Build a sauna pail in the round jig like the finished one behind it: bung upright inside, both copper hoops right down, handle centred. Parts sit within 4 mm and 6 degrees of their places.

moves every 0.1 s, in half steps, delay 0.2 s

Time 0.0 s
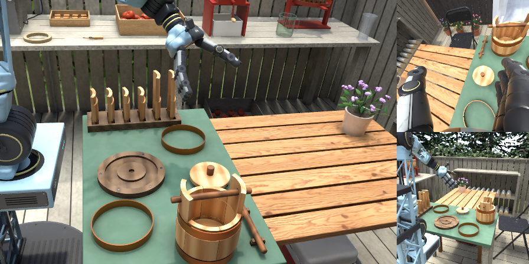C533 R518612497562562451423537448153t500408676i530590678m500590678r470590678e381531474

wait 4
Re503492500
Re506486501
R500502500
Re507484503
Re507480503
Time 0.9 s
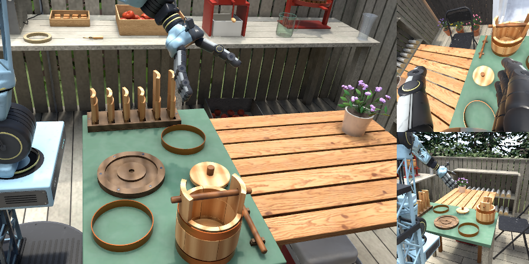C533 R518612497562562451423537448153t500408676i530590678m500590678r470590678e382529474

Re508478501
Re508480501
Re510476503
Re512472504
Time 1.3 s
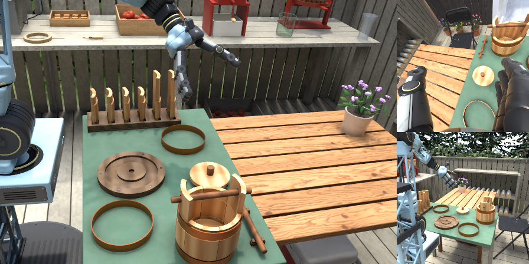C533 R518612497562561451423537448153t500408676i530590678m500590678r470590678e383526475

Re514472502
Re515470504
Re515468504
Re518466504
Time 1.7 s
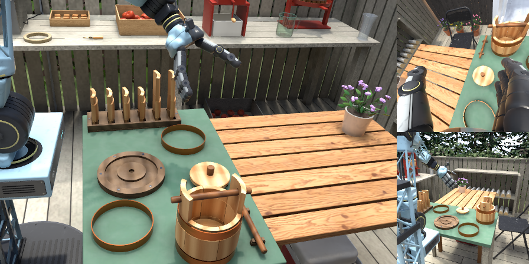C533 R518612497562562451423537448153t500408676i530590678m500590678r470590678e386520475

Re519466506
Re521464505
R500502500e523464505
R500500497e523462505
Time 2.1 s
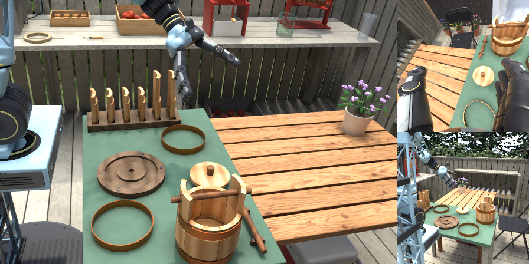C533 R518612497562562452423537448153t500408676i530590678m500590678r470590678e390512476

Re525462507
Re526462509
Re527462508
Re530462508
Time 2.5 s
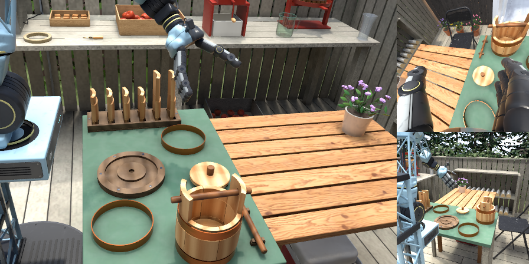C533 R518612497562561451423537448153t500408676i530590678m500590678r470590678e395504478

Re530462508
Re531464510
Re531464510
Re531464510
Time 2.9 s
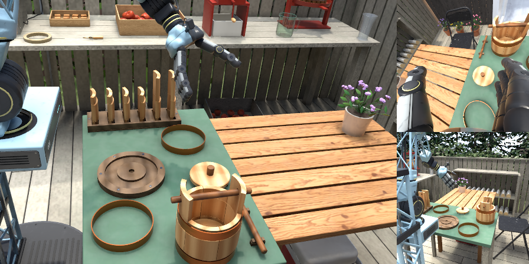C533 R518612497562562451423537448153t500408676i530590678m500590678r470590678e400497479

Re532466511
Re532466511
Re534466510
Re535468512
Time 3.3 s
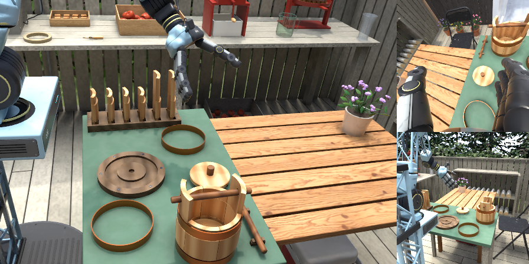C533 R518612497562562451423537448153t500408676i530590678m500590678r470590678e407490481

R502500499e535468512
Re535470512
Re535470512
Re535472512
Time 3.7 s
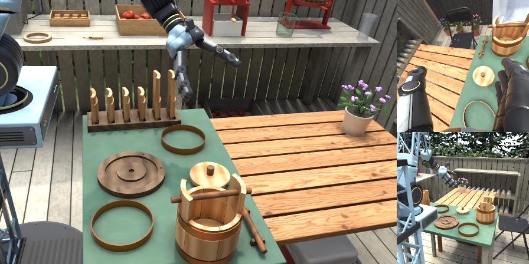C533 R518612497562562451423537448153t500408676i530590678m500590678r470590678e414483483

Re536472513
Re536472513
Re538474515
Re536474513
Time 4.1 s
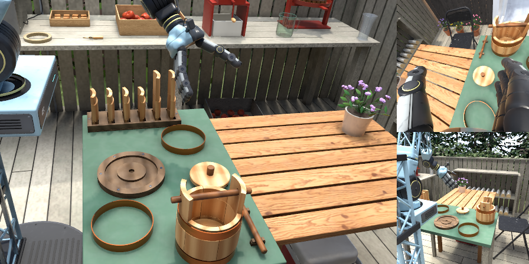C533 R518612497562562451423537448153t500408676i530590678m500590678r470590678e422477486

Re536476513
Re536478513
R500498500e536478513
Re538478515
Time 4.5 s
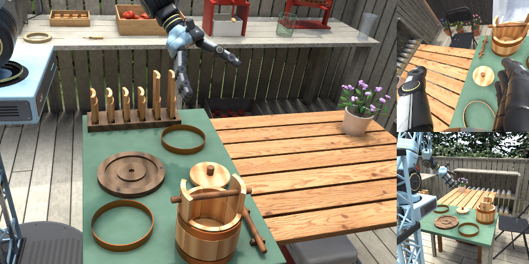C533 R518612497562562451423537448153t500408676i530590678m500590678r470590678e430471489

Re539480517
Re539482517
Re536484513
Re531486512
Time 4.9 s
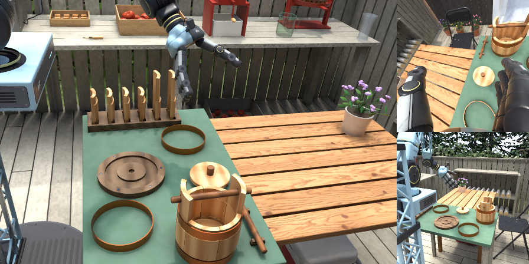C533 R518612497562562451423537448153t500408676i530590678m500590678r470590678e438467492

Re525488512
Re523490511
Re521490509
Re520492508
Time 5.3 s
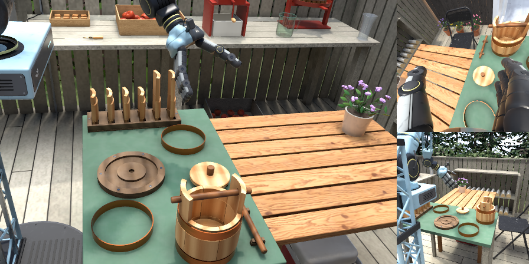C533 R518612497562562451423537448153t500408676i530590678m500590678r470590678e445464495

Re519492506
R500498500e516494506
Re515494507
hold
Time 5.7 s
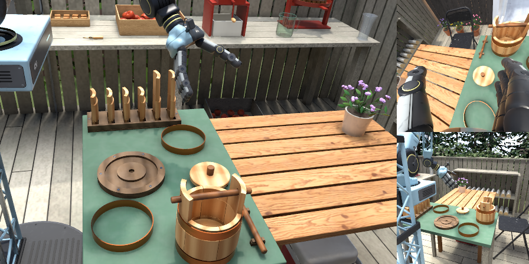C533 R518612497562562451423537448153t500408676i530590678m500590678r470590678e450461497

R500498500e510496503
Re510496503
hold
hold
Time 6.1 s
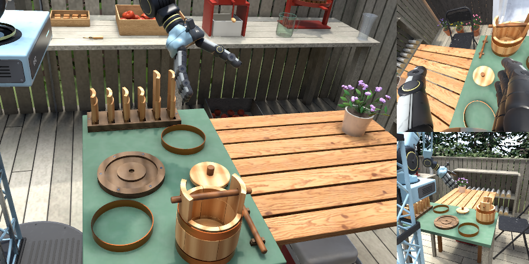C533 R518612497562562452423537448153t500408676i530590678m500590678r470590678e452460498

hold
hold
hold
hold
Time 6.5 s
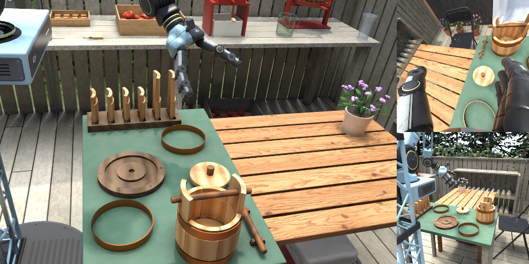C533 R518612497562562451423537448153t500408676i530590678m500590678r470590678e452461498

hold
Re508498504
R500500500
Re515498507
Re515498507
Re519496509
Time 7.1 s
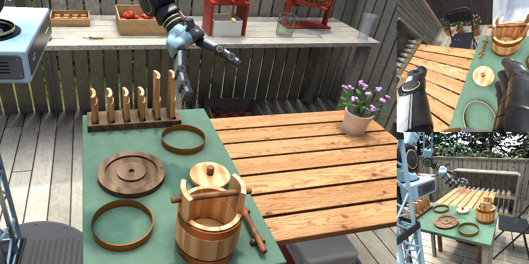C533 R518612497562562451423537448153t500408676i530590678m500590678r470590678e453460498

Re519498509
Re521496509
Re524496510
R500502500e526496513
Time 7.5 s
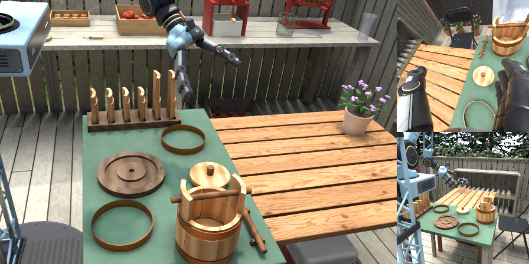C533 R518612497562562451423537448153t500408676i530590678m500590678r470590678e457459500

Re526496513
Re529496514
Re529494514
Re529496514
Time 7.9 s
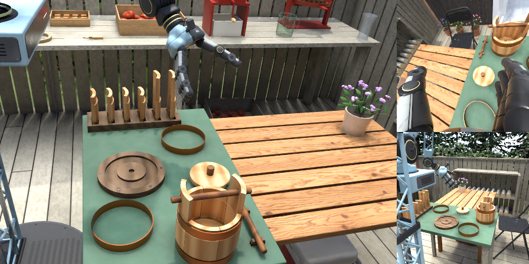C533 R518612497562562451423537448153t500408676i530590678m500590678r470590678e462458502

Re529496514
Re529496514
Re529496514
Re529498514
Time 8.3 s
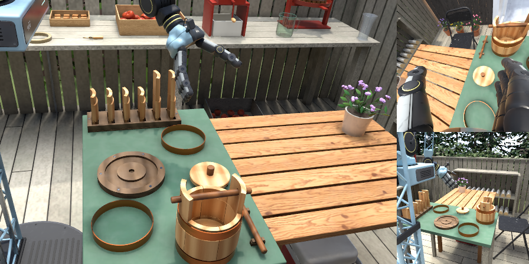C533 R518612497562562451423537448153t500408676i530590678m500590678r470590678e470457506

Re526498513
Re525498512
Re524498513
Re524498513
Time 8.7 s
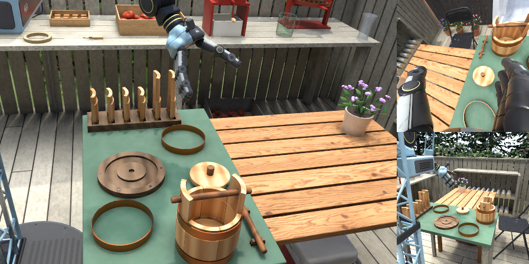C533 R518612497562562451423537448153t500408676i530590678m500590678r470590678e474456508

Re523500511
Re521500509
Re520500511
R500498500e517500510
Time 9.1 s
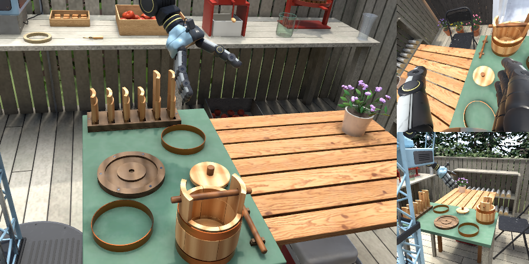C533 R518612497562562451423537448153t500408676i530590678m500590678r470590678e479456511

R500498500e516500508
Re515500507
Re512500506
Re510500507
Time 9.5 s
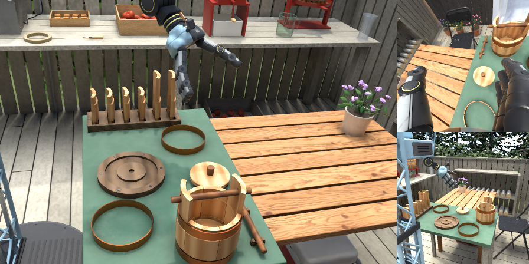C533 R518612497562562451423536448153t500408676i530590678m500590678r470590678e483455513

Re509500506
hold
R500498500e507500503
hold
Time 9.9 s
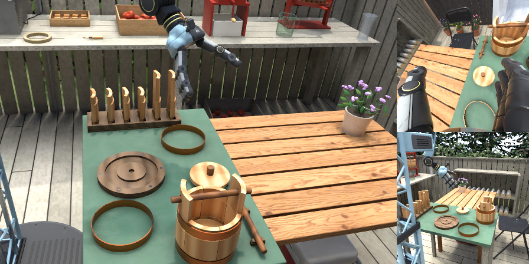C533 R518612497562562451423537448153t500408676i530590678m500590678r470590678e486455514

hold
Re502502503
hold
hold
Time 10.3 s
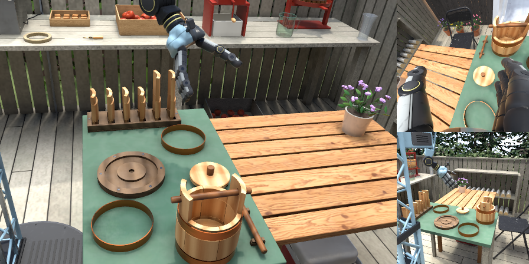C533 R518612497562562451423536448153t500408676i530590678m500590678r470590678e487455515

hold
hold
hold
Ri500504498r500504498
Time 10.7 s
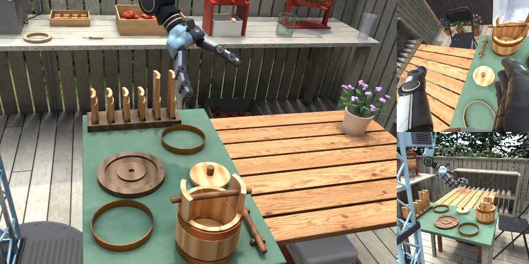C533 R518612497562562451423537448153t500408676i530590678m500590678r470590678e487455515

Ri500515493r500515493
Ri500524487r500524487
Ri500528483r500528483
Ri500522485r500521485
hold
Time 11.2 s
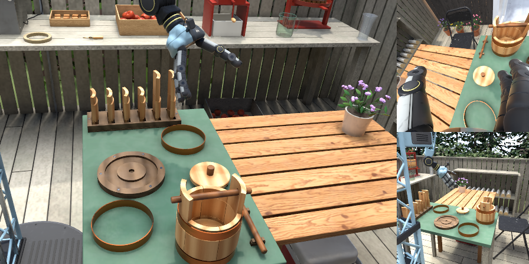C533 R518612497562562451423537448153t500408676i530608670m500590678r470608670e487455515

hold
Rr500502498
Rt500501500m500499500
R500504497503506500500t500504500m500496500
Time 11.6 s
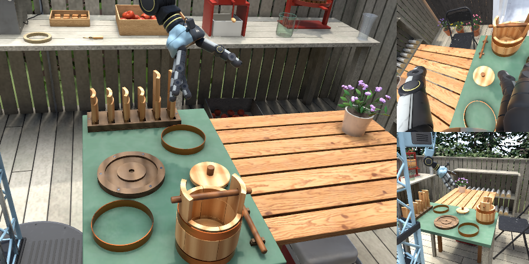C533 R518612497562562451423537448153t500407676i530624658m500590678r470624658e487455515

R502510496506512505500t500508500m500492500
R506522491515524511500t500510500m500490500
R510532486523536515500t500511500m500490500
R512542479530546518500t500509499m500490499e529498409
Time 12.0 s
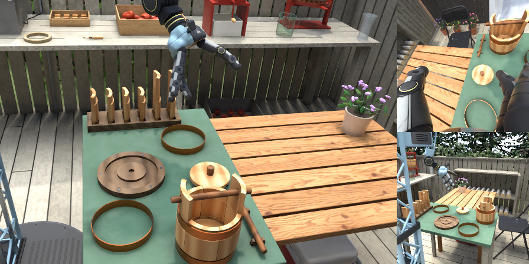C533 R518614496557565450419536454147t500413676i530624658m500584679r470624657e487455513

R514546478535550519500t500508499m500490499e531504392
R513548476539552517500t500506499m500490499e530510386
R513548476541552513500t500506500m500489500e526514381
R510550476543554509500t500507500m500489500
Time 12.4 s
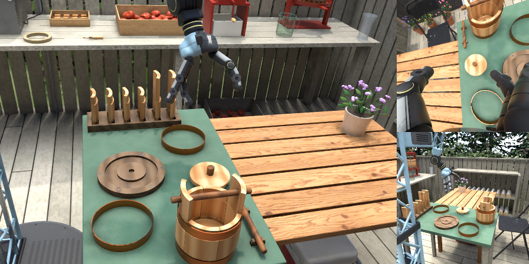C533 R520623492531581451406532492123t500424676i530624658m500570678r470624657e493455497

R510550473544554503500t500508500m500488500
R510552473543552499500t500509500m500488500
R507552475544552496500t500509500m500488500e507532385
R505550477540550491500t500509500m500489500e503536390
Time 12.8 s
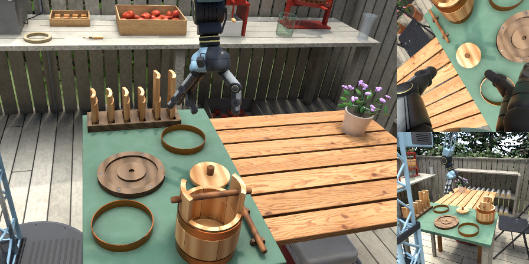C533 R521634488512594469410524538103t500432676i530624658m500557678r470624657e497460474

R506548474538548488500t500509500m500489500e498538394
R501546477534544486500t500509500m500488500e494548391
R499538481528538485500t500509500m500488500e487556382
R498534484524532485500t500509500m500489500e482562381
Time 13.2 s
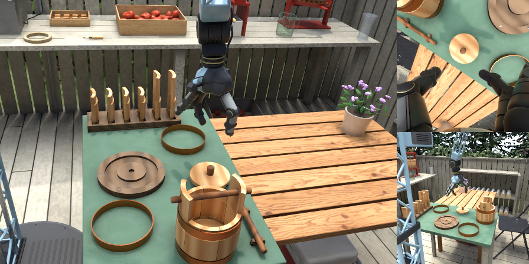C533 R523645483513599494435513575077t500442676i530624658m500542678r470624657e498470446

R501532484521530485500t500510500m500495500e472576370
R502534486520532483500t500511500m500496500e461590361
R501534487519532479500t500512500e450604364
R501534487519532479500t500512500
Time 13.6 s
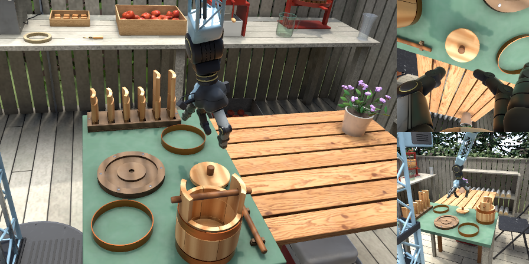C533 R524652480522597504456506590057t500453676i530624658m500533678r470624657e492485422

R500542486519536475500t500502500i500501499m500497500e436622389
R501552484519540472500t500508498i500498501m500486497r500496504e435632411
R500556490515532477500t500502500i500501499m500501501r500501500e432630425
R501552494510522483500t500502500m500501500
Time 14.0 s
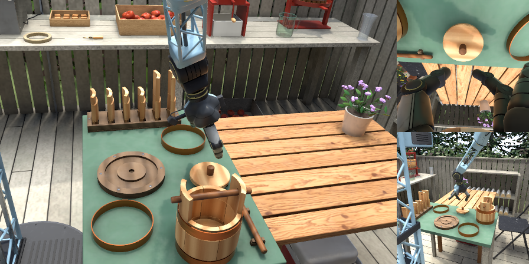C533 R524661477540591508482499598044t500461676i530623659m500528677r470624657e481508400

R498542497t500503500i500503497m500507501
R498528501t500503500i500504496
R498514501500500497500i500504496
R498504501i500503497
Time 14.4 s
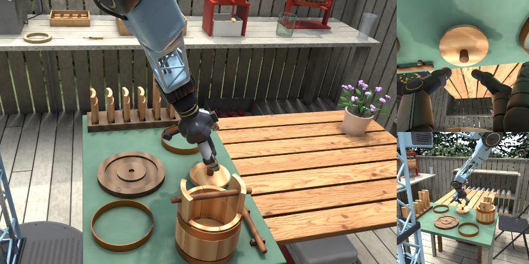C533 R525669476547588508491496600042t500464676i530621660m500530678r470624658e474523394

hold
Ri500503497
Ri500503497
R498504501i500503497
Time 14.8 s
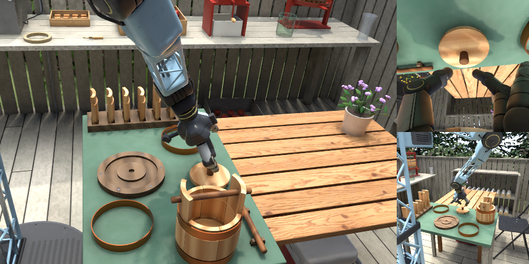C533 R525670476547588508491496600042t500466676i530619662m500531678r470624658e473525394

R495510503
R492520503i500503497
R494526502i500503497
R496528501e485532496
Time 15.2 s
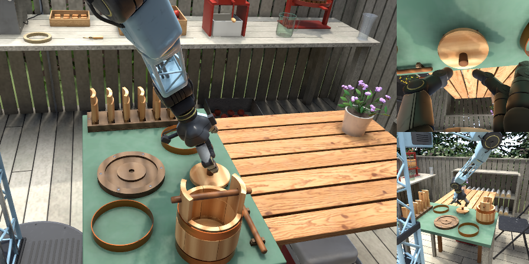C533 R524673477547588508491495600042t500466676i530617663m500531678r470624658e472527395

R496526501i500505496e476542490
R497518500e477534489
R500510500e485520493
Ri500505496e492510496
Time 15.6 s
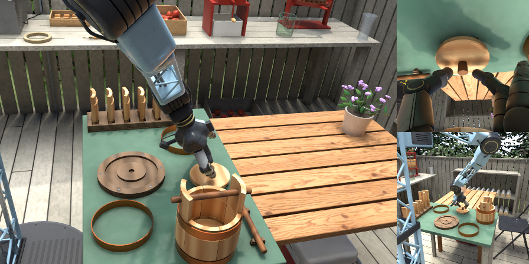C533 R523678477547588508491496600042t500466676i530619662m500531678r470624658e469535394

Ri500504496
hold
Ri500504496
Rt500501500i500504496m500499500r500501499
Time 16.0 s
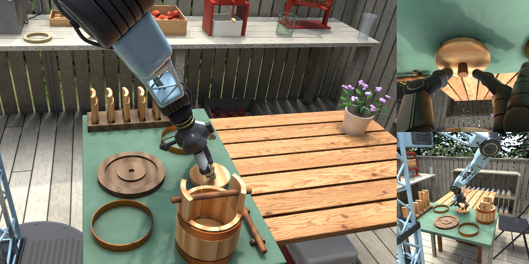C533 R523678477547588508491496600042t500466676i530621660m500531678r470624658e468536393

Rt500504500i500504496m500496500
hold
Rt500504500m500496500
Rt500504500m500496500
Rt500504500m500496500
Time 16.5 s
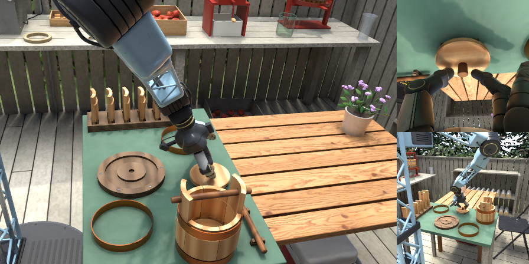C533 R523678477547588508491496600035t500469676i530620661m500528678r470623658e468536393

Rt500504500m500496500
Rt500504500m500496500
Rt500504500m500496500
Rt500504500m500496500
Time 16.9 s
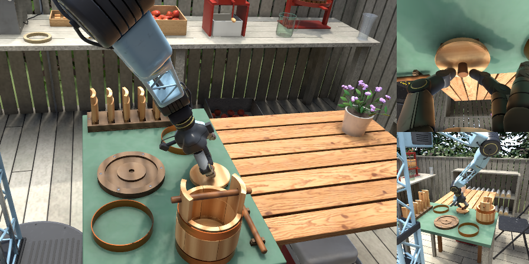C533 R523678477547588508491496600026t500474676i530620661m500523678r470623659e468536393

Rt500504500m500496500
Rt500501500m500501500
Rt500502499i500504496m500495498r500501499
Rt500506498i500500499m500490496r500497502
Rt500509497i500496503m500485495r500493506
R500494500i500494505r500491507
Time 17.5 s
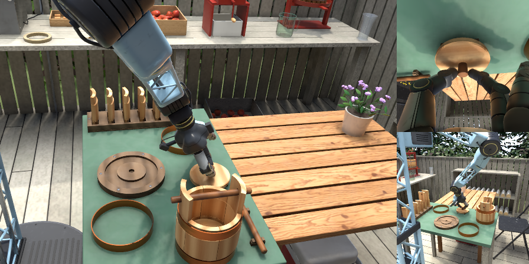C533 R523678477547588508491496600021t500477676i530620661m500521678r470623659e468536393

R500488500500504500500t500509497i500495504r500493505
R500478503500514500500i500497502r500494504
R500468503500524500500i500497502r500494504
R501460504500536500500r500493504e518486514
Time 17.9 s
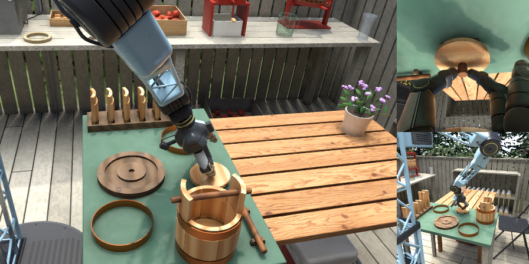C533 R523677477548588508492496600019t500477675i530612668m500519677r470613667e468535393

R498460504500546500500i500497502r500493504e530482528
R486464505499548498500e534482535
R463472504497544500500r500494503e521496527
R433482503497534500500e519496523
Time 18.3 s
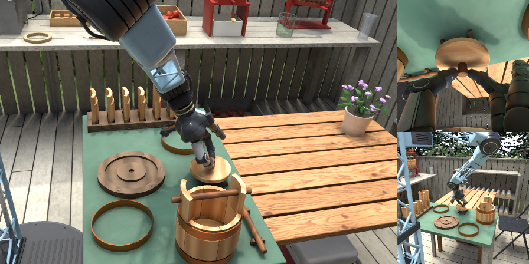C533 R523670477548588496517495598019t500478675i530609670m500519677r470605672e470533395

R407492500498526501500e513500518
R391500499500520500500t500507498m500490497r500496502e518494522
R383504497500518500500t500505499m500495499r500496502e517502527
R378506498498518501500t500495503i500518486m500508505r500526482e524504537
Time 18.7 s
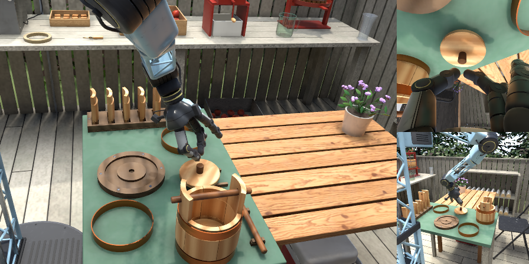C533 R510666477545588484542495591002t500484673i530607671m500509674r470599674e474532399

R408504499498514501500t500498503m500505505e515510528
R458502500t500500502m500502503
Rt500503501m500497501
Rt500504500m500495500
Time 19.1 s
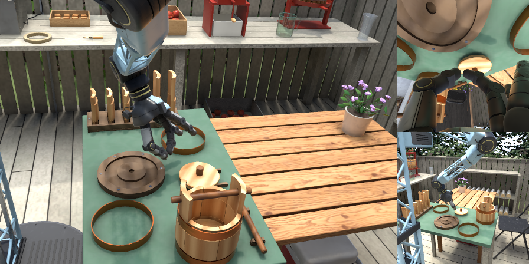C533 R486666477543587478553495585006t500483675i530621660m500512678r470620661e477533405

R506498501500500500500t500497500m500506500
R520498501500502500500t500492500m500511500
R543496499500504500500t500489500m500514500
R570496499500508500500t500488500m500513500
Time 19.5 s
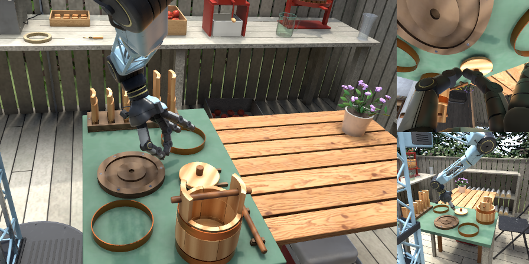C533 R487666477543588478553495585003t500485676i530624657m500511678r470625657e478533405

R588496499501510502500t500487500m500513500e511478505
R598498500501510502500t500490500m500510500e510484507
R588506499501508502500t500493500e510490510
R563518499501506502500e508502514
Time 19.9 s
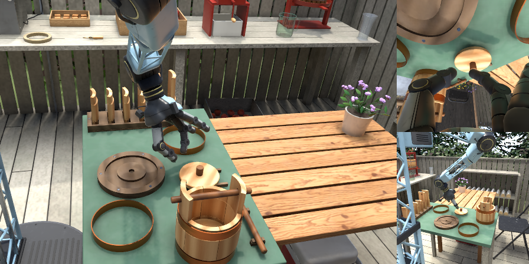C533 R500666477541588476557496582029t500473676i530624657m500525678r470625657e480530407

R537524501e501512509
R514524500502502499500e497518507
R502516499
R500508500
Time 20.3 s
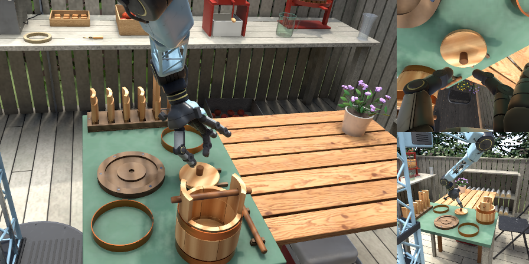C533 R514669477539588474561496579042t500466676i530624657m500531678r470625657e481530409

hold
hold
hold
R499504498
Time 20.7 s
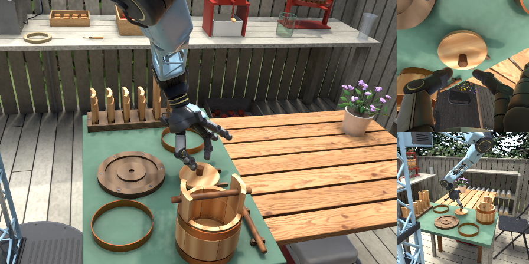C533 R515671477539588474562495579042t500466676i530624657m500531678r470625657e481531410

R500510500
R500518500
R500524500
R500526500499498498500
R500524500e511504522
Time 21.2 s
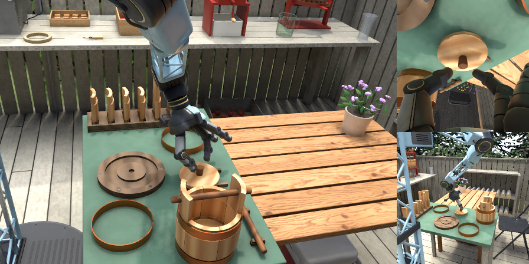C533 R515673476539588474562495579042t500466676i530624657m500531678r470625657e481533411

R500518500500500500500e517494527
R500512500e516488523
hold
R500500500
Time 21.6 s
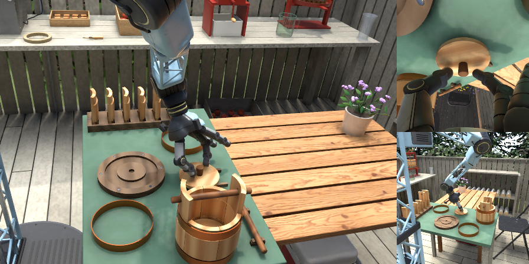C533 R515678476540588474561495579042t500466676i530624657m500531678r470625657e483534414

hold
hold
Rt500503500m500497500
Rt500505500m500495500
hold
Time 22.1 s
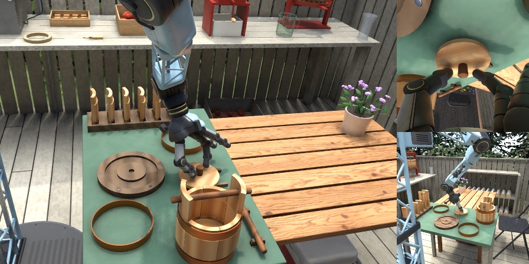C533 R515679476540588474561495579042t500466676i530624657m500531678r470625657e484533416

Rt500505500m500495500
Rt500505500m500495500
Rt500505500m500495500
Rt500505500m500495500
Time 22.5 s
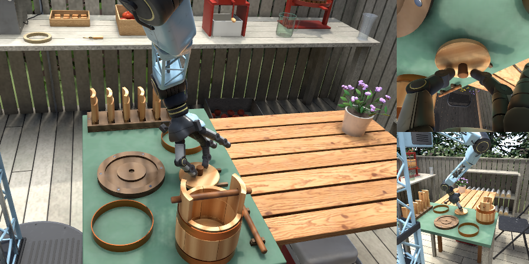C533 R515679476540588474561495579031t500471676i530624657m500526678r470625657e484533416

Rt500505500m500495500
Rt500504500m500495500
Rt500499500m500499500
Rt500503499i500499501m500494498r500498502
Rt500507498i500496504m500489496r500493506
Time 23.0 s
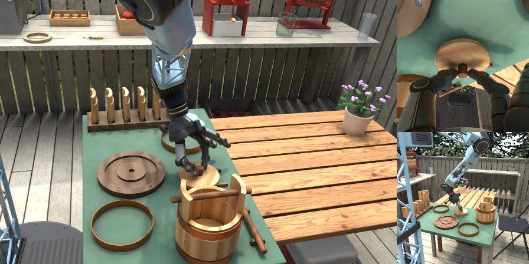C533 R515679477540588474561495579021t500477676i530624657m500521679r470625657e484533416

Rt500510496i500491507m500485494
Rt500509497i500491507r500492506
R500496500t500510497i500492506m500485495r500492506
R500490500i500492506r500492506
R497480500i500492505r500492505
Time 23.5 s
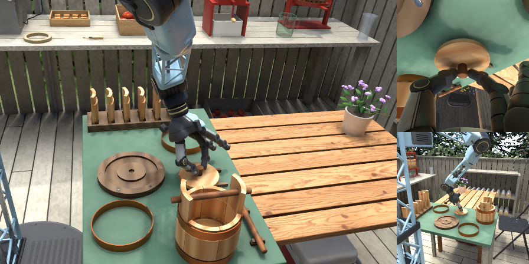C533 R515679476540588474561495579018t500478675i530617664m500519678r470618663e484533416

R493472500i500492505r500492505
R480466499i500492505r500492505
R460470499i500492505r500492505
R438478499500502500500i500493504r500492505e491502484
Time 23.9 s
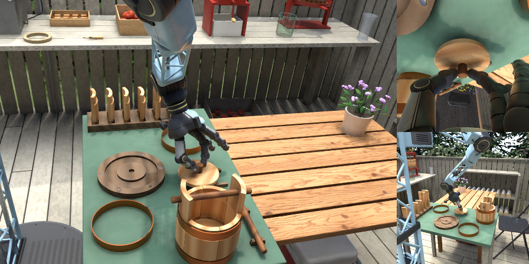C533 R514675476540588474561495579018t500478676i530607670m500519678r470608669e484530415

R420488501e487516485
R408492499497504500500e486522488
R404494499e486526490
R404494499i500498501r500500499e492522499
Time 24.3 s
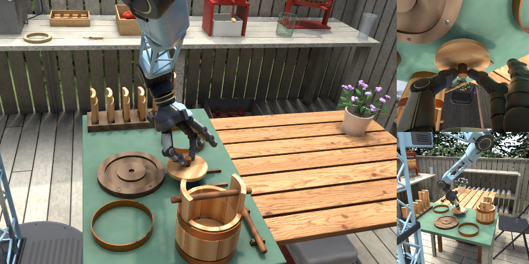C533 R502670477540588474562495578018t500478676i530600675m500519678r470599675e483529411

R404494499500502500500e511506526
R408494501500504500500e515506531
R411496502r500497501e506518525
R420500501498502501500e512516538
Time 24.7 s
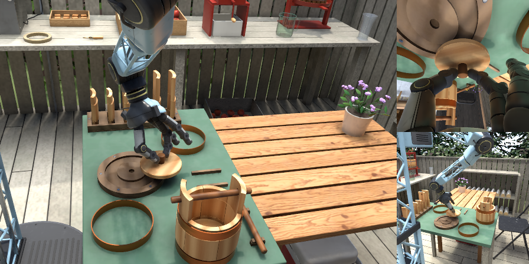C533 R479669477540588473563495577018t500478676i530598675m500519678r470598675e482533413

R437506498498502501500e517510542
R463510499e508512529
R481512501
R493508497
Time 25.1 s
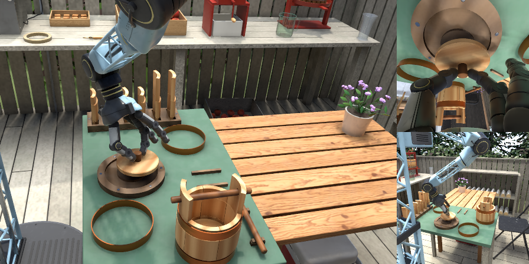C533 R465669477540588472564495576018t500478676i530598676m500519678r470595676e484536419

hold
hold
hold
hold
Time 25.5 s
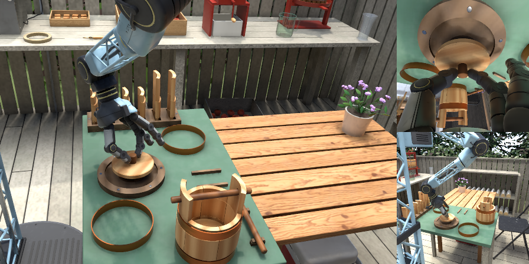C533 R463671476539588472565496576018t500478676i530598676m500519678r470595676e484537420

R498502501
R497506502
R493510505e505506514
R493514505502500499500e510502525
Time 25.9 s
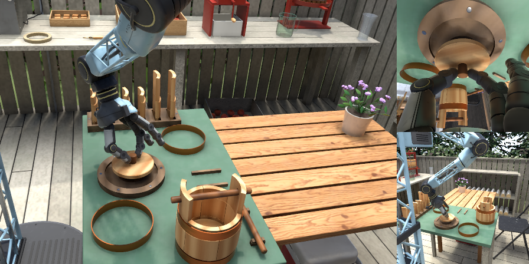C533 R462671477539588472565496576018t500478676i530598676m500519678r470595676e484538420

R495516503e514500530
R498516501e512498528
R500514500e507502520
R500512500
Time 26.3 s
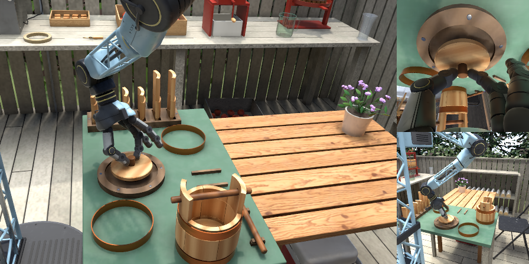C533 R461675477539588473565495576018t500478676i530598676m500519678r470595676e486539426

R498510501
hold
R500502500
hold
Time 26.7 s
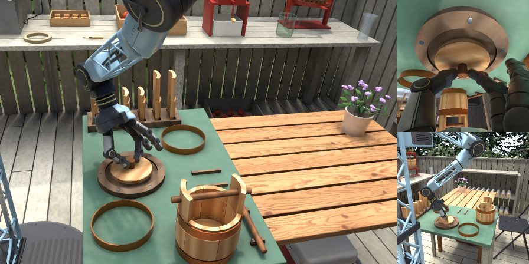C533 R461677477539588472565495576018t500478676i530598676m500519678r470595676e486540427

R500500500
hold
Rt500507497m500489496
Rt500502499m500496499
R500498500t500499500m500501500
hold
Rt500499500m500501500
Rt500499500
Rt500497500m500503500
Rt500493500i500509495m500507500r500510495
Rt500491500i500516491m500509500r500519489
R500492500t500494500i500520487r500520488
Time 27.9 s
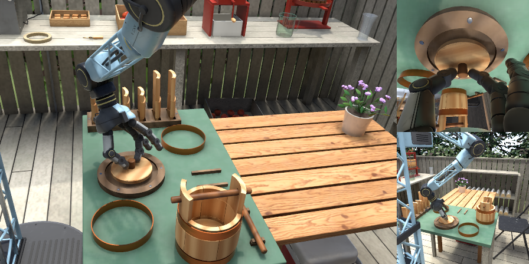C533 R461677477539588472565495576027t500474676i530599675m500524678r470596675e486539427

R500484500i500517488r500519487
R500472500t500499500i500510491r500513491
R498464501i500509492r500508493
R500468500i500505496r500504497
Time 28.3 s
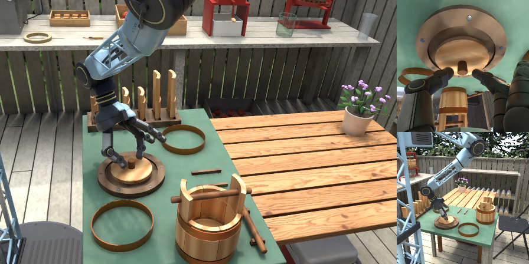C533 R461674477539588473565495576039t500468676i530617664m500531679r470618662e487538427

R500478500i500505496r500502498
R500488500i500505496
hold
Ri500502498r500503497
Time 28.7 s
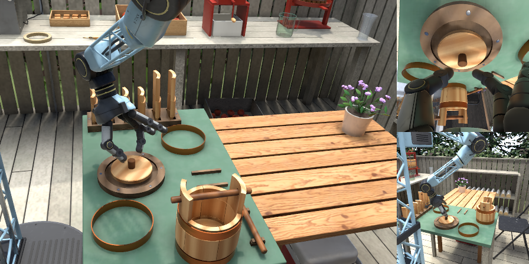C533 R461668477539588473565495576040t500468676i530622659m500531679r470624657e488534426

Rr500503497
Rt500499500r500505496
Rt500486503i500499500m500513502r500504497
Rt500457502i500497502m500531502r500501498
Rt500432491m500562494r500501498
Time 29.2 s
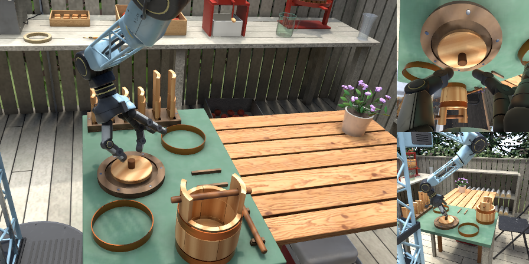C533 R461668477539588472565495576040t500468676i530625657m500531679r470621660e488533426

Rt500428480i500496502m500567485r500499499
Rm500556480r500501498
Rt500470483m500532484r500501498
Rt500486490m500515491r500502497
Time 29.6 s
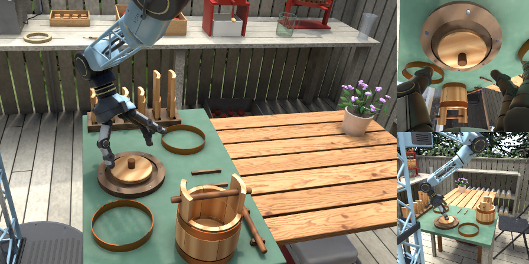C533 R461668477539588472565495576153t500401670i530620660m500596673r470619662e488533426

Rm500506496r500504495
Rt500499498r500503496
Rt500497498r500505495
Rr500503496
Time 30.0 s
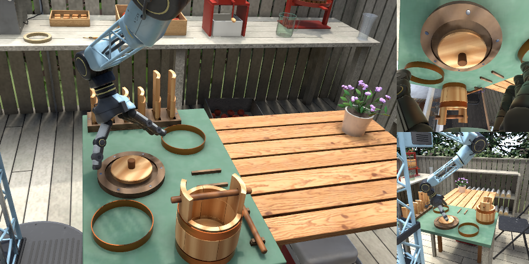C533 R461668477539588472565495576153t500383658i530619660m500617661r470615665e488533426

Rt500498499r500506494
Rr500503496
R503500505501502502500t500507506i500496502m500497502r500488505
R513500515503502505500t500510509i500492504m500493504
R529500534506502508500t500513510i500489506m500490506
R546502555509504513500t500508506i500489507m500489507e508478504
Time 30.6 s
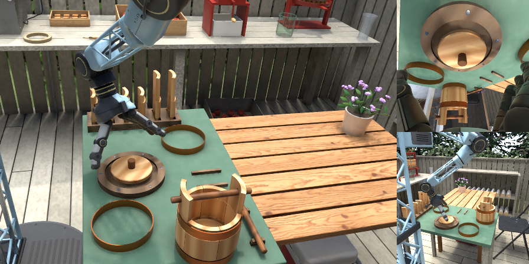C533 R462668478538588473565495575153t500382658i530616661m500617661r470608670e488533426

R563502575512506516500t500505503i500494504m500494504e510476507
R573502586514506520500t500505503i500502499m500502498r500499501
R576502593518506522500t500501501i500501500m500499501r500501500
R579500594519506521500t500503503i500497503m500496504
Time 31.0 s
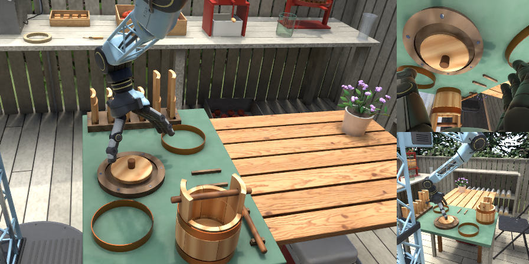C533 R470669488530592477568496574153t500392666i530606668m500607668r470602671e490529428

R579500594519506521500t500502502m500495504e509488520
R579502594519506521500t500502501i500498501m500498501r500499500e508496521
R575506589519506521500i500498502m500498501r500500499e507504527
R568510582517506517500e505514531
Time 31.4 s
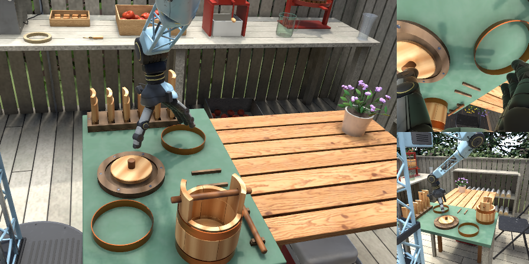C533 R486669508515598487571498570153t500394668i530605669m500605670r470603671e493525433

R553520565515506514500i500498501r500501500e499526523
R534532542511504509500e497532520
R519534521e495530513
R507530507503500500500e495522506
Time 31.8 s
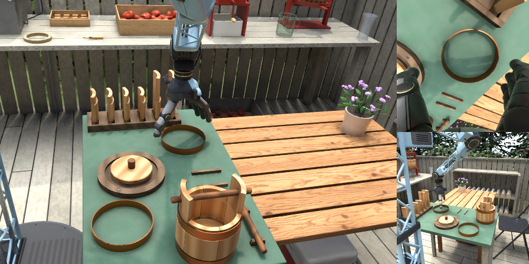C533 R500672525502600497574500567153t500395668i530603671m500603670r470603670e495527440

R501518502e495518503
R499510498e497508500
hold
hold
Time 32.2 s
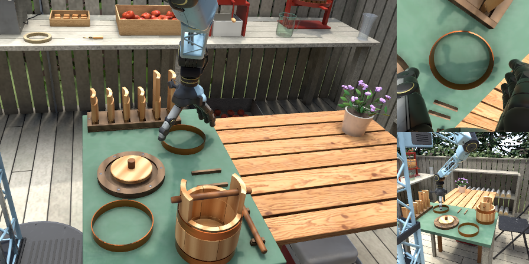C533 R503678528500600500575500566153t500395668i530602671m500603671r470603671e494532443

hold
R497502500
R496508501
R494516502
R494522502
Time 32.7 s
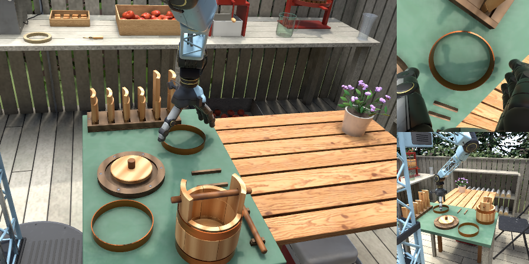C533 R503678528500600500575500566153t500395668i530602671m500603671r470603671e494533443

R497524502
R498522501
R498518501
R497512500e496514501
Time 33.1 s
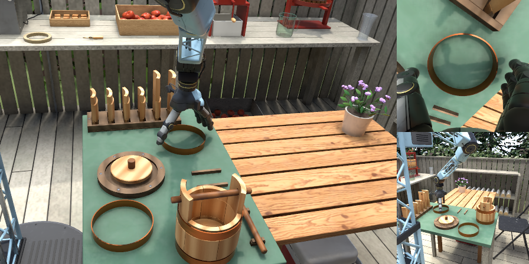C533 R502682529500600500575500566153t500395668i530602671m500603671r470603671e493535444

hold
hold
hold
hold
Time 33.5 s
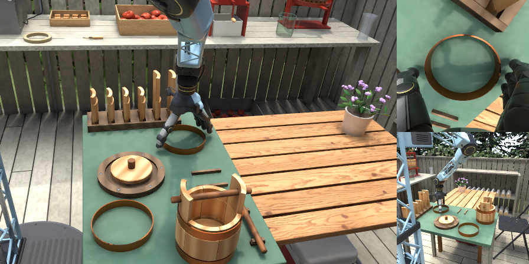C533 R501685529500600500575500566153t500395668i530602671m500603671r470603671e492538445

Rt500501502i500498502m500496503r500494504
Rt500503503i500496503m500494504r500493505
Rt500505503m500494504r500492504
Rt500508504i500494503m500493503r500492504
Rt500510505i500495503m500494503r500492503
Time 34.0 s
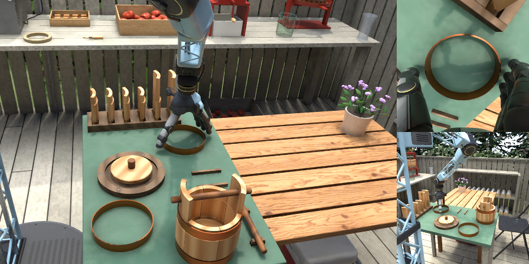C533 R502685529500600500575500566153t500396670i530600673m500599673r470598674e492537445

Rt500505503i500495503m500495503r500495502
Rr500496501
Rt500502502i500496503m500496502r500495501
Rt500503502i500495502m500495501r500494500
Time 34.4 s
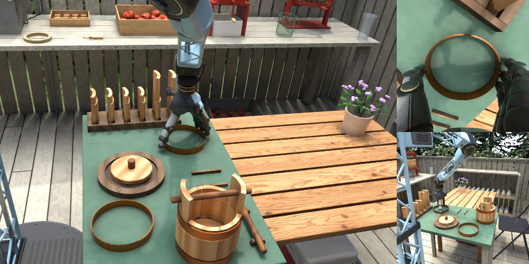C533 R502685529500600500575500566153t500404674i530594676m500593677r470590678e492537445

Rt500505502i500494502m500495501r500495500
Rt500506501i500494501m500501500r500496500
Rt500501500i500495500r500501500
hold
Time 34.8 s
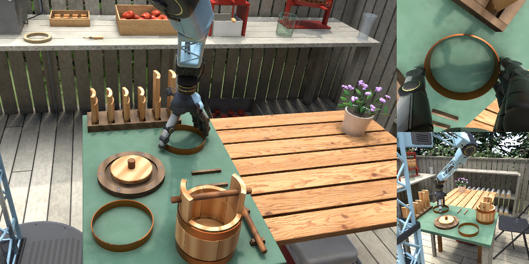C533 R502685529500600500575500566153t500407675i530587679m500590678r470584678e492537445

Rt500499500i500497499m500501500
Rt500505502i500501500m500499501r500497501
Rt500510504i500499501m500496501r500495501
Rt500513505i500497502m500494502r500494502
Rt500512504i500495502r500493502
R502496499m500495502
R502490499
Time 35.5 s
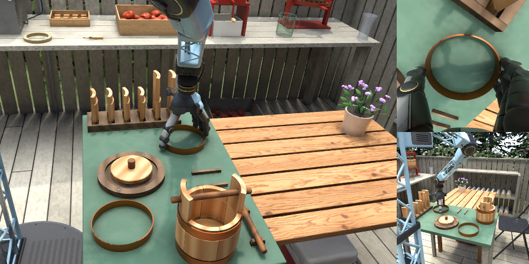C533 R502685529500600500575500566153t500409676i530585679m500591678r470585678e492537445

R495478493m500494502
R487466485
R473460465500504500500e499472457
R458460444500506500500e491470433
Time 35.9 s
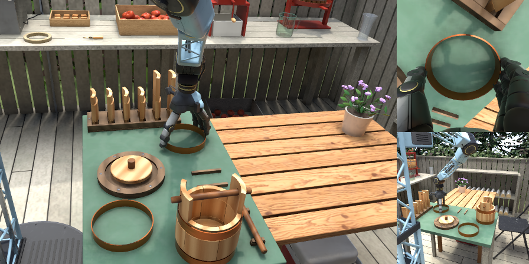C533 R501683528500600500575500566153t500409676i530585679m500591678r470585678e493536444

R447464425500508500500e485472420
R438466416498508501500e479474415
R436466413498508501500
R435468411498510501500
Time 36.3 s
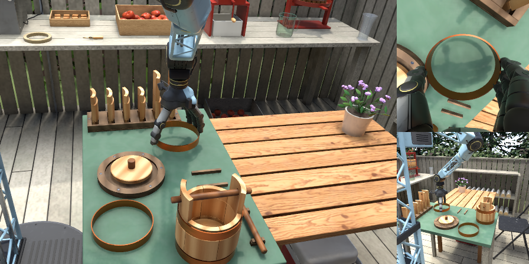C533 R493675517501600500577499563153t500409676i530585679m500591678r470585678e491529431

R434470410500510500500
R434472410498510501500e458476410
R435478411498508501500e453482413
R437490415498508501500
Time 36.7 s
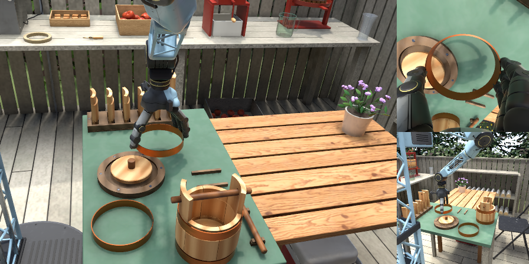C533 R480668499501600500581499558153t500409676i530585679m500591678r470585678e485523412

R444508424498508501500
R457524442498506501500
R472536464498504501500
R486544483
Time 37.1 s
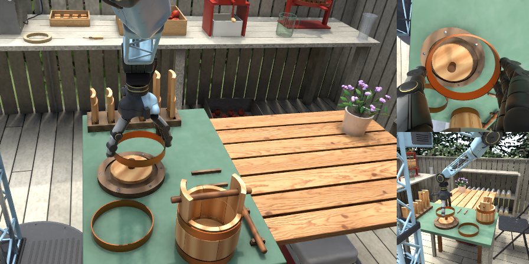C533 R466666481501600500585499553153t500409676i530585679m500591678r470585678e474521395

R497538495
R500526500
R500514500
R502506499
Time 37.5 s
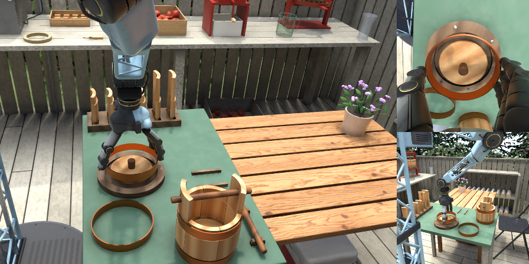C533 R462674476501600499586500551153t500409676i530585679m500591678r470585678e471527392

hold
hold
hold
R498502501
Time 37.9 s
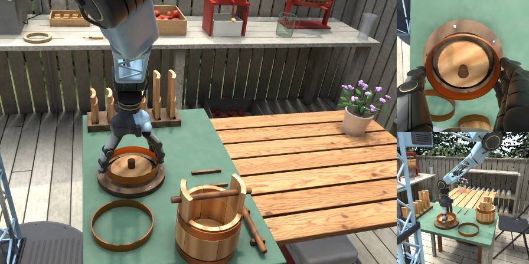C533 R462676476501600499586500551153t500409676i530585679m500591678r470585678e471528393

R500506503501500502500
R500510503
R501512502
R498514501t500509503i500496501m500493502r500492502
R498516501503500500500
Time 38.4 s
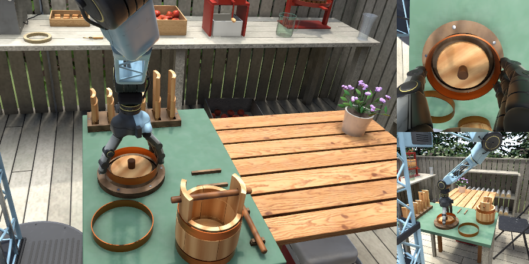C533 R462678477500600499586500551153t500409676i530585679m500591678r470585678e471529394

R498514501
R500510500
R500508500
hold
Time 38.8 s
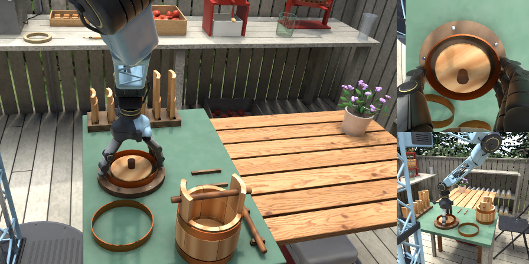C533 R462681477500600501586500551153t500408675i530584679m500590678r470584678e470531394

R500502500
hold
hold
hold
Rt500505502i500499500m500497501r500497501
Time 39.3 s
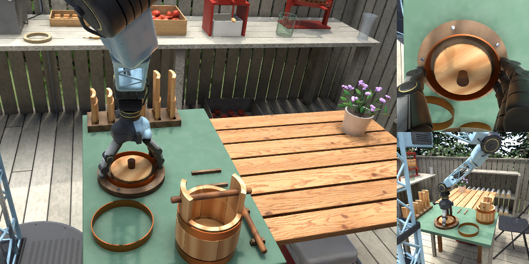C533 R462682477500600501586500551153t500408675i530584679m500589678r470584678e470532394

R500498500t500501500i500500501m500500501r500500501e497502495
Rt500499500i500501500m500501500r500501500e497502495
hold
Rt500499500i500501500m500501500r500501500
Rt500499500i500502500
Rt500495498i500505499m500504498r500505500
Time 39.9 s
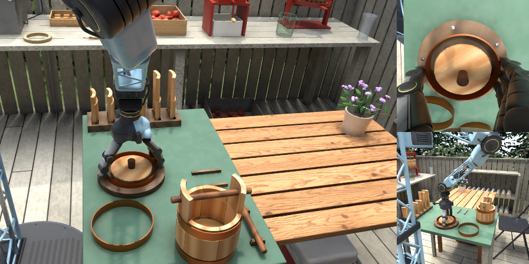C533 R462682477500600501586500551153t500406675i530586679m500592678r470586678e470533394

R500498500t500493496i500510496m500507495r500511496
R500490500i500510495m500507495r500511495
R500480500i500508496m500504497
R500468500r500504498
R500460500
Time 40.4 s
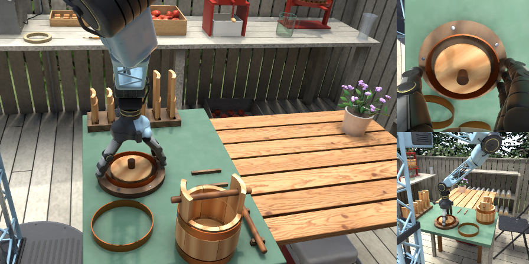C533 R462680477500600501586500551153t500400672i530595675m500598673r470596675e470532393

R500464500
R500472500
R500486500
hold
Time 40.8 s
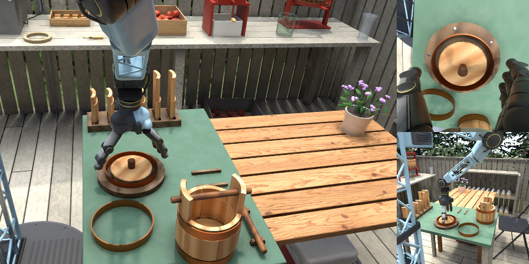C533 R462673477500600501586500552153t500399671i530598674m500598673r470599673e470526392

hold
R503496510500502500500t500502501i500498501r500498501
R505488521t500506503i500495503m500497502r500494503
R511478539499504498500t500509505i500492504m500493504r500491504
R518470556499504498500t500509505i500489504m500490505r500489504
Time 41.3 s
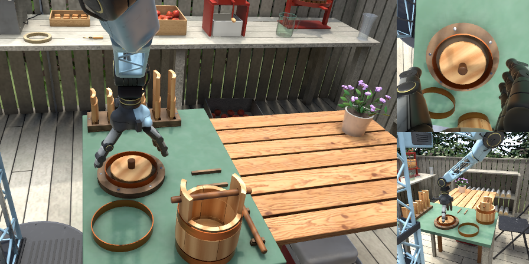C533 R463672478500600501586500551153t500399671i530598674m500598673r470598674e471525392

R522466570502506499500t500508503i500489502m500490503r500490502e525506539
R525462573502506499500t500508502i500490501m500491502r500491501e524506537
R528460574502506499500t500506500i500491499m500491500r500491500
R530460574500506497500t500504500i500491500m500491500r500491500
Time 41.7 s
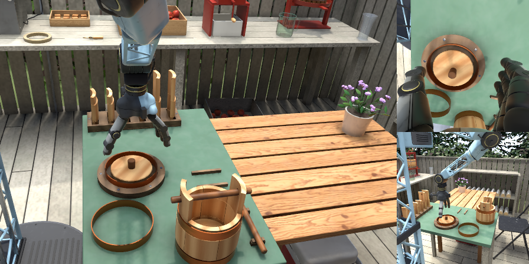C533 R467665490501600501588499547153t500409676i530584679m500588678r470585678e477525400

R533462575500508497500t500506500i500490500m500490500r500490500
R532462573502508499500t500508500i500489500m500489500r500490500e526500548
R532460573502506499500t500510500i500489500m500489500r500489500e525498546
R534460572500506497500t500510499i500489500m500489500r500489500e526496548
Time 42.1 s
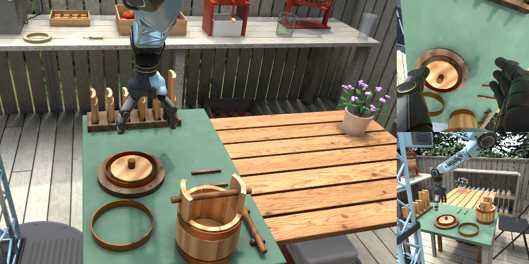C533 R473657504502600501590498544139t500415676i530574678m500577678r470575678e482525407

R533460575500506497500t500509499i500489500m500489500r500488500e527496552
R532460573500506497500t500509499i500489500m500489500r500488500
R529460572502506499500t500509500i500488500m500488500r500488500
R528460574500508497500t500510500i500488500m500488500r500488500e523494553
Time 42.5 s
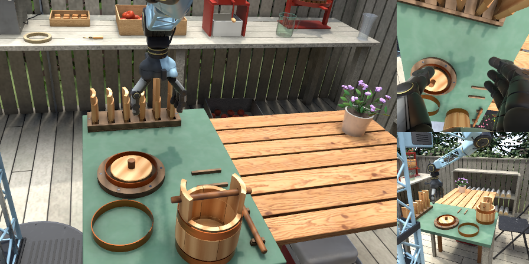C533 R480649519503600501592497539114t500426676i530561678m500564678r470562678e488524418

R527460576502508496500t500511500i500488500m500488500r500488500e520498557
R523460577502506496500t500511500i500488500m500488500r500488500e520496559
R520460577502506499500t500511500i500488500m500488500r500489500e519492562
R514460578502506499500t500511500i500488500m500488500r500489500e518494563
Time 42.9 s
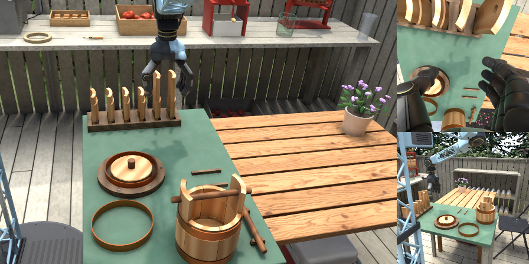C533 R486640535505600501594495534090t500437676i530547678m500550678r470548678e493523430

R511462578500506497500t500511500i500488500m500488500r500488500e517494566
R507464579500506497500t500511500i500488500m500488500r500488500e516494567
R502472572500506497500t500511500i500495500m500489500r500495500e512496562
R499484562500506497500t500512500i500495500m500495500r500495500e508502556
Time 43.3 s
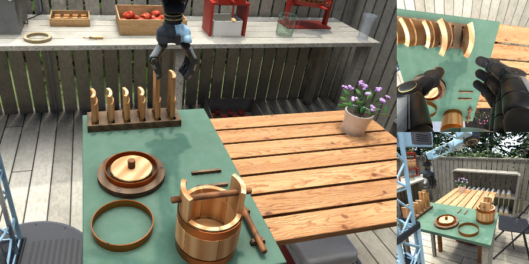C533 R490632551506600502595494530064t500449676i530533678m500536678r470534678e497521443

R500506542t500512500m500496500r500496500
R498522526502502499500t500512500
R500526510t500512500m500498500r500498500
R498520501t500502499i500498499m500497499r500498499
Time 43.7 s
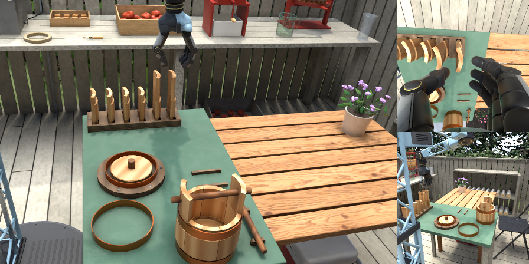C533 R490630565507600501596493526040t500463676i530525678m500526678r470526678e499522457

R500510497t500501500i500500499m500499500r500499500
Rt500503500i500500499r500500501
Rt500503499i500499500r500499500
Rt500507498i500497500m500498499r500498499
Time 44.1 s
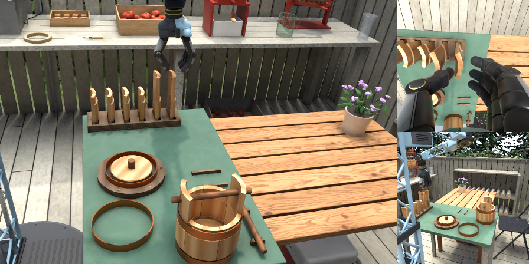C533 R490633565508600502596492525032t500469676i530524677m500524678r470524678e498524457

R500502500t500502500i500500501m500501500r500500499
R497506500t500501500i500501500m500499500r500499500
R496510501t500504500i500499500m500498500r500498500
R494520502501500502500t500500501i500501500m500501500r500501500e496518498
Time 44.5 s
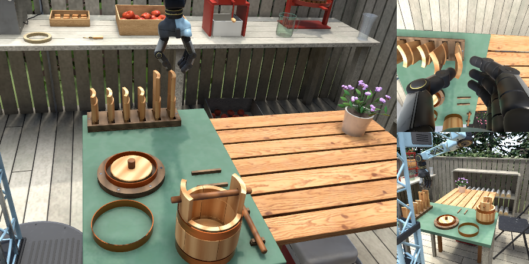C533 R490633565508600502596492525027t500474675i530522678m500524677r470523677e498524457

R494528502m500501500r500502500e493526497
R496534501e493528500
R498530501502500499500
R498524501
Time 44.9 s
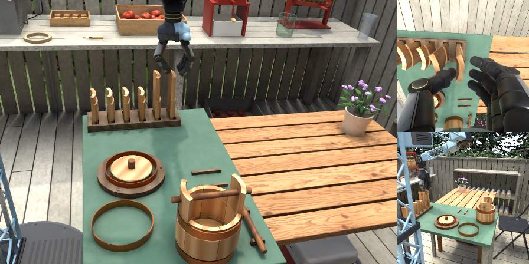C533 R489638566507600502596493525027t500474676i530523678m500524678r470523678e498527457

R500516500
hold
hold
hold
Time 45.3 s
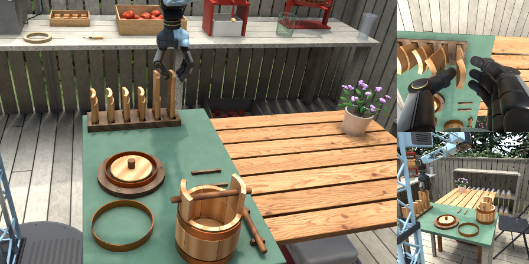C533 R489643566507600503596492525028t500474676i530524678m500524678r470525678e497530458

Rt500504500i500497500m500497500r500497500
Rt500505500i500496500m500496500r500496500
Rt500505500i500496500m500496500
Rt500505500i500496500m500496500r500496500
Rt500505500i500496500m500496500r500496500
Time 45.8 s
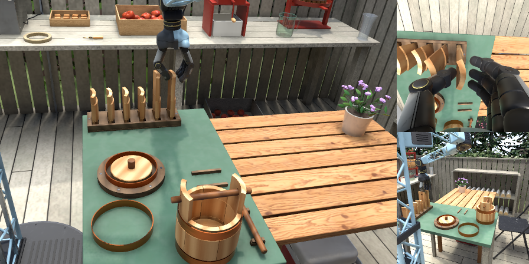C533 R489643566507600503596492525023t500476676i530522678m500522678r470523678e497530458

Rt500505500i500496500m500496500r500496500
Rt500505500i500496500m500496500r500496500
Rt500505500i500496500m500496500r500496500
Rt500505500i500496500m500496500r500496500
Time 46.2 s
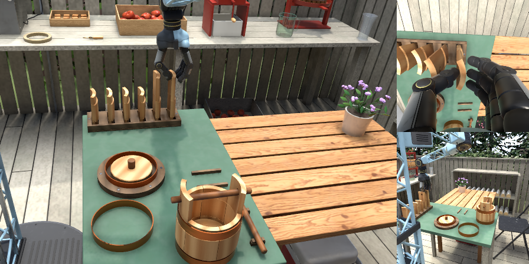C533 R489643566507600503596492525013t500481676i530517678m500518678r470518678e497530458

Rt500500499i500496500m500501500r500496500
Rt500499499i500495500r500496500
Rr500496500
Ri500495500r500496500
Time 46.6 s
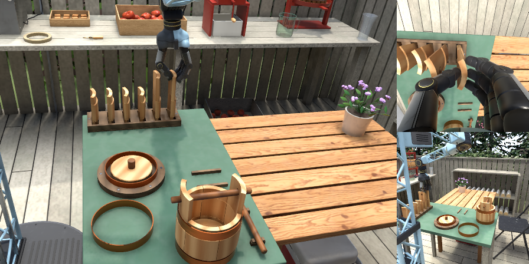C533 R489643566507600503596492525009t500484676i530513678m500517679r470514678e497530458

Ri500501500r500495500
Rt500503499i500499500m500498500r500500499
Rt500508497i500498499m500496499r500499499
Rt500512495i500494497m500494498r500498498
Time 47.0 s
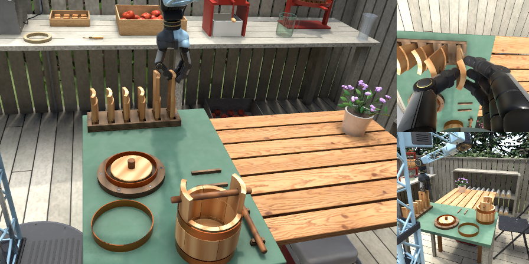C533 R489643566507600503596492525012t500482676i530510678m500517678r470510678e497530458

Rr500495498
R500496500i500494498m500495498
R500488500r500494498
R500476497
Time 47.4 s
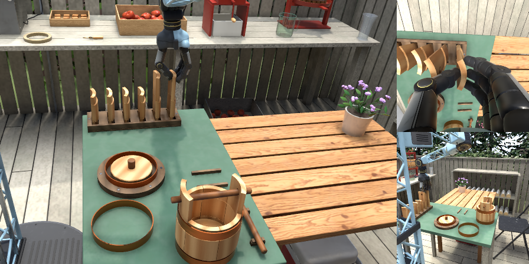C533 R489643566507600503596492525008t500484675i530509678m500516678r470511678e497530458

R500462493500502500500
R495458479500508500500e502482472
R490460455500518500500e497488451
R484470428498530501500e492492430
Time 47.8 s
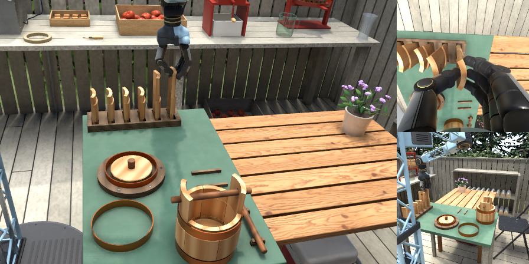C533 R489638565508600503597492525008t500484675i530509678m500515678r470510678e498527457

R482480402498540501500e484496408
R479486390498546501500e475504395
R477486384498548501500e468504388
R477486384498548501500e460506388
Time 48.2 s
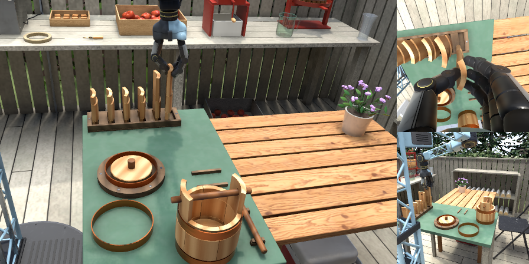C533 R486632551508600501600492505008t500484675i530509678m500515678r470510678e496525443

R477486384498548501500e454504386
R477486384498550501500e448500388
R478484383497550500500e441498390
R478486383497548500500e434496390
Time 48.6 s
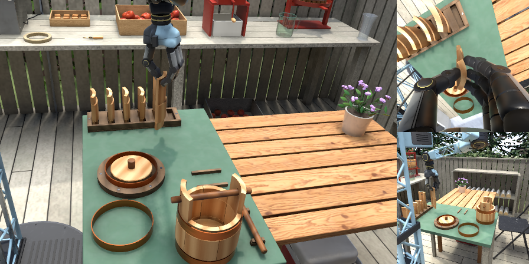C533 R481629527507600499595493470008t500484675i530509678m500515678r470510678e487527418

R478486383498548501500e425494391
R478490383498548501500e418492394
R476494382497548502500e410494397
R477496384497548502500e402492400
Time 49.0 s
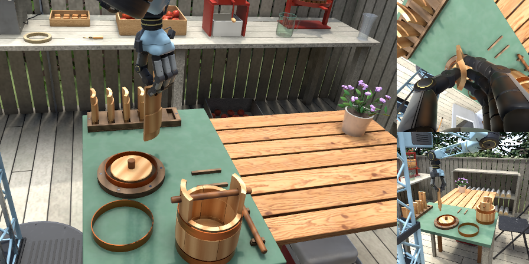C533 R476626502507600496578492438008t500484675i530509678m500515678r470510678e472526394

R478500383498550501500e393490404
R479508387498548501500e391494415
R480516396498542501500e396496429
R484522418498534501500e415500450
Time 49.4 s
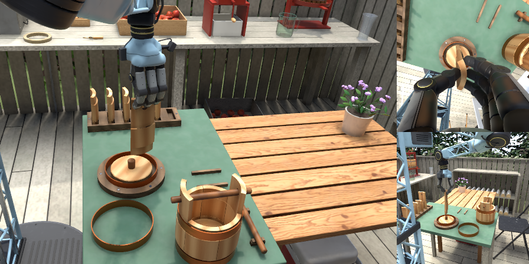C533 R471625478504600494552493415008t500484675i530509678m500515678r470510678e451524372

R490528444498524501500
R495528469498514501500
R498522487
R499512498
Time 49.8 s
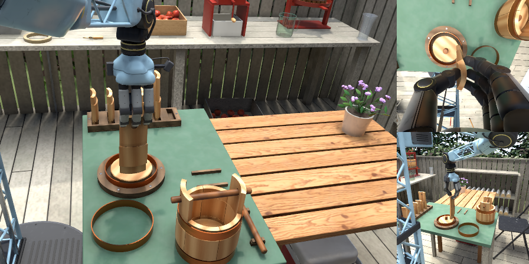C533 R467629460501600493528493404008t500484675i530509678m500515678r470510678e432524361

hold
hold
Rt500509497i500494497
hold
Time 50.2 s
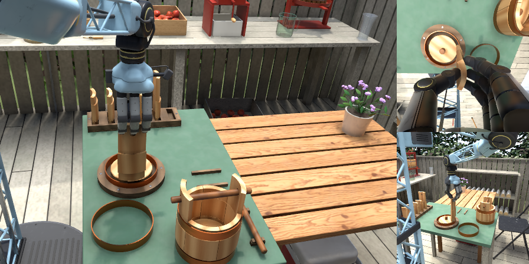C533 R467633458501600493526493404008t500484675i530509678m500515678r470510678e431526360

R501500502499500498500
R501500504
R500502507498500497500
R501506509497500495500
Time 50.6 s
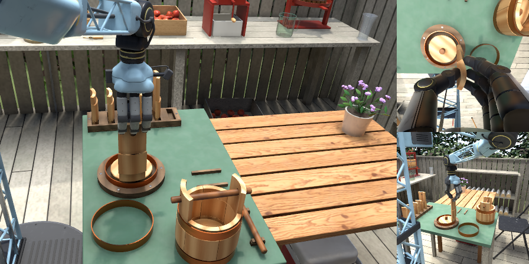C533 R467633458501600492526492404008t500484675i530509678m500515678r470510678e431526361

R501510509497502495500
R500512507
R500512503497500500500
R500512500
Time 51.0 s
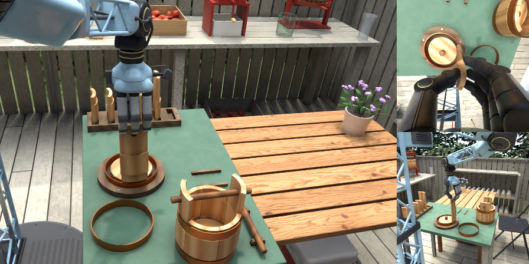C533 R467634460504599490525489404008t500484675i530509678m500515678r470510678e433529363

R500516500
R500522500e493518500
R499524498
R499524498
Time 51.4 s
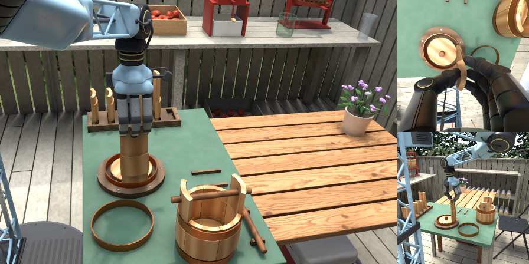C533 R467636460504599489525488404008t500485675i530509677m500515677r470510678e434529363

R500518500r500494498
R500512500i500494498m500498500r500494497
R502514499r500493497
hold
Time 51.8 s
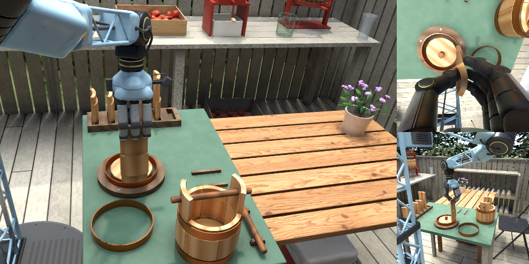C533 R467640460504599489525488404001t500488674i530509677m500512676r470510677e433532364

Ri500496499m500499500r500496499
Rt500501500i500498500m500502501r500498500
hold
R500510497
R500508497
R502504499
R502498499
R500494497503502500500t500500501m500499500r500497499
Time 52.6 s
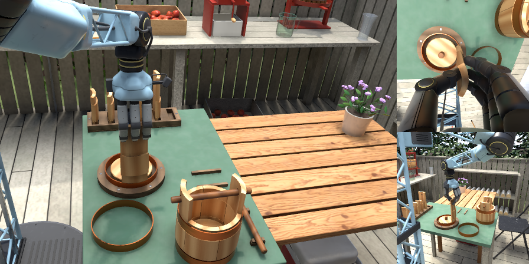C533 R467640460504599489525489404002t500488673i530510678m500514677r470511678e433532364

R499490498
R499490498504502502500t500502500
R500492500t500504499
Rt500506498i500496499m500499500r500497499
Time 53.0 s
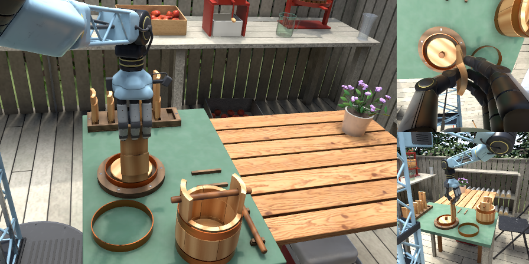C533 R467639460503600491524490403004t500486675i530509678m500513677r470510678e432531363

Rt500507497m500498499r500496498
Rt500507497i500495498r500495498
Rt500508497i500494498m500497499
hold
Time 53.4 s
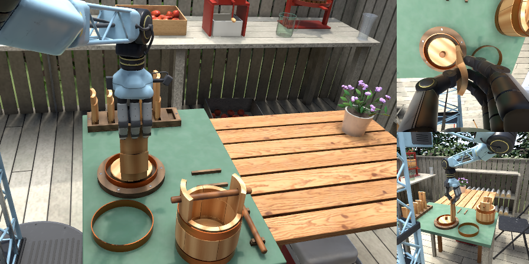C533 R467638460503600492524491403002t500487675i530509679m500512677r470510678e432530362

Rt500509496r500494498
R498500501i500493497
hold
R497500502499500498500
hold
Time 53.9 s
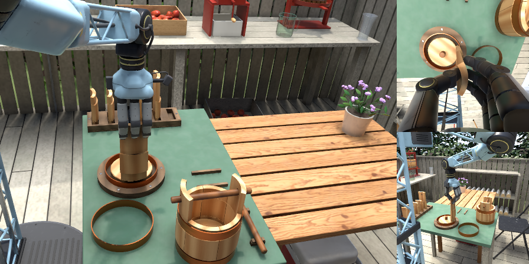C533 R467638460503600492524491403000t500488675i530509678m500511677r470510678e432531363

hold
R500500500498502501500
hold
R500500500500500500500t500510496
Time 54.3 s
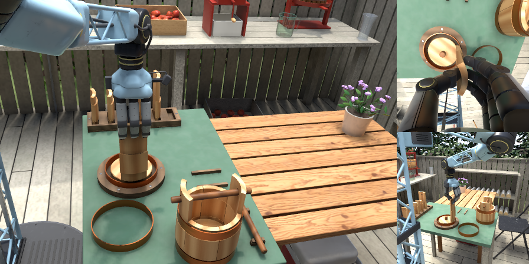C533 R467638460503600491524491403000t500488675i530509678m500511677r470510678e432531363

hold
hold
R502502499
R500504497
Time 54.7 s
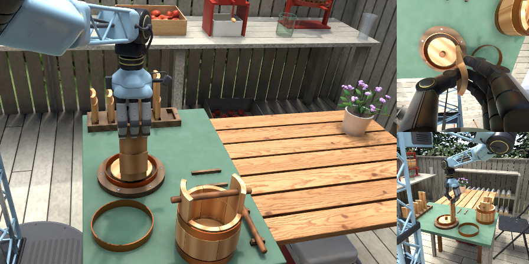C533 R467638460503600491523490403000t500488675i530509678m500511677r470510678e432531363

R500506497
R500508497
R500510500
R500512500
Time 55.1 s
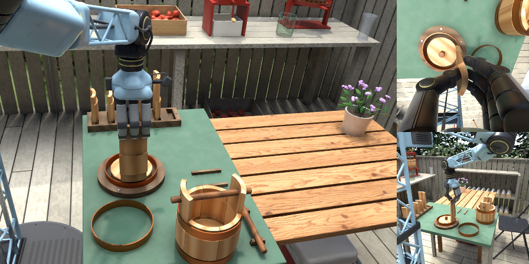C533 R467639460503600491523490403000t500488675i530509678m500512677r470510678e432531363

R500512500
R500514500
R501516502498500501500e501516504
R500516503
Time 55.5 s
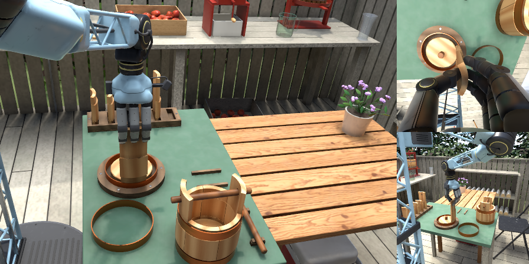C533 R467642460503600491523490403000t500488675i530509678m500512677r470510678e432533363

R500514503
R500510500
hold
Rt500510495m500499500
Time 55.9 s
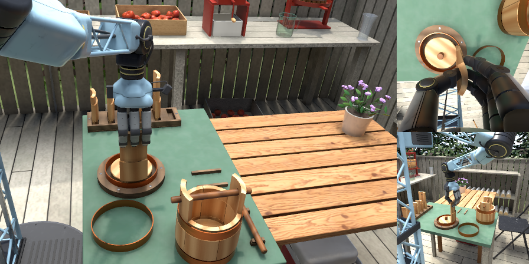C533 R467645460502599490523490403000t500488675i530509678m500512677r470510678e432535364

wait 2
Rt500505498i500497499m500499500r500497499
Rt500499500i500499500m500500499r500499500
Ri500501500m500501500r500501500
Rt500499500
Rt500499500i500501500m500502500r500501500
Rt500499500i500501500m500502500r500502500
Rt500495500i500506499m500505500r500506499
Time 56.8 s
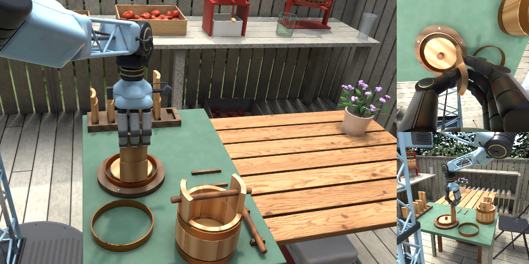C533 R467645460502599490523490403003t500487675i530511679m500513677r470512679e432535364

R500498500t500489500i500512499m500509500r500510499
R500490500t500486501i500513500m500512501r500511500
R500478503t500490501m500509501
R500462503t500495501m500504501
R499448506500498500500
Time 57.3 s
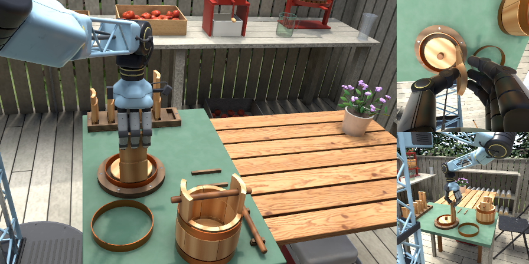C533 R467645460503599490523490403019t500478675i530520678m500521677r470520678e432535364

R501446522500490500500e525474507
R504454547500480500500e548484523
R505470577500466500500e578496548
R507484600498456501500e600506569
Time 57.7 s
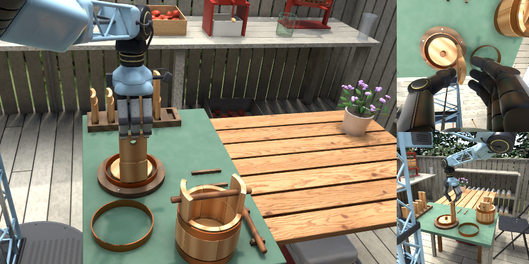C533 R467635462503599490526490404029t500473676i530525678m500525678r470524678e435530364

R506494616501450502500e611510591
R507496620501448502500e608510597
R505498621501446502500e603508604
R507496620501446502500e595504609
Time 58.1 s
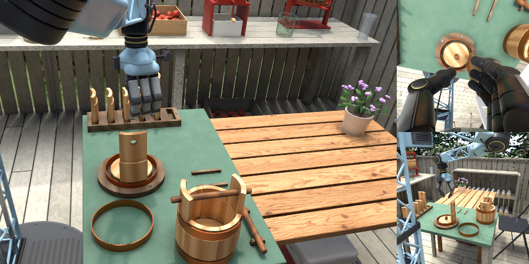C533 R469631481506599491553490416029t500473676i530525678m500525678r470524678e454530377

R507498620503446500500e587498612
R507496620503446500500e578496614
R507496620503446500500e570494617
R507496620501446502500e564490619
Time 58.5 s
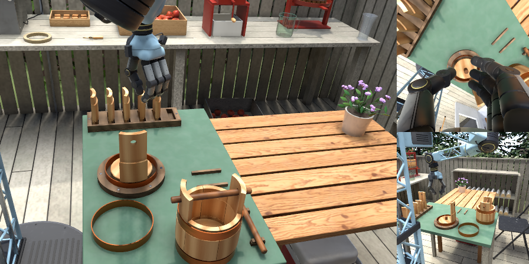C533 R470630507507600494582490443028t500473676i530525678m500525678r470524678e475531400

R507496620501448502500e555490620
R507496620503448500500e546488617
R508498619503446500500e539486614
R508500615501448502500e532486612
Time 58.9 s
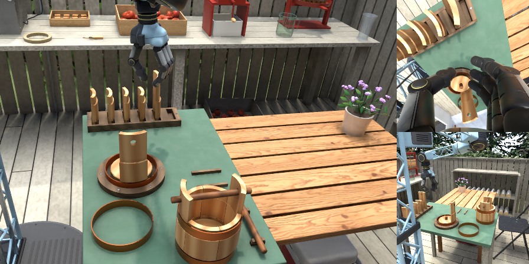C533 R472629536508600497598492484028t500473676i530525678m500525678r470524678e492528432

R506508599501456502500e521494595
R504520575503466500500e510502574
R502536545503480500500e501516543
R502546520502490499500e496524522
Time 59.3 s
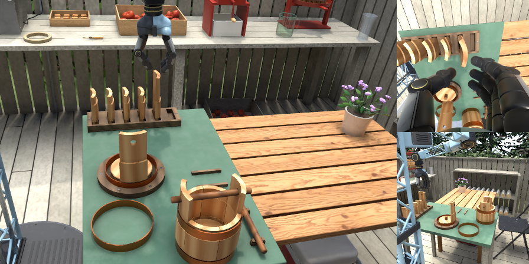C533 R474630556508600500598493516028t500473676i530525678m500525678r470524678e497526450

R501548504e493528507
R500542500
R499530498
R500518497
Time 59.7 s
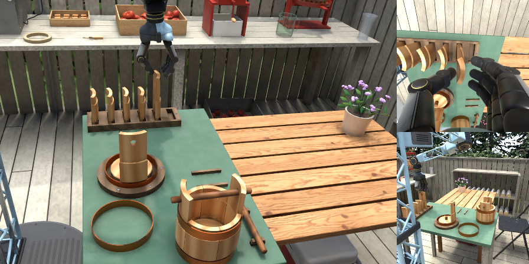C533 R474639563508600501596492526028t500473676i530525678m500525678r470524678e497530457

hold
hold
R500500500
hold
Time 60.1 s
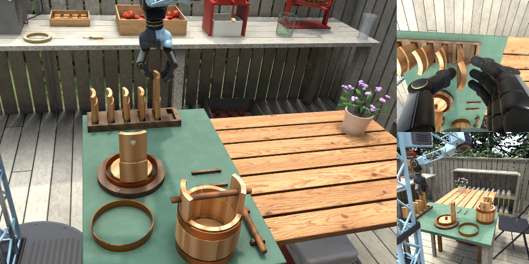C533 R474643563508600502596492526028t500473676i530525678m500525678r470524678e496532458

Rt500502500i500497500m500498500r500498500
Rt500505500i500494500m500495500r500495500
Rt500505500r500495500
Rt500505500i500494500m500495500r500495500
Rt500505500i500494500m500495500r500494500
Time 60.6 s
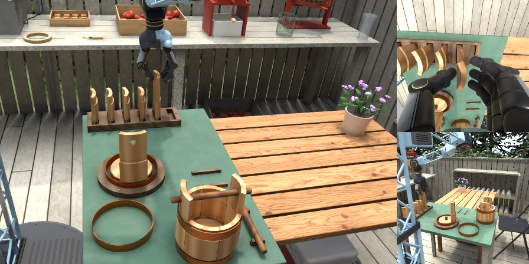C533 R474643563508600502596492526025t500475676i530522679m500523678r470523678e496532458

Rt500505500i500494500m500495500r500495500
Rt500505500i500494500m500495500r500494500
Rt500505500i500494500m500495500r500494500
Rt500505500i500494500m500495500r500494500
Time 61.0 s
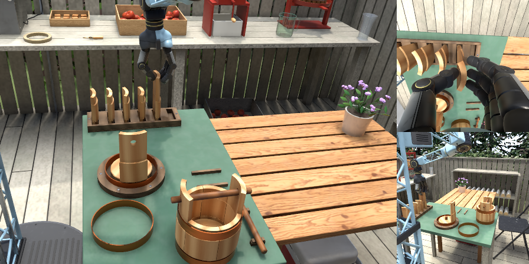C533 R474643563508600502596492526012t500481676i530515679m500517678r470516678e496532458

Rt500499500i500494500m500500499r500494500
Rt500503499i500498499m500498499r500498499
Rt500508497i500498498m500495498r500497498
Rt500513494i500497497m500494498r500496497
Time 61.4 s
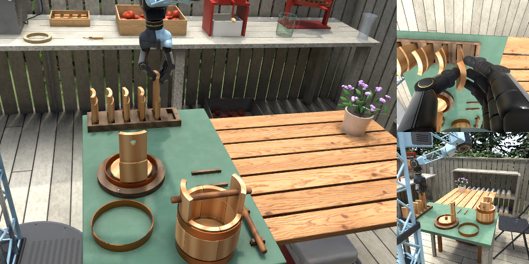C533 R474643563508600502596492526009t500483677i530509679m500515679r470511679e496532458

Rt500513495i500495498m500493498
R500498500r500494498
R500490500
R500482500
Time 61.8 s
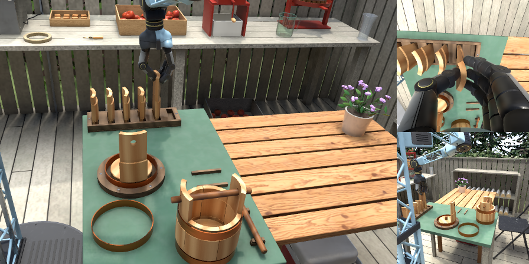C533 R474643563508600502596492526007t500484676i530509678m500515678r470511678e496532458

R500468497500498500500
R502460489500494500500e504478482
R505458469500482500500
R505466448500470500500
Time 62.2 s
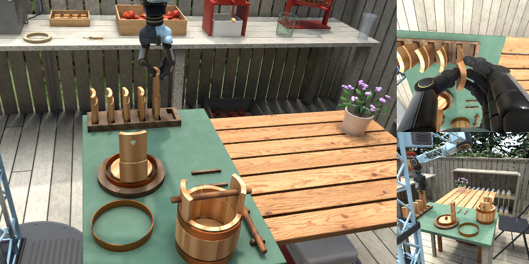C533 R474638562508600502596492527007t500484676i530509678m500515678r470511678e497530457

R507476424500454500500e502442430
R505488406500444500500e496438415
R499492398500438500500e492432413
R490492396500438500500e488428418
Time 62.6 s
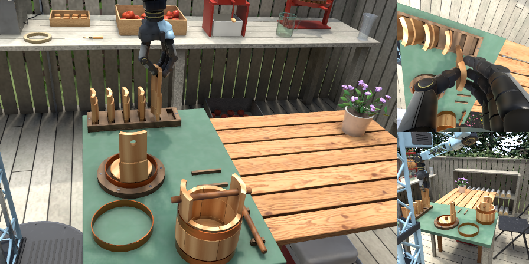C533 R475632550508600504586491551007t500484676i530509678m500515678r470511678e498521447

R481492401500438500500e485428423
R472490402500438500500e482426429
R463490403500436500500
R457490405502436499500
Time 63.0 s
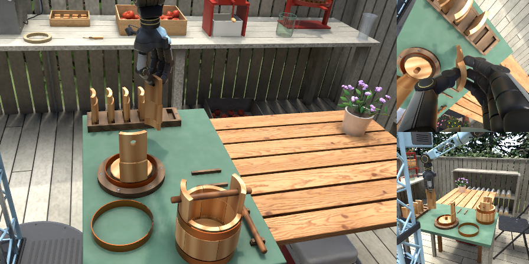C533 R472631529506599508554490583007t500484676i530509678m500515678r470511678e495506429

R457488408502438499500
R457490408500438500500
R462494412498442501500
R471500420500448503500
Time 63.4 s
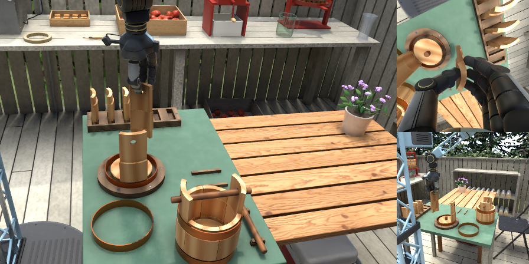C533 R463629509503599512511488599007t500484676i530509678m500515678r470511678e490490416

R482510439501462502500
R492518461500476500500
R497520482498488501500
R499516496
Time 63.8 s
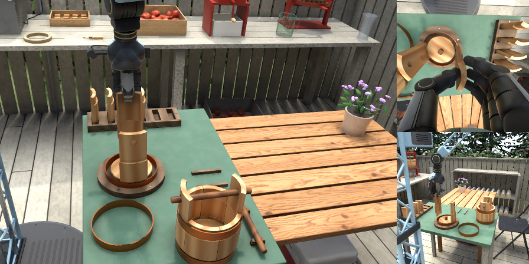C533 R457630494499599513478487597007t500484676i530509678m500515678r470511678e486477411

R500508500
hold
hold
hold
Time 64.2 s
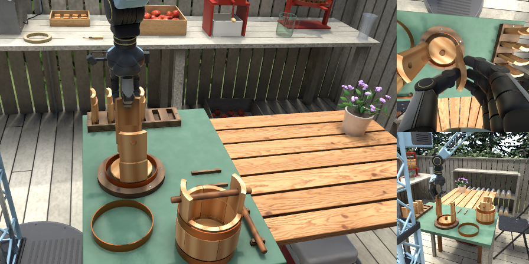C533 R457632492498599512475488596007t500484676i530509678m500515678r470511678e487478411

R501502502
R500506500
R499510498500498500500
R499512498
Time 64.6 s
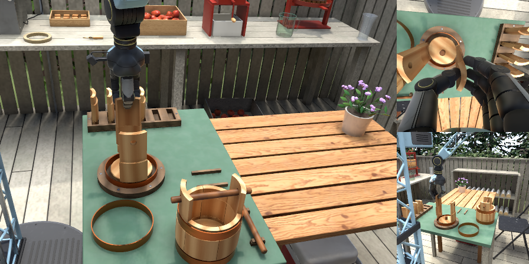C533 R457633493498599512475488596007t500484676i530509678m500515678r470511678e487479412

R500514500500498500500
R500516500
R500518500
R501520502
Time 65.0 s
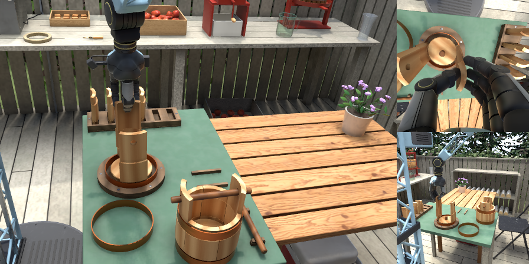C533 R457636492498599512473488596007t500484676i530509678m500515678r470511678e487481412

R500520503
R500518503499500498500
R500514503
R500510503
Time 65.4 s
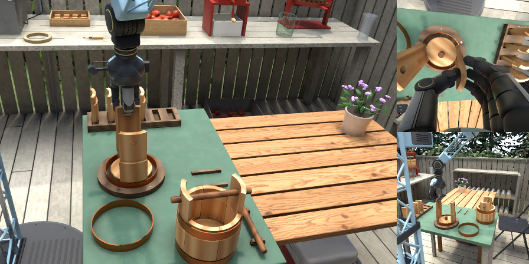C533 R457640493498599512473488596007t500484676i530509678m500515678r470511678e488486412

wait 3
Rt500509497i500496499m500494498r500495498
R500498500t500503499i500499499m500498499r500498499
Rt500499500i500501500m500501500r500501500
hold
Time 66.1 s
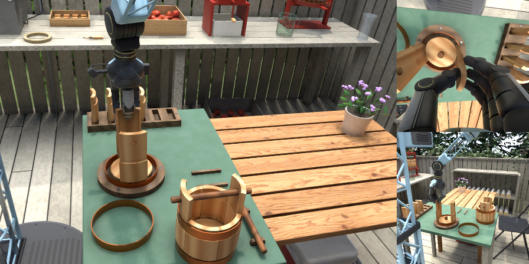C533 R457642493498599512473488596008t500484676i530509678m500515678r470511678e488488412

Rt500499500i500501500m500501500r500501500
Ri500501500m500501500r500501500
Rt500497500i500503500m500503500r500503500
R500498500t500493500i500508500m500506500r500508500
R500490500t500490499i500512499m500508499r500511499
R501480502498500501500i500511500r500510500
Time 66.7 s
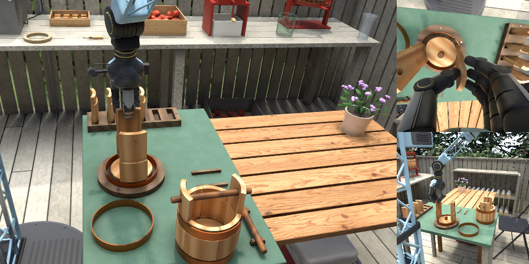C533 R457641493498599512473488596014t500481676i530512679m500518679r470514679e488488412

R500466507498504501500t500496500r500506500e498472497
R499456520500512500500m500501500e495478496
R498460538500528500500
R501474560500542500500i500501500
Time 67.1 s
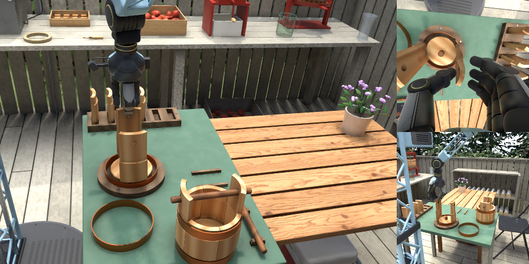C533 R457636494498599511475489596029t500473676i530523678m500525678r470524678e488484413

R502494579498554501500
R502512589498560501500
R501522592500564500500
R503526594499564498500e510626545
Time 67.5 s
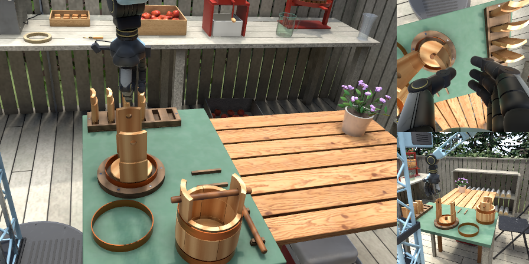C533 R458633510502599510514490599028t500473676i530524678m500525678r470524678e490496416

R503528594499564498500e506624550
R503528594500564500500e500618556
R503526594500566500500e496612564
R503524594500564500500e494604571
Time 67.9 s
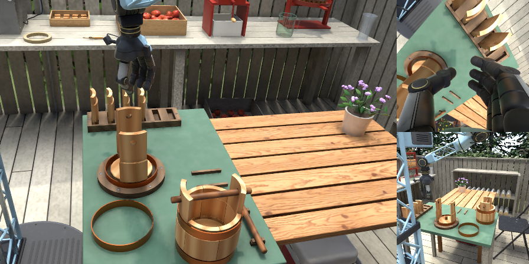C533 R459638527505600507552491585028t500473676i530525678m500525678r470524678e492516423

R503522594499564498500e504572588
R503522591499562498500e513538601
R502528579502554499500e516512602
R501536563502542499500e508514577
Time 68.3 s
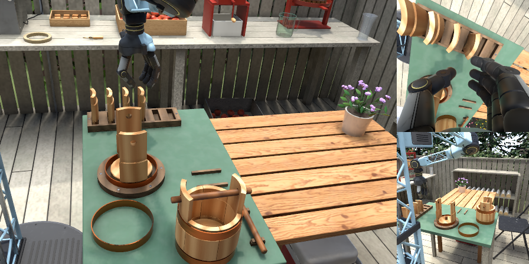C533 R460642547507600503586493551028t500473676i530525678m500525678r470524678e491536439

R501544539502526499500e497524548
R499550520502512499500e499514533
R502548506502504499500e506492530
R501540502e505494521
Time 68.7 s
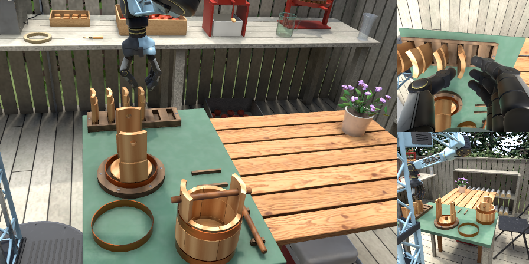C533 R460652559508600501596492526028t500473676i530525678m500525678r470524678e493541458

R502528499e500502507
R499518498
R500508497
hold
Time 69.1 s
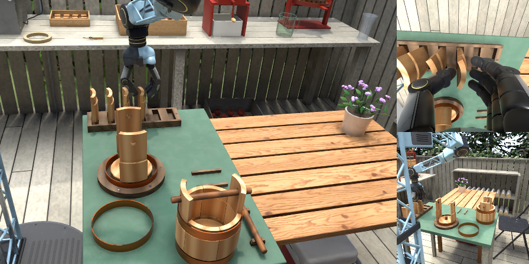C533 R460659559508600502596492526028t500473676i530525678m500525678r470524678e494540461

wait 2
Rt500504500i500496500m500497500r500496500
Rt500506500i500494500m500496500r500494500
Rm500495500
Rt500506500i500494500m500495501r500494500
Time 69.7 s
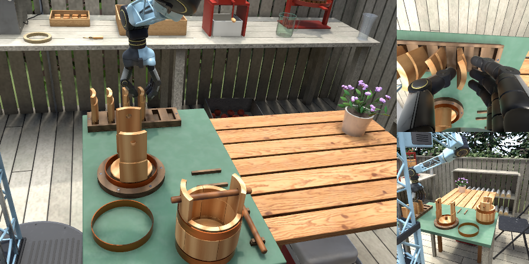C533 R460659559508600502596492526027t500474676i530524678m500524678r470524678e494541461

Rt500506500i500494500m500495501r500494500
Rt500506500i500494500m500495500r500494500
Rt500506500i500494500m500494500r500494500
Rt500506500i500494500m500493500r500494500
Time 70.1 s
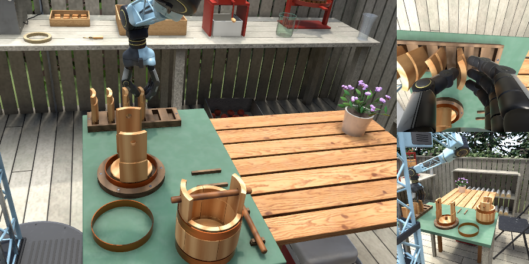C533 R460659559508600502596492526013t500482676i530516679m500518679r470516678e494541461

Rt500500499i500494499m500499499r500494499
Rt500503498i500498499m500497498r500498499
Rt500508496i500498498m500495497r500498498
Rt500514495i500497498m500493498r500497498
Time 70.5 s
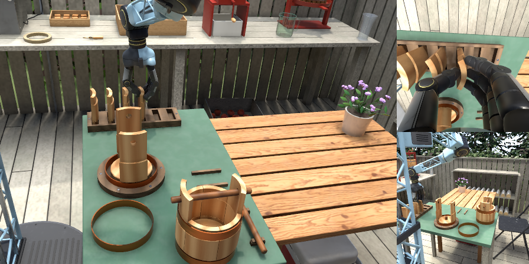C533 R460659559508600502596492526009t500484677i530511679m500516680r470511679e494540461

R500496500t500514495i500496498m500493498r500495498
R500488500i500495498m500492497
R500476500
R501462494
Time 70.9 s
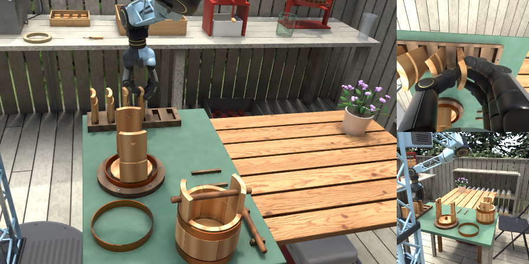C533 R460659559508600502596492526007t500485676i530511678m500516679r470511678e494540461

R506454481500504500500e508474473
R513454459500508500500e504474450
R520460435500512500500e500470427
R526466413500514500500e496462405
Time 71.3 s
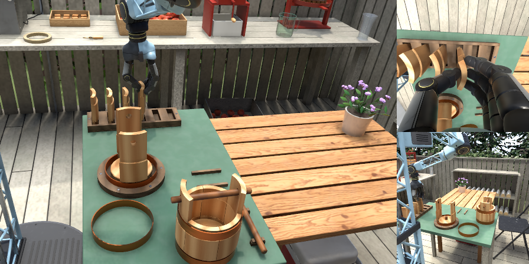C533 R461652557508600502597492525007t500485676i530511678m500516679r470511678e495536458

R530470398500518500500e488462393
R533470391499518498500e482460388
R533468391497518500500e477456389
R534468393497518500500e471454390
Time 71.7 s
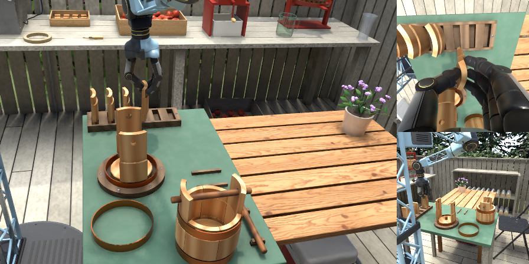C533 R467644537509600501599491513007t500485676i530511678m500516679r470511678e493527433

R534472393499520498500
R533478391499520498500
R535488390498518501500e454454400
R535498390498518501500e445466402
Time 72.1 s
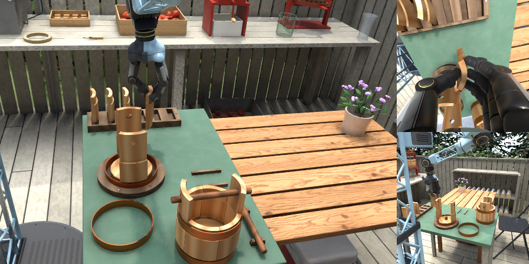C533 R473638517510600500600490501007t500485676i530511678m500516679r470511678e487519415

R535510390499520498500
R533520391499520498500
R530530398497518500500
R526536408497516500500e451502444
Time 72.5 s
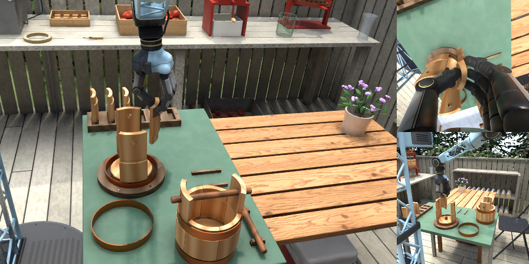C533 R480637493510600498599490487007t500485676i530511678m500516679r470511678e476512394

R515538428499514498500e456514455
R502534454499510498500
R494526477
R492518496
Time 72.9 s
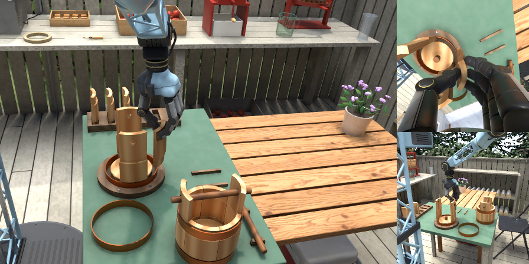C533 R485645473510599496596490474007t500485676i530511678m500516679r470511678e464512381

R492510503500500500500
hold
hold
hold
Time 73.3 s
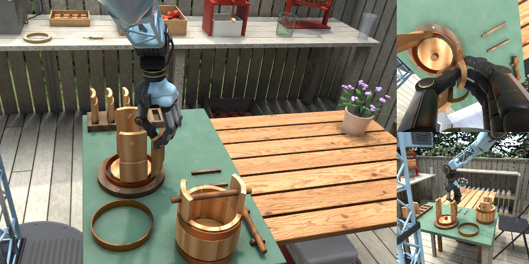C533 R484649472510599496596489473007t500485676i530511678m500516679r470511678e464514381

R496500501
R493500500
R487502502
R485502503
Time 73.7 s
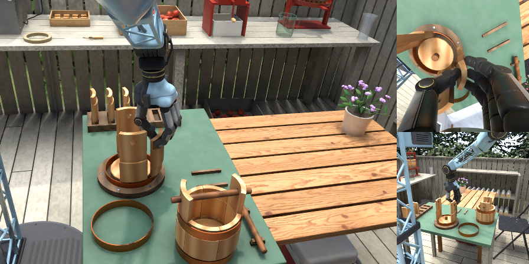C533 R483649472510599496596489473007t500485676i530511678m500516679r470511678e464514381

R482504503
R484506502500498500500
R490508503
R495510503
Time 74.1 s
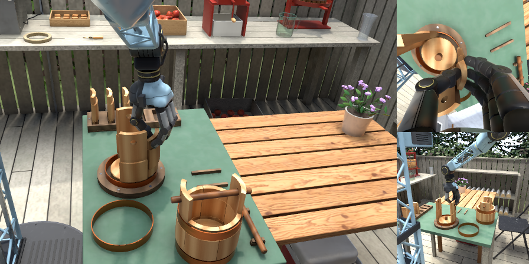C533 R480650472510599496596489473007t500485676i530511678m500516679r470511678e463515381

R497512502
R498514501
R500516500
R502518499
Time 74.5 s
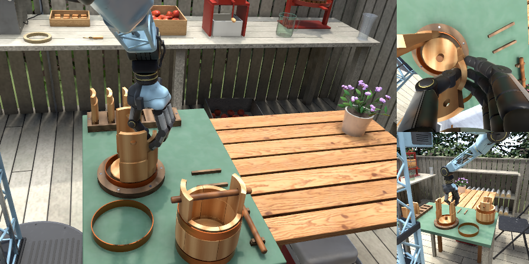C533 R479652473510599496596489474007t500485676i530511678m500516679r470511678e463517381

R502518499501500502500
R502518499
R502514499
R500508500
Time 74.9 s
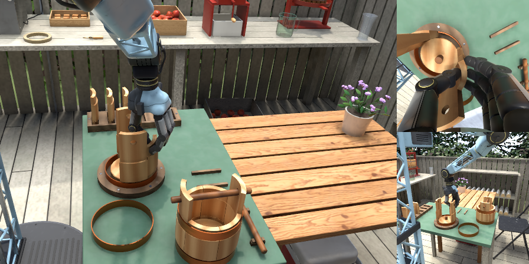C533 R479656472509599496596490474007t500485676i530511678m500516678r470511678e463520382

hold
R500500500
Re494506495
hold
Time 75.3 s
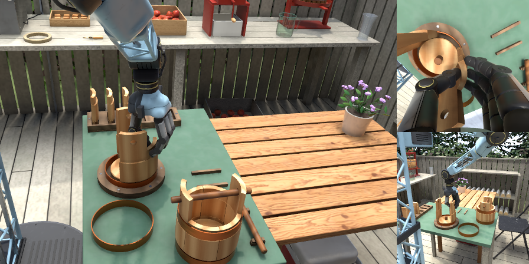C533 R479658472509600496596490474007t500485676i530511678m500516678r470511678e463521382

hold
Rt500509496i500497499m500493498r500495498
R500498500t500503499i500499500m500498500r500498500
Rt500499500i500501500m500501500r500501500
hold
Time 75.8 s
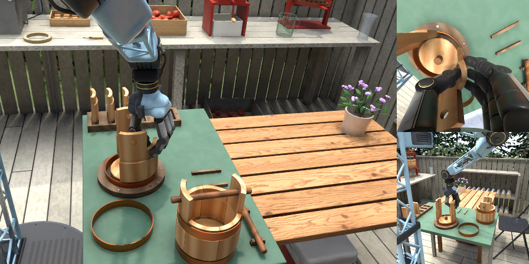C533 R479658472509600496596490474007t500485676i530511678m500516679r470511678e462522381

Rt500499500i500501500r500501500
Ri500501500m500501500r500501500
Rt500497500i500503500m500503500r500503500
R500498500t500493500i500508500m500506500r500508500
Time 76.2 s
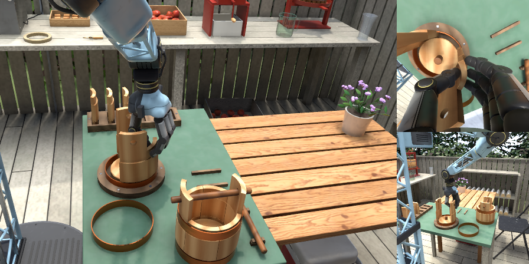C533 R479658472509600496596490474011t500483676i530512678m500517679r470512678e462521381

R498490501t500490500i500511500m500508500r500511500
R500480503m500507500
R504464509500498500500i500506500m500503499
R508450519501496502500m500500499
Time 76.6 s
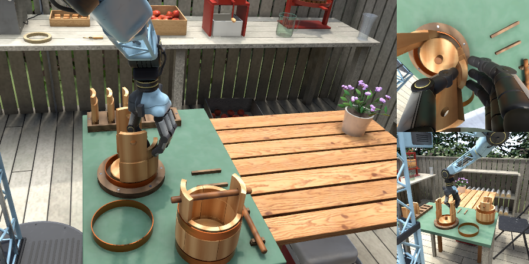C533 R479656472509600496596490474024t500477676i530520678m500524679r470521678e462521381

R514444544501492502500
R520448569500488500500
R517456593500484500500e559490566
R509466609501482502500e562504581
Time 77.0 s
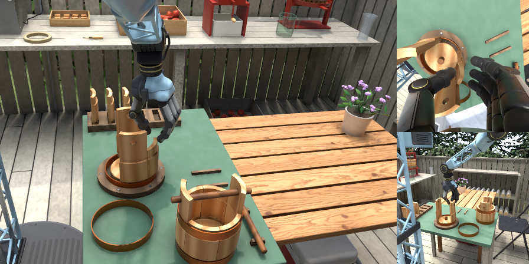C533 R481646479509600498597491478029t500473676i530524678m500525678r470524679e466514383

R490474615501482502500e562514591
R476482615500482500500e559520593
R458490610500482500500e551528593
R447498606500482500500e545534595
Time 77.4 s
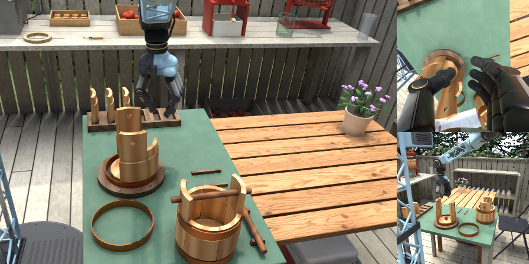C533 R482639501509600499599491491029t500473676i530524678m500525678r470524679e479514399

R437504601501482502500e537542594
R429510597500480500500e532546597
R421514593500480500500e527548601
R420518591501482502500e521548603
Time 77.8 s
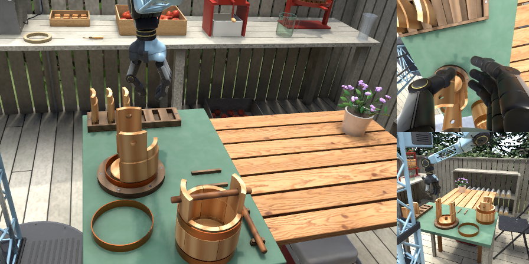C533 R470639524508600500600492504029t500473676i530524678m500525678r470524679e489521420

R423520589501482502500e515548604
R429522587501482502500e509546606
R442526578500484500500e503544594
R459534563502488499500e497540576
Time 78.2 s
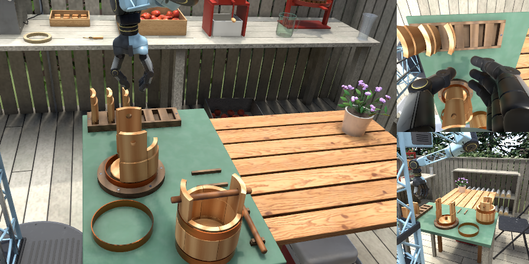C533 R454643543508600501598492518029t500473676i530524678m500525678r470524679e494531442

R476544539e492536547
R491550519503496500500e490530524
R496548505501498502500
R500540500e500504517
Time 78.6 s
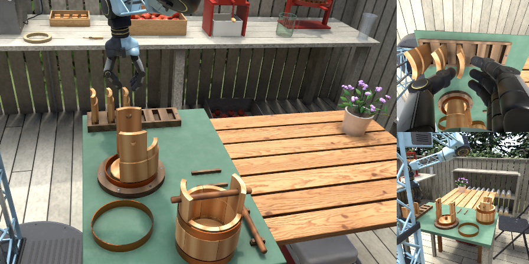C533 R446651555508600501597492525029t500473676i530524678m500525678r470524679e494540459

R500530500e506488523
R500516500e508482521
R500508500e505488511
hold
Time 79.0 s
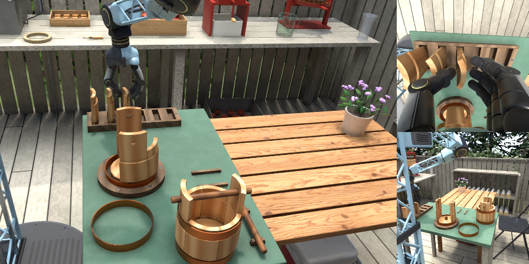C533 R446659555507600502596492526029t500473676i530524678m500525678r470524679e494540464

hold
hold
Rt500505499i500496500m500497500r500495499
Rt500506499i500495500m500495500r500494499
Rt500506500i500495500r500494500
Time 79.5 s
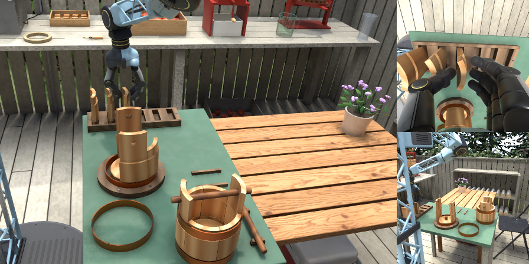C533 R446659555507600502596492526029t500473676i530524678m500525678r470524679e494540465

Rt500505500i500495500m500495500r500495500
Rt500505500i500495500m500495500r500495500
Rt500505500i500495500m500495500r500495500
Rt500505500i500495500m500495500r500495500
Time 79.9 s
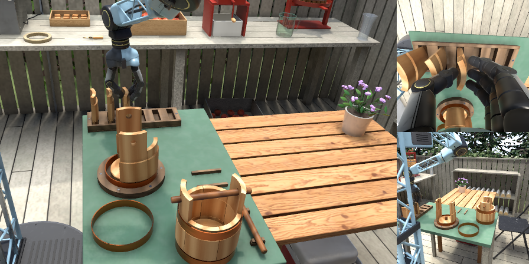C533 R446659555507600502596492526017t500479676i530518678m500519678r470517678e494540465

Rt500505500i500495500m500495500r500495500
Rt500501500i500495500m500499500r500495500
Ri500494500r500495500
Ri500495500r500499500
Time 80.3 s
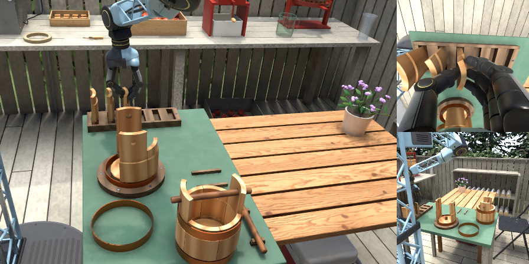C533 R446659555507600502596492526009t500483676i530513678m500516679r470512678e494540465

Rt500506498i500499499m500496499r500499499
Rt500511496i500498498m500494498r500497498
Rt500514494i500497497m500493497r500494497
R499496498i500495498
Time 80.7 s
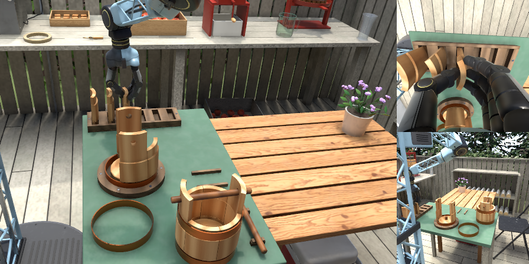C533 R446659555507600502596492526009t500483676i530510678m500515678r470511678e494540465

R499486498t500512495i500495498m500492498
R502474496m500492498
R504462492500498500500
R511456477500496500500
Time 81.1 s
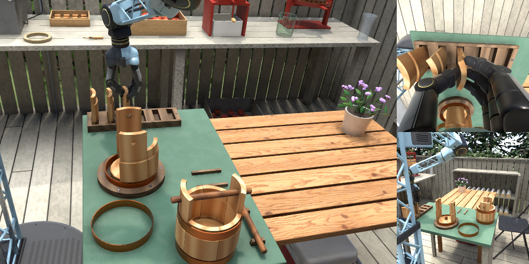C533 R446658555507600502596492526007t500485676i530510678m500515678r470510678e494539465

R526458454500490500500
R542464431500484500500e511436429
R560470416500480500500e508424411
R576472410500478500500e505410406
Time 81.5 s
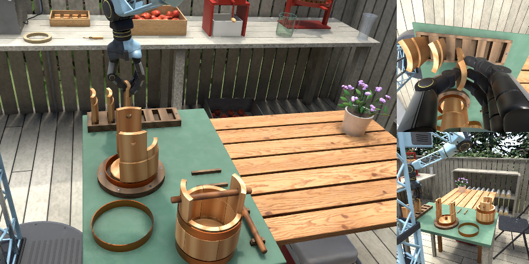C533 R451648546508600503594492532007t500485676i530510678m500515679r470510678e497527455

R584468411500478500500e499402415
R588466416499478498500e495398420
R588468416500478500500
R578478413500476500500
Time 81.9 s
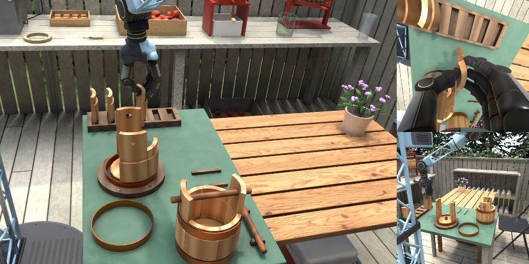C533 R468642527508600504588491547007t500485676i530510678m500515679r470510678e497507436

R561492403500476500500
R539510399500478500500
R513528398499480498500
R494538411499484498500
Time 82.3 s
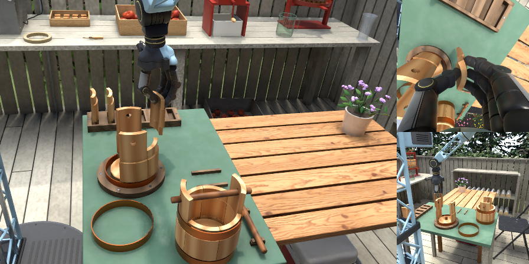C533 R481640507507600506578491561007t500485676i530510678m500515679r470510678e493491422

R483538434500488500500
R483530458
R487520478500498500500
R491512491
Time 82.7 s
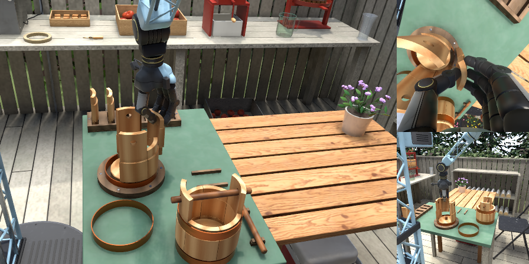C533 R479647493507600507572490568007t500485676i530510678m500515679r470510678e489492414

hold
hold
R500498500
hold
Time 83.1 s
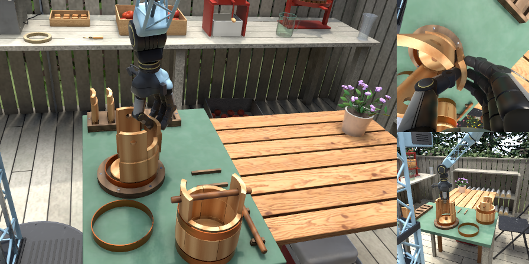C533 R477649492507599507572490569007t500485676i530510678m500515679r470510678e488494411

hold
R498500497500498500500
R495502496
R491504491500498500500
R489504488500496500500
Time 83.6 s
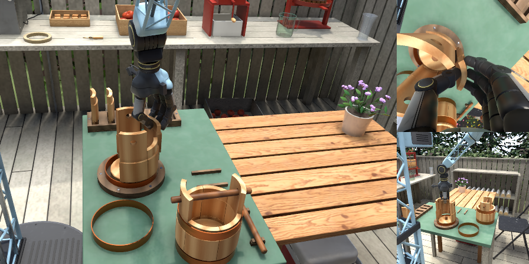C533 R477649491507600507572490569007t500485676i530510678m500515679r470510678e488494411

R490506490
R493510493
R497514495
R498514497
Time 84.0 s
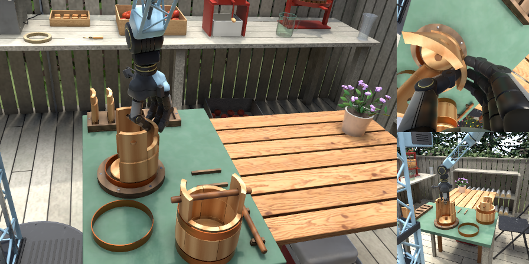C533 R475650489507599507570490570007t500485676i530510678m500515679r470510678e487495410

R499516498
R500518500500498497500t500511496m500491497
R500520500
R497520500500500497500
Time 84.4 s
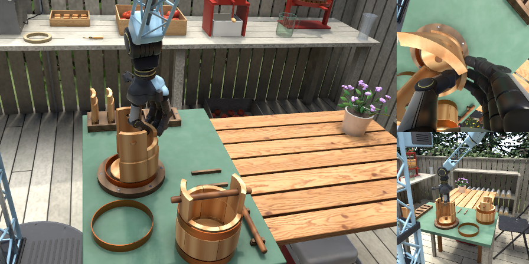C533 R475654489507599507570490571007t500485676i530510678m500515679r470510678e487498409

R497514500
R497508500502500499500
hold
hold
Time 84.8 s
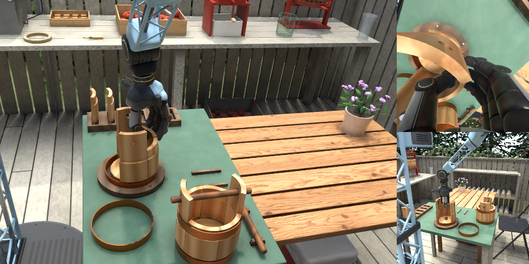C533 R475658489509599508570489571007t500485676i530510678m500515679r470510678e486503408

R500500500
hold
Rt500508497i500496499m500493498r500496499
Rt500503499i500499499m500498499r500498499
R500498500t500499500i500501500m500501500r500501500
hold
Rt500499500i500501500m500501500r500501500
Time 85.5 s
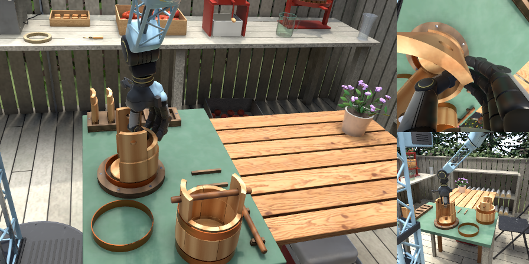C533 R474658488509599508570488571008t500484676i530511678m500516679r470511678e485504407

Rt500499500i500501500r500501500
Rt500497500i500503500m500503500r500503500
Rt500493500i500508500m500506500r500508500
R498498501t500491499i500511500m500508499r500511500
R498490501i500510500r500510500
R500476500
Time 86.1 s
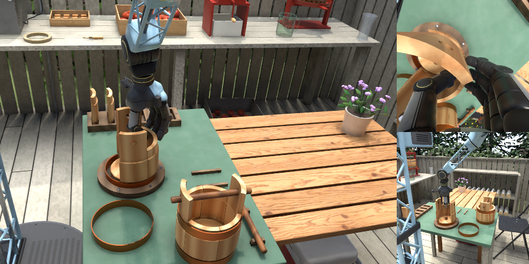C533 R475658488509599508570488571016t500480676i530514678m500519679r470514678e485503407

R500454500500502500500t500498500m500501500
R497434502500506500500
R488416511498510501500
R477408526498514501500
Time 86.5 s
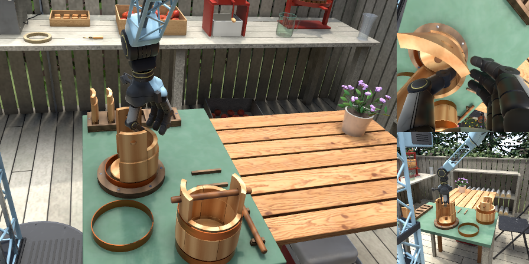C533 R474651489509599508570488570028t500473676i530524678m500525678r470524678e485496406

R461420549498518501500
R446440570500520503500
R438466588500522503500
R433488599498522501500
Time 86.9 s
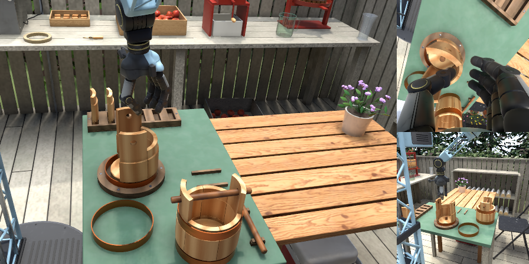C533 R468633496509599506578489562028t500473676i530524678m500525678r470524678e487489409

R430508606498520501500
R430520606498520501500e532612597
R432528605501522502500
R431534603501522502500
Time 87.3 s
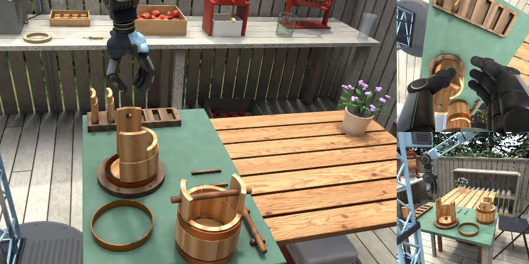C533 R455631517509600504587490549028t500473676i530524678m500525678r470524678e494508427

R431540600500520500500
R434542598500520500500e494608609
R444548584501518502500e484598588
R456552566501514502500e482576574
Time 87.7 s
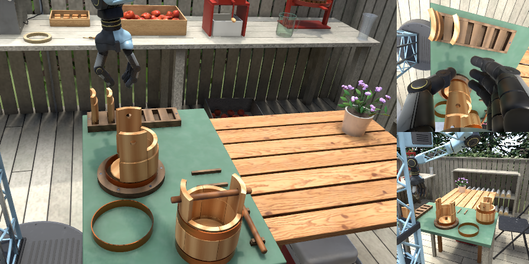C533 R442638536508600503593491537028t500473676i530524678m500525678r470524678e496526445

R470556541500508500500e495530572
R486558522502504499500e500508556
R497554510e498510526
R500544500
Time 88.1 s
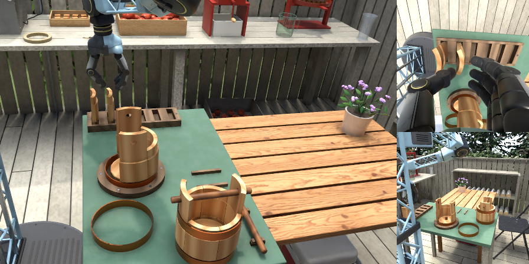C533 R432650551508600501596492526028t500473676i530524678m500525678r470524678e494541466

R500530497
R499518498
R500508500
hold
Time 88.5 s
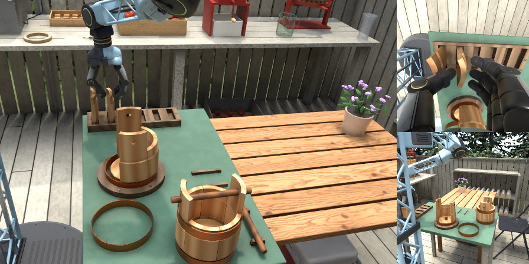C533 R432658551508600502596492526028t500473676i530524678m500525678r470524678e493544467

hold
hold
Rt500501500i500498500m500498500r500498500
Rt500505500i500495500m500495500r500495500
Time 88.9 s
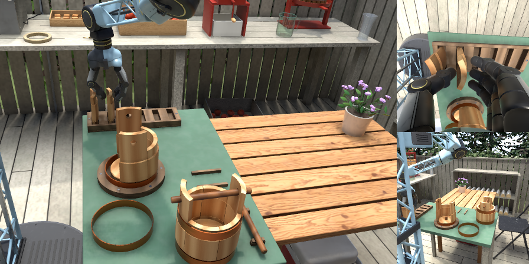C533 R432659551508600502596492526028t500473676i530524678m500525678r470524678e492544467

Rm500495500r500495500
Ri500495500m500495500r500494500
Rt500505500i500495500m500495500r500494500
Ri500495500m500495500r500494500
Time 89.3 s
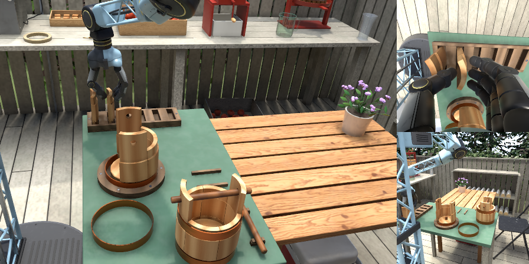C533 R432659551508600502596492526020t500477676i530520678m500521678r470520678e492544467

Rt500504500i500495500m500495500r500494500
Rt500504500i500495500m500495500r500494500
Rt500504500i500495500m500495500r500494500
Rt500499500i500495500m500499500r500494500
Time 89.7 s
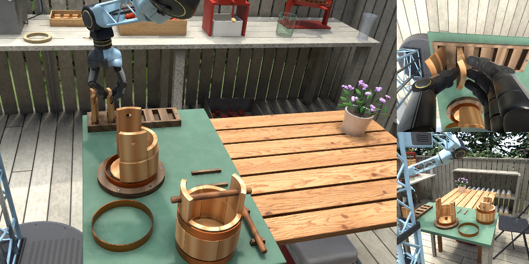C533 R432659551508600502596492526012t500481676i530515678m500516678r470514678e492544467

Rt500499500i500495500
Rt500503499i500499500m500497499r500498499
Rt500508497i500498498m500495498r500498498
Rt500513496i500497498m500493498r500496498
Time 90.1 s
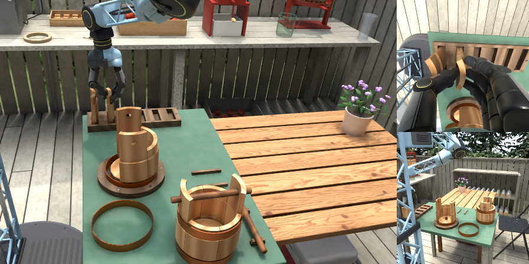C533 R432659551508600502596492526011t500481676i530509678m500514679r470508679e492544467

R500498500t500513495i500496498m500492497r500495498
R500492500
R500482500i500495498
R500468497500498500500
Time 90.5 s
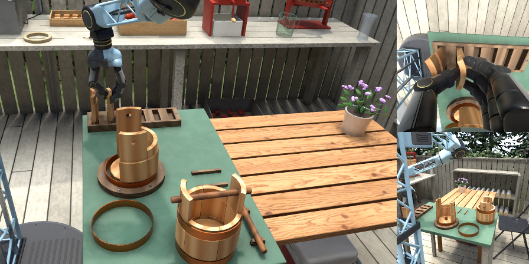C533 R432659551508600502596492526007t500483676i530510678m500514679r470509678e492544467

R500458493500494500500
R502460482500480500500
R508468470500466500500
R510478456500452500500e520432483
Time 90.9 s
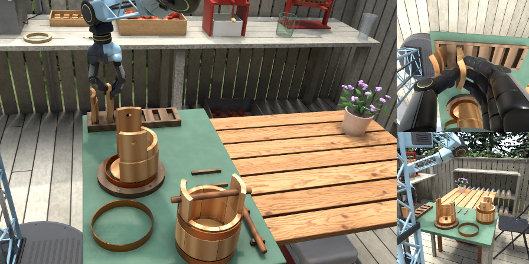C533 R432653550508600502596492528007t500483676i530510678m500514679r470508678e494540466

R512488445500442500500
R511492439500436500500
R509492440499436498500
R507490441499436498500
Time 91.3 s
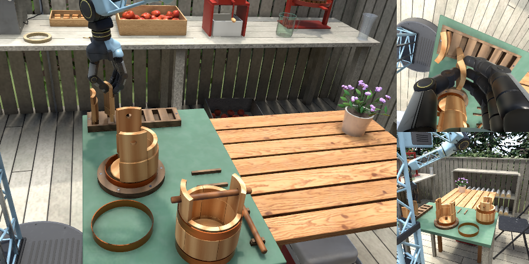C533 R434649542507600505581491557007t500483676i530510678m500514679r470508678e498526463

R507488441498434501500
R505488438498434501500
R505488438500436500500
R502486440500436500500
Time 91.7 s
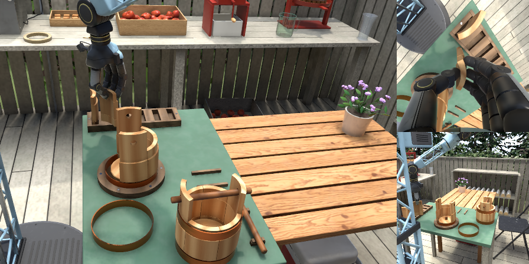C533 R435647529505600508545490589007t500484676i530510678m500514679r470508678e501508463

R502486440500436500500
R500488441500434500500
R502490440498434501500e499446488
R501490438498436501500e496466456
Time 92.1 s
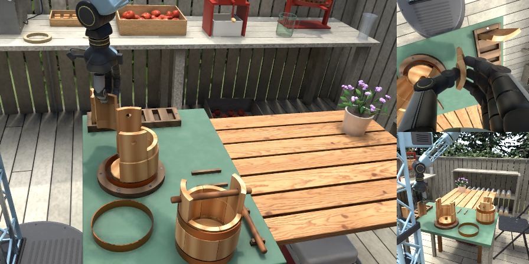C533 R436644515501599511493489599007t500484676i530510678m500514679r470508678e502489465

R502494437500436503500e493476439
R503496439501436502500e492478440
R504500441500434500500e492482447
R506504442500434500500e493482459
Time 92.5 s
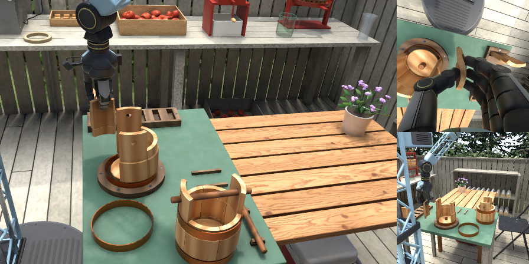C533 R435642503496599510453489588007t500484676i530510678m500514679r470508678e501485457

R510508441498436501500e493484466
R515512445500440503500e493486476
R517516451500446503500e495490486
R518520463500458500500e497500490
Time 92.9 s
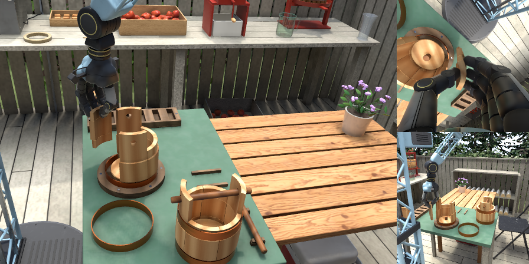C533 R437643491491599508418488556007t500484676i530510678m500514679r470508678e499481447

R519522475500472500500e498508487
R516520484e498510484
R511514492e497512482
R504506499t500511496i500496499m500491497e497510490
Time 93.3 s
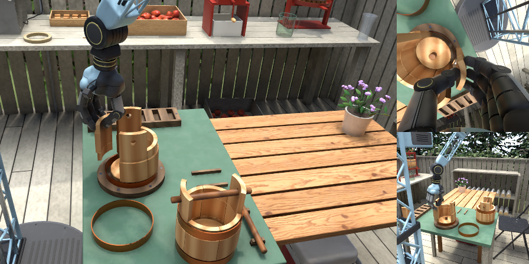C533 R440647483488599505405487528007t500484676i530510678m500514679r470508678e499481443

hold
hold
hold
R502500499e498502494
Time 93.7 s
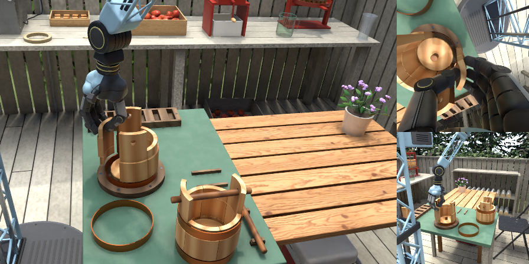C533 R442649482488599505405487527007t500484676i530510678m500514679r470508678e498482440

R504500499499498498500e497504490
R509502499e497504485
R512502499500498497500e496504483
R513502498500498497500e497500490
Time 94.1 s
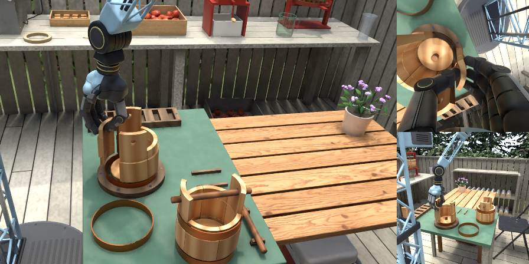C533 R442649482488599504404488527007t500484676i530510678m500514679r470508678e498483439

R513502498499498498500
R509502499499498498500
R506502501
hold
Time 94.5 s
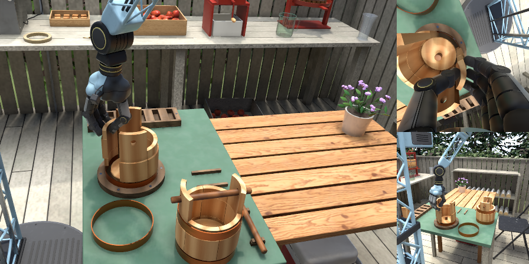C533 R445650481490599504404489525007t500484676i530510678m500514679r470508678e498483438

R502500499
hold
hold
hold
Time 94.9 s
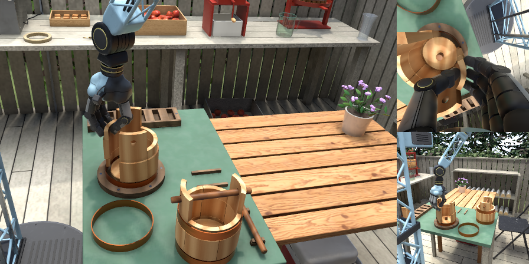C533 R446650481490599504404490525007t500484676i530510678m500514679r470508678e498483438

R497502500
R497506500
R499510498
R500512500
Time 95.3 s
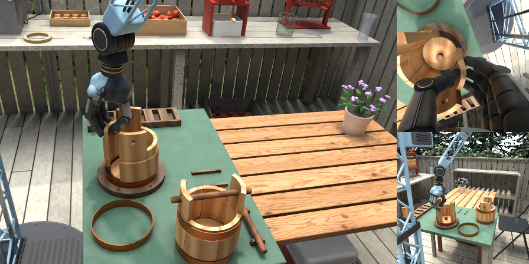C533 R445650481490599504404490525007t500484676i530510678m500514679r470508678e498483438

R498514501
R498516501
R500518500
R502518499500498500500i500496498m500490496
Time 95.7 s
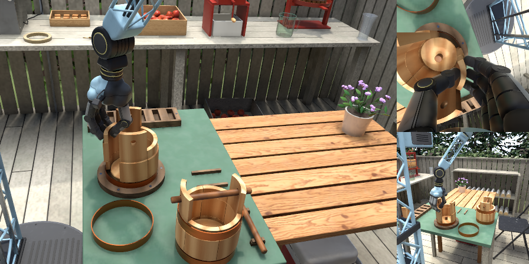C533 R445654481490599504404490525007t500484676i530510678m500514679r470508678e498487438

R500518500
R500514503
R501508502
hold
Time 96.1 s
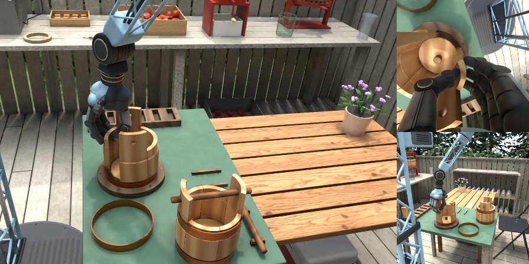C533 R445657481490599503404489524007t500483676i530510678m500514679r470508678e498490438

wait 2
Rt500505498i500498499m500495498r500497499
Rt500501500i500499500m500499500r500499500
Rt500499500i500501500m500501500r500501500
R500498500
Rt500499500i500501500m500501500r500501500
Ri500502500m500501500r500502500
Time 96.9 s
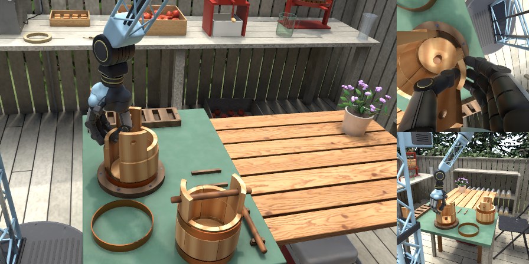C533 R445658481490599503404490524010t500482676i530511678m500515679r470509679e498491438

Rt500495500i500505500m500505500r500505500
R500498500t500491499i500511500m500507499r500512499
R500490500t500490499i500512500m500508499r500513499
R498480501t500494500r500510500
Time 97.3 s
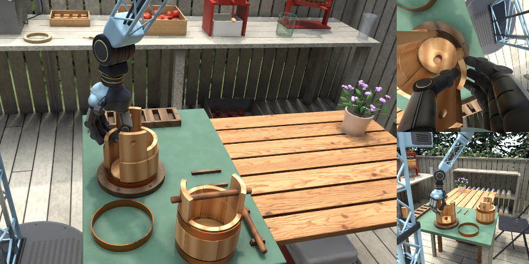C533 R445658481490599503404490524015t500480676i530514678m500518679r470513678e498491438

R495466503500506500500t500498500
R489456508500514500500
R478458518500530500500t500501500
R470468526500544500500
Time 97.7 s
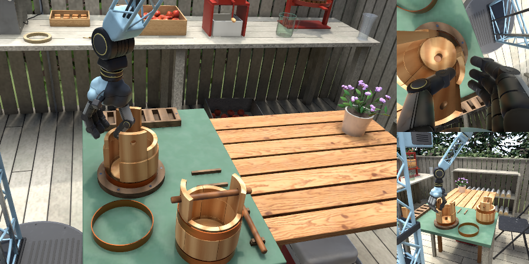C533 R445652482490599504404490527029t500472676i530524678m500524678r470524678e498487438

R463480538500556500500
R461488545500562500500
R460492550500566500500
R465494554499568498500
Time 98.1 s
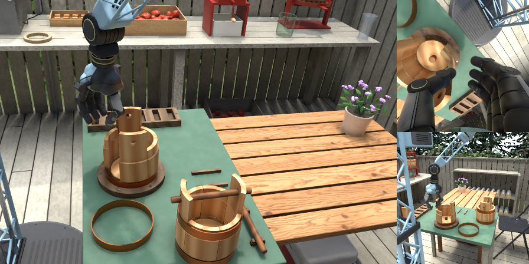C533 R438646489492599506419490558028t500473676i530524678m500525678r470524678e495490426

R470496558499566498500
R473496558500566497500
R476498559502566499500
R478498559502566499500
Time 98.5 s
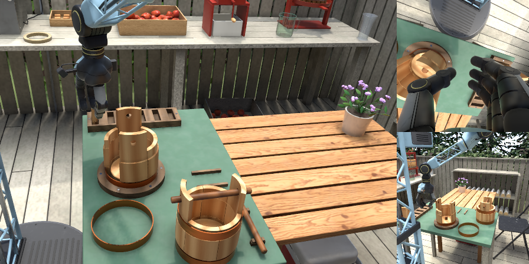C533 R432645500496600508456491589028t500473676i530524678m500525678r470524678e488511414

R482500562500564500500e486588525
R485500562499564498500e517552566
R486502564499564498500e533530592
R485502562499566498500e533524599
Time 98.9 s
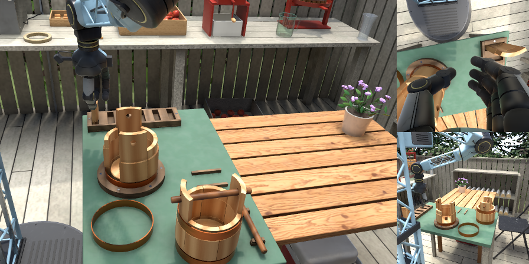C533 R428644513500600509502491600028t500473676i530524678m500525678r470524678e482533412

R485502562502566499500e530520601
R483502563502566499500e528514605
R485500565500566500500e525510608
R482500564500566500500e519510607
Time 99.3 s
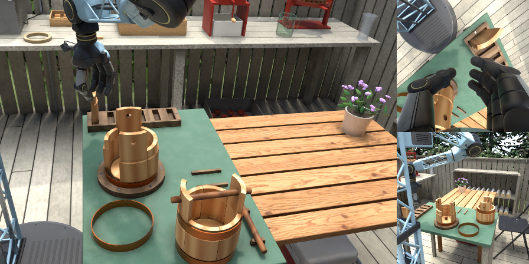C533 R425645526505600507548491587028t500473676i530524678m500525678r470524678e489539432

R479500561500566500500e508520595
R478502559500566500500e505516594
R480510551502558499500e506504591
R483520542502546499500e505496583
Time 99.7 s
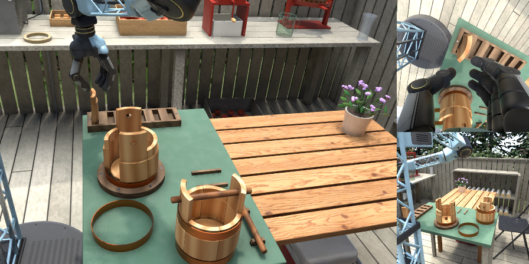C533 R421645539507600504584492554028t500473676i530524678m500525678r470524678e492542454

R487534526501530502500e498506553
R493544515501518502500e497508537
R498548504e499496537
R501542502e501494529
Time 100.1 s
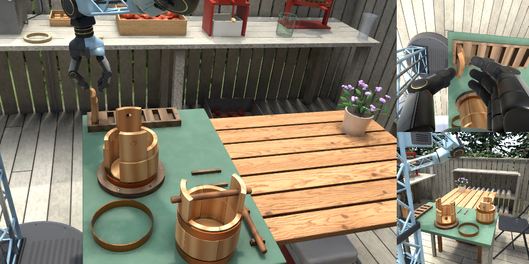C533 R418652547507600501596492526028t500473676i530524678m500525678r470524678e493544472

R500532500
R499520498
hold
R500502500
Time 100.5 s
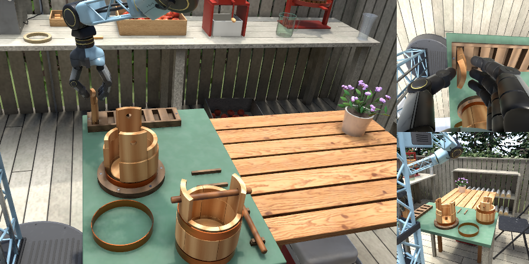C533 R418659547507600502596492526028t500473676i530524678m500525678r470524678e493543476

hold
R500500500
Rt500501500i500499500m500499500r500498500
Rt500505500i500495500m500495500r500495500
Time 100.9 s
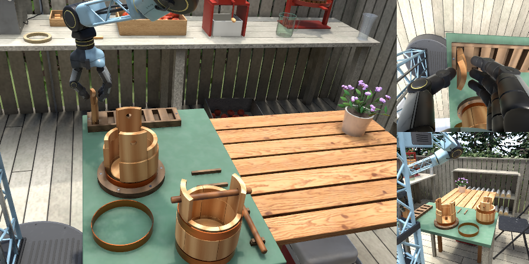C533 R418659548507600502596492526028t500473676i530524678m500525678r470524678e492544476

Rr500495500
Rt500505500i500495500m500495500r500495500
Rt500505500i500495500m500495500r500495500
Rt500505500i500495500m500495500r500495500
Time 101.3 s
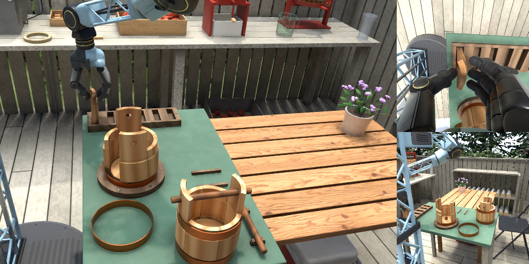C533 R418659547507600502596492526020t500477676i530520678m500520678r470519678e492544476

Rt500504500i500495500m500495500r500495500
Rt500505500i500495500m500495500r500495500
Rt500505500i500495500m500495500r500494500
Rt500499500i500495500m500500499r500494500
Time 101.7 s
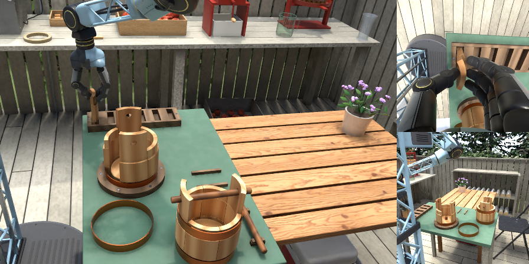C533 R418659547507600502596492526010t500482676i530514678m500515678r470514678e492544476

Ri500495500m500500499r500494500
Rt500502499i500499500m500497499r500499499
Rt500508498i500498499m500495499r500498499
Rt500513496i500497498m500493498r500497498
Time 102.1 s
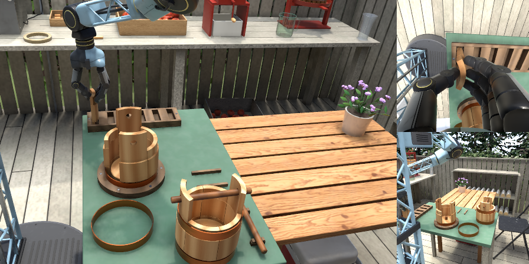C533 R418659547507600502596492526011t500481676i530510678m500515678r470509679e492544476

Rt500514495i500495498m500492498r500495498
R500492500t500512495m500492497
R500482500m500491497
R500470497500498500500i500495498
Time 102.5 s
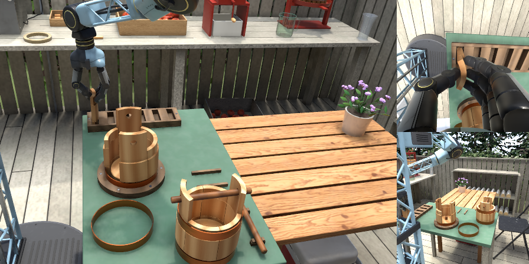C533 R418659547507600502596492526007t500484676i530510678m500515679r470509678e493544476

R503460493500494500500
R507458483500480500500
R512466472500466500500
R514480458500452500500
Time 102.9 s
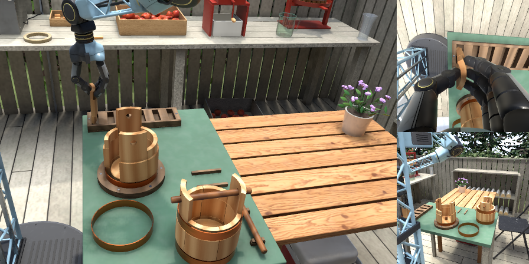C533 R419652546507600502595492529007t500484676i530510678m500514678r470509678e494540476

R515490448500440500500
R513494442500434500500
R508494438500434500500
R502496437497434500500
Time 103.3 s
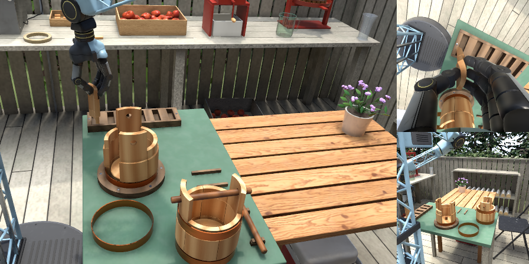C533 R421649537507600505578491562007t500484676i530510678m500514678r470509678e499525476

R501496438497434500500
R499496440498434501500
R498496438500434500500e505440524
R499496437500434500500e499446530
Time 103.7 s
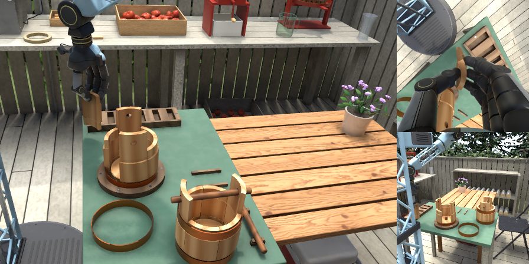C533 R422648523503600508533491594007t500484676i530510678m500514678r470509678e501507479

R501496438498434501500e503454515
R501496438498434501500e505472477
R501496438498434501500e504486441
R505498438498434501500e504490429
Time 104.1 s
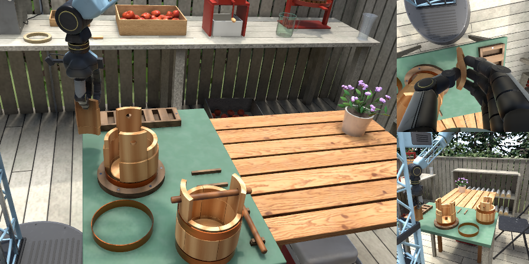C533 R421647511500600509491491599007t500484676i530510678m500514678r470509678e502499482

R505498438498434501500e503486432
R509496440500434500500e499480440
R512494440500434500500e498472442
R514500441498434501500e496478442
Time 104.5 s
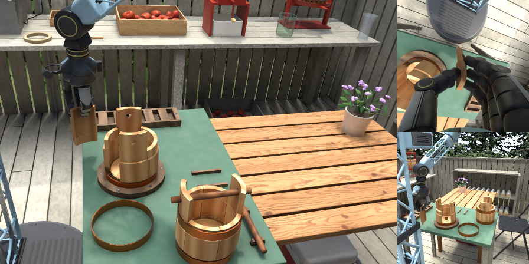C533 R422646498495600508446491583007t500484676i530510678m500514678r470509678e502497468

R517498441498434501500e495472447
R521496443498434501500e496464459
R524496444498432501500e495462469
R528496446500432500500t500511496m500490496e495462479
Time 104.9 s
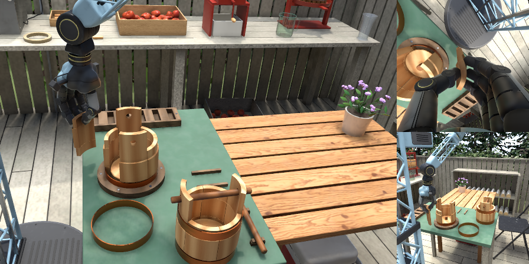C533 R425646484491600504410490543007t500484676i530510678m500514678r470509678e501489454

R531498446500434500500e495464489
R536498450498434501500e494464499
R537496452498434501500e496462501
R538496453498434501500e496464505
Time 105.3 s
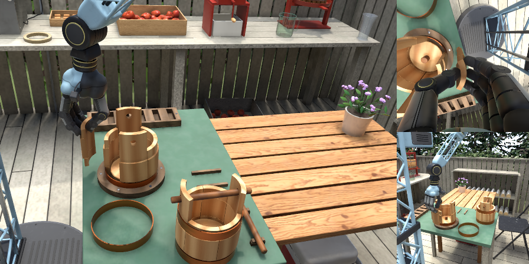C533 R430646474490600501400490502007t500484676i530510678m500514678r470509678e500483450

R540498457500434500500e496470508
R544500462500436500500e496474512
R541502468498442501500e498480514
R538508481497456500500e500492510
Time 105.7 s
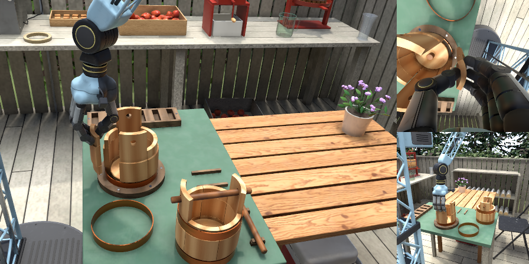C533 R439645464491600496411490455007t500484676i530510678m500514678r470509678e499476450

R530514494498472501500e500504503
R518516502500486500500
R511514505
R503506505e500508493
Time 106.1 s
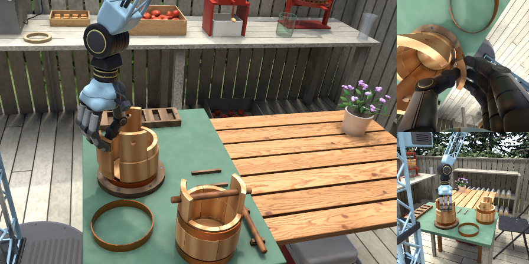C533 R446648460492599493428489431007t500484676i530510678m500514678r470509678e499474451

R502502503e500502493
hold
hold
R501500502
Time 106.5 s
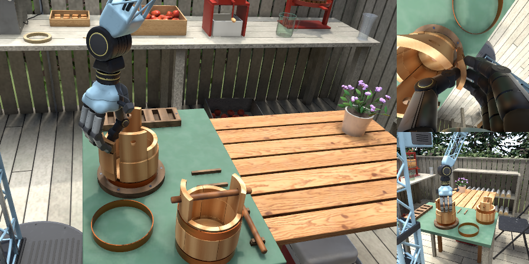C533 R447649461492599493428490431007t500484676i530510678m500514678r470509678e499475451

R503500505502498499500e497504485
R507502507e497502482
R510504510502498499500e499502488
R511504512e498504487
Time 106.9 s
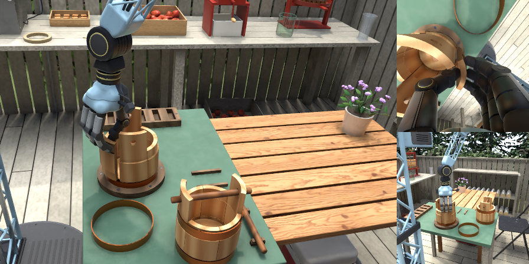C533 R447649462493600494429490431007t500484676i530510678m500514678r470509678e499475450

R508506511502498499500e498506484
R503508505e498512480
R502510503e499512481
R501512502e498518480
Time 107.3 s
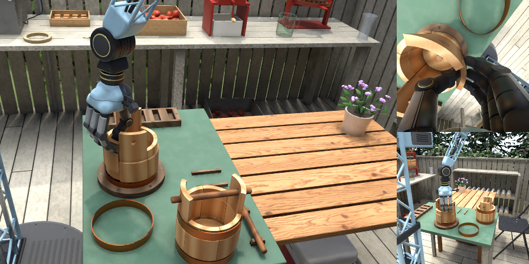C533 R449650464493600494430491430007t500484676i530510678m500514678r470509678e499476447

R500514500e497522478
R499516498e497522475
R499518498e496526473
R500518500e497522475
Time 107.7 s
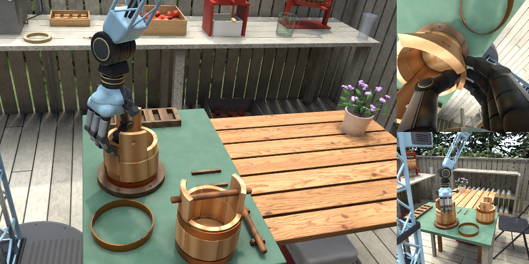C533 R450653464493600495430491429007t500484676i530510678m500514678r470509678e498480443

R500516500e495524476
R500512500e495520479
R500508500e495514479
R500504500e497506485
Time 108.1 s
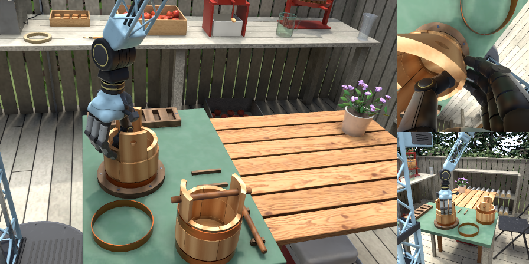C533 R450657464493600495430492429007t500484676i530510678m500514678r470509678e498485438

Ri500496499m500489496e498502494
hold
hold
Rt500508497i500497499m500492497r500496499
R500498500t500503499i500499499m500497499r500499499
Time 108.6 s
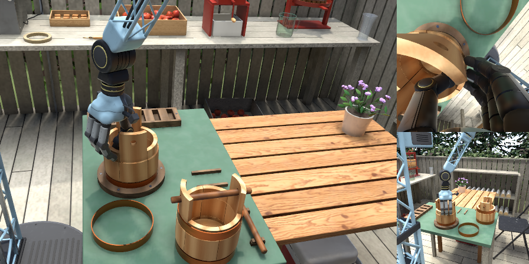C533 R450658464493600495430492429007t500484676i530510678m500514678r470509678e497486435

Rt500499500i500501500m500501500r500501500
hold
Rt500499500i500501500m500501500r500501500
Ri500501500m500501500r500501500
Rt500497500i500503500m500503500r500503500
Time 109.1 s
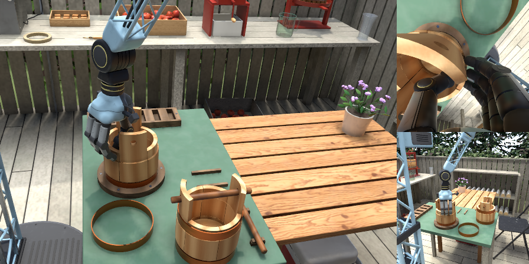C533 R450658464493600495430492429011t500482676i530511679m500516679r470511679e497486435

R500498500t500493500i500508500m500506500r500508500
R500488500t500491500i500512500m500508500r500512500
R500472500t500489500i500513500m500510500r500514500
R500450500t500489500i500513500m500511500r500513500
R500430500t500488499i500512499m500512499r500513499
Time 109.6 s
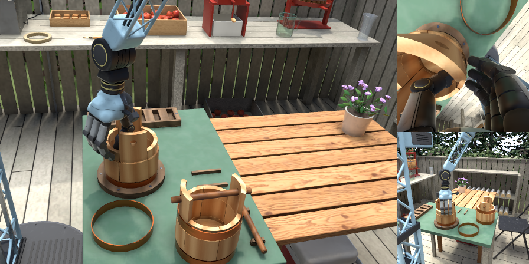C533 R450656464494600495430492429024t500476676i530520678m500522679r470519678e497485435

R500414500t500488499i500512499m500512499r500512499
R500410497500502500500t500487500i500512500m500512500r500512500
R504420488500510500500t500487500i500512500m500512500r500512500
R509436474500518500500t500487500i500512500m500512500r500512500
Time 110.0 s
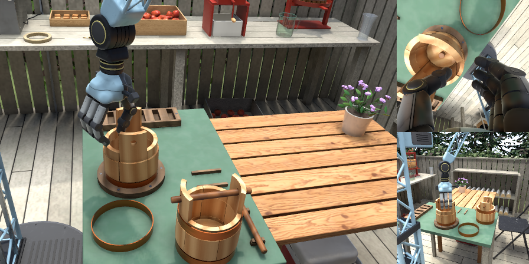C533 R450638464494600495429492430054t500461676i530536678m500538678r470536678e494465437

R513462456501530502500t500487500i500512500m500512500r500512500
R520488445502540499500t500487500i500512500m500512500r500512500
R521514439502546499500t500488500i500512500m500512500r500512500
R520530442500546497500t500488500i500512500m500512500r500512500
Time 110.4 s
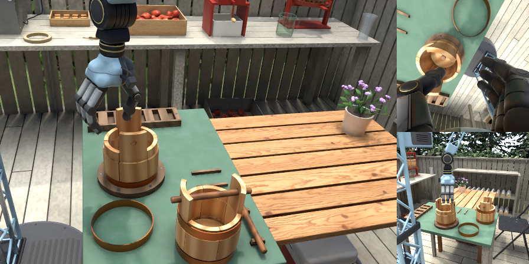C533 R452629458493600496419492442079t500448676i530548678m500550678r470549678e489453432

R518544446500548497500t500488500i500512500m500512500r500512500
R517552451502548496500t500487500i500512500m500511500r500512500
R516556454502548496500t500487500i500512500m500511500r500512500
R516556457499548496500t500487500i500512500m500511500r500511500
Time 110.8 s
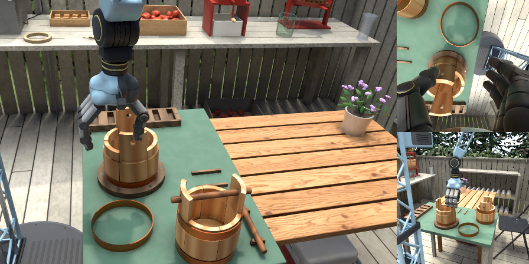C533 R456636446494600499404494474107t500435676i530563678m500564679r470563678e482458413

R516558460499548496500t500489500i500511500m500512500r500511500e457570415
R514558461499548496500t500489500i500511500m500512500r500511500e453568416
R514558458499548496500t500487499i500509500m500511499r500512500e451568424
R516558460499548496500t500490500i500511500m500511499r500510500e451566431
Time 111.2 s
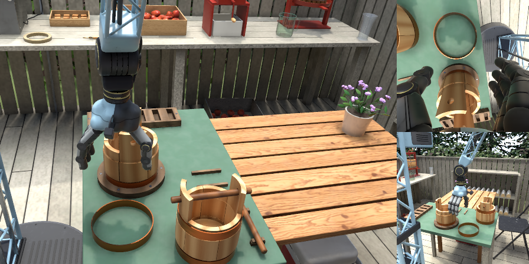C533 R459648437496600501400496509135t500421676i530577678m500579679r470577678e474471395

R517558461498548497500t500489498i500510498m500510497r500510498e452568439
R516558460498546497500t500491497i500512496m500511496r500510496
R515560462498542497500t500487493i500511494m500511494r500511494
R512558469499536496500t500487492i500511494m500510494r500511494
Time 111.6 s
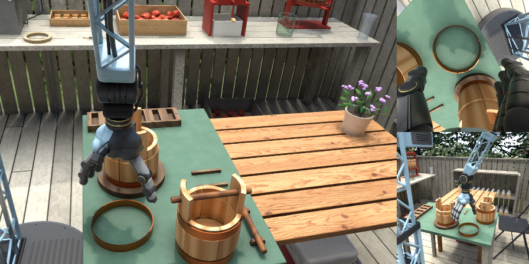C533 R463662427499600500412499547153t500406675i530592677m500594676r470592677e463488378

R509556479499526498500t500491495m500505497r500507496
R505550487499516498500
R504538495t500499499m500500499
R500526500
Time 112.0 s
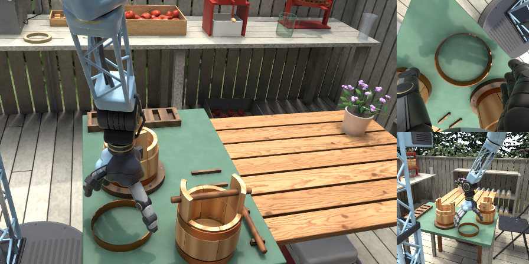C533 R465673422499600500422500563153t500395669i530602671m500602671r470602671e458498374

hold
Rm500501500
hold
R500500500
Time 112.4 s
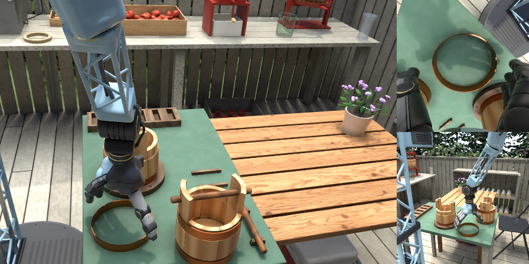C533 R465678422500600500424500564153t500396668i530602671m500602670r470602671e457504373

hold
R498504501
R497510502
R497516502
R497522502500502500500
R497524502
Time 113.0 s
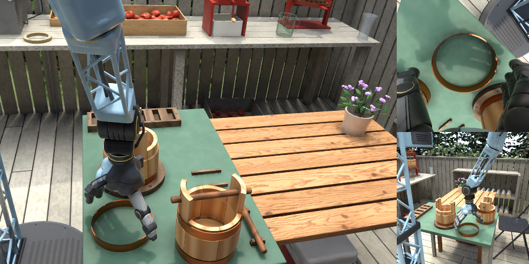C533 R465679422500600500423500564153t500396668i530602671m500603671r470602671e456506373

R497524502
R500518500
R500512500
hold
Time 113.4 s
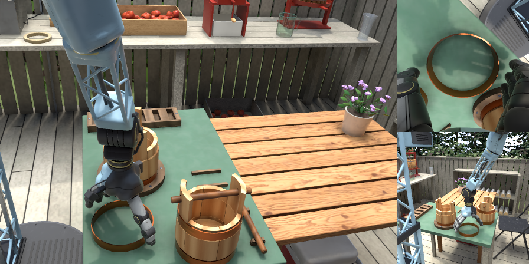C533 R465684423500600500424500565153t500396668i530602671m500603671r470602671e456510373

hold
hold
Rt500501502i500496503m500495503r500496503
Rt500503503i500494504m500494504r500495504
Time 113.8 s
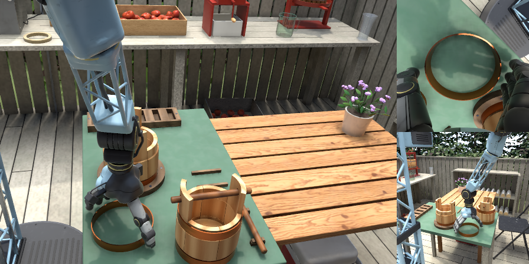C533 R465685423500600500424500565153t500396668i530602671m500603671r470602671e456512374

Rt500505504i500494504m500494504r500494504
Rt500508505i500493504m500495503r500493504
Rt500510505i500494503m500494503r500492503
Rt500511504i500494503m500494503r500493503
Ri500494502m500495503r500495502
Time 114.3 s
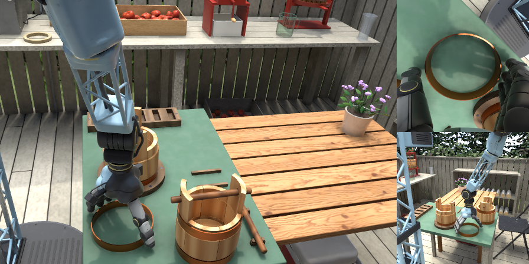C533 R465685423500600500424500565153t500399672i530596675m500597675r470596675e456512374

Rt500502501i500495501m500496501r500496501
Rt500493497i500496501m500501500r500494501
Ri500495500r500495500
Ri500495500m500501500r500496500
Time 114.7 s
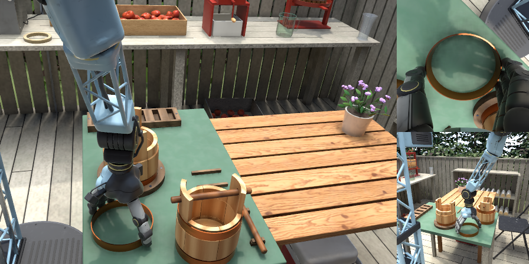C533 R465685423500600500424500565153t500408675i530588678m500592677r470588678e456512374

Rr500496500
Ri500496500r500496500
Ri500496500r500496500
Ri500496500r500496500
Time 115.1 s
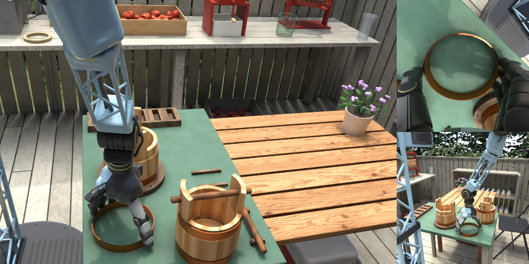C533 R465685423500600500424500565153t500402673i530583678m500593677r470582679e456512374

Ri500496500r500496500
Ri500501500r500496500
Rt500511505i500500501m500496501r500501500
Rt500516507i500498501m500494502r500499501
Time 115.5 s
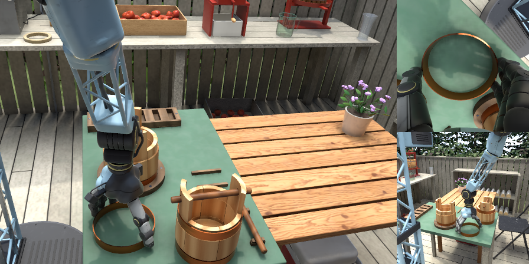C533 R465685423500600500424500565153t500400672i530579678m500593677r470578678e456512374

Rt500518507i500494501m500493502r500496501
R498496501t500514506i500493501r500492502
R498488501t500512505i500491502m500497502r500490502
R500472500501504502500i500490502e493476490
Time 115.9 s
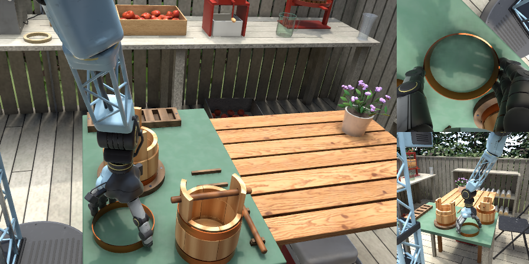C533 R465685423500600499424501565153t500406675i530581678m500588679r470581678e456512373

R501450502501514502500t500511504e485460482
R502426499500528500500e474444474
R504410499500544500500
R507400500500556500500
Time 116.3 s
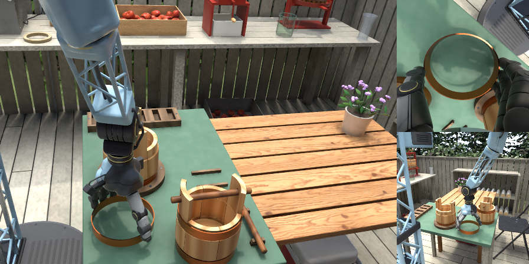C533 R465675423500600500431500573153t500406675i530581678m500588680r470580678e452504370

R507396500500562500500
R507394503500564500500e440434464
R508396504502566499500e437438466
R506398513502566499500e442446473
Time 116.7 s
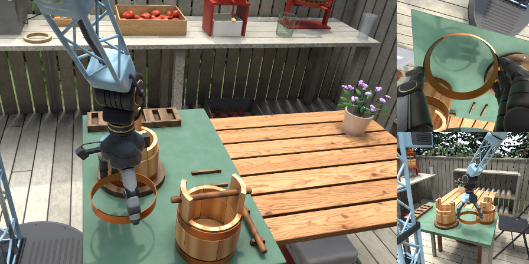C533 R466656422500600499463501593153t500406675i530581678m500588680r470580678e445492364

R507404524500566500500e455456481
R506416543501566502500e465478485
R503434564501566502500e484504492
R498456580500564500500t500510504m500498500e499538496
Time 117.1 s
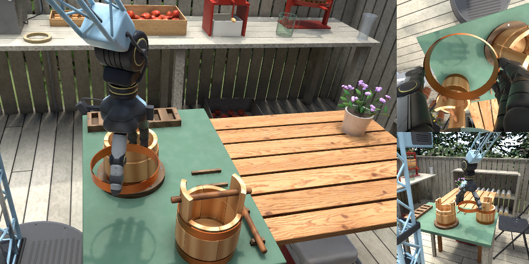C533 R468635426500600500511500599153t500406675i530581678m500588680r470580678e433481358

R494476592500564500500e513568501
R490492600500562500500e523588505
R488502601500562500500e531598512
R484506602502562499500e529610521
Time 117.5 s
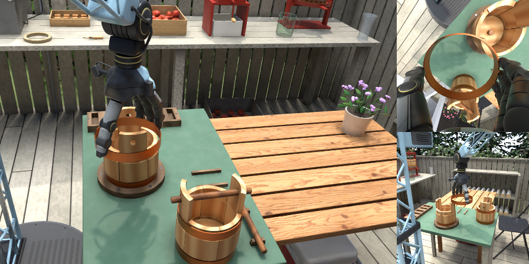C533 R467627443500600500556500583153t500405674i530580678m500587679r470580678e431487357

R483508605500562497500e532618529
R483508598500560500500e533616536
R486510584500552500500e528600536
R489510564500540500500e522576531
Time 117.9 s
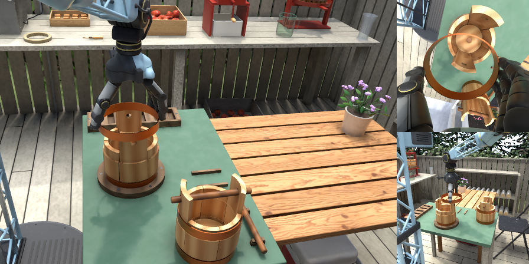C533 R464628465500600500587500550153t500405674i530580678m500587679r470580678e438510361

R492508537500524500500e512548521
R496506518502510499500
hold
hold
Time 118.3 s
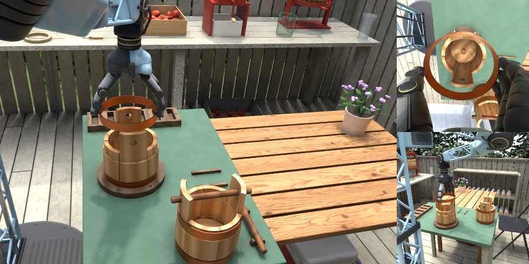C533 R463630476500600500597501526153t500405674i530580678m500587679r470580678e443527368

Rt500510504i500490502r500490502
hold
R500500500
R503502500501500502500
hold
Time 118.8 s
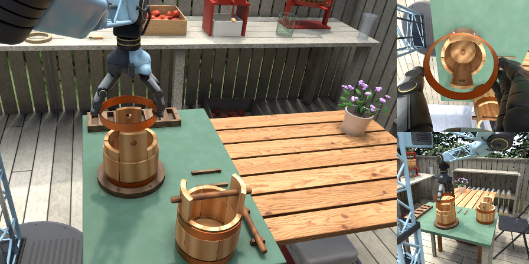C533 R462630477500600500597500526153t500405674i530580678m500587679r470580678e442528368

R504504499504500502500
R506506498505500504500
R505508497505500504500
R504508499504500502500
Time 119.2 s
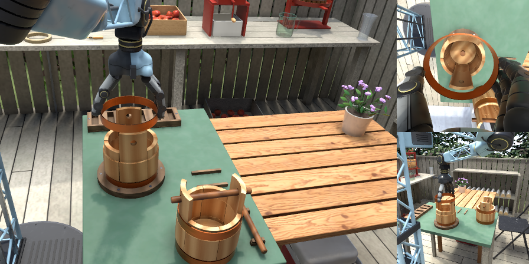C533 R463631477499600502597501526153t500405674i530580678m500587679r470579678e442528367

R503508500
R500506500
R498504501
R498504504
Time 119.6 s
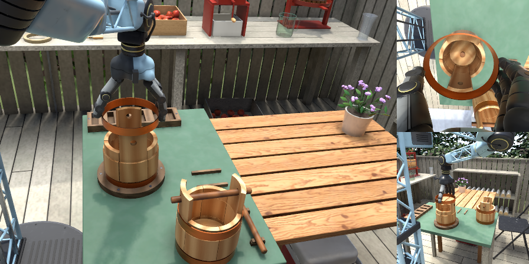C533 R464633476497600504597502526153t500405674i530580678m500587679r470579678e441528367

R498504504497500500500
R500504503494500499500
R500506503493500497500
R500508503494500499500m500500501
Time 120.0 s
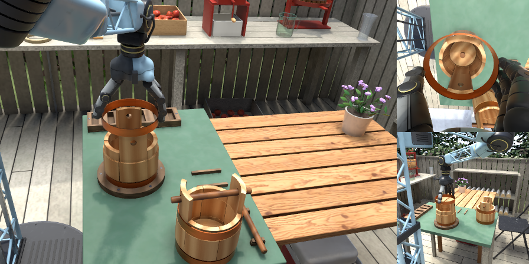C533 R464634477497600503597502526153t500405674i530580678m500587679r470579678e441529367

R500508503
R500508500497500500500
hold
R500502500
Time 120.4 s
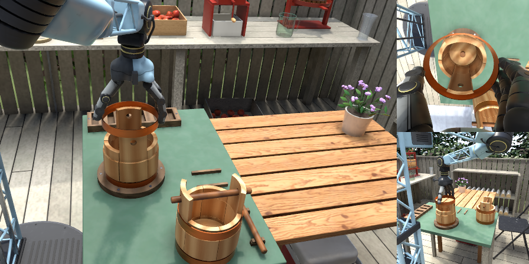C533 R464636477498600500597502526153t500405674i530580678m500588680r470579678e444530370

hold
R500500500
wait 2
R500504500e494508499
R500512500
R500522500
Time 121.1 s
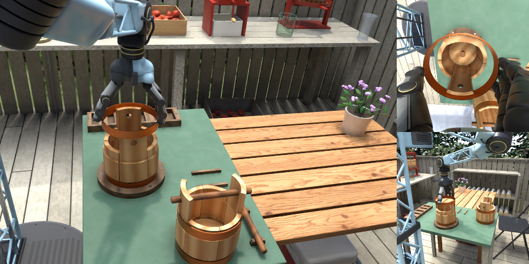C533 R464636477498600499597502526153t500405674i530580678m500588680r470579678e445530370

R500528500
R500532500
R502534499e493522505
R502530499
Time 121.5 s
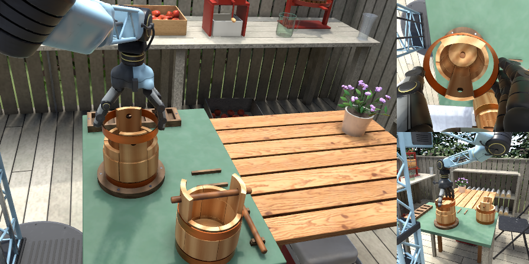C533 R464641477498600499597502526153t500405674i530580678m500588680r470579678e444533371

R499526498
R500516500
R500508500
hold
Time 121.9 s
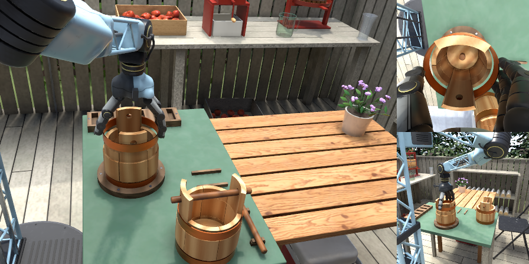C533 R464648477498600499597502526153t500405674i530580678m500588680r470579678e443537372

hold
Rm500500499
hold
hold
R498500501m500497501
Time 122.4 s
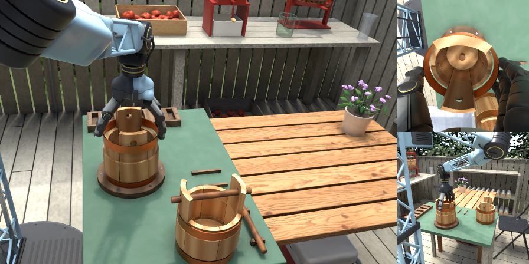C533 R464648477498600499597502526153t500405674i530580678m500588679r470579678e443537372

hold
R498504501
R500508500m500499500
R500512500
R500514500
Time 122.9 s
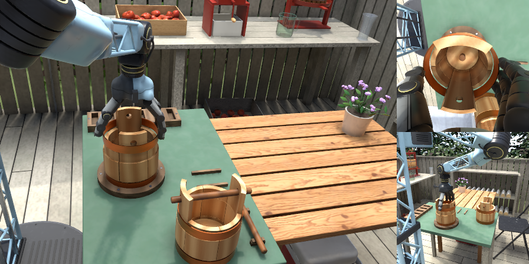C533 R464649477498600499597502526153t500405674i530580678m500587679r470579678e443538372

R500518500
R500522500
R500522500
R500520500e509500506
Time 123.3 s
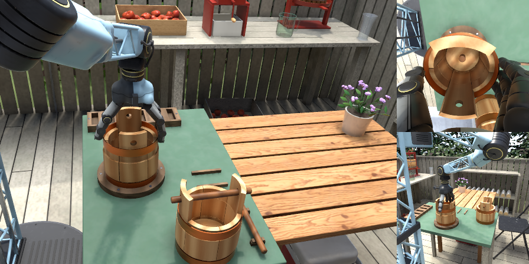C533 R464652477498600499597502526153t500405674i530580678m500587679r470579678e444539373

R500516500502500499500e519484506
R500510500e522480507
Re513488505
hold
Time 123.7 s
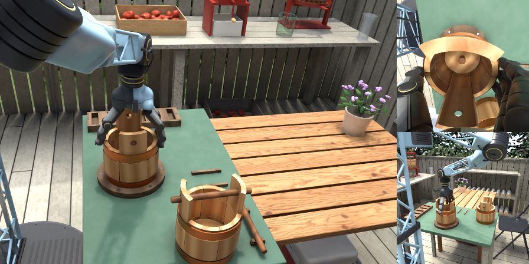C533 R464657477499600500597501526153t500405674i530580678m500587679r470579678e446539374

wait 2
Rt500505502i500495501r500495501
R500498500t500500499i500500501m500501500r500500501
Rt500499500i500501500r500501500
Ri500501500m500501500r500501500
Rt500499500i500501500m500501500r500501500
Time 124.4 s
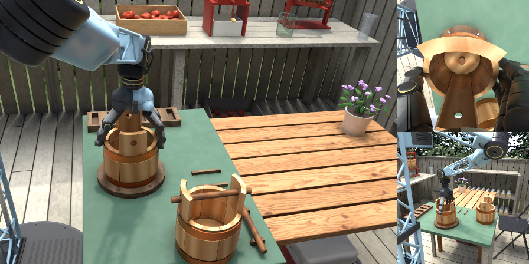C533 R464657477499600500597501526153t500404674i530580678m500587679r470580678e447537375

Rt500499500i500501500m500502500
Rt500496498i500505500m500505498r500505500
R500498500t500494496i500509499m500509495r500511499
R500490500t500493495i500515495m500510493r500516495
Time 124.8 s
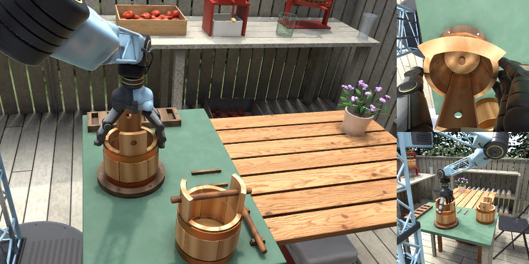C533 R464657477499600500597501526153t500401673i530583678m500590679r470583678e447537375

R500480500t500497497m500507495
R500462500t500500499i500508497m500503498
R500446500t500502502
R500432500t500502502m500500501e502462489
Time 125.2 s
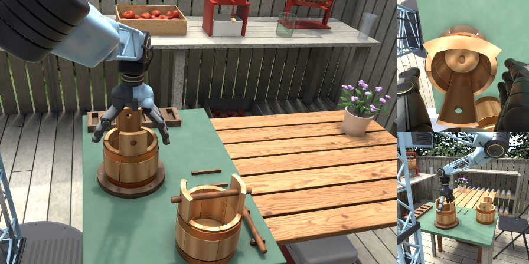C533 R464652477499600500597501526153t500397669i530597674m500599673r470598674e448534374

R500428500e502460489
R500432500e505458489
R500438503e505464494
R498454501
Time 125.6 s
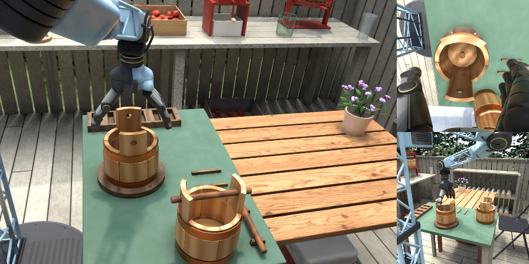C533 R464639477499600500597501526153t500399671i530599674m500599673r470599673e448528372

R500472500
R500488500
hold
hold
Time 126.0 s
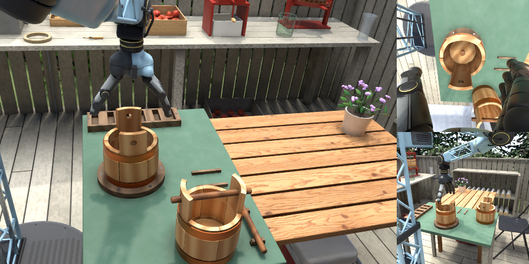C533 R464631477499600500597501526153t500399671i530599674m500599674r470599673e449521370

R500500500
hold
Rt500501501i500504498m500498501r500504498
Rt500504502i500513493m500496502r500510495
Rt500507504i500516491m500493504r500519489
Rt500507504i500518488m500493504r500522486
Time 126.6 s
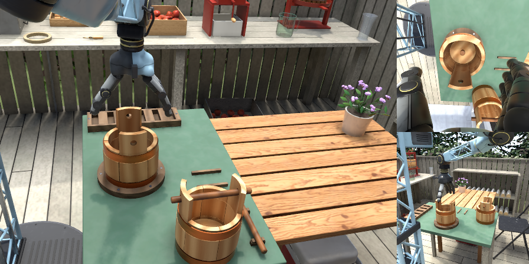C533 R464631477499600500597501526153t500399672i530601673m500598674r470600672e449521370

Ri500513490
Ri500510492r500508493
Ri500506495
Rr500501499
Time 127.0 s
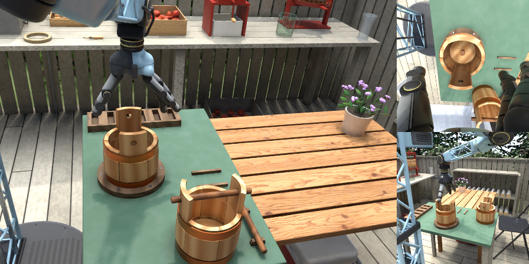C533 R464631477499600500597501526153t500406675i530620660m500591678r470624658e449521370

R503500500t500502500m500498500r500503497
R511502502497500500500t500506500m500495500
R527508503496500498500t500509500m500492500
R548516505493500497500t500510500m500490500e528508522
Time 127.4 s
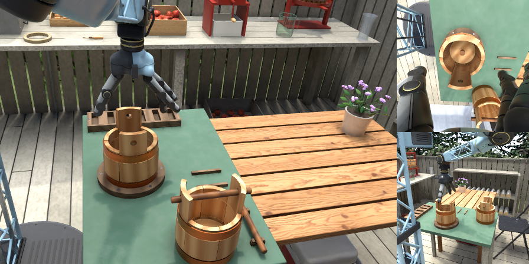C533 R464631477499600500597501526153t500408676i530624657m500589678r470621660e449521370

R568524506493500497500t500510499m500490499e535510532
R583530503490500497500t500509499m500489499e544506538
R592532501489500495500t500507499m500490499e548504544
R594536497489500495500t500506500m500489500e544510545
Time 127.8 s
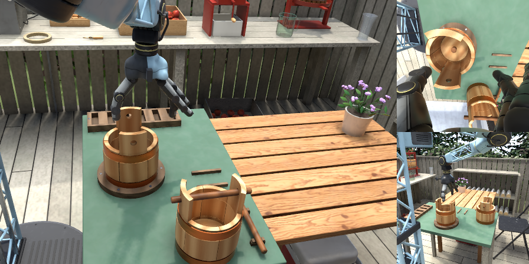C533 R475635478500600495597501526133t500420676i530624657m500577678r470620661e455522375

R590536493489500495500t500506500m500489500e539508541
R588538486489500495500t500507500m500489500e535508539
R588540482489500495500t500508500m500489500e532510539
R588542475489500495500t500508500m500489501e528512536
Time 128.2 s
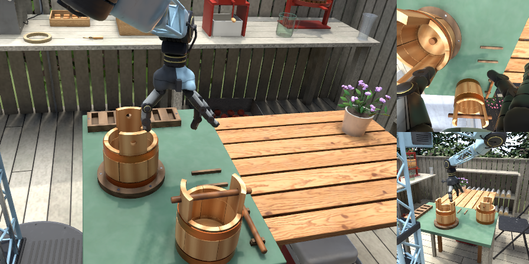C533 R495643476502599487597501525113t500428676i530624657m500563678r470620661e464524384

R585542472489500495500t500509500m500488501e524514534
R582542467489500495500t500509500m500488500e523510533
R581542462488500494500t500509500m500488500e520514532
R579544459488498494500t500509500m500489500e516518530
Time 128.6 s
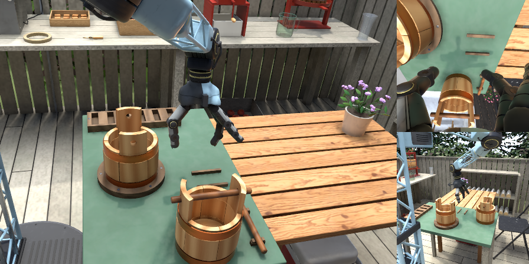C533 R513652470504598479597502525091t500436676i530624657m500550679r470620661e471526392

R575544457489498495500t500509500m500489500
R576544451489500495500t500509500m500488500
R574544452488500494500t500510500m500488500
R568544457491500494500t500511500m500494500e527502542
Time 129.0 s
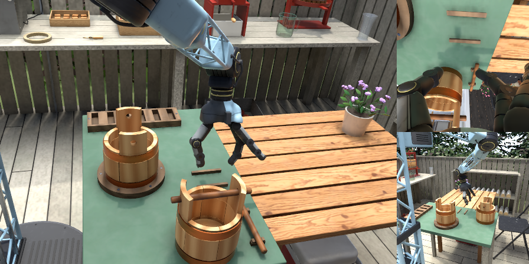C533 R530661461506596471597501525068t500446676i530624657m500537678r470620661e475529399

R559544463492500496500t500512500m500495500e528502546
R545546470494498495500t500512500e517514537
R527546483495498496500t500512500e514516537
R510536493e514504530
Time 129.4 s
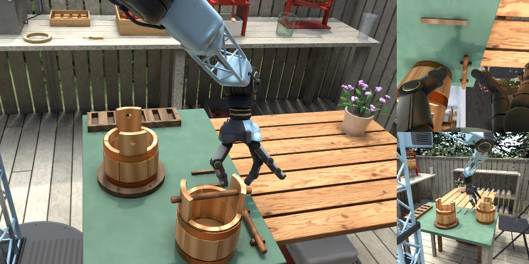C533 R544670452508593465597501525047t500458676i530624657m500528678r470620661e481531408

R503522498t500503499i500499501m500495498r500503497e512494521
R500510500t500502500i500501500m500500499r500504496e506496508
Rt500504500m500501500e501498502
R498500501t500503499i500500501m500498500
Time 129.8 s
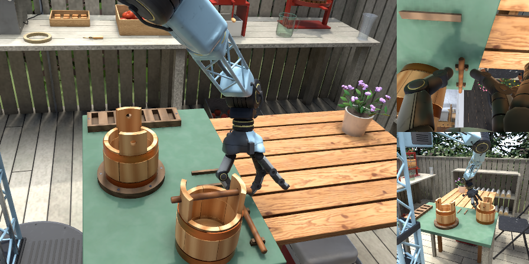C533 R546677450509593463597500526035t500467676i530624657m500524678r470620661e484533415

Rt500506498i500494505m500492498r500502499
Rt500502500i500499500m500501501r500505495
Ri500502498m500504501r500505496
R500502500t500500501i500505496
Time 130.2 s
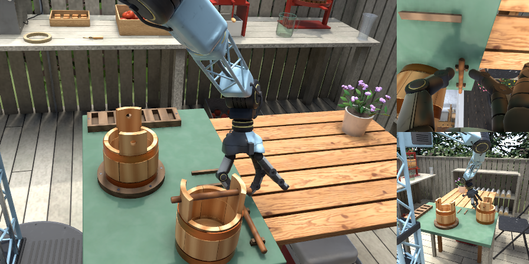C533 R546678450510593463597500526027t500471675i530621660m500521677r470620661e484532415

R497506500
R496514501i500504496
R496524501502502499500i500502498e501508509
R496528501e507504517
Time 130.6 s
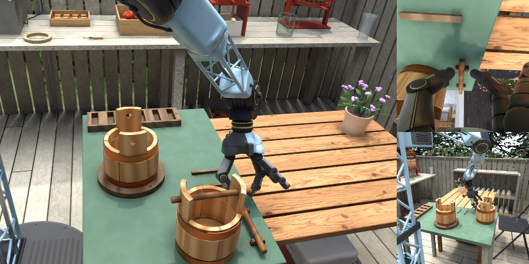C533 R546679450510593463597500526032t500471676i530624658m500526678r470625657e484533416

R497528500e511502522
R498522501e507506520
R500516500e501506512
R500508500e501504504
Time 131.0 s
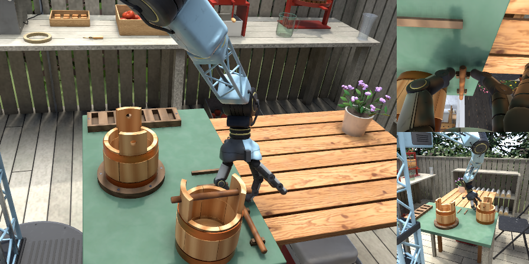C533 R545684451510593464597500525032t500471676i530625657m500527678r470625657e485534419

hold
R500500500
hold
hold
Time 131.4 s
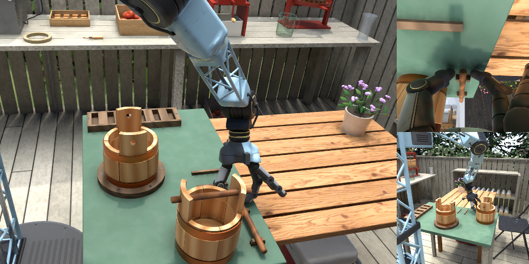C533 R545686451510593464597500525032t500471676i530625657m500527678r470625657e485535421

Rt500503500m500496500
Rt500505500m500495500
Rt500505500m500495500
Rt500505500m500495500
Rt500505500m500495500
Rt500505500m500495500
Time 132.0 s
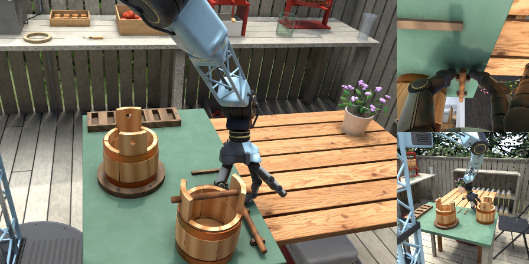C533 R545686450510593464597500525025t500475676i530625657m500522678r470625657e485535420

Rt500505500m500495500
Rt500505500m500495500
Rt500501500m500499500
Rt500505498i500497502m500491496r500497502
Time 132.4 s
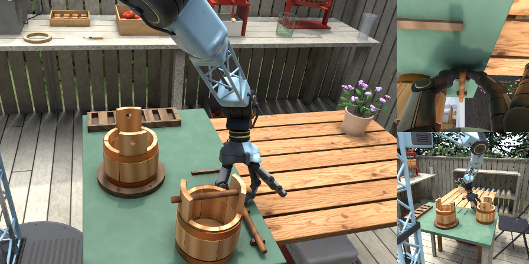C533 R545686450510593464597500525014t500480676i530625657m500517678r470625657e485535420

Rt500510496i500493506m500483492r500494505
Rt500514494i500493506m500478490r500493506
R500496500i500492506r500492506
R498488501i500492506m500479491r500492506
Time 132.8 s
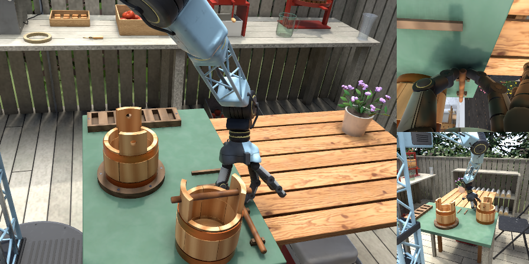C533 R545686450510593464597500525011t500481676i530622659m500516678r470622659e485535420

R498476504i500492506r500492506
R494464509i500492505r500492505
R486458522i500492505r500492505
R472460547500500497500i500492505r500492505e505476497
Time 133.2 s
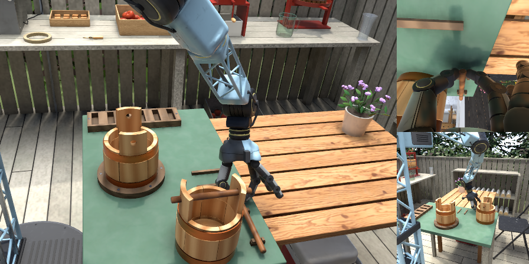C533 R545684451510593464597500525010t500482675i530613666m500515677r470613666e486533420

R459466570i500492505r500492505e507482507
R446474590501500494500i500492504r500492504e513488522
R442478598501500494500e517494534
R440476602501502494500e517496537
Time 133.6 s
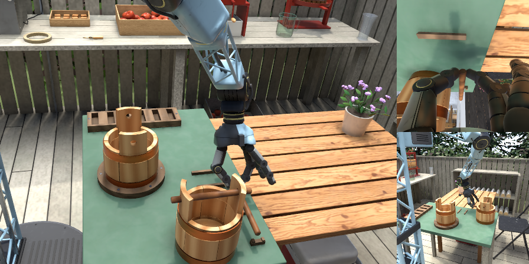C533 R540675460511593465597498525010t500482675i530603672m500515677r470603672e487527419

R438476600501502494500i500496501r500496501e517502544
R438476600501500494500e516504547
R436476599499500496500e516506550
R434476598499500496500e515510556
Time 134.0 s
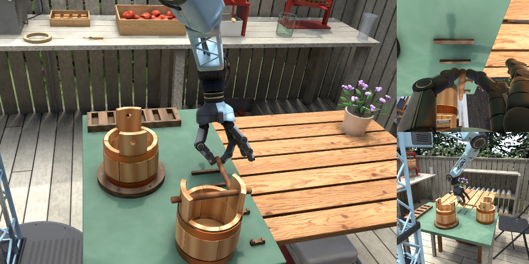C533 R527670481516592465597493524010t500482675i530597675m500515677r470597675e491526426

R431474596501500494500e513510557
R429474594500500493500e513510560
R427474591500500493500e511516564
R423474589501502494500e509516565
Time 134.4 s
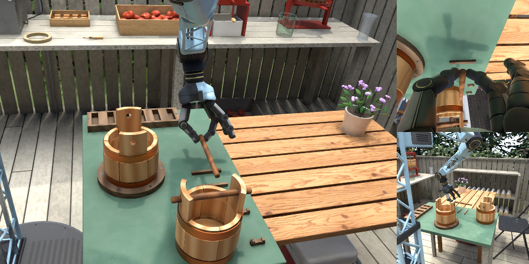C533 R514665502520592466596488524010t500482675i530594676m500515677r470594676e494527437

R420472584501502494500e507516566
R416474579499500496500e505518570
R412472577499500496500e502520572
R406472571501500494500e498524573
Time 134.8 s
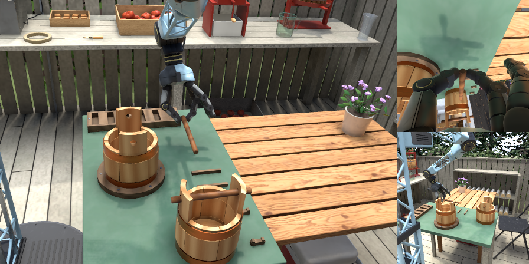C533 R496658523525591466596483523010t500482675i530594676m500515677r470594676e496531454

R403474564500500493500e495526572
R400474559500500493500e493526573
R395474552499500496500e489530574
R393474546499500496500e486530574
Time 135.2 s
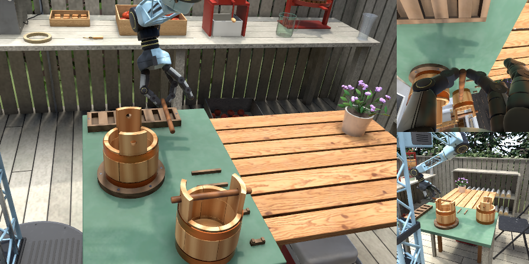C533 R479653536528590466595479523010t500482675i530594676m500515677r470594676e496535465

R395476538501500494500e487510590
R400480529500502493500e490494597
R421482517e492486582
R447488501499500498500e497476558
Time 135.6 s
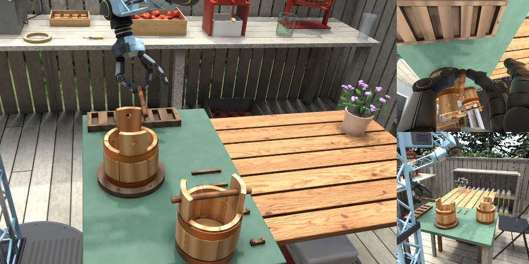C533 R457648546532589467594475523010t500482675i530594676m500515677r470594676e494540482

R472492488e503472535
R490498485e504482512
R500500490
hold
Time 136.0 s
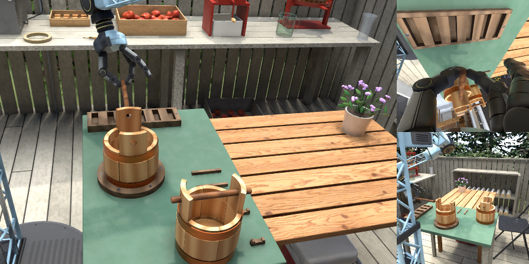C533 R444645548535588467593472523010t500482675i530594676m500515677r470594676e493535496

hold
hold
R502500499
R504502495
R504504492
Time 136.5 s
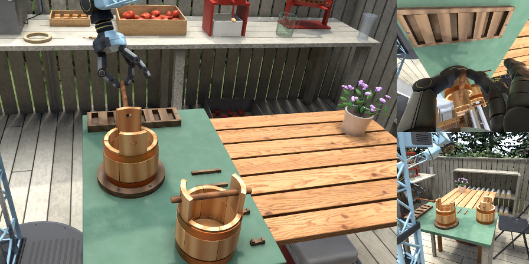C533 R444645546534588466593473523010t500482675i530594676m500515677r470594676e493534495

R505504489
R506502488
R507502485
R506502484499500498500
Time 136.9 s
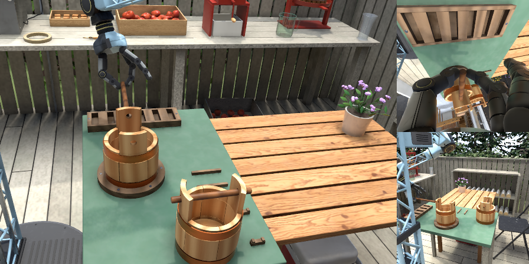C533 R445646545534588467593473523010t500482675i530594676m500515677r470594676e494534494

R504500482
R506500484
R506500481e503500480
R508500473e506498474
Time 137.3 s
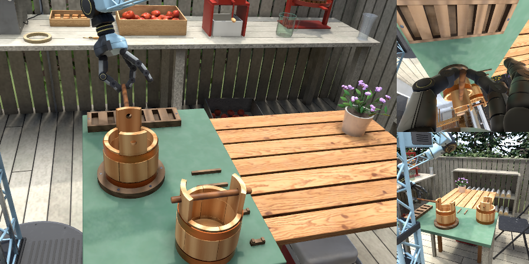C533 R446646542535588466593472523010t500482675i530594676m500515677r470594676e494533492

R509500464e508492470
R512500455e509488461
R512500448e511486453
R514500444e510484451
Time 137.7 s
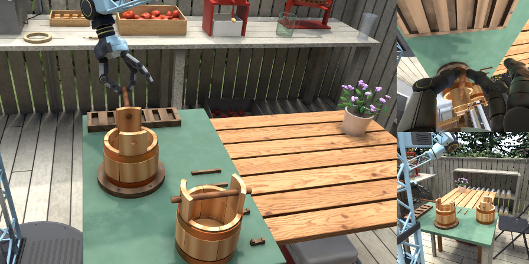C533 R448646536535588466593472523010t500482675i530594676m500515677r470594676e496532487

R516500442e510482451
R516500442e508482453
R514500444e507484451
R512500445
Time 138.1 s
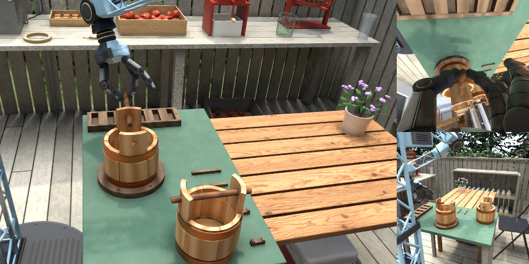C533 R450646525535588466593472523010t500482675i530594676m500515677r470594676e497529477

R511500453
R509500464
R505500479
R503500490
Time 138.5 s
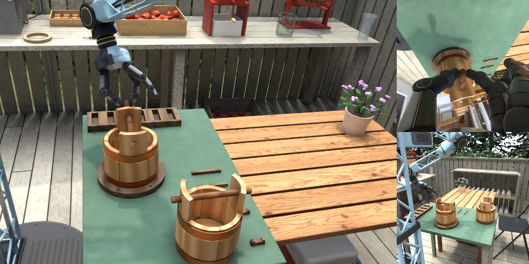C533 R453646513535588466593472523010t500482675i530594676m500515677r470594676e499525467

Rt500514494m500480492
hold
hold
R500498497
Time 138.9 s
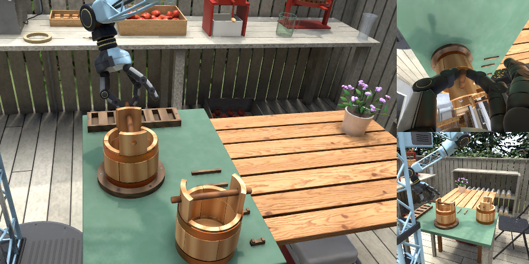C533 R454646511535588466593472523010t500482675i530594676m500515677r470594676e499524465

R501498494
R501498492500498500500
R500498490
R502498489
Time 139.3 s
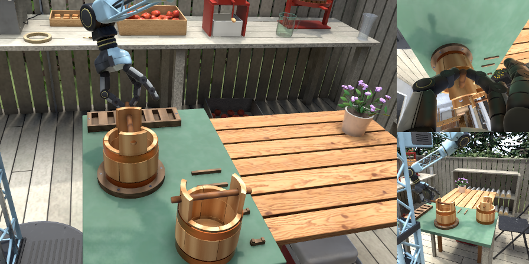C533 R454646510535588466593472523010t500482675i530594676m500515678r470594676e499524465

R504500488
R504500485
R504500485e499500481
R503500483
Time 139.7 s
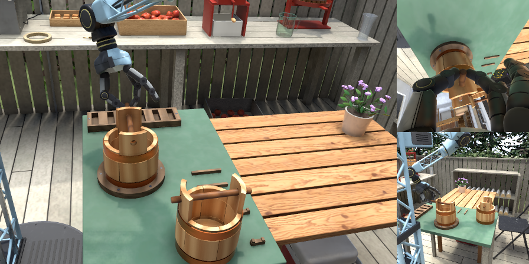C533 R454646508535588467593472524010t500482675i530594676m500515678r470594676e499522463

R504500482
R506500481
R505500479
R504500478
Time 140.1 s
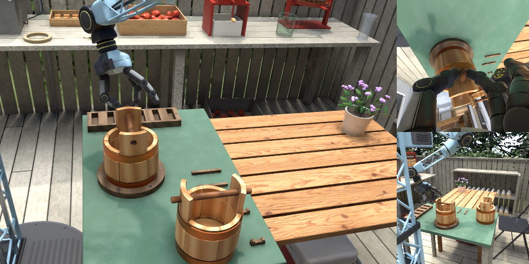C533 R455646504535588467593472524010t500482675i530594676m500515678r470594676e499522459

R505500479
R504500485
R501498492
R500498497
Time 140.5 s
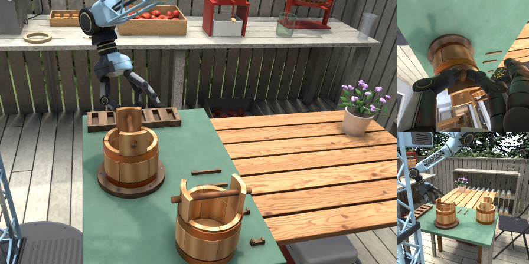C533 R456646500535588467593472524010t500482675i530594676m500515678r470594676e499520455

hold
hold
Rt500507497m500489496
R500498500t500499500m500499500
Rm500501500
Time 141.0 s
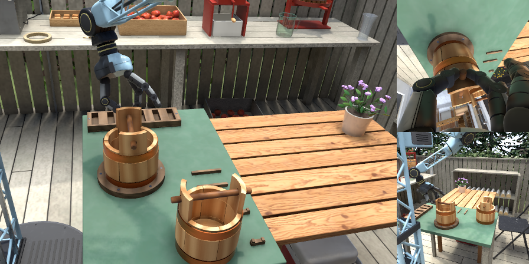C533 R457646499535588467593472524010t500482675i530594676m500515678r470594676e499519455

hold
Rt500499500m500501500
Ri500502499r500502499
Rt500495500i500506498m500505500r500506498
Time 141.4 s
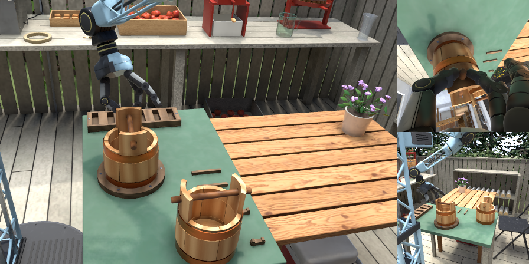C533 R457646499535588467593472524014t500481675i530594676m500517678r470594676e499519455

Rt500490500i500517491m500510499r500517491
R499498506t500488500i500518490m500512499r500520489
R496494515t500487500i500516490m500512500r500519488
R492486527t500489500i500513491m500510500r500514490
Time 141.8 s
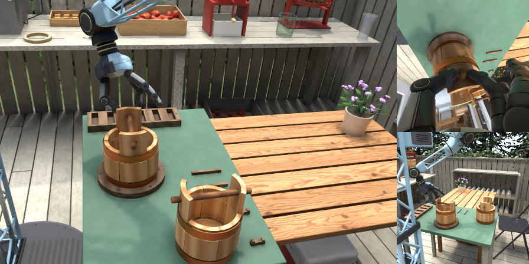C533 R457646499535588466593472524022t500476676i530601673m500521678r470601673e499519455

R489476540t500493500i500511492r500509492
R488456545i500508493r500506495e504492529
R489436547e504482527
R490426544i500502498
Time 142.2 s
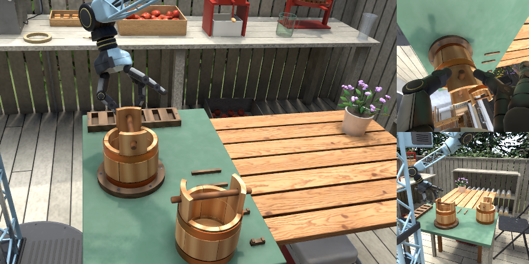C533 R455643504535588467593472524047t500464676i530620661m500534678r470621660e500519460

R491426539
R492442527
R496462518
R499482508
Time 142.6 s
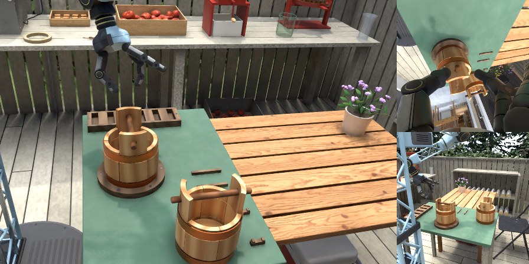C533 R453629514535588467593472524050t500462676i530624657m500535678r470624657e501513465

hold
hold
hold
hold
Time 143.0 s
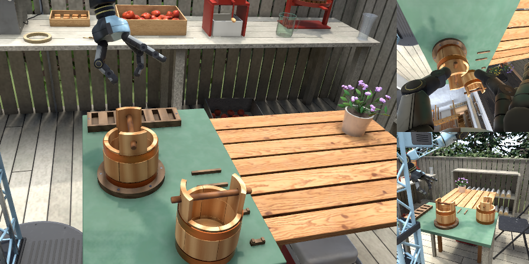C533 R452623516535588467593472524050t500462676i530624657m500535678r470624657e501510467

hold
hold
hold
hold
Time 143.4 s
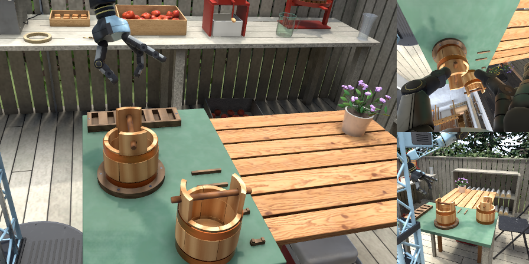C533 R453623516535588466593472524050t500462676i530624657m500535678r470624657e501510467

hold
hold
hold
hold
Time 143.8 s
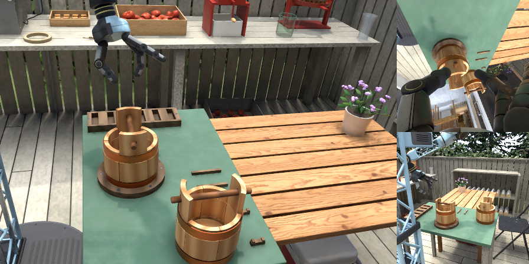C533 R453623516535588466593472524050t500462676i530624657m500535678r470624657e501510467

done
